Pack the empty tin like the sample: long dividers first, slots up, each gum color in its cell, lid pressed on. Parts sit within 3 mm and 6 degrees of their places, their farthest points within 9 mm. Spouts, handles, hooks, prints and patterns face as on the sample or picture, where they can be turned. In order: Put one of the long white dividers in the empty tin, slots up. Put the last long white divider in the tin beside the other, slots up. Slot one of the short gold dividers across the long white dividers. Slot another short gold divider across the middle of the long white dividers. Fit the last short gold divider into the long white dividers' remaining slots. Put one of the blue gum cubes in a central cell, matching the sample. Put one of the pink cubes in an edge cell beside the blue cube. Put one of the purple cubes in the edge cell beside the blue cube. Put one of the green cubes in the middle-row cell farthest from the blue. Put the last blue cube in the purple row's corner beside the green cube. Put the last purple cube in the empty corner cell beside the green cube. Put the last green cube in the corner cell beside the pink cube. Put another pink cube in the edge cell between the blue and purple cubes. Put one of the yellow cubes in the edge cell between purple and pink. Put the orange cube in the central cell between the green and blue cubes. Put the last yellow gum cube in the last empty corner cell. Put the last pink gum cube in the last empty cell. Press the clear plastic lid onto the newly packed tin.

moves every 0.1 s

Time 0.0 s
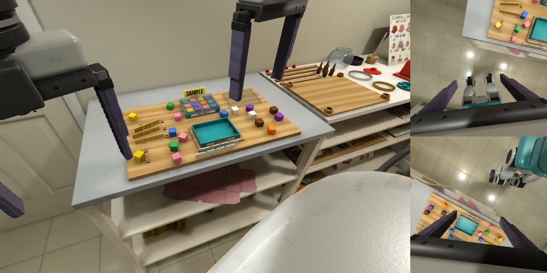C542 R525547346500600500424500435128e592500318 L453556295500600500576500565128e407496236

hold
B504500500
B516500500
B531500500
B545500499
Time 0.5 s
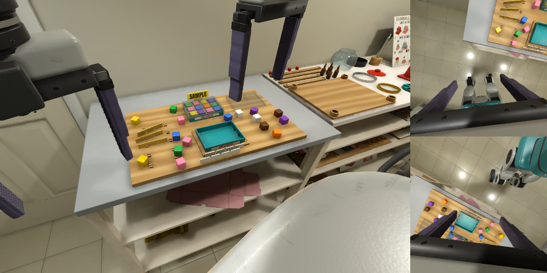C541 R525547346500600500424500435128e593500316 L453556295500600500576500565128e409496234

B554500499
B558500499
B556500499
B550500499
B540500500
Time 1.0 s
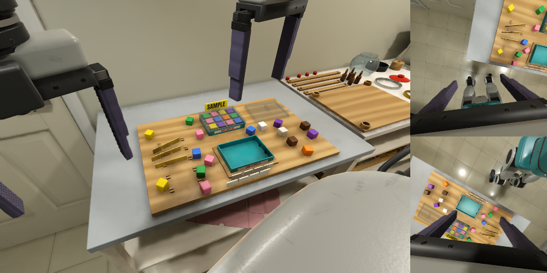C542 R525547346500600500424500435128e594499316 L453556295500600500576500565128e409496233

B527500500
B512500500
hold
hold
hold
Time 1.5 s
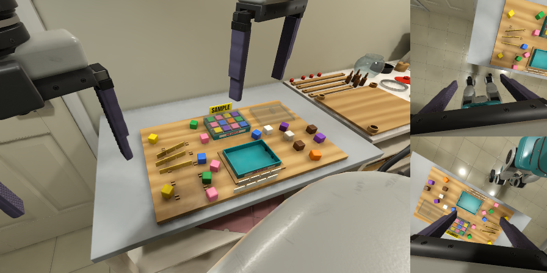C542 R525547346500600500424500435128e591499318 L453556295500600500576500565128e407496236

hold
hold
hold
hold
hold
R502501501500502500500
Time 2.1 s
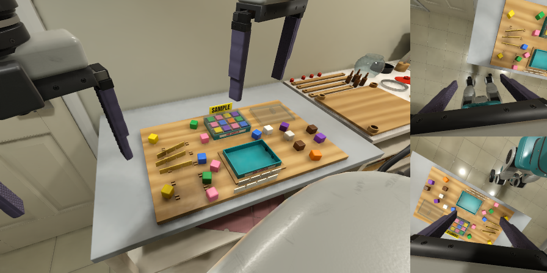C542 R525547346500600500424500435128e592500318 L453556295500600500576500565128e407496236

R505502501500505500500
R508503502501507500500e505502496
R510503502501509500500e507501494
R511504502500511500500e508503494
R513506503500514500500e509504494
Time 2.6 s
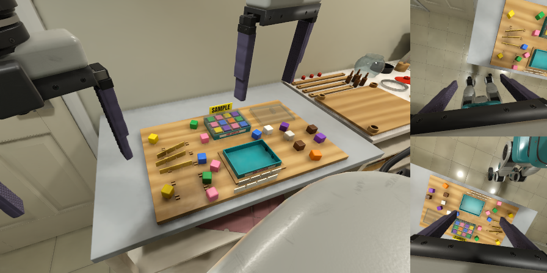C542 R530549347500600501414500449128e595501316 L453556295500600500576500565128e407496236

R515508503501516500500e511506493
R517510502501517500500e512508493
R517511501500519500500e512510493
R517513501499520500500e512511493
R516515500499521500500e512512493
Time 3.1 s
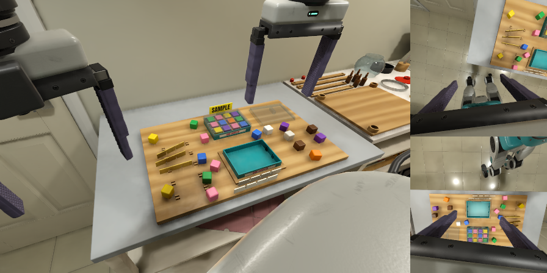C542 R539555348499600501402500482128e602506312 L453556295500600500576500565128e407496236

R515517498499522500500e512514494
R514518498499522501500e512516494
R511519497498522501500e511517495
R509521496498522501500e509519497
R506522494497521500500e508519498
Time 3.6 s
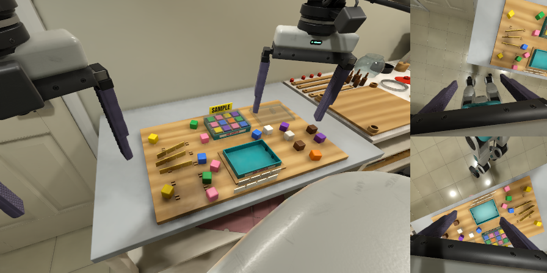C542 R545566346497600499403497524128e608516309 L453556295500600500576500565128e407496236

R502522493497521500500e506519500
R499522493497521500500e505521502
R496521493498520500500e504521503
R494521492498518500500e502520504
R492520491498517500500e500519505
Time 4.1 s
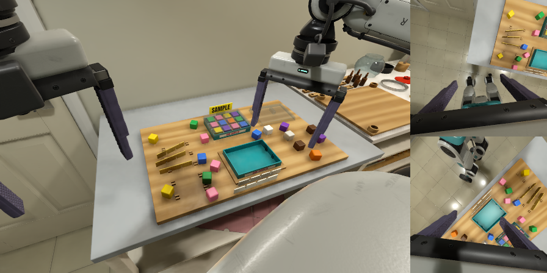C542 R543577342495600495419499558128e611526310 L453556295500600500576500565128e407496236

R490518492498517499500e498518508
R489516492498516499500e496515509
R489515492499514499500e496512508
R489513492500513499500e495510508
R489511492500513499500e495509509
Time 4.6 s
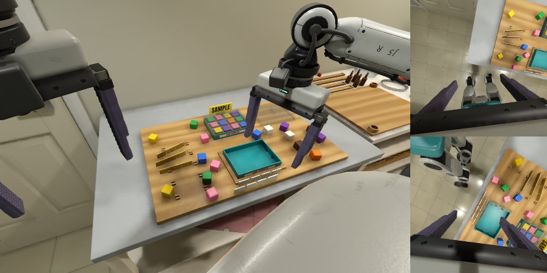C542 R537586337496600495438501578128e609534314 L453556295500600500576500565128e407496236

R489510493500512499500e494507509
R490509494501511498500e494505509
R492508494501510498500e494504509
R493506495501509499500e496503506
R494505496501508499500e496502506
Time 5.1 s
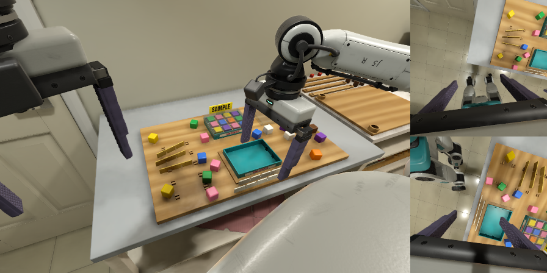C542 R532589334498600497455502589128e606536318 L453555295500600500576500565128e408496236

R494504496502507499500e495501506
R495503497502506499500
R497502498501505499500
R498502498501504499500
R498502499
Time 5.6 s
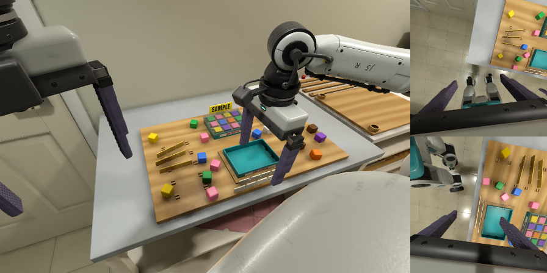C542 R530591333500600500463500593128e603537320 L453555295500600500576500565128e408496236

R499501499500501500500
R500500500500501500500
R500500500
hold
hold
R500503500500500500460 L498500498500500500460
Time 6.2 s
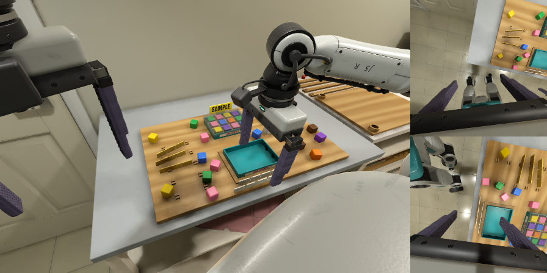C542 R530591333500600500464500593128e603537321 L453555295500600500576500565128e408496236

R500517500500500500460 L488500490500500500460
R500532500500500500460 L478500481500500500460
R500537499 L474500477
R500533499 L476500479500500500460
R500520500500500500460 L486501488499500500460
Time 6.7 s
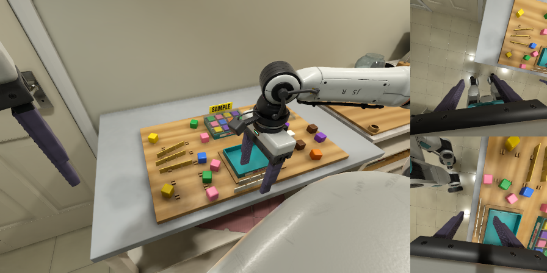C542 R530607333500600500464500593078e604537320 L442555285500600501576499565075e398497226

R500506500500500500460 L496501496499500500460
R500500501500500500463 L500500500499500500476
hold
R500500500
hold
hold
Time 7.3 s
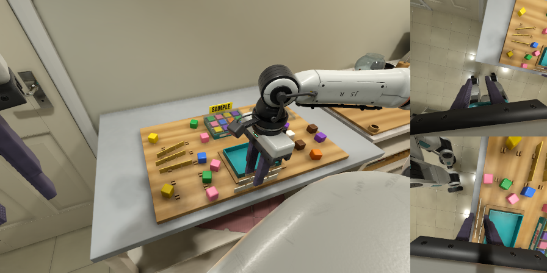C542 R530607333500600500464500593031e604537320 L442555285500600500576500565040e398498225

R500500500500500500478
hold
hold
hold
R500507500
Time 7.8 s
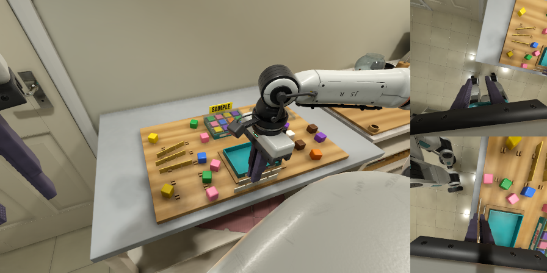C542 R530608333500600500464500593007e604537320 L442555285500600500576500565040e398498225

R500521500
R501524499
R500514499500500501500
R500504500
R500501500
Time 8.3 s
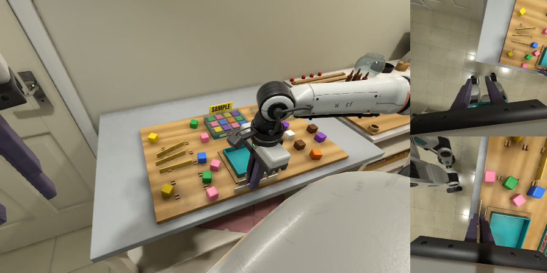C542 R530615333500600500464500593007e604538320 L442555285500600500576500565040e398498225

hold
hold
R500500500500500500493
hold
hold
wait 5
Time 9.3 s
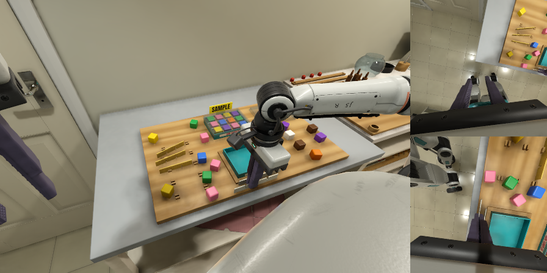C542 R530615333500600500464500593002e604538320 L442555285500600500576500565040e398498225

R500488500
R500477502
R501472511
R502474523499500501500
R503485535499501503500
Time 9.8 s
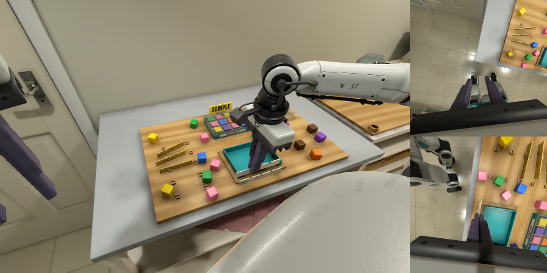C542 R531604340498600499464500593002e604537320 L442555285500600500576500565040e398498225

R503498542499501503500
R503508535499501502500
R502512522
R501509510
hold
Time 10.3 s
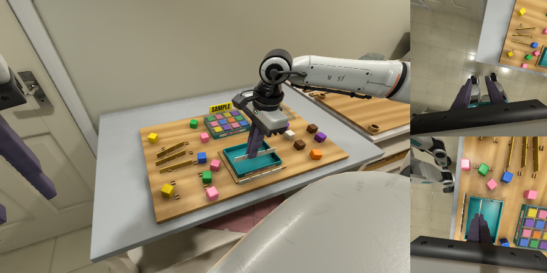C542 R532607353495600498466501594002e603538321 L442555285500600500576500565040e398498225

hold
hold
R500500500500500501500
hold
R500500500500500500500
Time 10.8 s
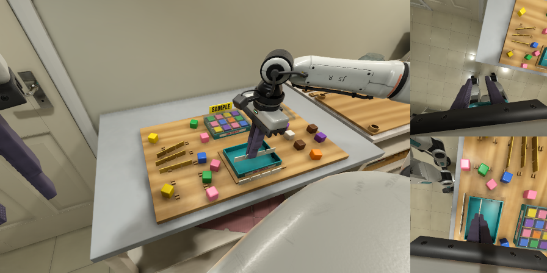C542 R532607353495600498466500594002e603537321 L442555285500600500576500565040e398498225

hold
hold
R501501500
R501503499
R501505500
R502506501
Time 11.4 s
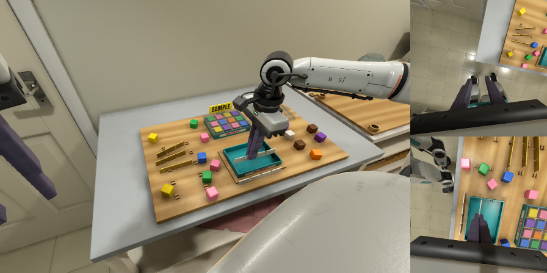C542 R532608353495600498466500594002e603537321 L442555285500600500576500565040e398498225

R502505501
R501504501
R500504500501500499500
R500505500501500497500
R499505500502500496500
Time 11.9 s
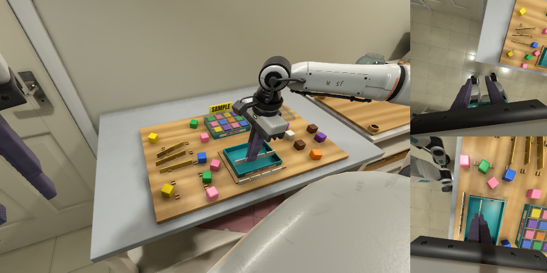C542 R533611353497600499465500594002e603538322 L442555285500600500576500565040e398498225

R499505500502500497500
R500506499
R500506500
R500506500
R500505500499500499500
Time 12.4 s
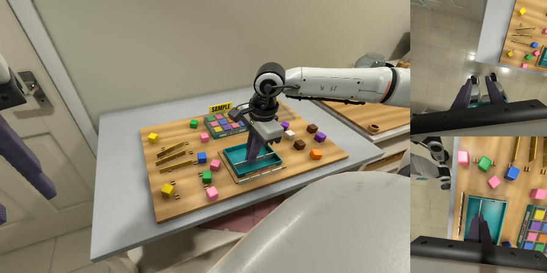C542 R533614353500600501465499594002e601538323 L442555285500600500576500565040e398498225

hold
R500501500500500500500
hold
hold
R500501500500500500511
hold
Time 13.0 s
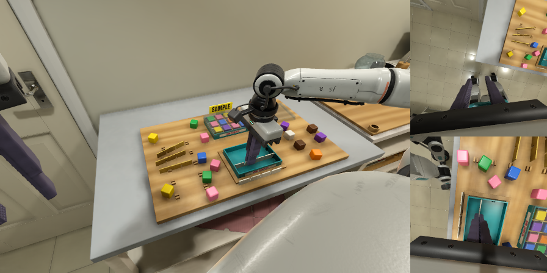C542 R533614353500600500465500594002e601539323 L442555285500600500576500565040e398498225

hold
hold
hold
hold
R500495499
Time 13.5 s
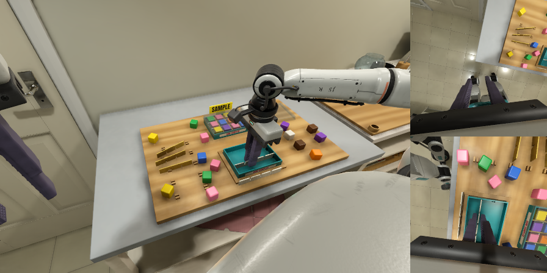C542 R533614353500600500465500594013e601539323 L442555285500600500576500565040e398498225

R501485498
R504479492500500500518
R509481479
R513488471
R513496474
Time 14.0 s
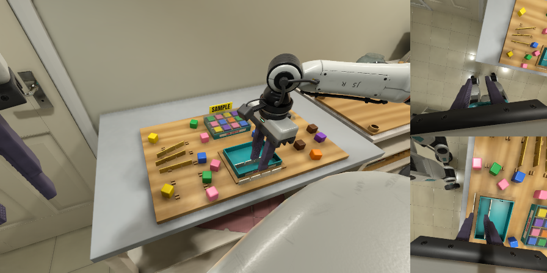C542 R537606343500600501465499594031e606536317 L442555285500600500576500565040e398498225

R509502482e509499489
R504503491e504503496
hold
hold
hold
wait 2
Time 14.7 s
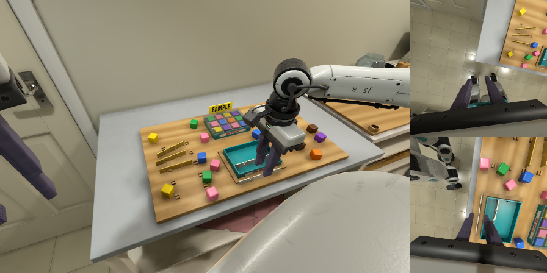C542 R538607340500600500465500594031e609536314 L442555285500600500576500565040e398498225

hold
R500500500500500500479
hold
hold
hold
R500502500
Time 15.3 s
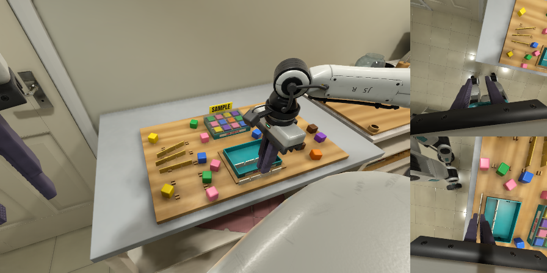C542 R538607340500600500465500594009e609536314 L442555285500600500576500565040e398498225

R500509500
R500515501
R500518501
R500516500
R501510500
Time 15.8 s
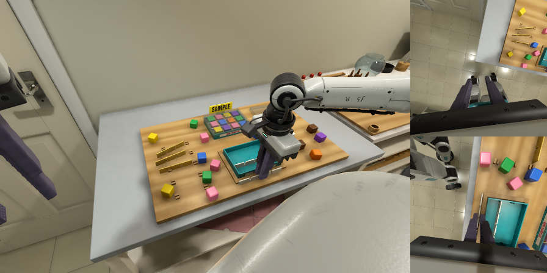C542 R538615340500600500465500594009e608536315 L442555285500600500576500565040e398498225

R500504500
R500501500
hold
R500500500500500500491
hold
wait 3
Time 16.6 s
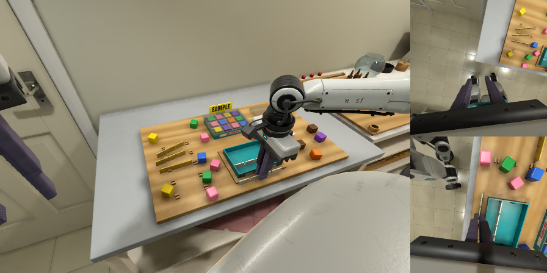C542 R538615340500600500465500594002e608536315 L442555285500600500576500565040e398498225

hold
hold
hold
R500488500
R499475503
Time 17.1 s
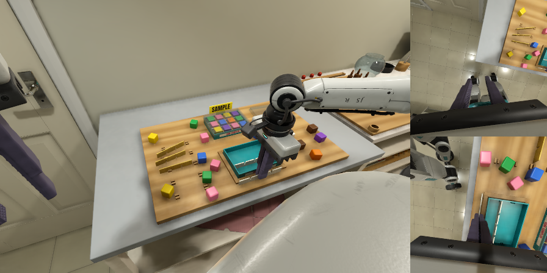C542 R538613340500600500465500594002e608536314 L442555285500600500576500565040e398498225

R497471514
R494475527499500501500
R490486539499500503500
R489498545499500503500
R491509537499500502500
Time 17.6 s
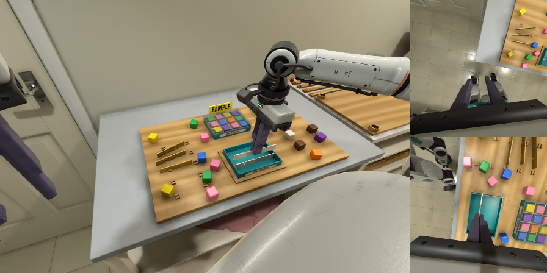C542 R535603356497600498466501594002e603537321 L442555285500600500576500565040e398498225

R494514524500500502500
R498510512
hold
hold
hold
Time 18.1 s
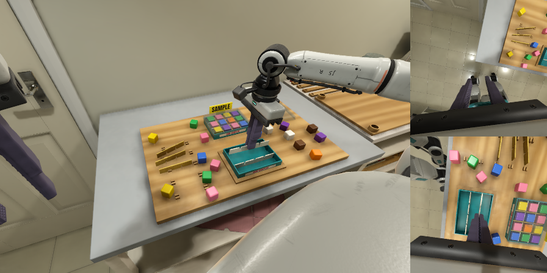C542 R533607362495600498466500594002e600538324 L442555285500600500576500565040e398498225

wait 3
R500501500
R500504500
R501505500
R502505500
R502505501
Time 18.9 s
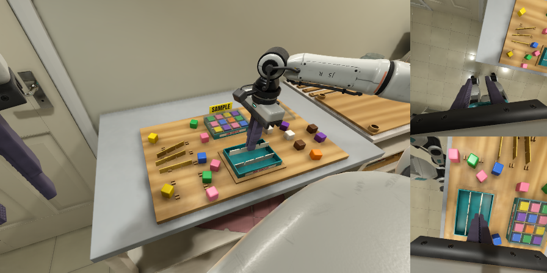C542 R534609362495600498465500594002e600538324 L442555285500600500576500565040e398498225

R501505501501500499500
R500504500
R500504500501500497500
R499505500502500496500
R499506500501500497500
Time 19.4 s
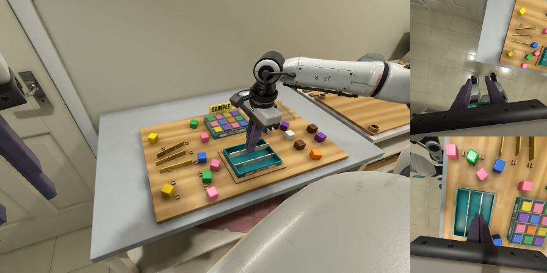C542 R533611363499600500466500594002e599539325 L442555285500600500576500565040e398498225

R500505499
R501505500
R500506500
R500505500
hold
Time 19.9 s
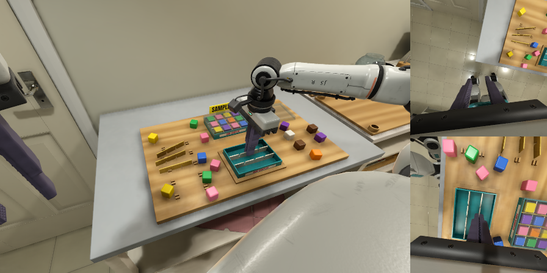C542 R534614362500600500466500594002e599539325 L442555285500600500576500565040e398498225

hold
R500500500500500500511
hold
hold
hold
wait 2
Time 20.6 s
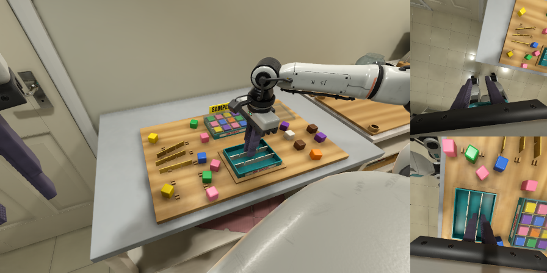C542 R534614362500600500466500594013e599539325 L442555285500600500576500565040e398498225

R499493500
R497481500
R486476499500499500518
R469480497500497500500
R454487497500496500500
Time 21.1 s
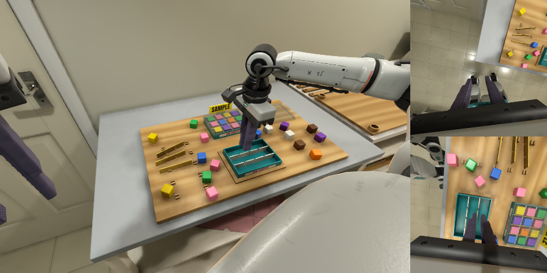C542 R527606362500600500464500593021e594540329 L442555285500600500576500565040e398498225

R447495497500496499500e459503528
R445499497500495500500e454503526
R445500496500495500500e455501522
R446501495500495500500e451502519
R446500496500495500500 Le501497498
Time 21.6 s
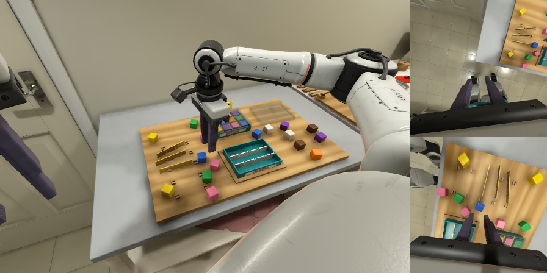C542 R497604360501600500455500590031e570541342 L442555285500600500576500565040e398497225

R447501496500496501500
R449502497500496501500
R457505497500496501500
R466507498501497501500
R479506499501498501500
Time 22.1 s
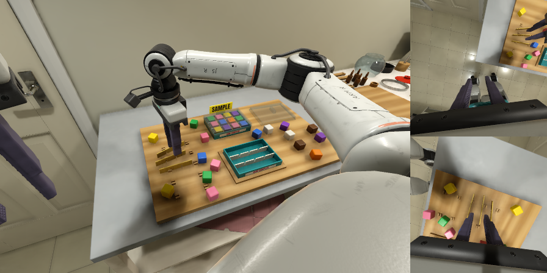C542 R473606359501600500449501586031e546542346 L442555285500600500576500565040e398497225

R491503499
hold
hold
hold
hold
hold
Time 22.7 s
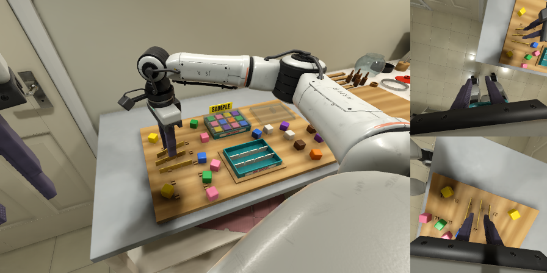C542 R470607358500600500448500586031e544543346 L442555285500600500576500565040e398497225

hold
R500507501500500500488
R499514501
R499518501500501500500
R499517501
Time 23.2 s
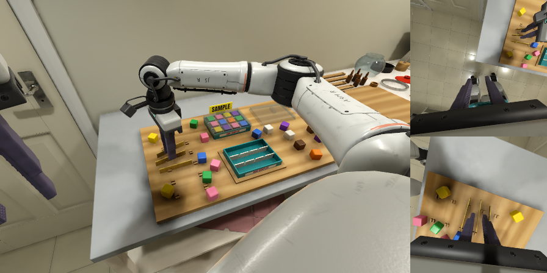C542 R470613359500600500449500586019e544545346 L442555285500600500576500565040e398497225

R500512500
R500506500
hold
hold
R500500500500500500481
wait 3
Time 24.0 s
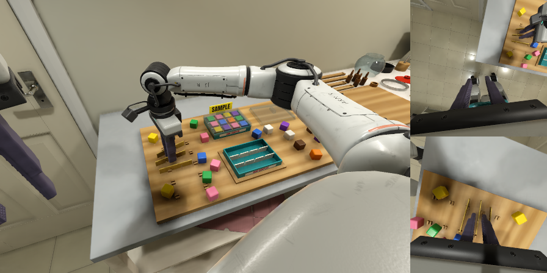C542 R470615359500600500449500586019e544546345 L442555285500600500576500565040e398497225

hold
hold
hold
hold
R500487500
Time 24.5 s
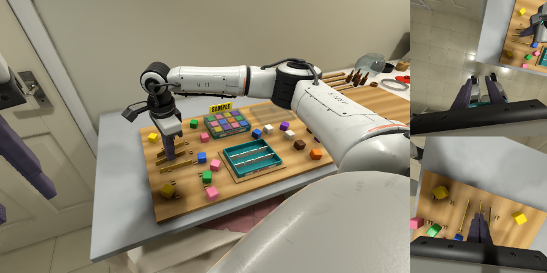C542 R470615359500600500449500586002e544546345 L442555285500600500576500565040e398497225

R502474500500498500500
R512468499500491500500
R525471498499483500500
R540482498498473500500
R550494497498465499500
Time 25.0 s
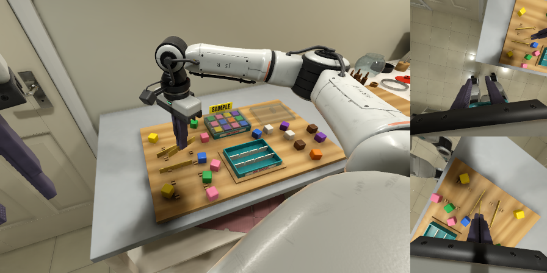C542 R483602358500600499425501566002e554541345 L442555285501600500576500565040e398497225

R554500497497462499500
R554500497497462500500
R554500496497462500500
R555501496497461500500
R554502497497461500500
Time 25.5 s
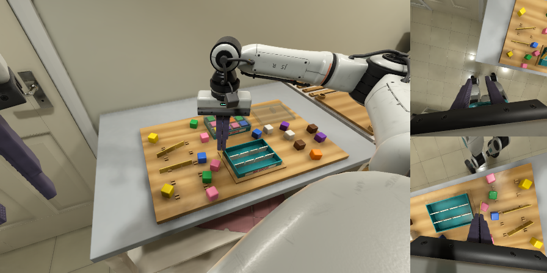C542 R513602356501600495400501500002e581540338 L442555285501600500576500565040e398497225

R550503497497464501500
R537511497497474501500
R521517499498485500500
R509513500500493499500
hold
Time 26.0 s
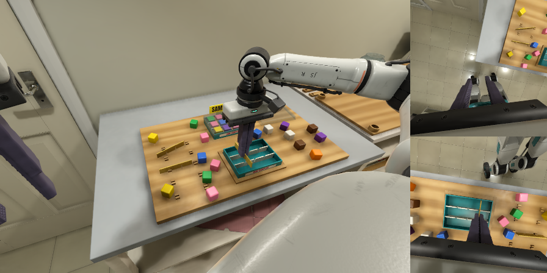C542 R527607355502600493406500466002e594540329 L442555285500600500576500565040e398497224

hold
hold
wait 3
R500501500
R500504500
R500506501
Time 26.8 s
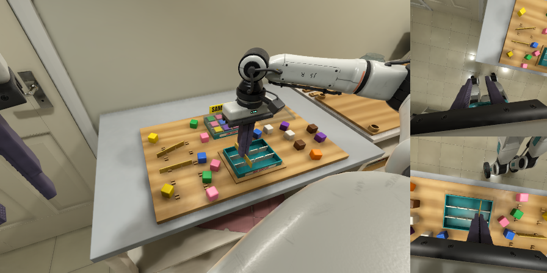C542 R527608355503600493406500466002e594540329 L442555285500600500576500565040e398497225

R500505503
R500504503
R500504501
R500505500502500501500
R500505499504500502500
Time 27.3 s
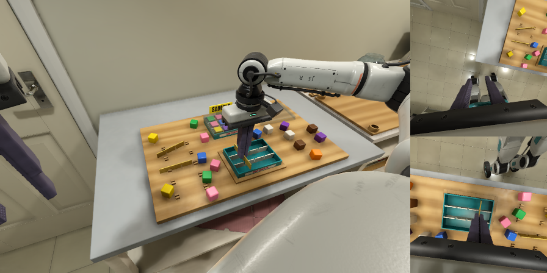C542 R527610356502600494406500466002e594540329 L442555285500600500576500565040e398497225

R500505499506500502500
R500506499
R500507499501500501500
R500507500
R500507500
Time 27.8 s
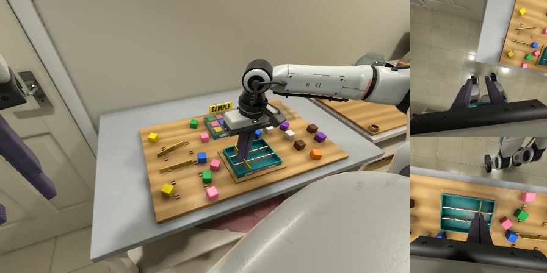C542 R527613355500600500406500466002e596540327 L442555285500600500576500565040e398497225

R500506500
R500504500
hold
hold
R500501499500500500511
hold
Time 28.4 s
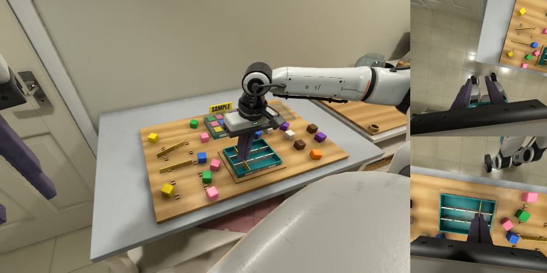C542 R527614355500600500406500466002e596540327 L442555285500600500576500565040e398497225

hold
hold
hold
R499491501
R497478500500502500518
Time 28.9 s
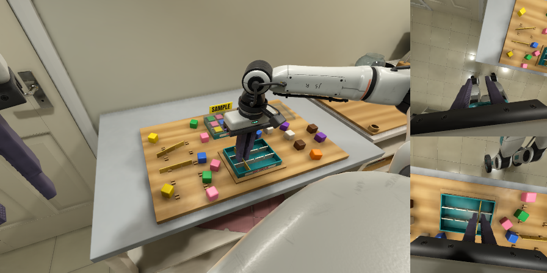C542 R526612355500600500406500466023e596540327 L442555285500600500576500565040e398497224

R484474498500512500500
R467480495500524500500
R456489493499533499500e465501525
R450496493500537499500
R448499492500539500500
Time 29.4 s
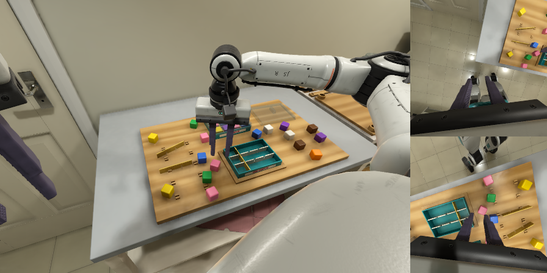C542 R506605352501600500402501518031e582541337 L442555285500600500576500565040e398497225

R449501491500539501500
R449501492500539500500
R449500492500538500500
R451501492501537501500
R454502493501536501500e456499505
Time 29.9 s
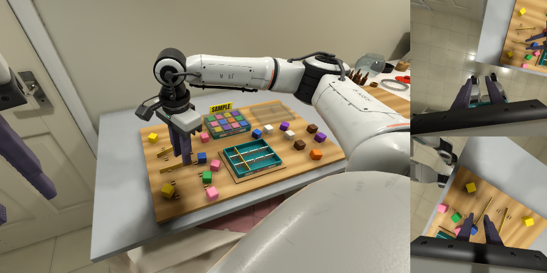C542 R479605348501600500437500578031e555543345 L442555285500600500576500565040e398497225

R461504494500530501500e463501502
R469506496500523501500e471503500
R482506497500514501500
R493503499
R499500500
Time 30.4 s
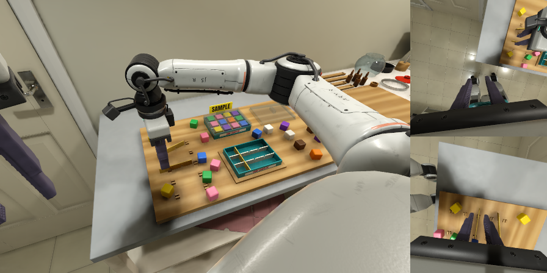C542 R467607346500600500463500593031e542544346 L442555285500600500576500565040e398497225

R501500500501500500500
hold
R500500500500500500500
hold
hold
R500507500500500500488
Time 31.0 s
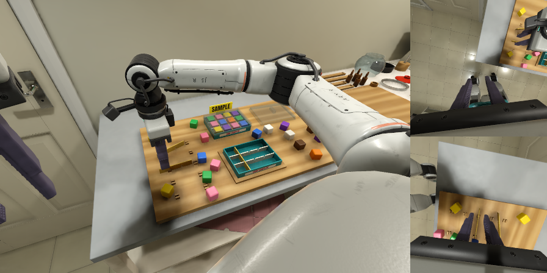C542 R467607346500600500463500593031e542544346 L442555285500600500576500565040e398497225

R500514501
R499518501
R499517500
R500512500
R500506500
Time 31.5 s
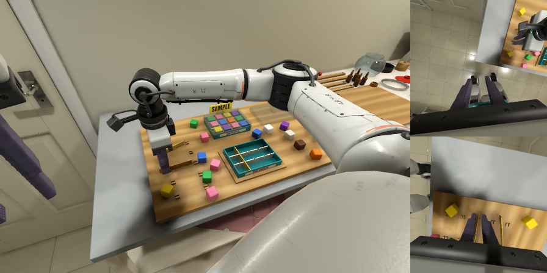C542 R467615347500600500463500593019e542547345 L442555285500600500576500565040e398497225

hold
hold
R500500500500500500482
hold
hold
hold
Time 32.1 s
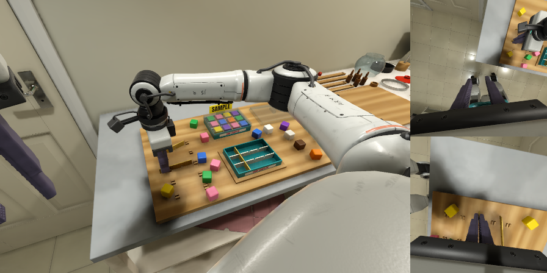C542 R467615347500600500463500593002e542547345 L442555285500600500576500565040e398497225

hold
hold
R500495500
R500488500
R500480500
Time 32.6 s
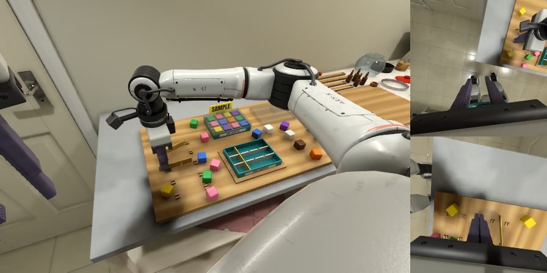C542 R467612347500600500463500593002e542546345 L442555285500600500576500565040e398497225

R504475501500503500500
R516475505500512500500
R531479510501521500500
R542488513501529501500
R548497515501534501500
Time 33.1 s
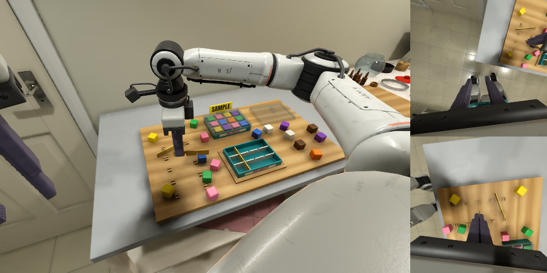C542 R482602351499600502498498600002e554542345 L442555285500600500576500565040e398497225

R550500516501536501500
R550500516501535501500
R550500515501535501500
R549501515501535501500
R548501515501535501500
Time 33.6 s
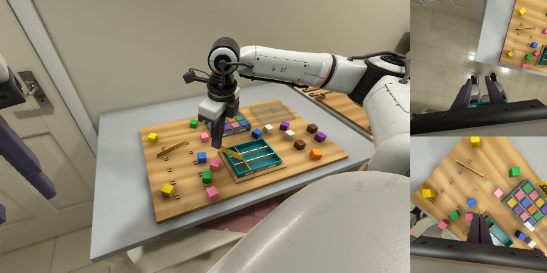C542 R509602359498600505560497580002e580541338 L442555285501600500576500565040e398497225

R547501515500534502500
R546503514500532502500
R542506513501530501500
R532510511501523501500
R522512507500515501500
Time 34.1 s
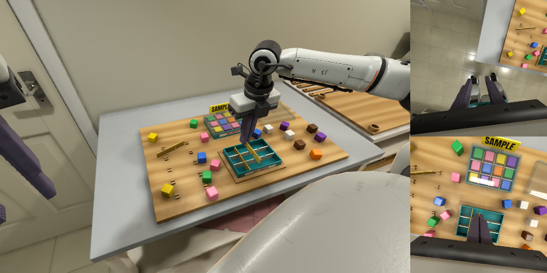C542 R530605366497600507592500538002e597539326 L442555285500600500576500565040e398497225

R511508504500508500500
hold
R500500500
hold
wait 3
R500501500
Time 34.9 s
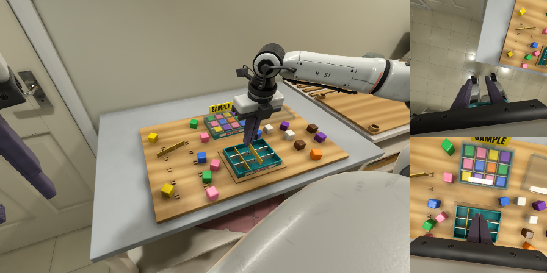C542 R532607367498600507594500534002e599539325 L442555285500600500576500565040e398497225

R500504500
R500506499
R501505498
R501505498
R500505499
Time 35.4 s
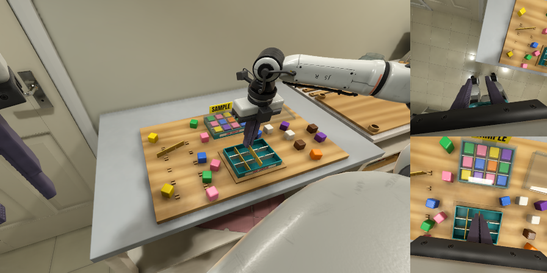C542 R532609366498600507594500534002e599539325 L442555285500600500576500565040e398497225

R500505500499500500500
R500505501497500499500
R500506501495500498500
R499506501495500498500
R500506501
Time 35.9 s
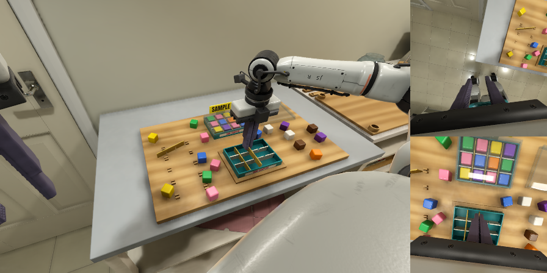C542 R532611366500600501594500534002e596540327 L442555285500600500576500565040e398497225

R500507500
R500506500
R500507500
R500506500
hold
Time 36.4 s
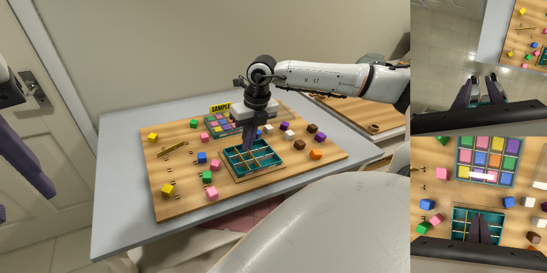C542 R532614366500600500594500534002e596540328 L442555285500600500576500565040e398497225

hold
hold
R500501500500500500511
hold
hold
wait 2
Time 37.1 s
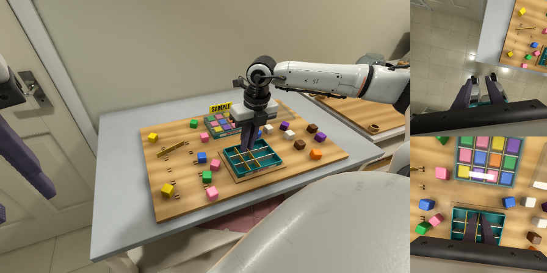C542 R532615366500600500594500534013e596540328 L442555285500600500576500565040e398497224

hold
R499493500
R497481501500501500500
R487475501500508500518
R470478501500518500500e479499517
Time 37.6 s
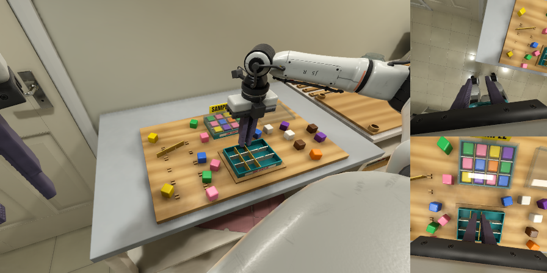C542 R528607367500600500597500526013e594540329 L442555285500600500576500565040e398497225

R455486501500526500500e467500523
R447494502500530500500
R445500501500532500500
R445500501500533500500
R445500501500532500500
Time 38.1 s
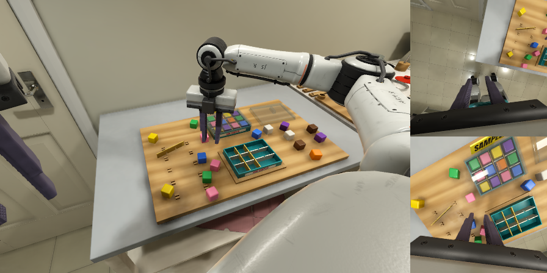C542 R499605367501600500595499469031e572542341 L442555285500600500576500565040e398497225

R445500502500532500500
R447501502501531501500
R449502501501530501500
R456504501501526500500
R466507501500520500500
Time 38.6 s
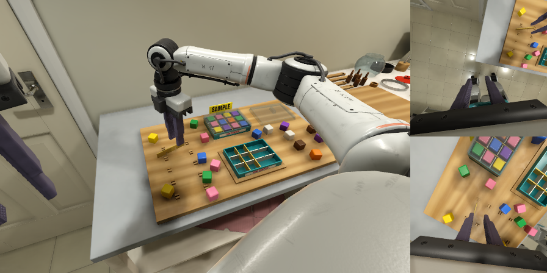C542 R473606368501600500566499425031e545544346 L442555285500600500576500565040e398497225

R479507500500513501500
R491503500501506501500
hold
R500500500
hold
hold
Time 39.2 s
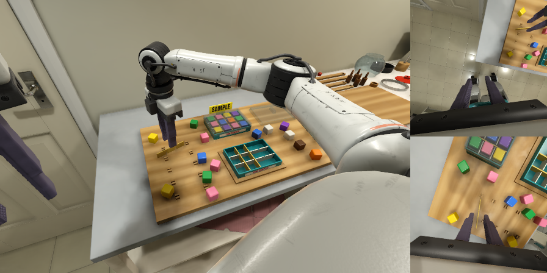C542 R469607368500600500559500420031e540545345 L442555285500600500576500565040e398497225

hold
hold
R500507500500500500488
R500514501
R500518501
R500517501
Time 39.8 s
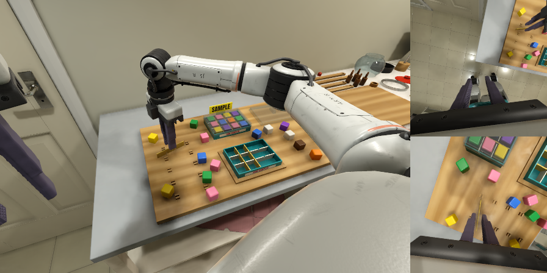C542 R469612369500600500559500420019e540547345 L442555285500600500576500565040e398497225

R500512500
R500505500e501499500
R499502500e501498500
Re500499500
R500500500
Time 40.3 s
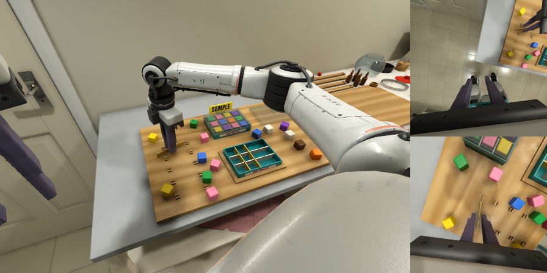C542 R469616369500600500559500420019e540548345 L442555285500600500576500565040e398497225

R500499500500499500482
hold
R500500500500500500500
hold
hold
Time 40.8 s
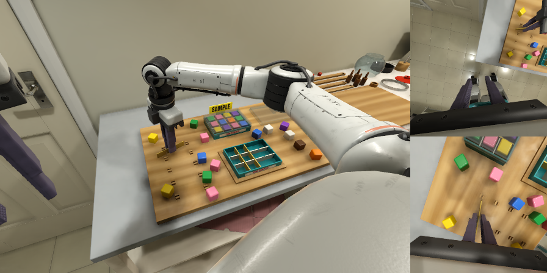C542 R469616369500600500560500420002e540547345 L442555285500600500576500565040e398497225

hold
hold
hold
R500488500
R502476500500499500500
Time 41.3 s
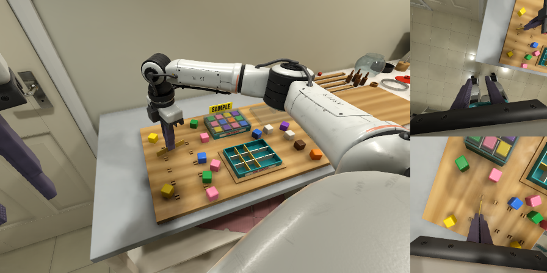C542 R469612369500600500560501420002e540547345 L442555285500600500576500565040e398497224

R509469499500496500500
R520471498500491500500
R534481498501483500500
R546492496501477500500
R552499495501475500500
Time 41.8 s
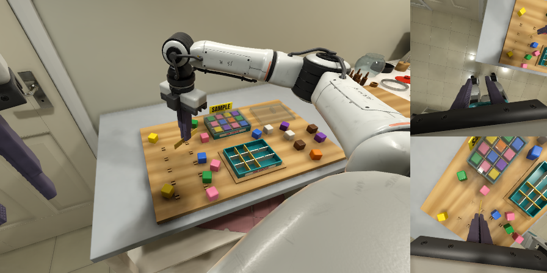C542 R485602367499600502580502440002e555542345 L442555285501600500576500565040e398497225

R552501496501475500500
R551501496501475499500
R551500495501474499500
R551500495501474499500
R552500495501475499500
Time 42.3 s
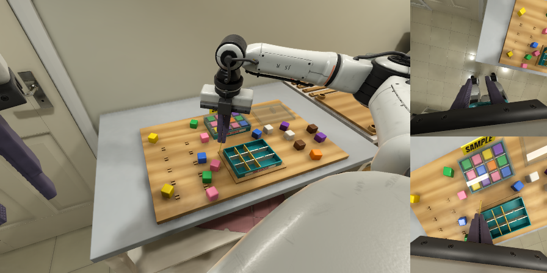C542 R513602364498600505599503484002e583541337 L442555285501600500576500565040e398497225

R552500495501475499500
R551500496501474499500
R550502496502475499500
R547505496502477499500
R534511497501483498500
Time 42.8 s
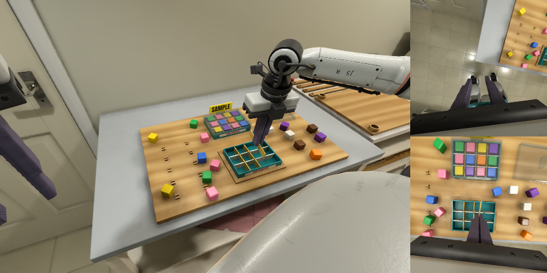C542 R540604362497600507596501528002e605537319 L442555285501600500576500565040e398497225

R518515498500490499500
R507512499
hold
hold
hold
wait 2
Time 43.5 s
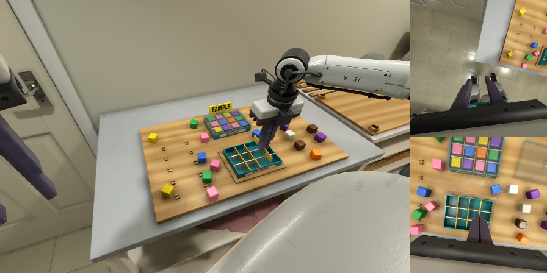C542 R543607362497600507594500534002e608536315 L442555285500600500576500565040e398497225

hold
R500501501
R500504501
R500506499
R500506498
R501505498
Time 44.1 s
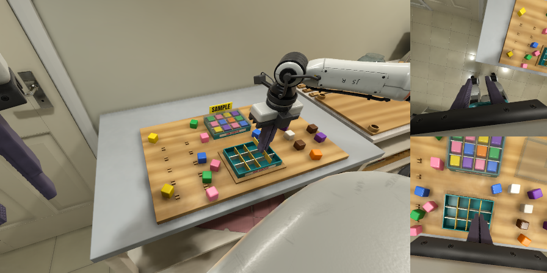C542 R543610361497600507594500534002e607536316 L442555285500600500576500565040e398497225

R501504499
R500504500499500499500
R499505501496500498500
R499505502494500498500
R499505501495499498500
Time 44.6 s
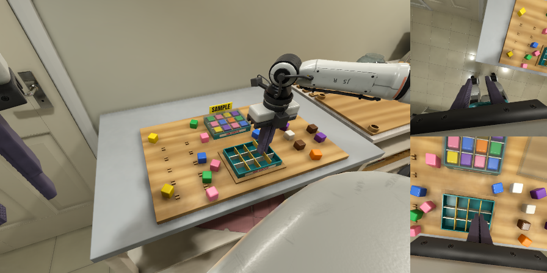C542 R543612362500600501594500534002e605537318 L442555285500600500576500565040e398497225

R499506500
R500507500500500500500
R500507500
R500507500
hold
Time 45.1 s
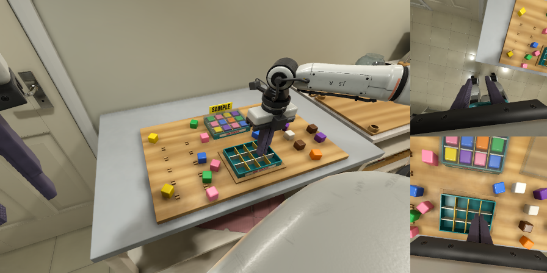C542 R543614361500600500594500534002e604537319 L442555285500600500576500565040e398497225

hold
hold
R500501500500500500511
hold
hold
hold
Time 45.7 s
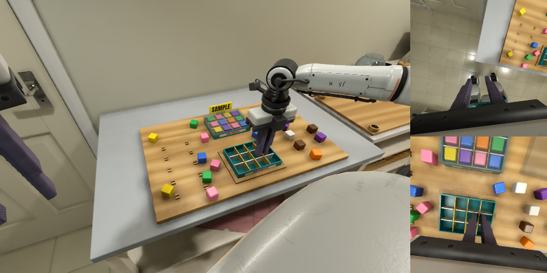C542 R543615361500600500594500534013e604537319 L442555285500600500576500565040e398497225

R499497501
R498485500
R492476499500501500527
R478477498500503500500
R462483497500504500500
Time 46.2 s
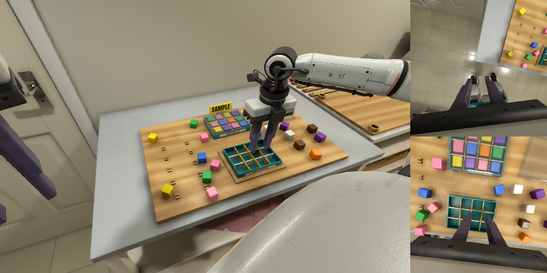C542 R538607361500600500595500532040e602538322 L442555285500600500576500565040e398497225

R452492496500505500500
R449498496500506500500e465506529
R448500496500507500500e461503528
R449501496500506500500
R451502496500506500500
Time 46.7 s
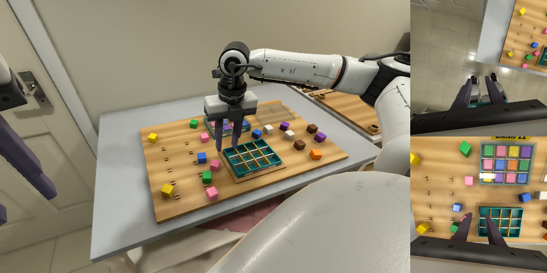C542 R511605359501600500598499522040e583541337 L442555285500600500576500565040e398497225

R455503496500505501500
R465505496500504501500
R476506498500503501500
R489504499
R497502500
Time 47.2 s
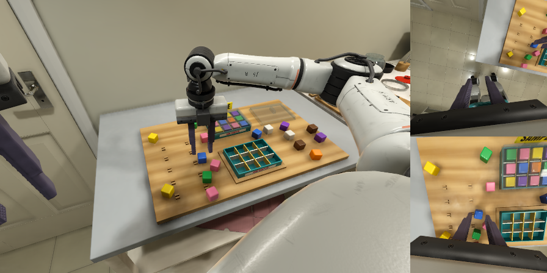C542 R495607358500600500599500515040e568543342 L442555285500600500576500565040e398497225

hold
hold
hold
R500509500
R500518500501500500500
R500515500
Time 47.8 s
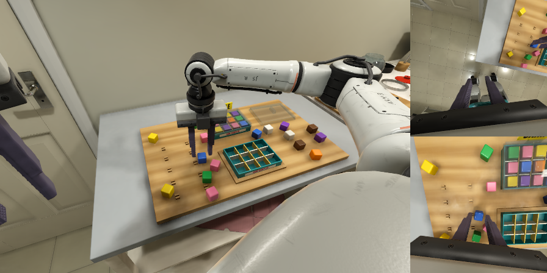C542 R495611358500600500599500515040e569544342 L442555285500600500576500565040e398497225

R500507500
hold
hold
R500500500500500500484
hold
hold
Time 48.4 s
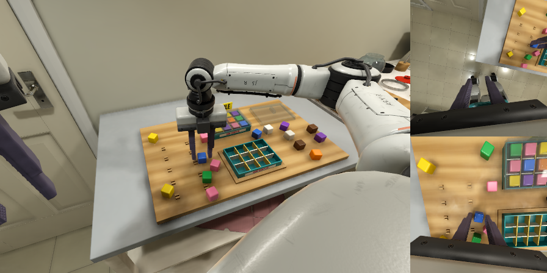C542 R495613358500600501599500515032e569545342 L442555285500600500576500565040e398497225

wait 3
R500500500500500500496
hold
hold
R500487500
R503474500
R514469500500498500500
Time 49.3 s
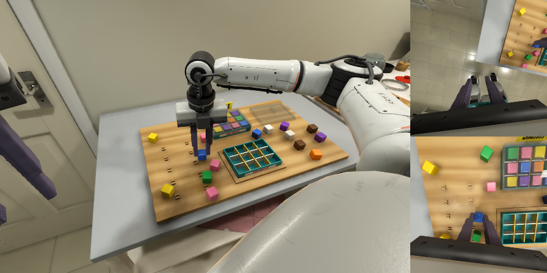C542 R495607358500600501599500515027e569543342 L442555285500600500576500565040e398497225

R528473500499495500500
R542484500499493500500
R551495499500492499500
R554501499500492499500
R550503499499492500500
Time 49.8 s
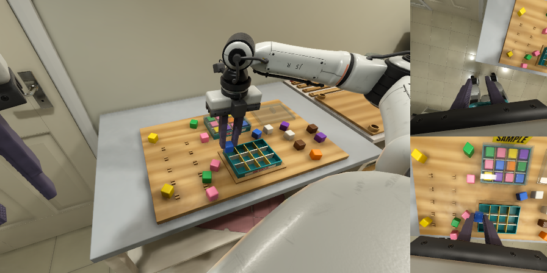C542 R518600357500600501596500527027e589540333 L442555285501600500576500565040e398497225

R539507499499494500500
R527510500500496499500
R514507500
R505503500
hold
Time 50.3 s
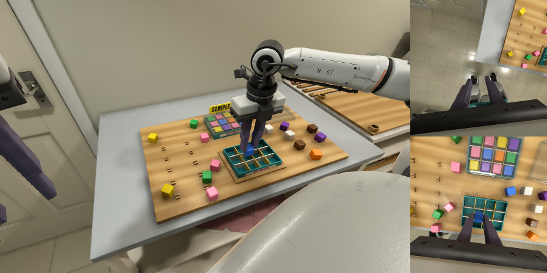C542 R531603357500600500594500534027e599538325 L442555285500600500576500565040e398497225

R500500500
hold
hold
R500507500
R500514501
R500518501
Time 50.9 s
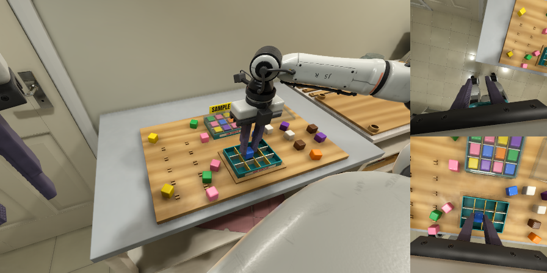C542 R531607357500600500594500534027e599539325 L442555285500600500576500565040e398497225

R500517500
R500512500
R500506500500500500510
R500502500500500500505
hold
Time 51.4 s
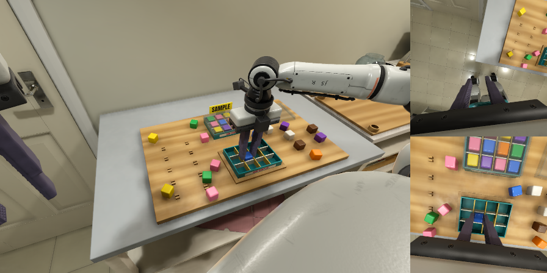C542 R531612357500600500594500534036e598539325 L442555285500600500576500565040e398497225

hold
hold
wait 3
R496489499500503500500
R489479497500508500507
R475483493500519500500
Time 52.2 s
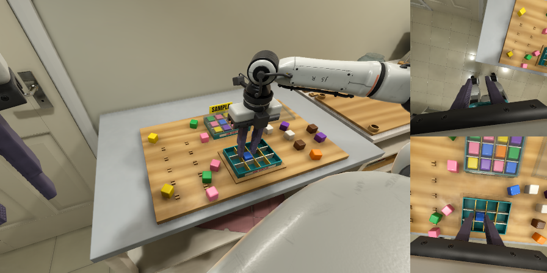C542 R529607357500600500596500528032e597539326 L442555285500600500576500565040e398497225

R463493489500530500500
R458500487500535500500e470504522
R459501488500534500500e469503520
R467503491500528500500e472503516
R477505493500520500500e481504510
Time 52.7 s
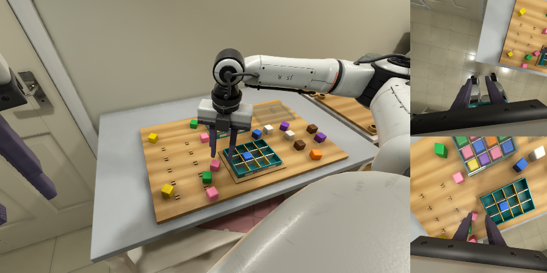C542 R509606351501600500596499472039e582541337 L442555285500600500576500565040e398497225

R488503496500511501500e489500505
R496501499e498498501
hold
hold
hold
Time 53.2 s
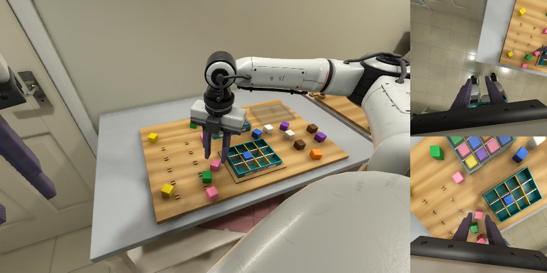C542 R505607350500600500593500463039e580541338 L442555285500600500576500565040e398497225

R500510500500500500500
R499518500500501500500
R499515501
R500507500
R500502500
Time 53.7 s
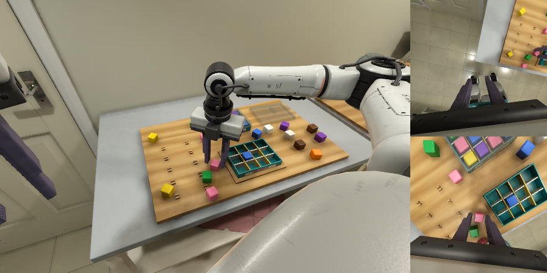C542 R505613350500600500593500462039e579543338 L442555285500600500576500565040e398497224

hold
hold
R500500500500500500484
hold
hold
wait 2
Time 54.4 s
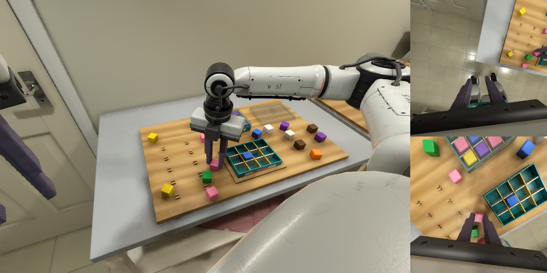C542 R505613350500600500593500462027e579543338 L442555285500600500576500565040e398497225

hold
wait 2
R500489500
R501478501500499500500
R508471505500493500500
R516472511500485500500
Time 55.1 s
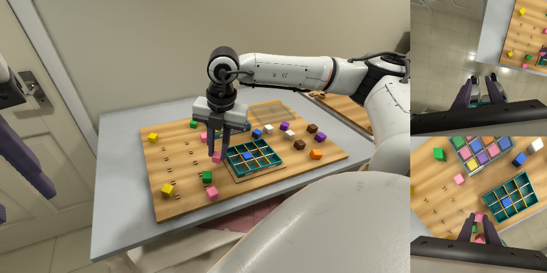C542 R507603352499600500595501469027e581541338 L442555285500600500576500565040e398497225

R526482518500476500500
R533494522500469500500
R535501523500467499500
R533503522500469499500
R525506518500476500500
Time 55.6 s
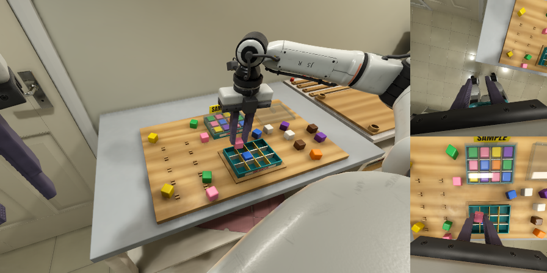C542 R524601363500600500597500523027e591539331 L442555285500600500576500565040e398497225

R517509512500483500500
R509506506501491500500
R503502502
hold
hold
hold
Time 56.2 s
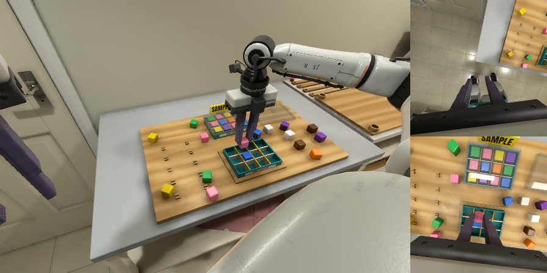C542 R528603365500600500594500534027e594539329 L442555285500600500576500565040e398497225

R500507500
R500515501500499500500
R500518501
R500517500
R500512500
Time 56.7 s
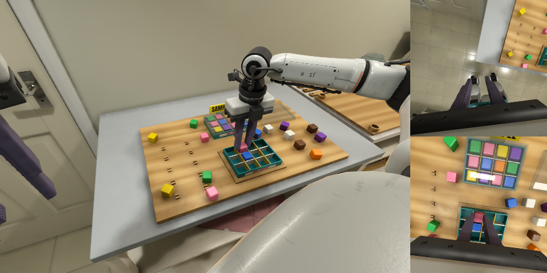C542 R528610365500600500594500535027e594540329 L442555285500600500576500565040e398497225

R500506500500500500510
R500502500500500500505
hold
hold
hold
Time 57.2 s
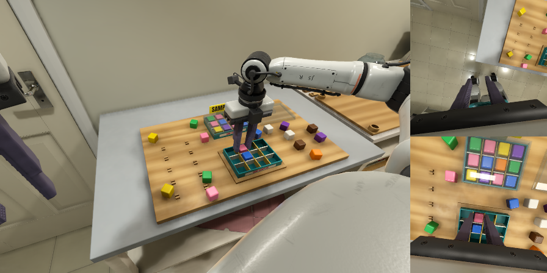C542 R528612365500600500594500535032e594540329 L442555285500600500576500565040e398497225

hold
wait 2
R503489501
R507480505500498500507
R518481513500493500500
R530489522500489500500
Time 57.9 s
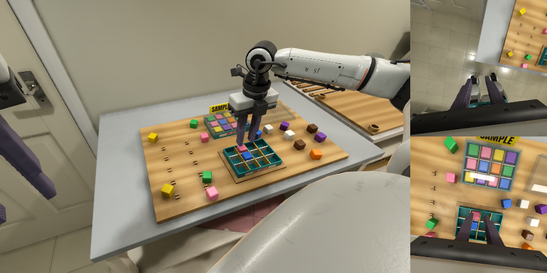C542 R532606368500600500592500539032e596539328 L442555285500600500576500565040e398497225

R538495527500487500500
R540499528500486499500
R540500528500486499500
R540500528500486500500
R539501528500487500500
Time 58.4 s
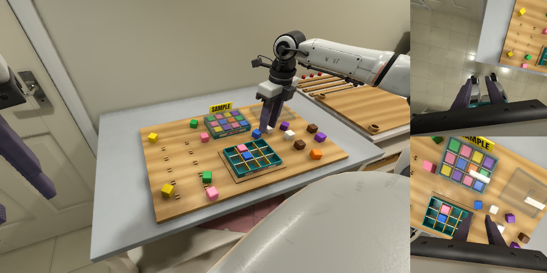C542 R553604383500600500579500561039e600538324 L442555285500600500576500565040e398497225

R538501528501487500500
R536502526501487500500
R534503524500488499500
R526505520500490499500
R519506514501493499500
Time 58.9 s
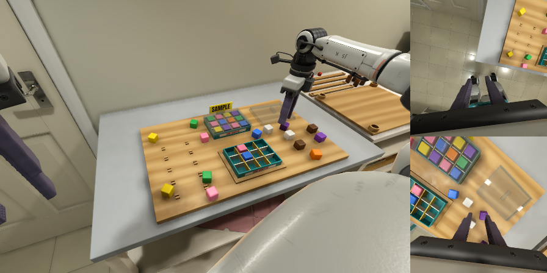C542 R572606396500600499564501577039e598539326 L442555285500600500576500565040e398497224

R510504507501496499500
hold
hold
hold
hold
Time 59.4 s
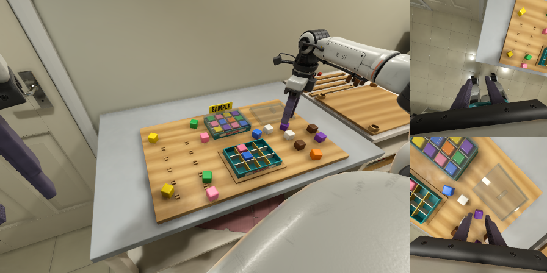C542 R574607398500600500561500579039e597539327 L442555285500600500576500565040e398497225

R500510500
R500519500501500500500
R500516500
R500507500
hold
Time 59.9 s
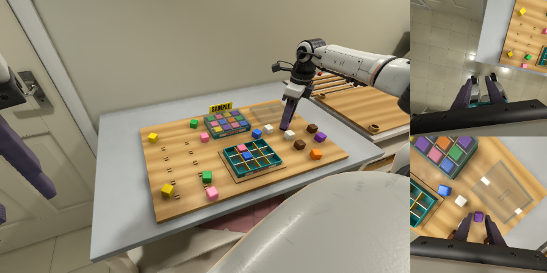C542 R574613398501600501561499579039e597540326 L442555285500600500576500565040e398497225

R500500500
R500500500500500500484
hold
hold
hold
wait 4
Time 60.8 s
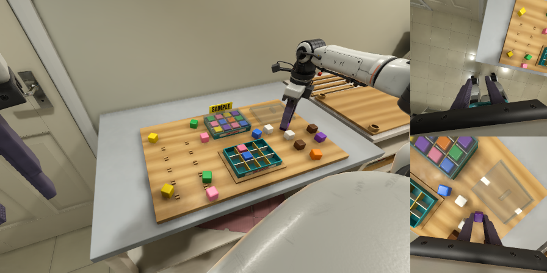C542 R574613398501600501561499579027e597540326 L442555285500600500576500565040e398497225

R500488500
R499476499
R495469493500502500500
R488471484500505500500
R478481473499509500500
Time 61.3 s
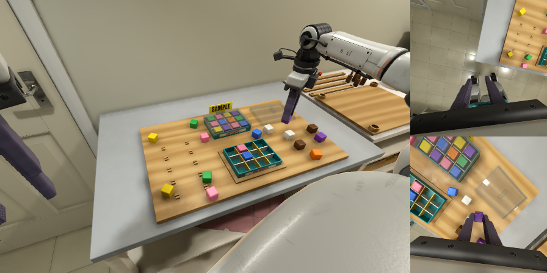C542 R572601395501600501564499577027e600538324 L442555285500600500576500565040e398497225

R471492465499512500500
R468499460499513501500
R467501459499513501500
R467501459499513501500
R467501459499513501500
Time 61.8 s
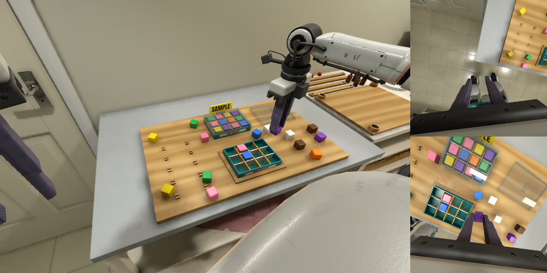C542 R555599374501600501580499560027e605536318 L442555285500600500576500565040e398497225

R467501460499513501500
R468501461499513500500
R469503463499512500500
R472506466499511500500
R478508473499509501500
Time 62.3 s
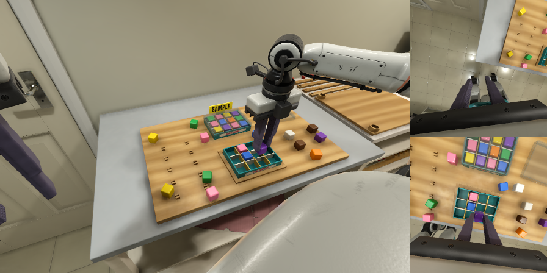C542 R538601354501600501592499540027e604536319 L442555285500600500576500565040e398497225

R485510481499507501500
R492507490
hold
hold
hold
hold
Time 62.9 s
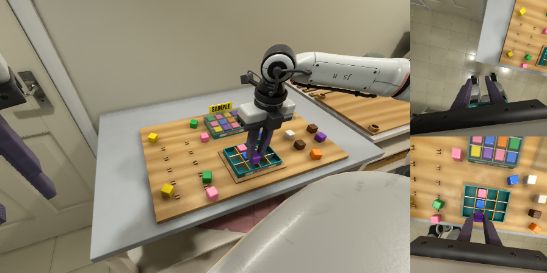C542 R534603349500600500594500534027e603537321 L442555285500600500576500565040e398497225

R500507500
R500515500
R499519500
R499517500
R500511500
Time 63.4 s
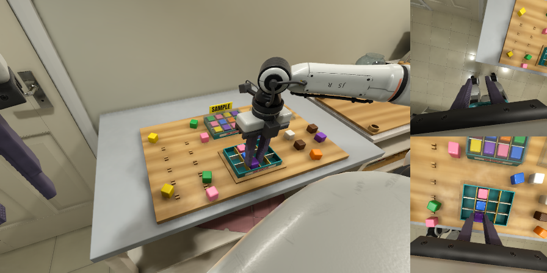C542 R533610349500600500594500534027e603537321 L442555285500600500576500565040e398497225

R500506500501500500510
R500502500501500500505
hold
hold
hold
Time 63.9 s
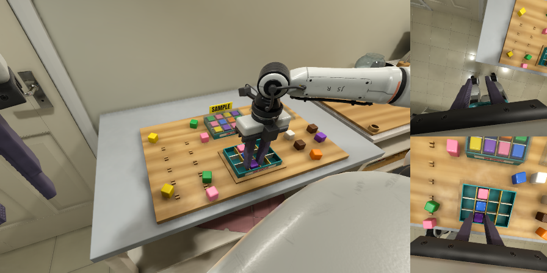C542 R533612349500600501594500534032e603537321 L442555285500600500576500565040e398497225

hold
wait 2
R498489502500501500500
R494479507500502500508
R484481518500506500500
R474490530499510500500
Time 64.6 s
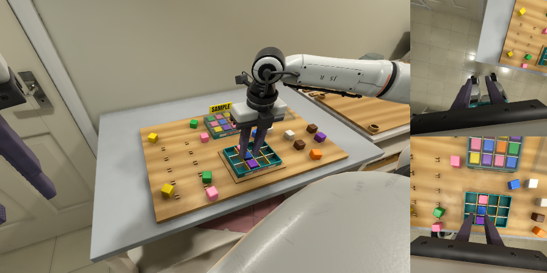C542 R529605354500600500596500528034e600539324 L442555285500600500576500565040e398497225

R468497537499511500500
R466499538500512500500
R466500538501512500500
R466500539501512500500e457507522
R466500539501513500500e457502519
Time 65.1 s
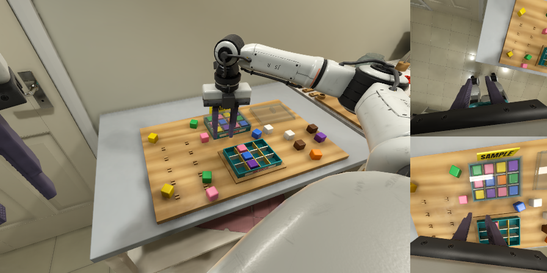C542 R510605375500600499600500506040e578545338 L442555285500600500576500565040e398497225

R466500539501513500500e455502516
R467501538501512500500
R468501538502511500500
R469502536502511500500
R470503534501511500500
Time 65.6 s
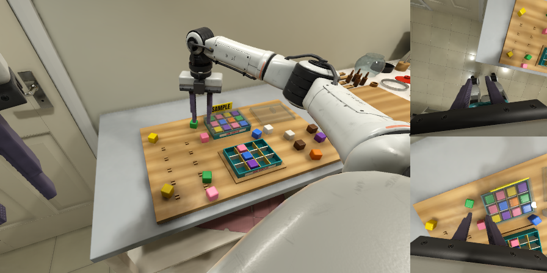C542 R493605395500600499599500483040e552546345 L442555285500600500576500565040e398497225

R476506528501509500500
R484507520502506500500
R493504512
R498502505
hold
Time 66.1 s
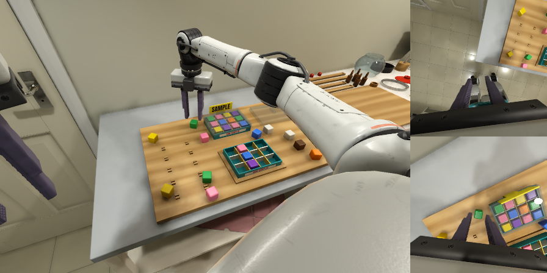C542 R487607402500600500597500476040e536544345 L442555285500600500576500565040e398497225

hold
hold
R500509501500501500500
R500517501
R499515501501501500500
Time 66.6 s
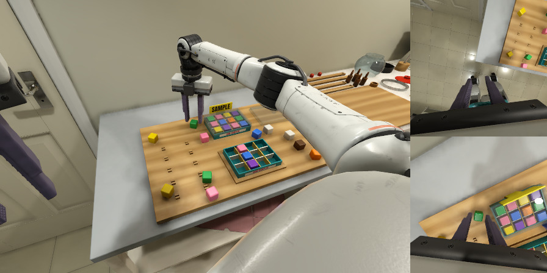C542 R487612402500600500597500475040e536546345 L442555285500600500576500565040e398497225

R500507500
R500502500
hold
hold
R500499500500500500483
hold
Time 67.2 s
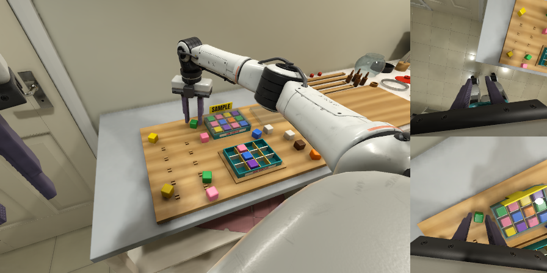C542 R487613402500600501597500475040e536547345 L442555285500600500576500565040e398497225

R500500500
hold
hold
hold
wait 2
R500487500
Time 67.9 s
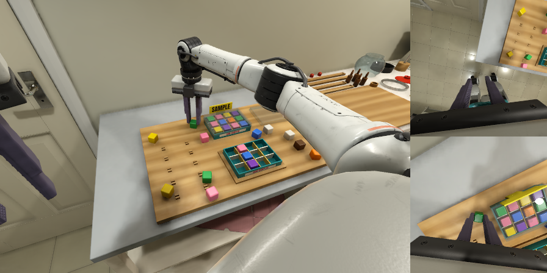C542 R487612402500600501597500475027e536547345 L442555285500600500576500565040e398497225

R502474499
R511468493500497500500
R522471486499493500500
R535482478499490500500
R544493472499488500500
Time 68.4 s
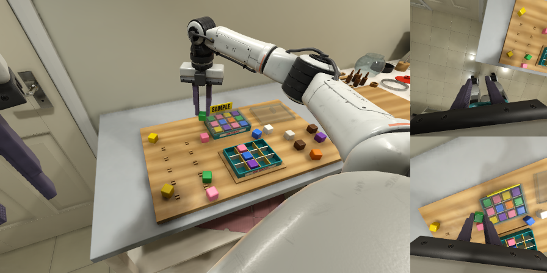C542 R498599395500600502599500486027e551543346 L442555285501600500576500565040e398497225

R549500469499487500500
R548501468498486500500
R548500468498486500500
R548500469499486500500
R548501469499486500500
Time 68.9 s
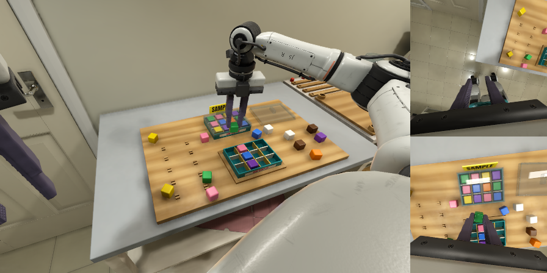C542 R524599378500600501599500512027e583543336 L442555285501600500576500565040e398497225

R547501469499487500500
R544503471499487500500
R541505473498488499500
R533508478498491499500
R523510485499494500500
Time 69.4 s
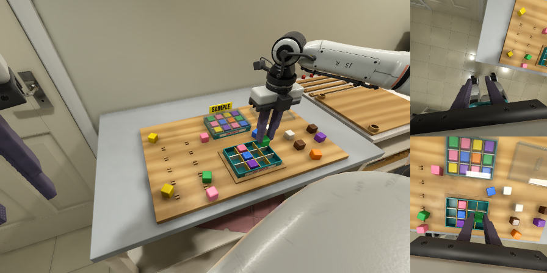C542 R545602364500600500595500532027e604536320 L442555285501600500576500565040e398497225

R512507492500496500500
R504503498
hold
hold
hold
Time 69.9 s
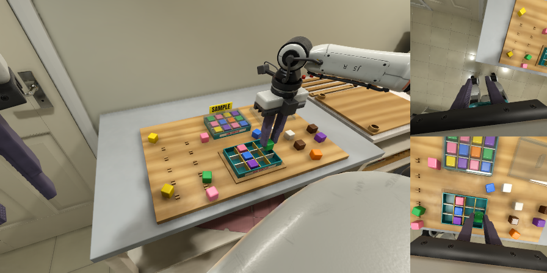C542 R547603363500600500594500534027e606535317 L442555285500600500576500565040e398497225

R500506501
R500513501
R500517501
R500517501
R500512500
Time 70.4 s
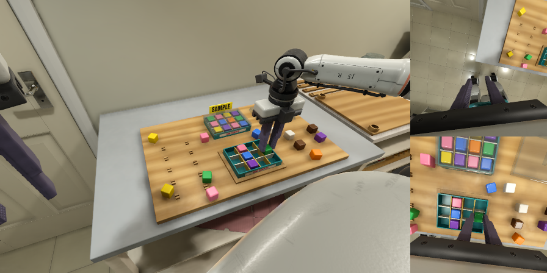C542 R547610363500600500594500534027e606535317 L442555285500600500576500565040e398497225

R500506500500500500510
R500502500500500500505
hold
hold
hold
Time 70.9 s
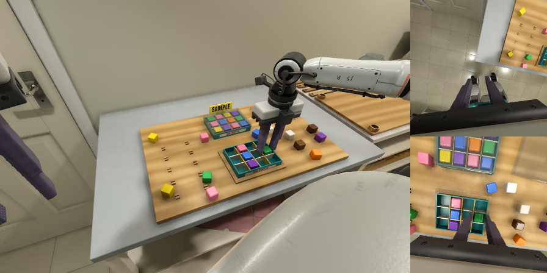C542 R547611363500600500594500534033e606535317 L442555285500600500576500565040e398497225

hold
hold
hold
R500491502500499500500
R500483508500496500508
R498485522500489500500
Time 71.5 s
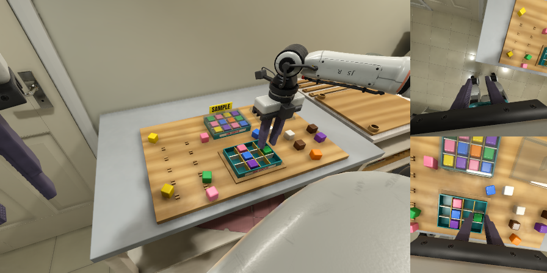C542 R547607366500600500592500539033e606535318 L442555285500600500576500565040e398497225

R497493535500483500500
R496499541500481500500
R496501540500481500500
R497502532500485500500
R499504521501490500500
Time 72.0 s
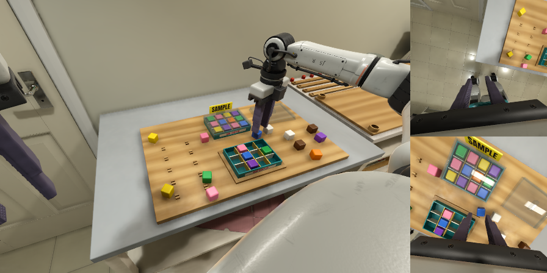C542 R545606385500600499576501565040e595541328 L442555285500600500576500565040e398497224

R500504511501495500500
hold
hold
hold
hold
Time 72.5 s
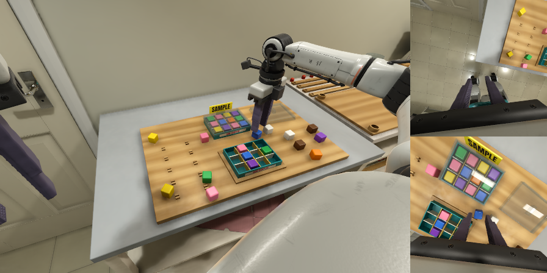C542 R545607387500600500574500567040e594542329 L442555285500600500576500565040e398497225

R500509500
R500517500
R500515500501500500500
R500507500
hold
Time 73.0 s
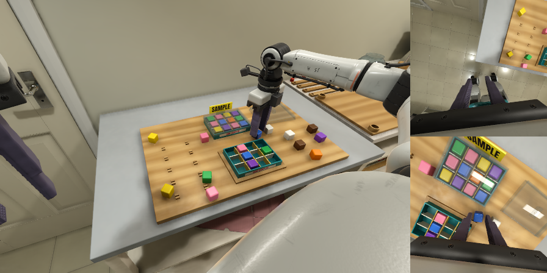C542 R545613387500600501574500567040e594542329 L442555285500600500576500565040e398497225

R500500500
R500500500500500500483
hold
hold
hold
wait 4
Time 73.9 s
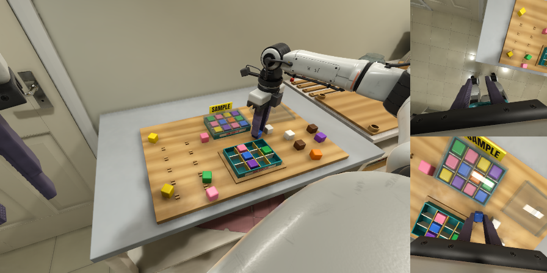C542 R545613387500600501574500567027e594542329 L442555285500600500576500565040e398497225

R500488500
R500476498500501500500
R501470489500504500500
R503472476499508500500
R506482463499513500500
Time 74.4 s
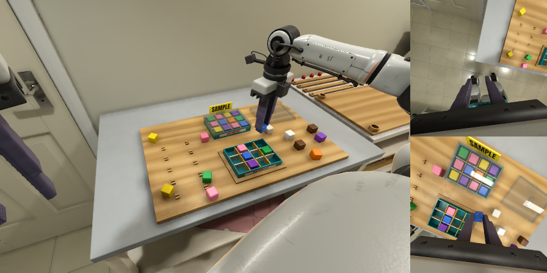C542 R546600380500600501580500560027e597540326 L442555285500600500576500565040e398497225

R508494453499516500500
R508501450499517500500e526488472
R508504452499516500500e524491472
R506508462499513500500
R503510474499509500500
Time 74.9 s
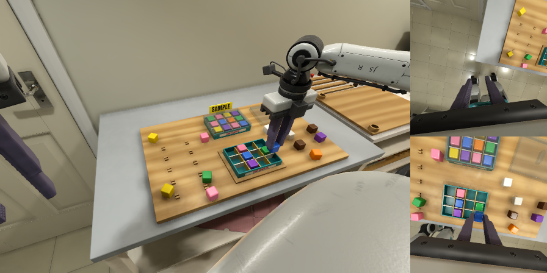C542 R550602357500600501593499536027e610534312 L442555285500600500576500565040e398497225

R502508487498505500500
R500503496
hold
R500500500
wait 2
R500507500501500500500
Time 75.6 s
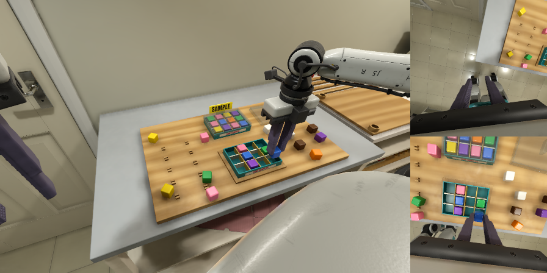C542 R550603354500600500594500534027e611533311 L442555285500600500576500565040e398497225

R500513500
R500517500
R500517500
R500512500
R500506500500500500510
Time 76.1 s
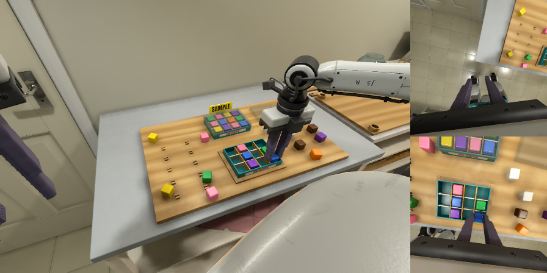C542 R550611354500600500594500534027e611533311 L442555285500600500576500565040e398497224

R500502500500500500505
hold
hold
hold
hold
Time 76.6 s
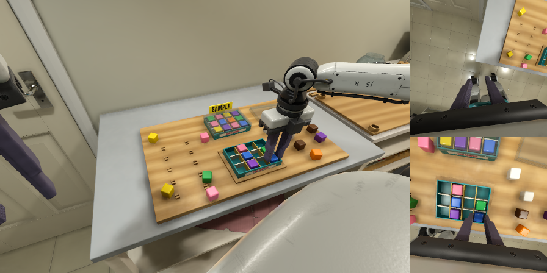C542 R550611354500600500594500534032e611533311 L442555285500600500576500565040e398497225

hold
hold
R503489501
R508480504500499500507
R521483511
R534491519500499500500
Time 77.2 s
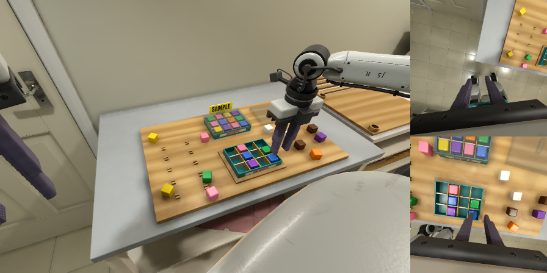C542 R557605358500600500594500535032e612532309 L442555285500600500576500565040e398497225

R542497523500499500500e507499488
R544499524500498500500
R544500524
R544500523500499500500
R543500523500499500500
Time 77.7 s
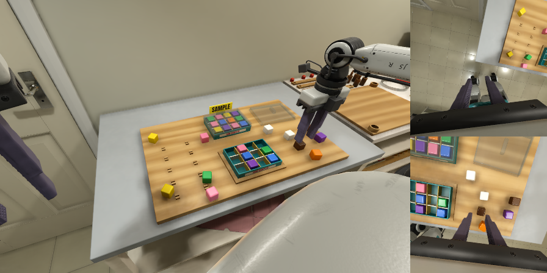C542 R581605370499600500593501537039e615531304 L442555285500600500576500565040e398497225

R542501522500498499500
R539502522
R537503521501499499500
R530505516
R521506511501499499500
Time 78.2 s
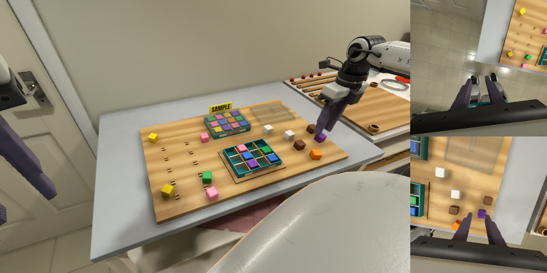C542 R600607380500600500592500539039e613531307 L442555285500600500576500565040e398497225

R510504506
R503502502
R500500500500500500500
hold
hold
hold
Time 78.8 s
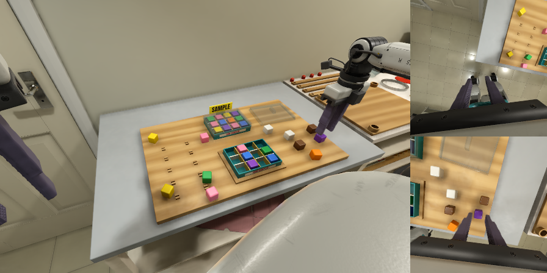C542 R601607381500600500592500540039e613532308 L442555285500600500576500565040e398497225

R499510500500498500500
R499518500500496500500
R500515500500497500500
R501507499e501504499
hold
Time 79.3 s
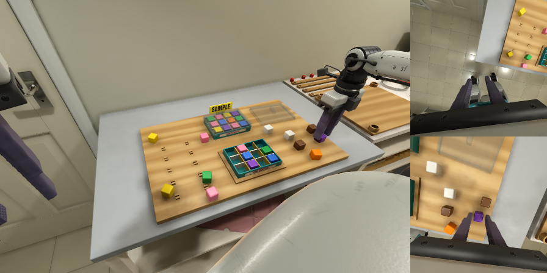C542 R601613381500600500590500543039e612532308 L442555285500600500576500565040e398497225

R500500500
hold
R500500500500500500484
hold
hold
hold
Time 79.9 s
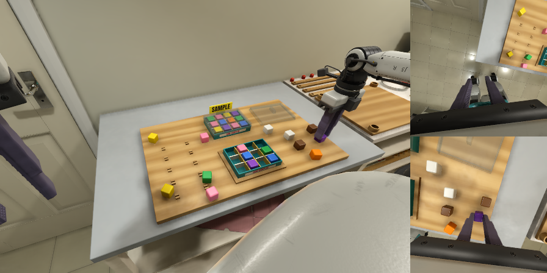C542 R601613381500600500590500543027e612533308 L442555285500600500576500565040e398497225

hold
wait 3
R500487500
R498474500
R488469498
R475471496500501500500
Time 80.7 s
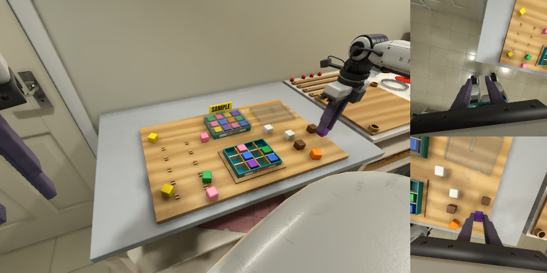C542 R599604381500600500590500543027e613532307 L442555285500600500576500565040e398497225

R461482493500502500500
R450494490500503500500
R445500489499503500500
R445500490499503501500
R446501490
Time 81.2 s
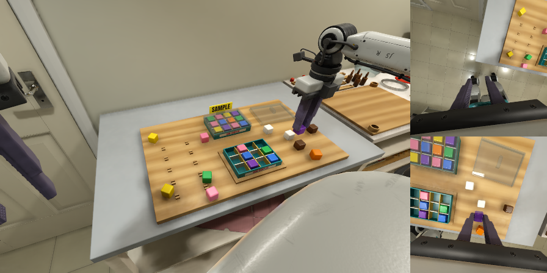C542 R573599376500600500592499538027e611533311 L442555285500600500576500565040e398497225

R447502490500502500500
R449502490500503500500
R453504491499503500500
R463508493499502501500
R474511495500501501500
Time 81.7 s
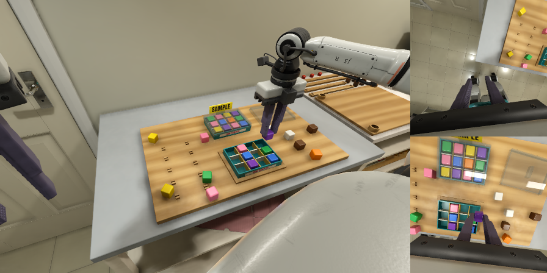C542 R548601372501600500594500534027e603537321 L442555285500600500576500565040e398497225

R487507498
R496502499
hold
hold
hold
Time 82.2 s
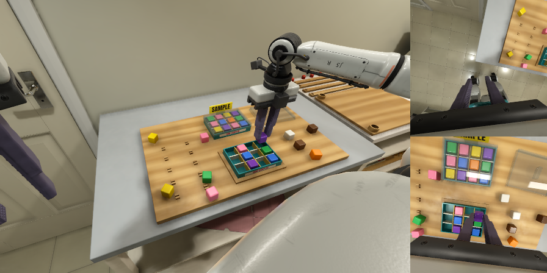C542 R544603371500600500594500534027e602538322 L442555285500600500576500565040e398497225

R500507500
R500514500
R499518500
R499517500
R500512500
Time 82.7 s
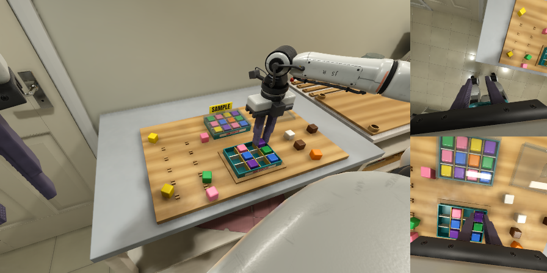C542 R544611371500600500594500534027e601538323 L442555285500600500576500565040e398497225

R500505500501501500510
R501501500500501500505
R500500500500500500500
hold
hold
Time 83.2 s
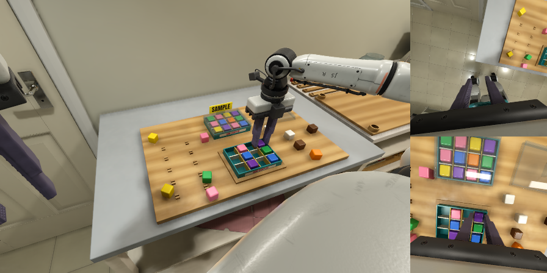C542 R544611371500600500594500534032e601538323 L442555285500600500576500565040e398497225

R500500500
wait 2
R496488497500497500500
R490478492500492500507
R475482482500481500500
R462492473500471500500
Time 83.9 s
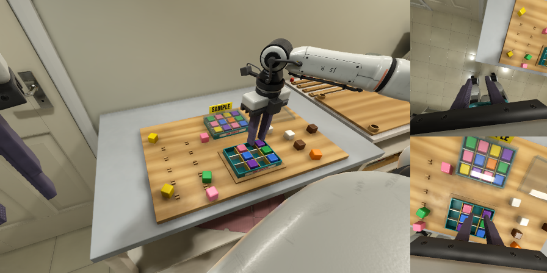C542 R536605365500600501585500552038e600539324 L442555285500600500576500565040e398497225

R456498469500466500500
R455500468499465500500e477507520
R455501467499466500500
R455500468500467500500
R457502469499468500500
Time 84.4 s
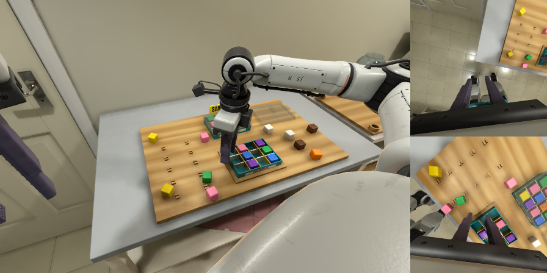C542 R512605348500600501537499593039e587543334 L442555285500600500576500565040e398497225

R460503472499470500500
R468505477500475500500
R477506483500482501500
R488505491499491501500
hold
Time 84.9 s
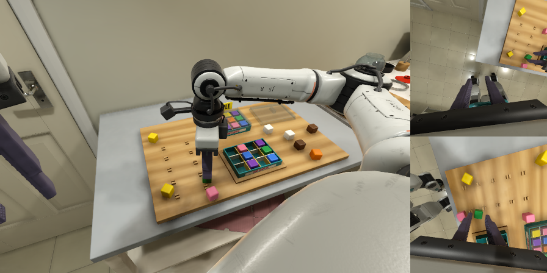C542 R499607339500600500503500600039e574547340 L442555285500600500576500565040e398497225

R500501500500500500500
R500500500500500500500
hold
hold
R500509500
R500517500
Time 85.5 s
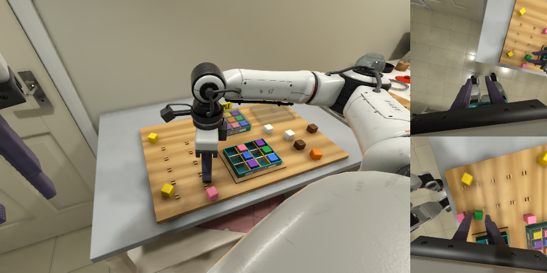C542 R499610339500600500503500600039e573548340 L442555285500600500576500565040e398497225

R500515499
R500507500
hold
hold
R500500500500500500484
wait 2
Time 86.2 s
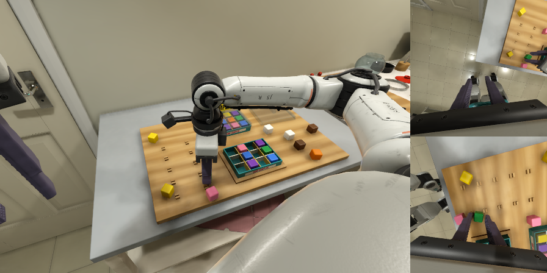C542 R499613339500600500503500600039e574549340 L442555285500600500576500565040e398497225

hold
hold
hold
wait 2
R500488500
R501477501
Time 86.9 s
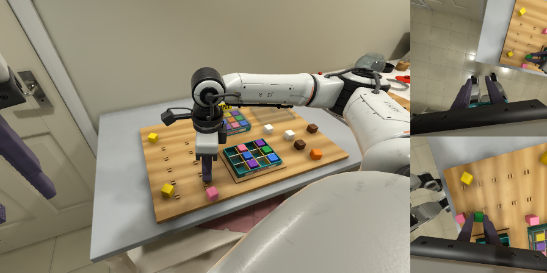C542 R499609339500600500503500600027e574548340 L442555285500600500576500565040e398497224

R507471508500496500500
R515472516500492500500
R524482527500488500500
R530494535500484500500
R533501537500483500500
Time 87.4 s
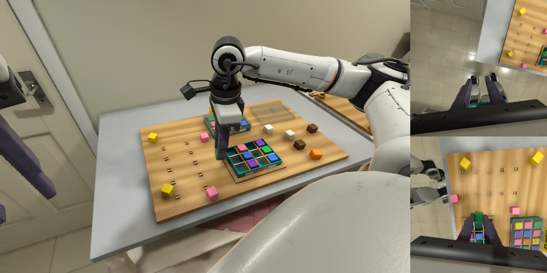C542 R510600352500600500483500598027e582544337 L442555285500600500576500565040e398497225

R531504535500484500500
R523507527501487500500
R515509518501491499500
R508506509
hold
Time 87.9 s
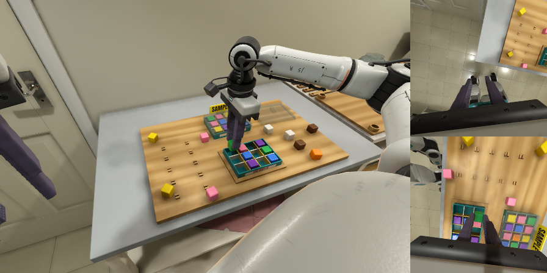C542 R520603362500600500466500594027e588543333 L442555285500600500576500565040e398497224

hold
hold
hold
R500507500
R501514500
R501518501
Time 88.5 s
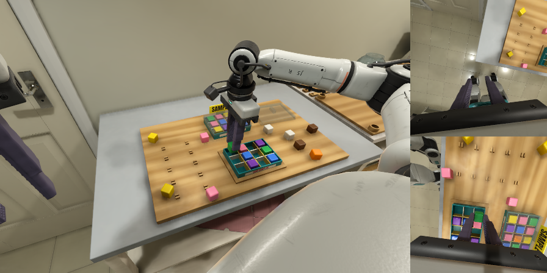C542 R520606362500600500466500594027e589543333 L442555285500600500576500565040e398497225

R500517501
R500512500
R500505500501500501510
R500502500500500500505
R500500500500500500500
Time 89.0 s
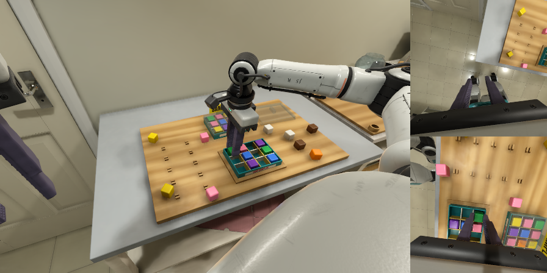C542 R520611362500600500466500594037e589544333 L442555285500600500576500565040e398497225

hold
R500500500
hold
hold
hold
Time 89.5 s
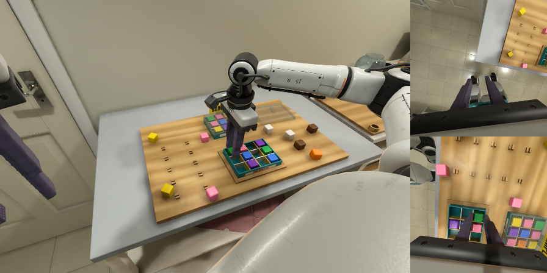C542 R520611362500600501466499594032e589544333 L442555285500600500576500565040e398497225

R496489503
R490480508500500500508e490496507
R478484518
R467493528
R462499533
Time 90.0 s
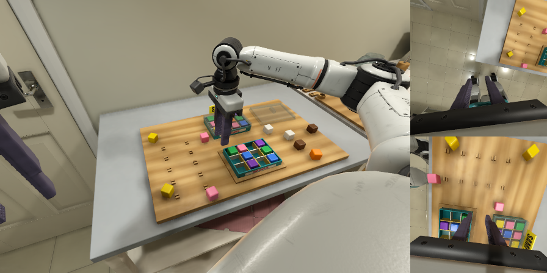C542 R509605372500600500466500594040e579545338 L442555285500600500576500565040e398497225

R463501532500499500500
R470504525
R479505518
R489504510
hold
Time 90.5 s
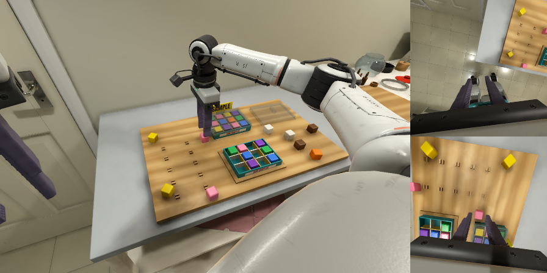C542 R497607382500600500466500594040e561547344 L442555285500600500576500565040e398497224

hold
hold
hold
R500509500500501500500
R501517500500502500500
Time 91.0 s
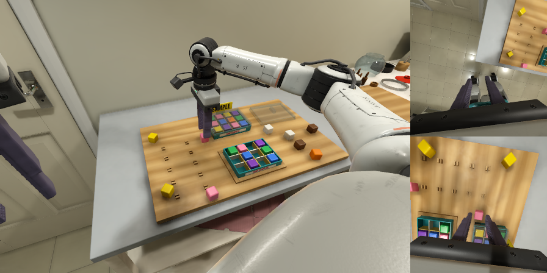C542 R497610382500600500467500594040e562547344 L442555285500600500576500565040e398497225

R501515500
R500507500
hold
hold
R500500500500501500483
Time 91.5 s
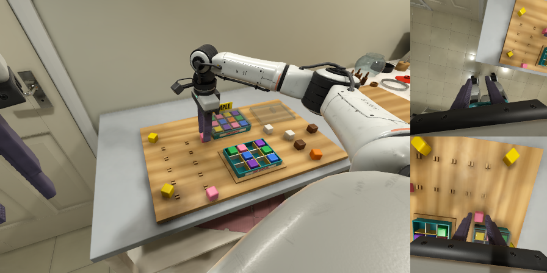C542 R497612382500600500467500595040e562549343 L442555285500600500576500565040e398497225

hold
hold
hold
hold
hold
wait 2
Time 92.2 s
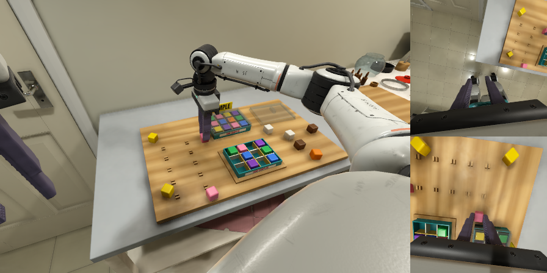C542 R497612382500600500468500595027e562549343 L442555285500600500576500565040e398497225

R500488500
R502476499
R508469494
R517470488500499500500
R530481481
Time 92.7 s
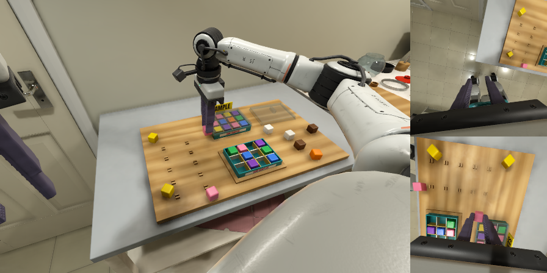C542 R501601379500600501467499595027e566545343 L442555285500600500576500565040e398497225

R540493474
R544499471
R544500470
R543501470
R542502471499499500500
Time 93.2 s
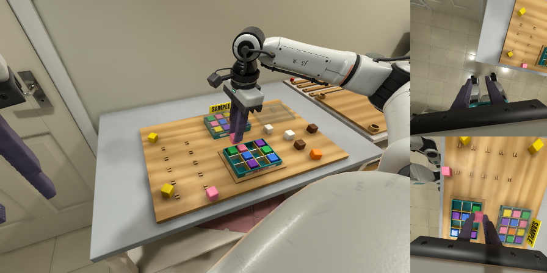C542 R523599364500600501467499594027e591541331 L442555285501600500576500565040e398497225

R541503473
R538505475
R529508480
R520510486
R510507493
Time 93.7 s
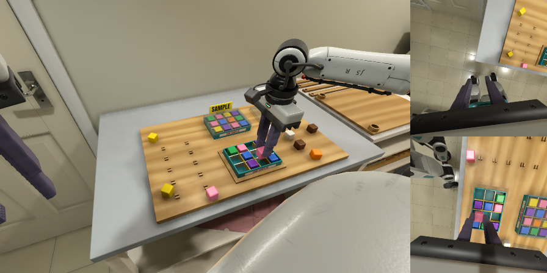C542 R541602352499600501466499594027e607534316 L442555285501600500576500565040e398497225

hold
R500500500
hold
hold
R501507501
R501514501
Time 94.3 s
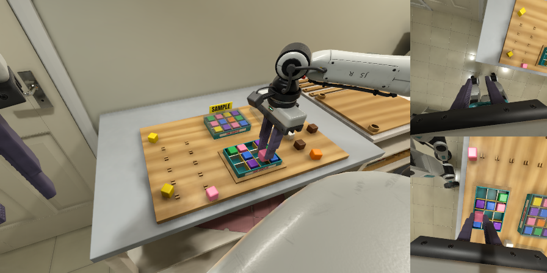C542 R542604351500600500466500594027e608534315 L442555285500600500576500565040e398497225

R501517500
R500516499
R499512500
R499506500500499500510
R500502500500499500505
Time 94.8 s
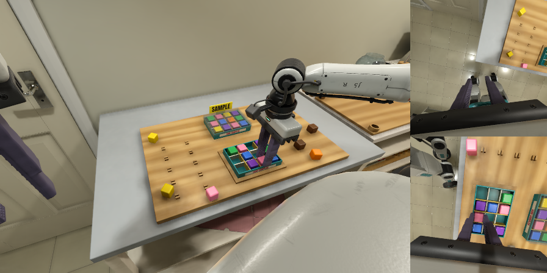C542 R542611351500600500466500594027e608534315 L442555285500600500576500565040e398497225

hold
hold
hold
hold
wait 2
R496489499500502500500
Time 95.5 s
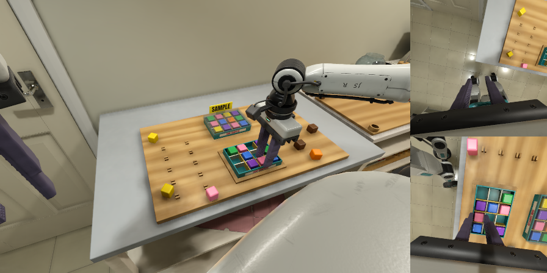C542 R542611351500600500466500594032e608534315 L442555285500600500576500565040e398497225

R490479497500504500508
R474482491500507500500
R459491485500512499500
R451497483500514499500
R450500483500515500500e464513533
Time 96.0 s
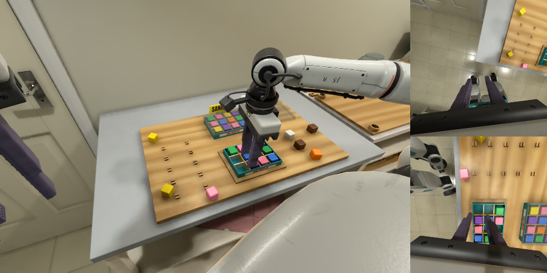C542 R526604346500600500482500598040e598540326 L442555285500600500576500565040e398497225

R450501483500515501500
R451500483500515501500
R451500482499515500500
R450500483500515500500
R450500483500515501500
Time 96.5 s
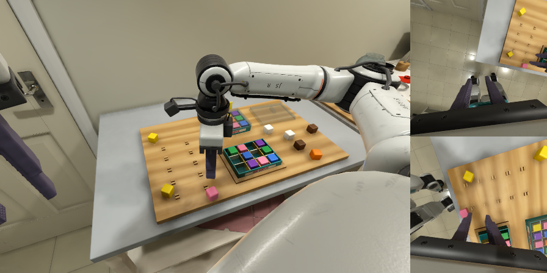C542 R499604337501600500510500600040e573546341 L442555285500600500576500565040e398497225

R452501483500515501500
R454502484500514500500
R457503485500513500500
R465505488500511501500
R476506491500507501500
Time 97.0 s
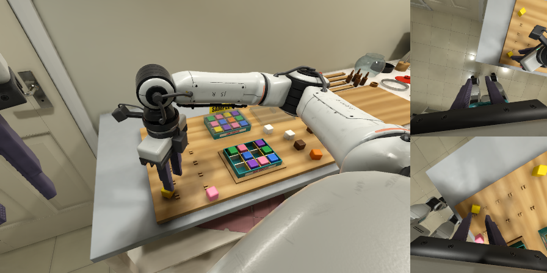C542 R475606329501600500534500594040e547550345 L442555285500600500576500565040e398497225

R487504495500504501500
hold
hold
hold
hold
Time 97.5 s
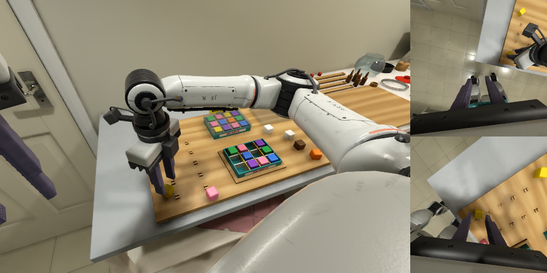C542 R472607327500600500538500593040e544551345 L442555285500600500576500565040e398497225

R500510501500499500500
R499518501
R499515500
R499506500
R500502500
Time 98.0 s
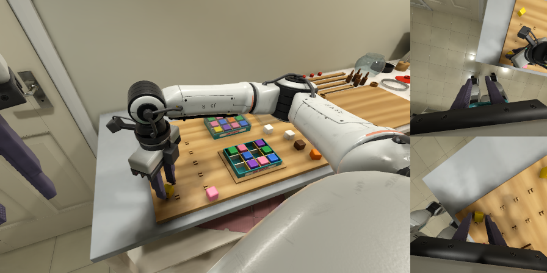C542 R471612327500600500537500593040e544554344 L442555285500600500576500565040e398497225

hold
hold
R500500500501500500483
hold
hold
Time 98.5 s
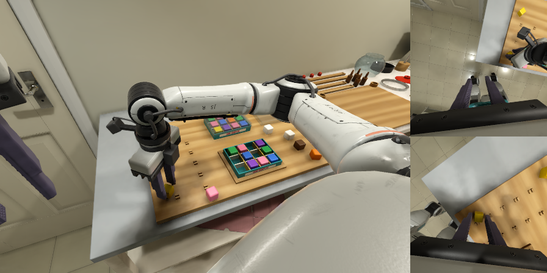C542 R471613328500600501537499593029e544554344 L442555285500600500576500565040e398497225

hold
hold
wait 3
R500488500
R502476501500499500500e501485503
R508469505500497500500e506482503
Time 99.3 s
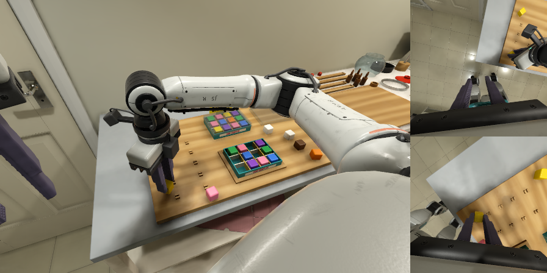C542 R472606328500600501536499593027e544550345 L442555285500600500576500565040e398497225

R517470511500495500500
R529481519499491500500
R540493525499487499500
R544499528500486499500
R545500528500486500500
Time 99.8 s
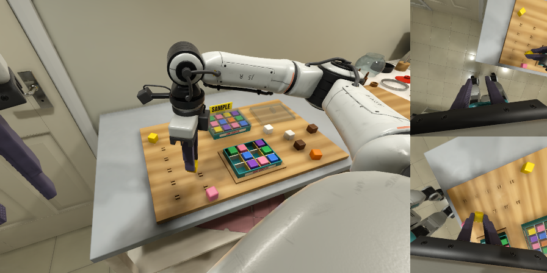C542 R491599340500600500516500599027e562546344 L442555285500600500576500565040e398497224

R544500528500486500500
R544501528500486499500
R544500528500486499500
R544500528500485500500
R543500528500485500500
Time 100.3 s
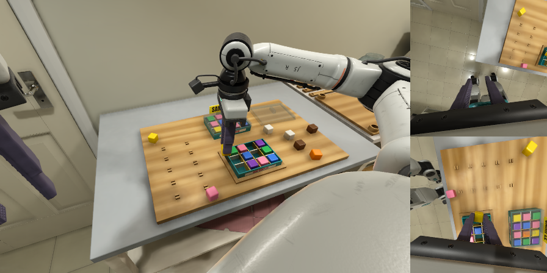C542 R515599355499600500489500599027e585543335 L442555285501600500576500565040e398497225

R542501527500486499500
R540503526501487499500
R538505524501488500500
R530508519500490500500
R520510513500493500500
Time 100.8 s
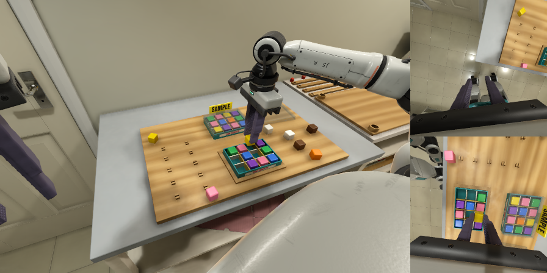C542 R534602367499600499468500595027e597539327 L442555285500600500576500565040e398497225

R510507507
hold
hold
hold
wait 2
R499506499
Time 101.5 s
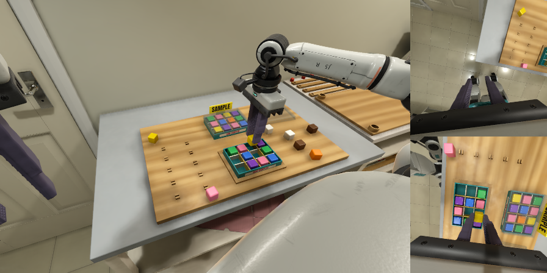C542 R536603368500600500467500594027e598539326 L442555285500600500576500565040e398497225

R499513499
R499518500500499500500
R500517500
R500512500
R500506500501500500510
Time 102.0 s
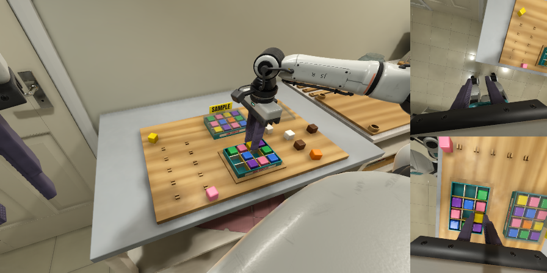C542 R536611368500600500466500594027e598540326 L442555285500600500576500565040e398497225

R500502500501500500505
hold
hold
hold
hold
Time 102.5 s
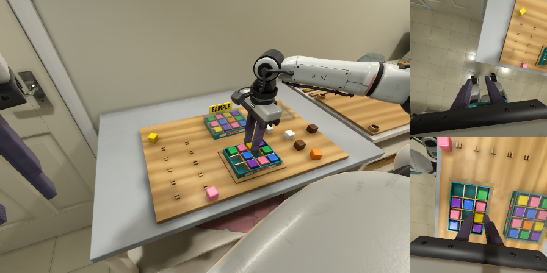C542 R536611368500600501466499594032e598540326 L442555285500600500576500565040e398497225

hold
hold
R504488500499501500500
R512478498499503500507
R529482496500506500500
R545492494500510500500
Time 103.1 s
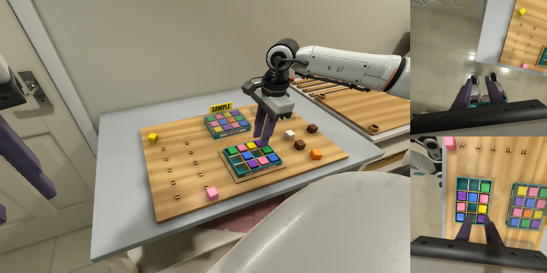C542 R545605367500600500472499596032e602537322 L442555285500600500576500565040e398497225

R552498492500511500500e529488466
R553500493500511500500e525490465
R552500493499512500500e521488466
R552500493499512499500
R550501493500511499500
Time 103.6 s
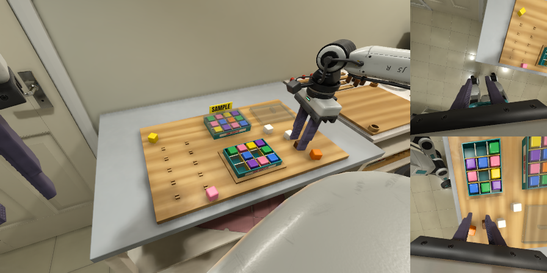C542 R573605363500600500494500600039e615530303 L442555285500600500576500565040e398497225

R547503494500510500500
R538505495500508500500
R527507496500505499500
R514505498500503499500
hold
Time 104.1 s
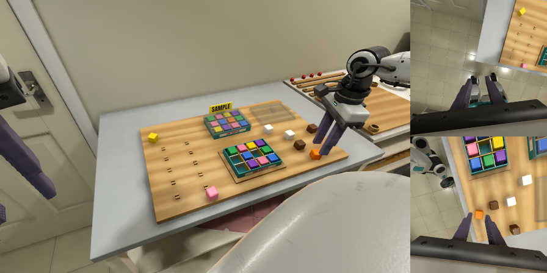C542 R588607360500600500505500600039e619526293 L442555285500600500576500565040e398497225

hold
hold
hold
R500509501
R500517501
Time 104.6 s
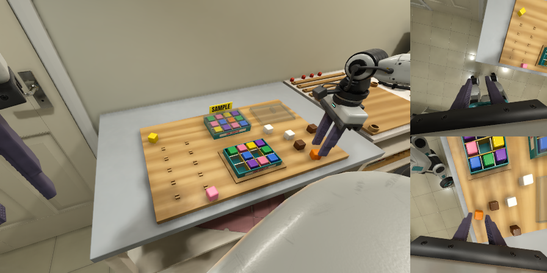C542 R588610361500600500505500600039e619527293 L442555285500600500576500565040e398497225

R500515501
R500507500e501503499
Re501504499
R500500500
hold
R500500500500500500484
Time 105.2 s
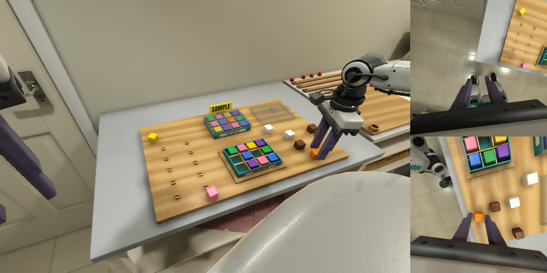C542 R588613361500600500505500600039e618528294 L442555285500600500576500565040e398497225

R500500500
hold
hold
hold
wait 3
R500489500
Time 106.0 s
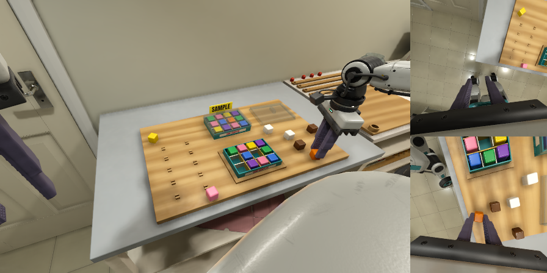C542 R588613361500600500505500600027e618528294 L442555285500600500576500565040e398497225

R499477500
R492470500500498500500
R483470499500496500500
R469481499500493500500
R457492499500490500500
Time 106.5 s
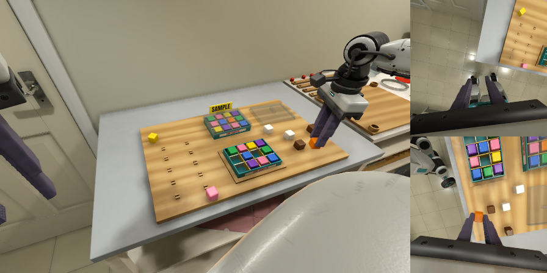C542 R581599361500600501499499600027e618527295 L442555285500600500576500565040e398497225

R451498499499489500500
R451500499499489500500
R452501499500489501500
R453502499500489501500
R454503499500489500500
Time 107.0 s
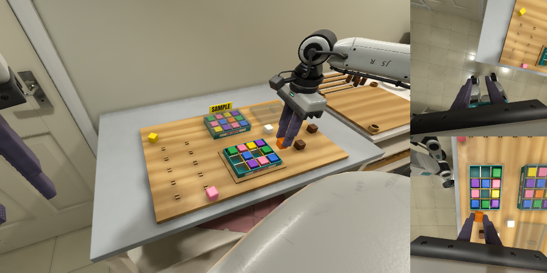C542 R554599360500600500478500598027e611532311 L442555285500600500576500565040e398497225

R458505499500490500500
R467508499500493501500
R478510499500495501500
R489507500
R497502500
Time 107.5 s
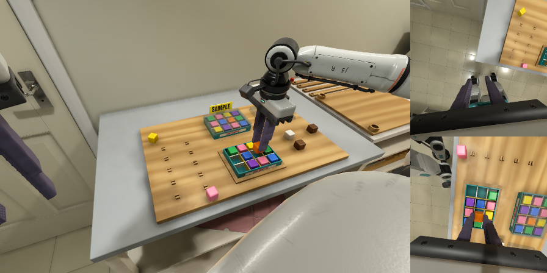C542 R539603360500600500466500594027e603537321 L442555285500600500576500565040e398497225

hold
hold
hold
R500503500
R500508500
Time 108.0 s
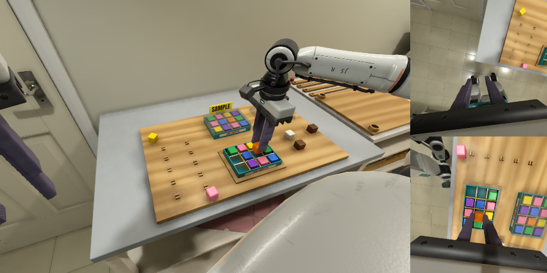C542 R539604360500600500466500594027e603537321 L442555285500600500576500565040e398497225

R500513500
R500515500
R500512500
R500506500501500500510
R500502500501500500505
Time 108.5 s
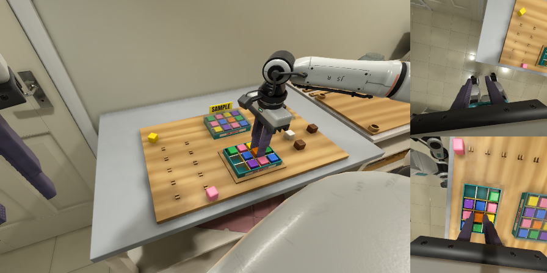C542 R539610360500600501466499594027e603537321 L442555285500600500576500565040e398497225

hold
hold
hold
hold
hold
hold
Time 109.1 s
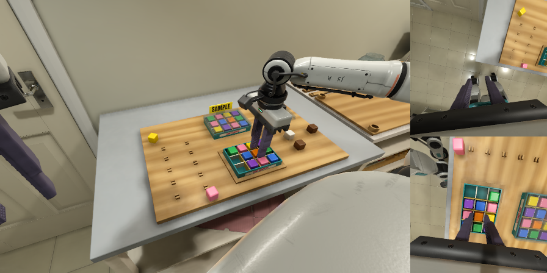C542 R539610360500600501466499594032e603537321 L442555285500600500576500565040e398497225

R494490502500501500500
R485482504500503500508
R468486508500507500500
R454495511499511500500e464516531
R447500513499512500500e455514533
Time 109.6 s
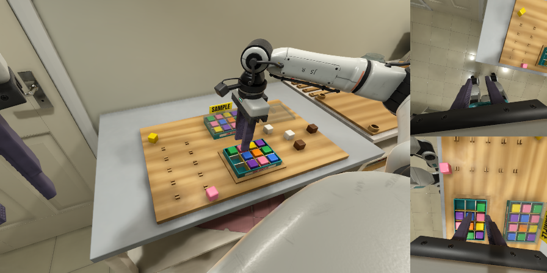C542 R523604364500600500478500598040e594542329 L442555285500600500576500565040e398497225

R447501513500512500500
R447500513501512500500
R447500513501512500500
R447500513501512500500
R447500513501512500500
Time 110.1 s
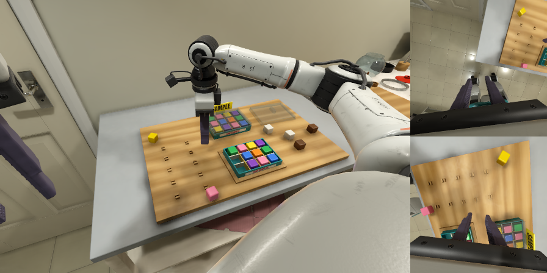C542 R494604371500600500501500600040e566547343 L442555285500600500576500565040e398497225

R447500513501512500500
R447500513501512501500
R448501513500512501500
R449501513501512501500
R450502512501512501500
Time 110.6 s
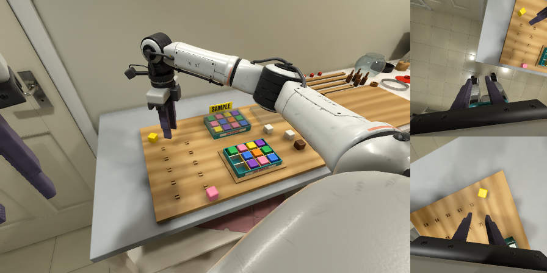C542 R466605378500600499524501597040e535547345 L442555285500600500576500565040e398497225

R454503512501511500500
R463505510501508500500
R473506508501506501500
R486505505501503501500
hold
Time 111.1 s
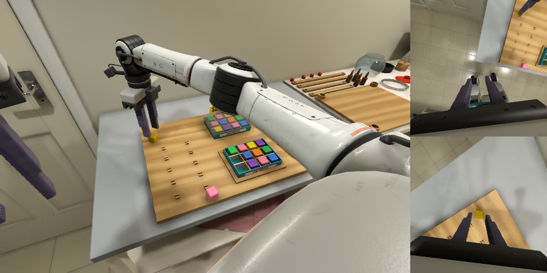C542 R451607381501600499535501594040e512544338 L442555285500600500576500565040e398497225

hold
hold
hold
R500510501501497500500
R501518501501495500500
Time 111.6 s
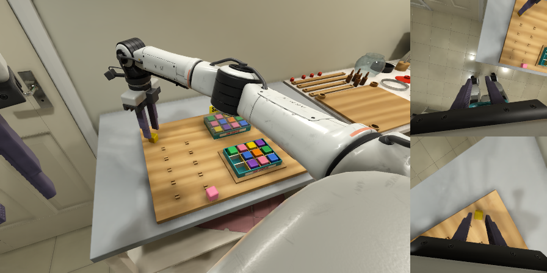C542 R451610382500600500533499595040e512545338 L442555285500600500576500565040e398497225

R501515501
R500507500
R500502500
R500501500
hold
R500500500500500500483
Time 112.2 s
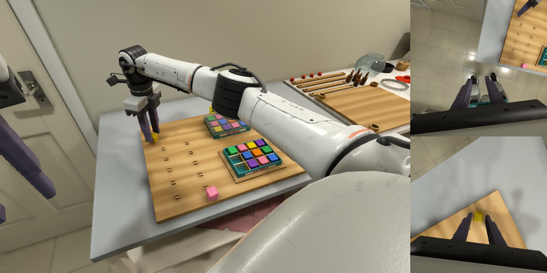C542 R451613382500600501531499595040e513547338 L442555285500600500576500565040e398497225

hold
hold
hold
hold
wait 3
R500487500
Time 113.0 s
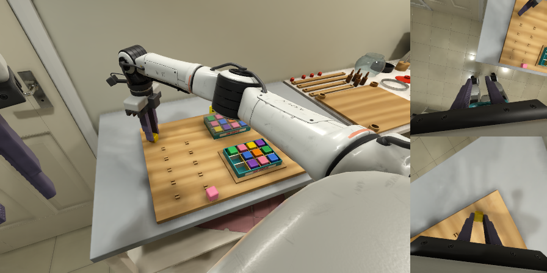C542 R452613382500600501531499595027e513547338 L442555285500600500576500565040e398497225

R502474499
R511468495499497500500
R523471489499494500500
R536482483499491500500
R546494478499488500500
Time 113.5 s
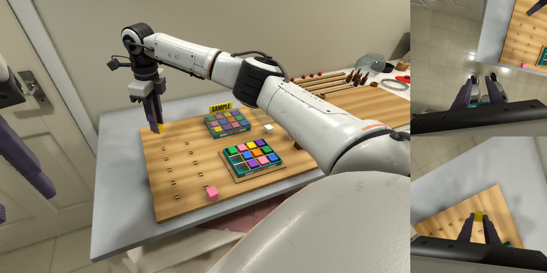C542 R461599378500600501523499597027e527543343 L442555285501600500576500565040e398497225

R551500475499487500500
R552501475499487499500
R551501475498487499500
R551501475498487499500
R551501475499487499500
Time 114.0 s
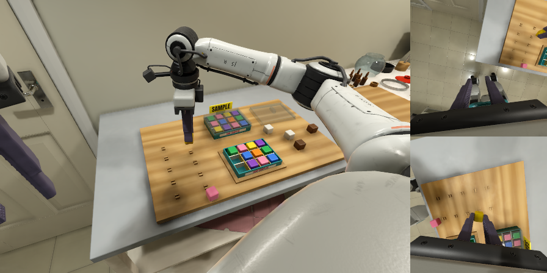C542 R488599364500600501499499600027e559546344 L442555285501600500576500565040e398497224

R550501475499487499500
R550501475499487499500
R549501476499488500500
R547503477498488500500
R543505479498489499500
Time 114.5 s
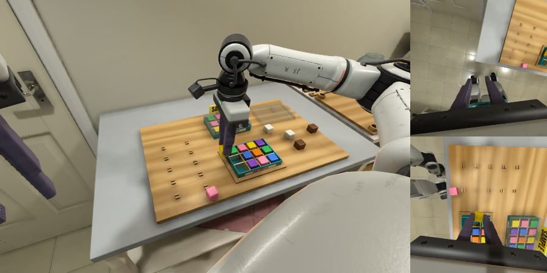C542 R514600351499600501476499597027e587543334 L442555285501600500576500565040e398497225

R534508483499491499500
R524510488499494500500
R513508494499497500500
hold
hold
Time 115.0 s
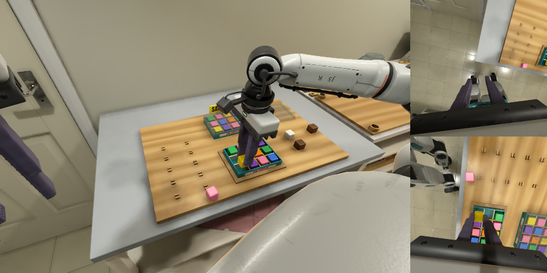C542 R526603346500600500466500594027e598539326 L442555285500600500576500565040e398497225

hold
hold
R500506500
R500513500
R500517500
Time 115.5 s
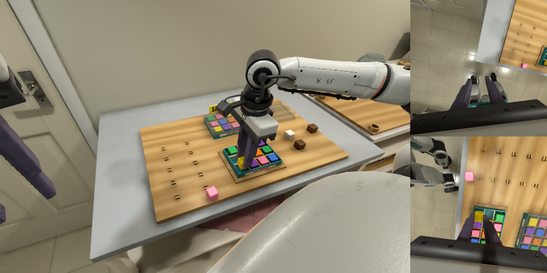C542 R526606346500600500466500594027e598540326 L442555285500600500576500565040e398497225

R500517500501500500500
R500512500
R500506500500500500510
R500502500500500500505
hold
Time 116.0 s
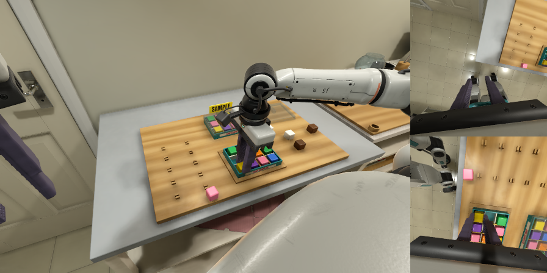C542 R525611346500600500466500594027e598540326 L442555285500600500576500565040e398497225

hold
hold
hold
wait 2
R497489497500499500500
R491479491500498500508
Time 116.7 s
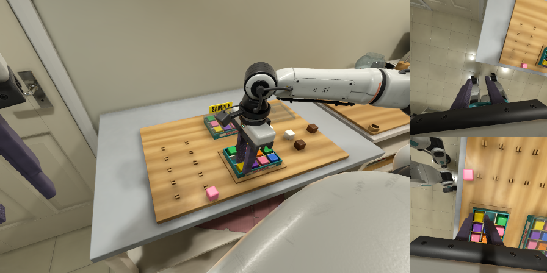C542 R525610345500600500466500594032e598540326 L442555285500600500576500565040e398497224

R477483480500497500500
R465494470500495500500
R460500466500494500500e465512524
R462501467499494500500e460509523
R470503473499496500500e466509517
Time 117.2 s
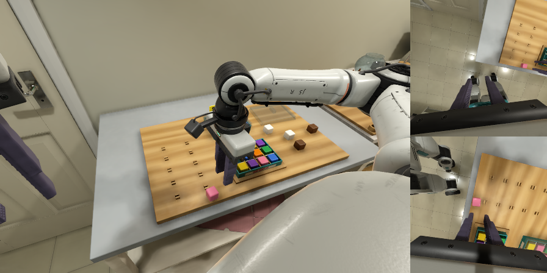C542 R508605330500600500457500591032e582545336 L442555285500600500576500565040e398497225

R479505481500497500500
R489504490
hold
hold
hold
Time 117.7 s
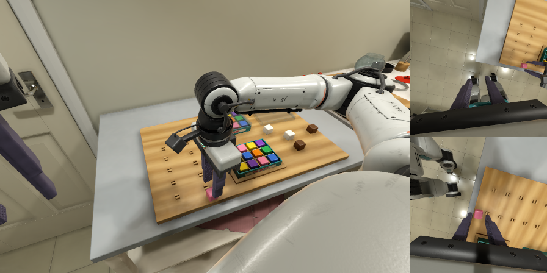C542 R502607325500600500455500589040e575548340 L442555285500600500576500565040e398497225

hold
R500510499
R499518499500499500500
R499515499
R499506500
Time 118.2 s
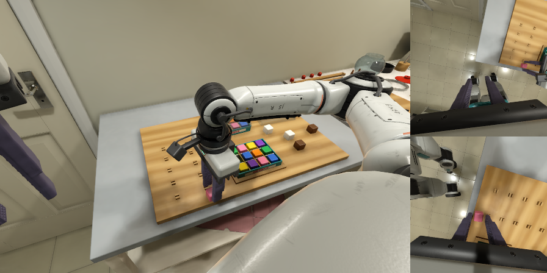C542 R502612325500600500454500589040e575550339 L442555285500600500576500565040e398497225

R500502500
hold
hold
R500500500500500500483
hold
hold
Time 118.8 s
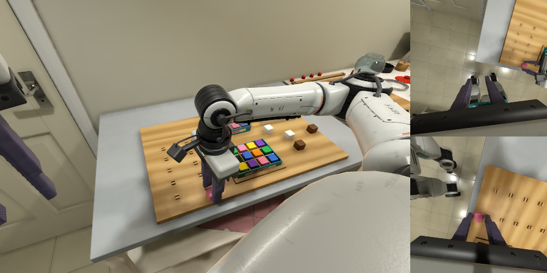C542 R502613325500600500454500589039e575550339 L442555285500600500576500565040e398497225

hold
hold
hold
R500487500
R502474502
R508470512500502500500
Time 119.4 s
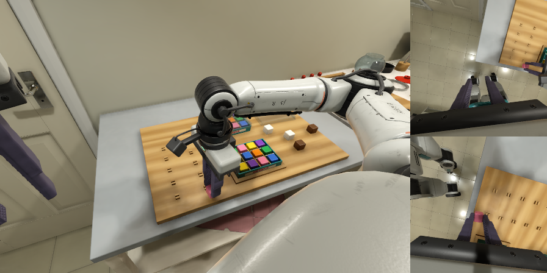C542 R502607325500600501454499589027e575548339 L442555285500600500576500565040e398497225

R516473523500503500500
R524483534499504500500
R530495541500505500500
R531502543500506500500
R529504541501505500500
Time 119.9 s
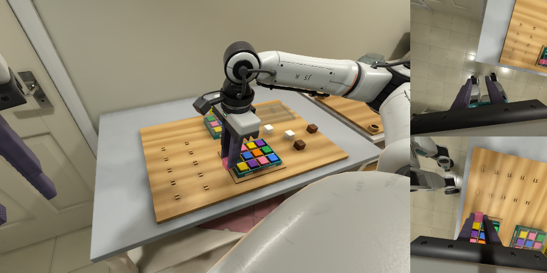C542 R515600343500600499462500592027e589543333 L442555285500600500576500565040e398497225

R523507533501504500500
R516509523501503499500
R508507511
R503503503
hold
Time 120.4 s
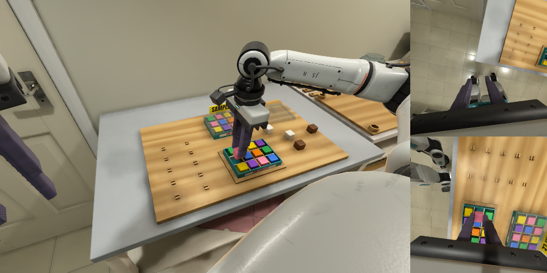C542 R523603354500600500466500594027e594542329 L442555285500600500576500565040e398497224

hold
hold
R499503500
R499507500
R499512500
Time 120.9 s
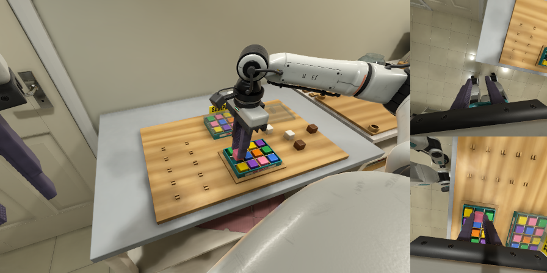C542 R523605354500600500466500594027e594542330 L442555285500600500576500565040e398497225

R500515500
R500512500
R500507500500500500510
R500502500500500500505
hold
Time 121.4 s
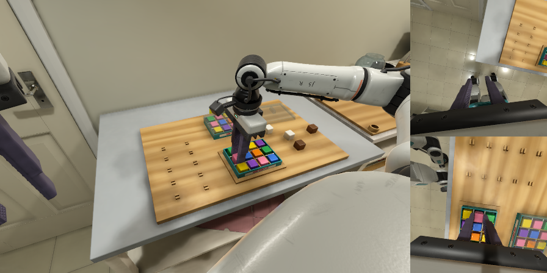C542 R523610354500600500466500594027e593543329 L442555285500600500576500565040e398497225

hold
hold
R500500500
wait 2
R504490506500504501500
R510482514500510501500
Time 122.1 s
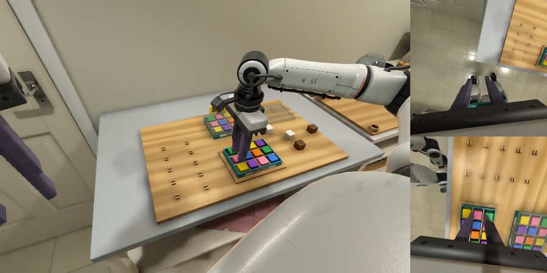C542 R524607356499600500470499595032e594542329 L442555285500600500576500565040e398497225

R520486528501520500500
R527495540501528500500
R531500547501532501500
R532501548501533501500
R532500547502534501500
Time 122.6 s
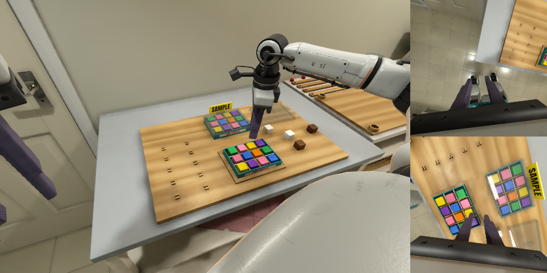C542 R539605378499600502524499597032e596541327 L442555285500600500576500565040e398497225

R532500546502533501500
R532500547502533501500
R532501548502533500500
R531501547502532501500e483502514
R530500546502532501500
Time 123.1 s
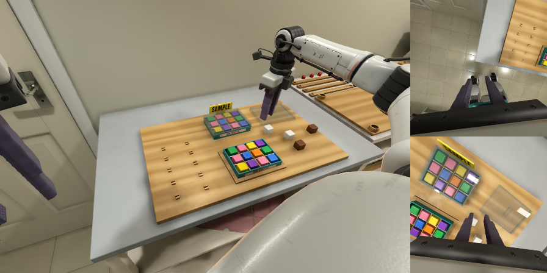C542 R557605403498600504576499565032e591542331 L442555285500600500576500565040e398497224

R528500545502531501500
R526503542502528501500
R522505534502523501500
R517507526501517500500
R509505515501510499500
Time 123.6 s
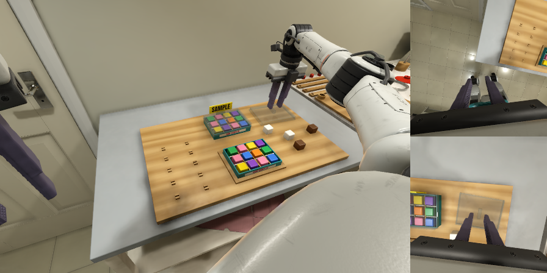C542 R569607421497600506597501526032e572543341 L442555285500600500576500565040e398497225

hold
hold
hold
R500500501
hold
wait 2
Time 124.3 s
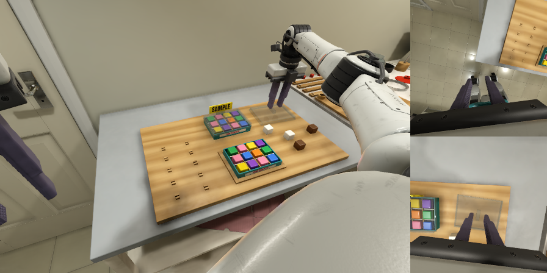C542 R569607421499600507597500525032e570542342 L442555285500600500576500565040e398497225

R499510501500500500496
R498519502
R498517502
R499508501
R500502500501499501500
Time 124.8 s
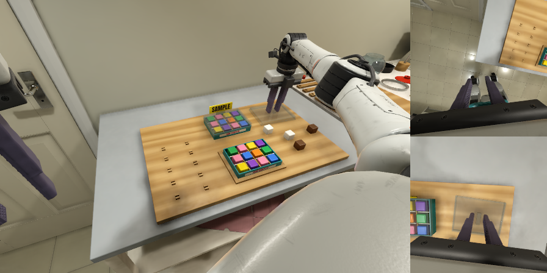C542 R569613422499600507597500525028e568545342 L442555285500600500576500565040e398497224

hold
R501500500500500500500
R499500500500500500480
hold
hold
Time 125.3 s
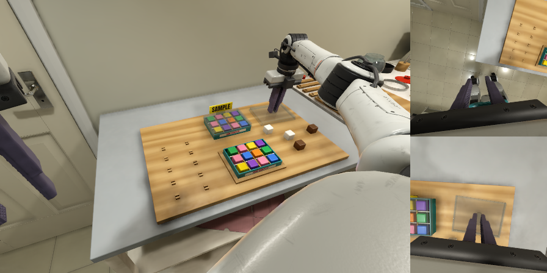C542 R568613422498600507597500526011e570545342 L442555285500600500576500565040e398497225

hold
R500500500500500500496
R500500500500500500504
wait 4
R500487500
R499474499
R495469490
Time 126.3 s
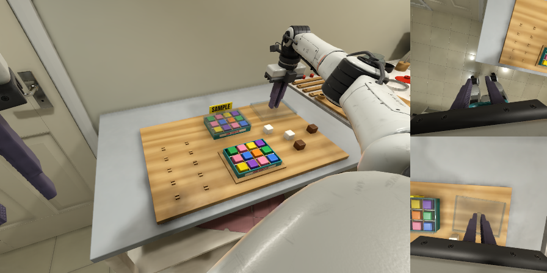C542 R568606421498600507597500526011e571543342 L442555285500600500576500565040e398497225

R491472480
R486481471499499500500
R480492462498498500500
R476499455498498500500
R474501451498498500500
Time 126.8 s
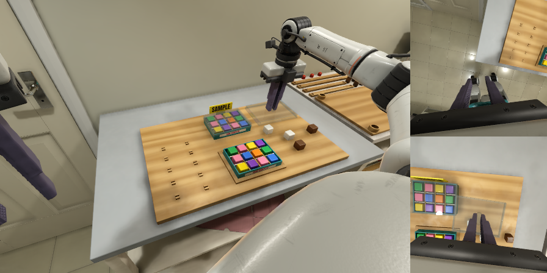C542 R558600403499600507596499528011e590541332 L442555285500600500576500565040e398497225

R473500449497498501500
R473500449497498501500
R473501450
R473501450497498500500
R474501451
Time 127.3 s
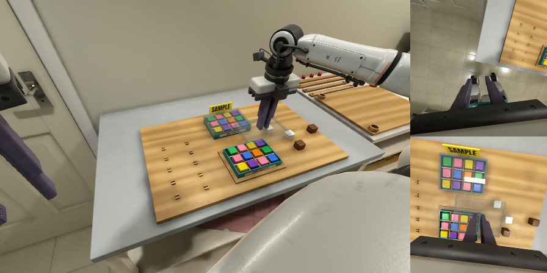C542 R544600376500600504595499532011e600538324 L442555285500600500576500565040e398497225

R474503454498498500500
R478506460
R483510469498499501500
R489510480498499501500
R494505491
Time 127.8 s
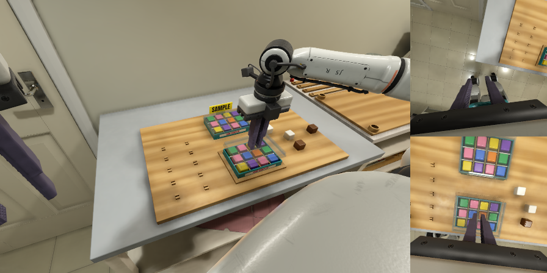C542 R535604359499600502594500534011e602538322 L442555285500600500576500565040e398497225

hold
hold
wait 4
R500501500
R500503500
R501505500
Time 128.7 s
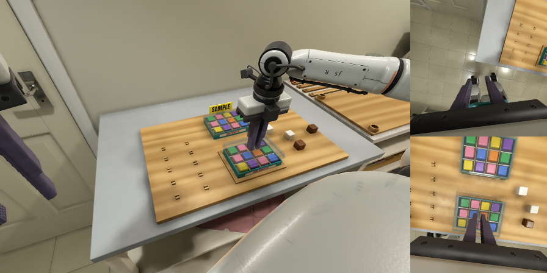C542 R535605359499600502594500534011e602538322 L442555285500600500576500565040e398497225

R501506500
R500505500
R500504500
R500503499
R501502498501500500500
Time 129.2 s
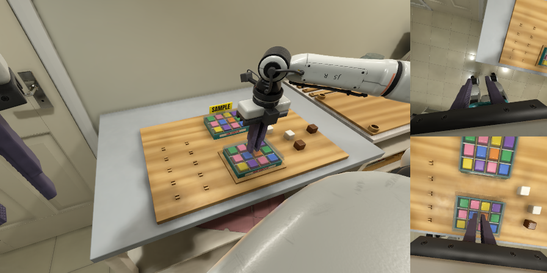C542 R535607359499600503594500534011e602538322 L442555285500600500576500565040e398497225

R501502498503500501500
R501502498504501501500
R501502498
R500502499500500500500
hold
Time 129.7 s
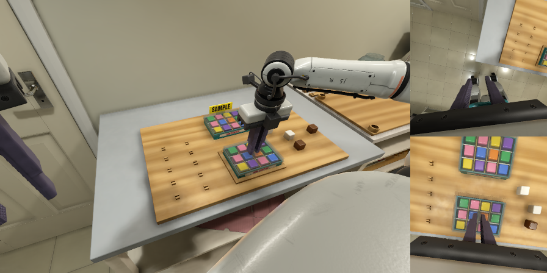C542 R535608358498600507594500534011e604537320 L442555285500600500576500565040e398497224

hold
R501501500500500500500
R501503500
R501505499
R500507499
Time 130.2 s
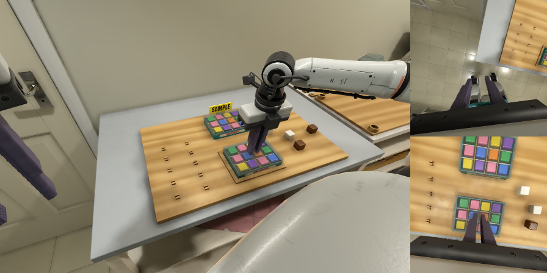C542 R535608359497600507594500534011e604536320 L442555285500600500576500565040e398497225

R500510499
R500512499
R501514499
R501516499
R501518499
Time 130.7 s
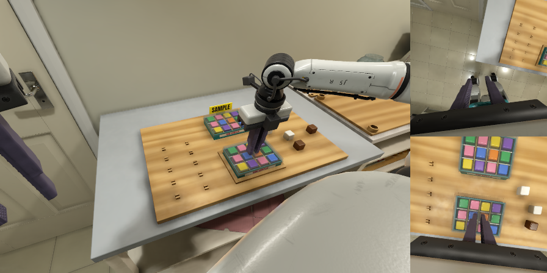C541 R535609360497600508594500534011e604537321 L442555285500600500576500565040e398497226

R500501501499500500500
R501501500
hold
hold
hold
hold
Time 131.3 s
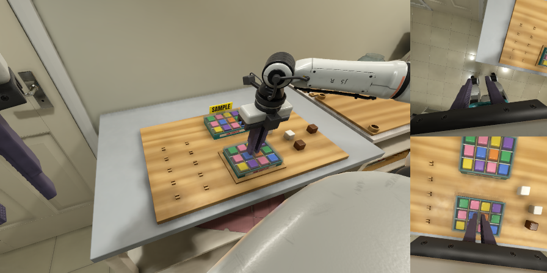C542 R535608359497600508594500534011e604536320 L442555285500600500576500565040e398497225

R501498499
R501496499499500499500
hold
R500497499
R500499499
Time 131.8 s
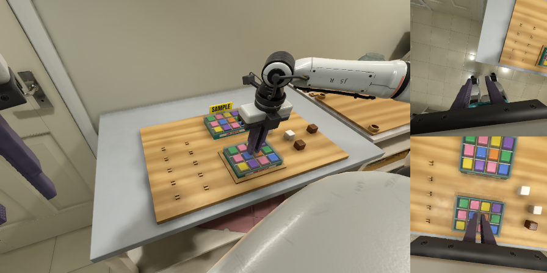C542 R535608358498600507594500534011e604536320 L442555285500600500576500565040e398497224

R500502499
hold
hold
hold
R500500500500500500500
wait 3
R500500500500500500511
hold
hold
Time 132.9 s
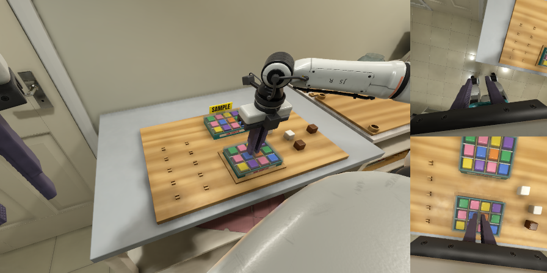C542 R535608359498600507594500534014e604537320 L442555285500600500576500565040e398497225

hold
hold
hold
R500496500
R500487500
R501477500500500500518
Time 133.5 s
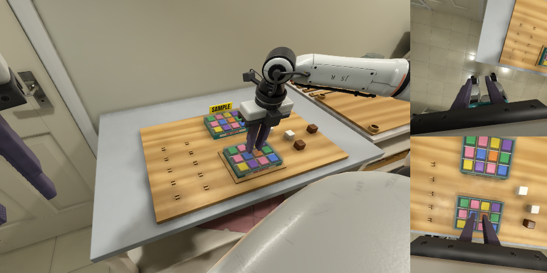C542 R535605358498600507594500534022e604536320 L442555285500600500576500565040e398497225

R503469502
R509468507499500500500
R519472517497500499500
R527478525496500498500
R532483528496500498500
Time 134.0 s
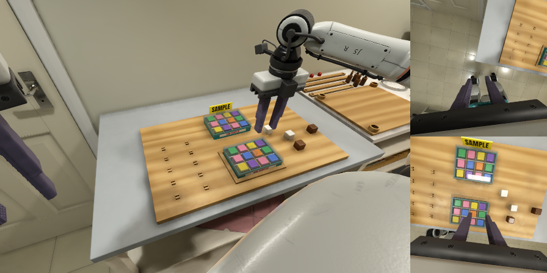C542 R544590366499600503594500534040e604535320 L442555285500600500576500565040e398497225

R531488527497500498500
R525491521498500499500
R516494514498500499500
R508497507
hold
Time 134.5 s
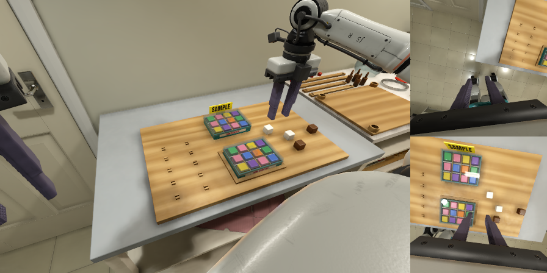C542 R554586375500600499594500534040e603536321 L442555285500600500576500565040e398497224

hold
hold
hold
hold
hold
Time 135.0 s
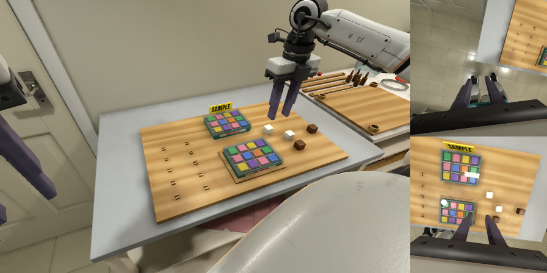C542 R554586375500600499594500534040e603536321 L442555285500600500576500565040e398497225

hold
hold
hold
hold
hold
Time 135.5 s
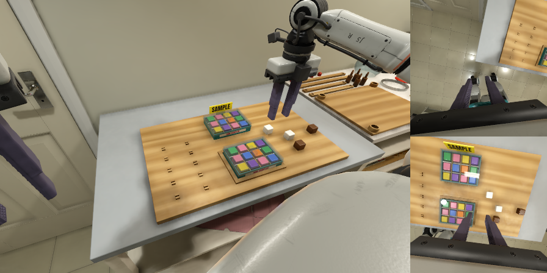C542 R554586375500600499594500534040e603536321 L442555285500600500576500565040e398497225

done
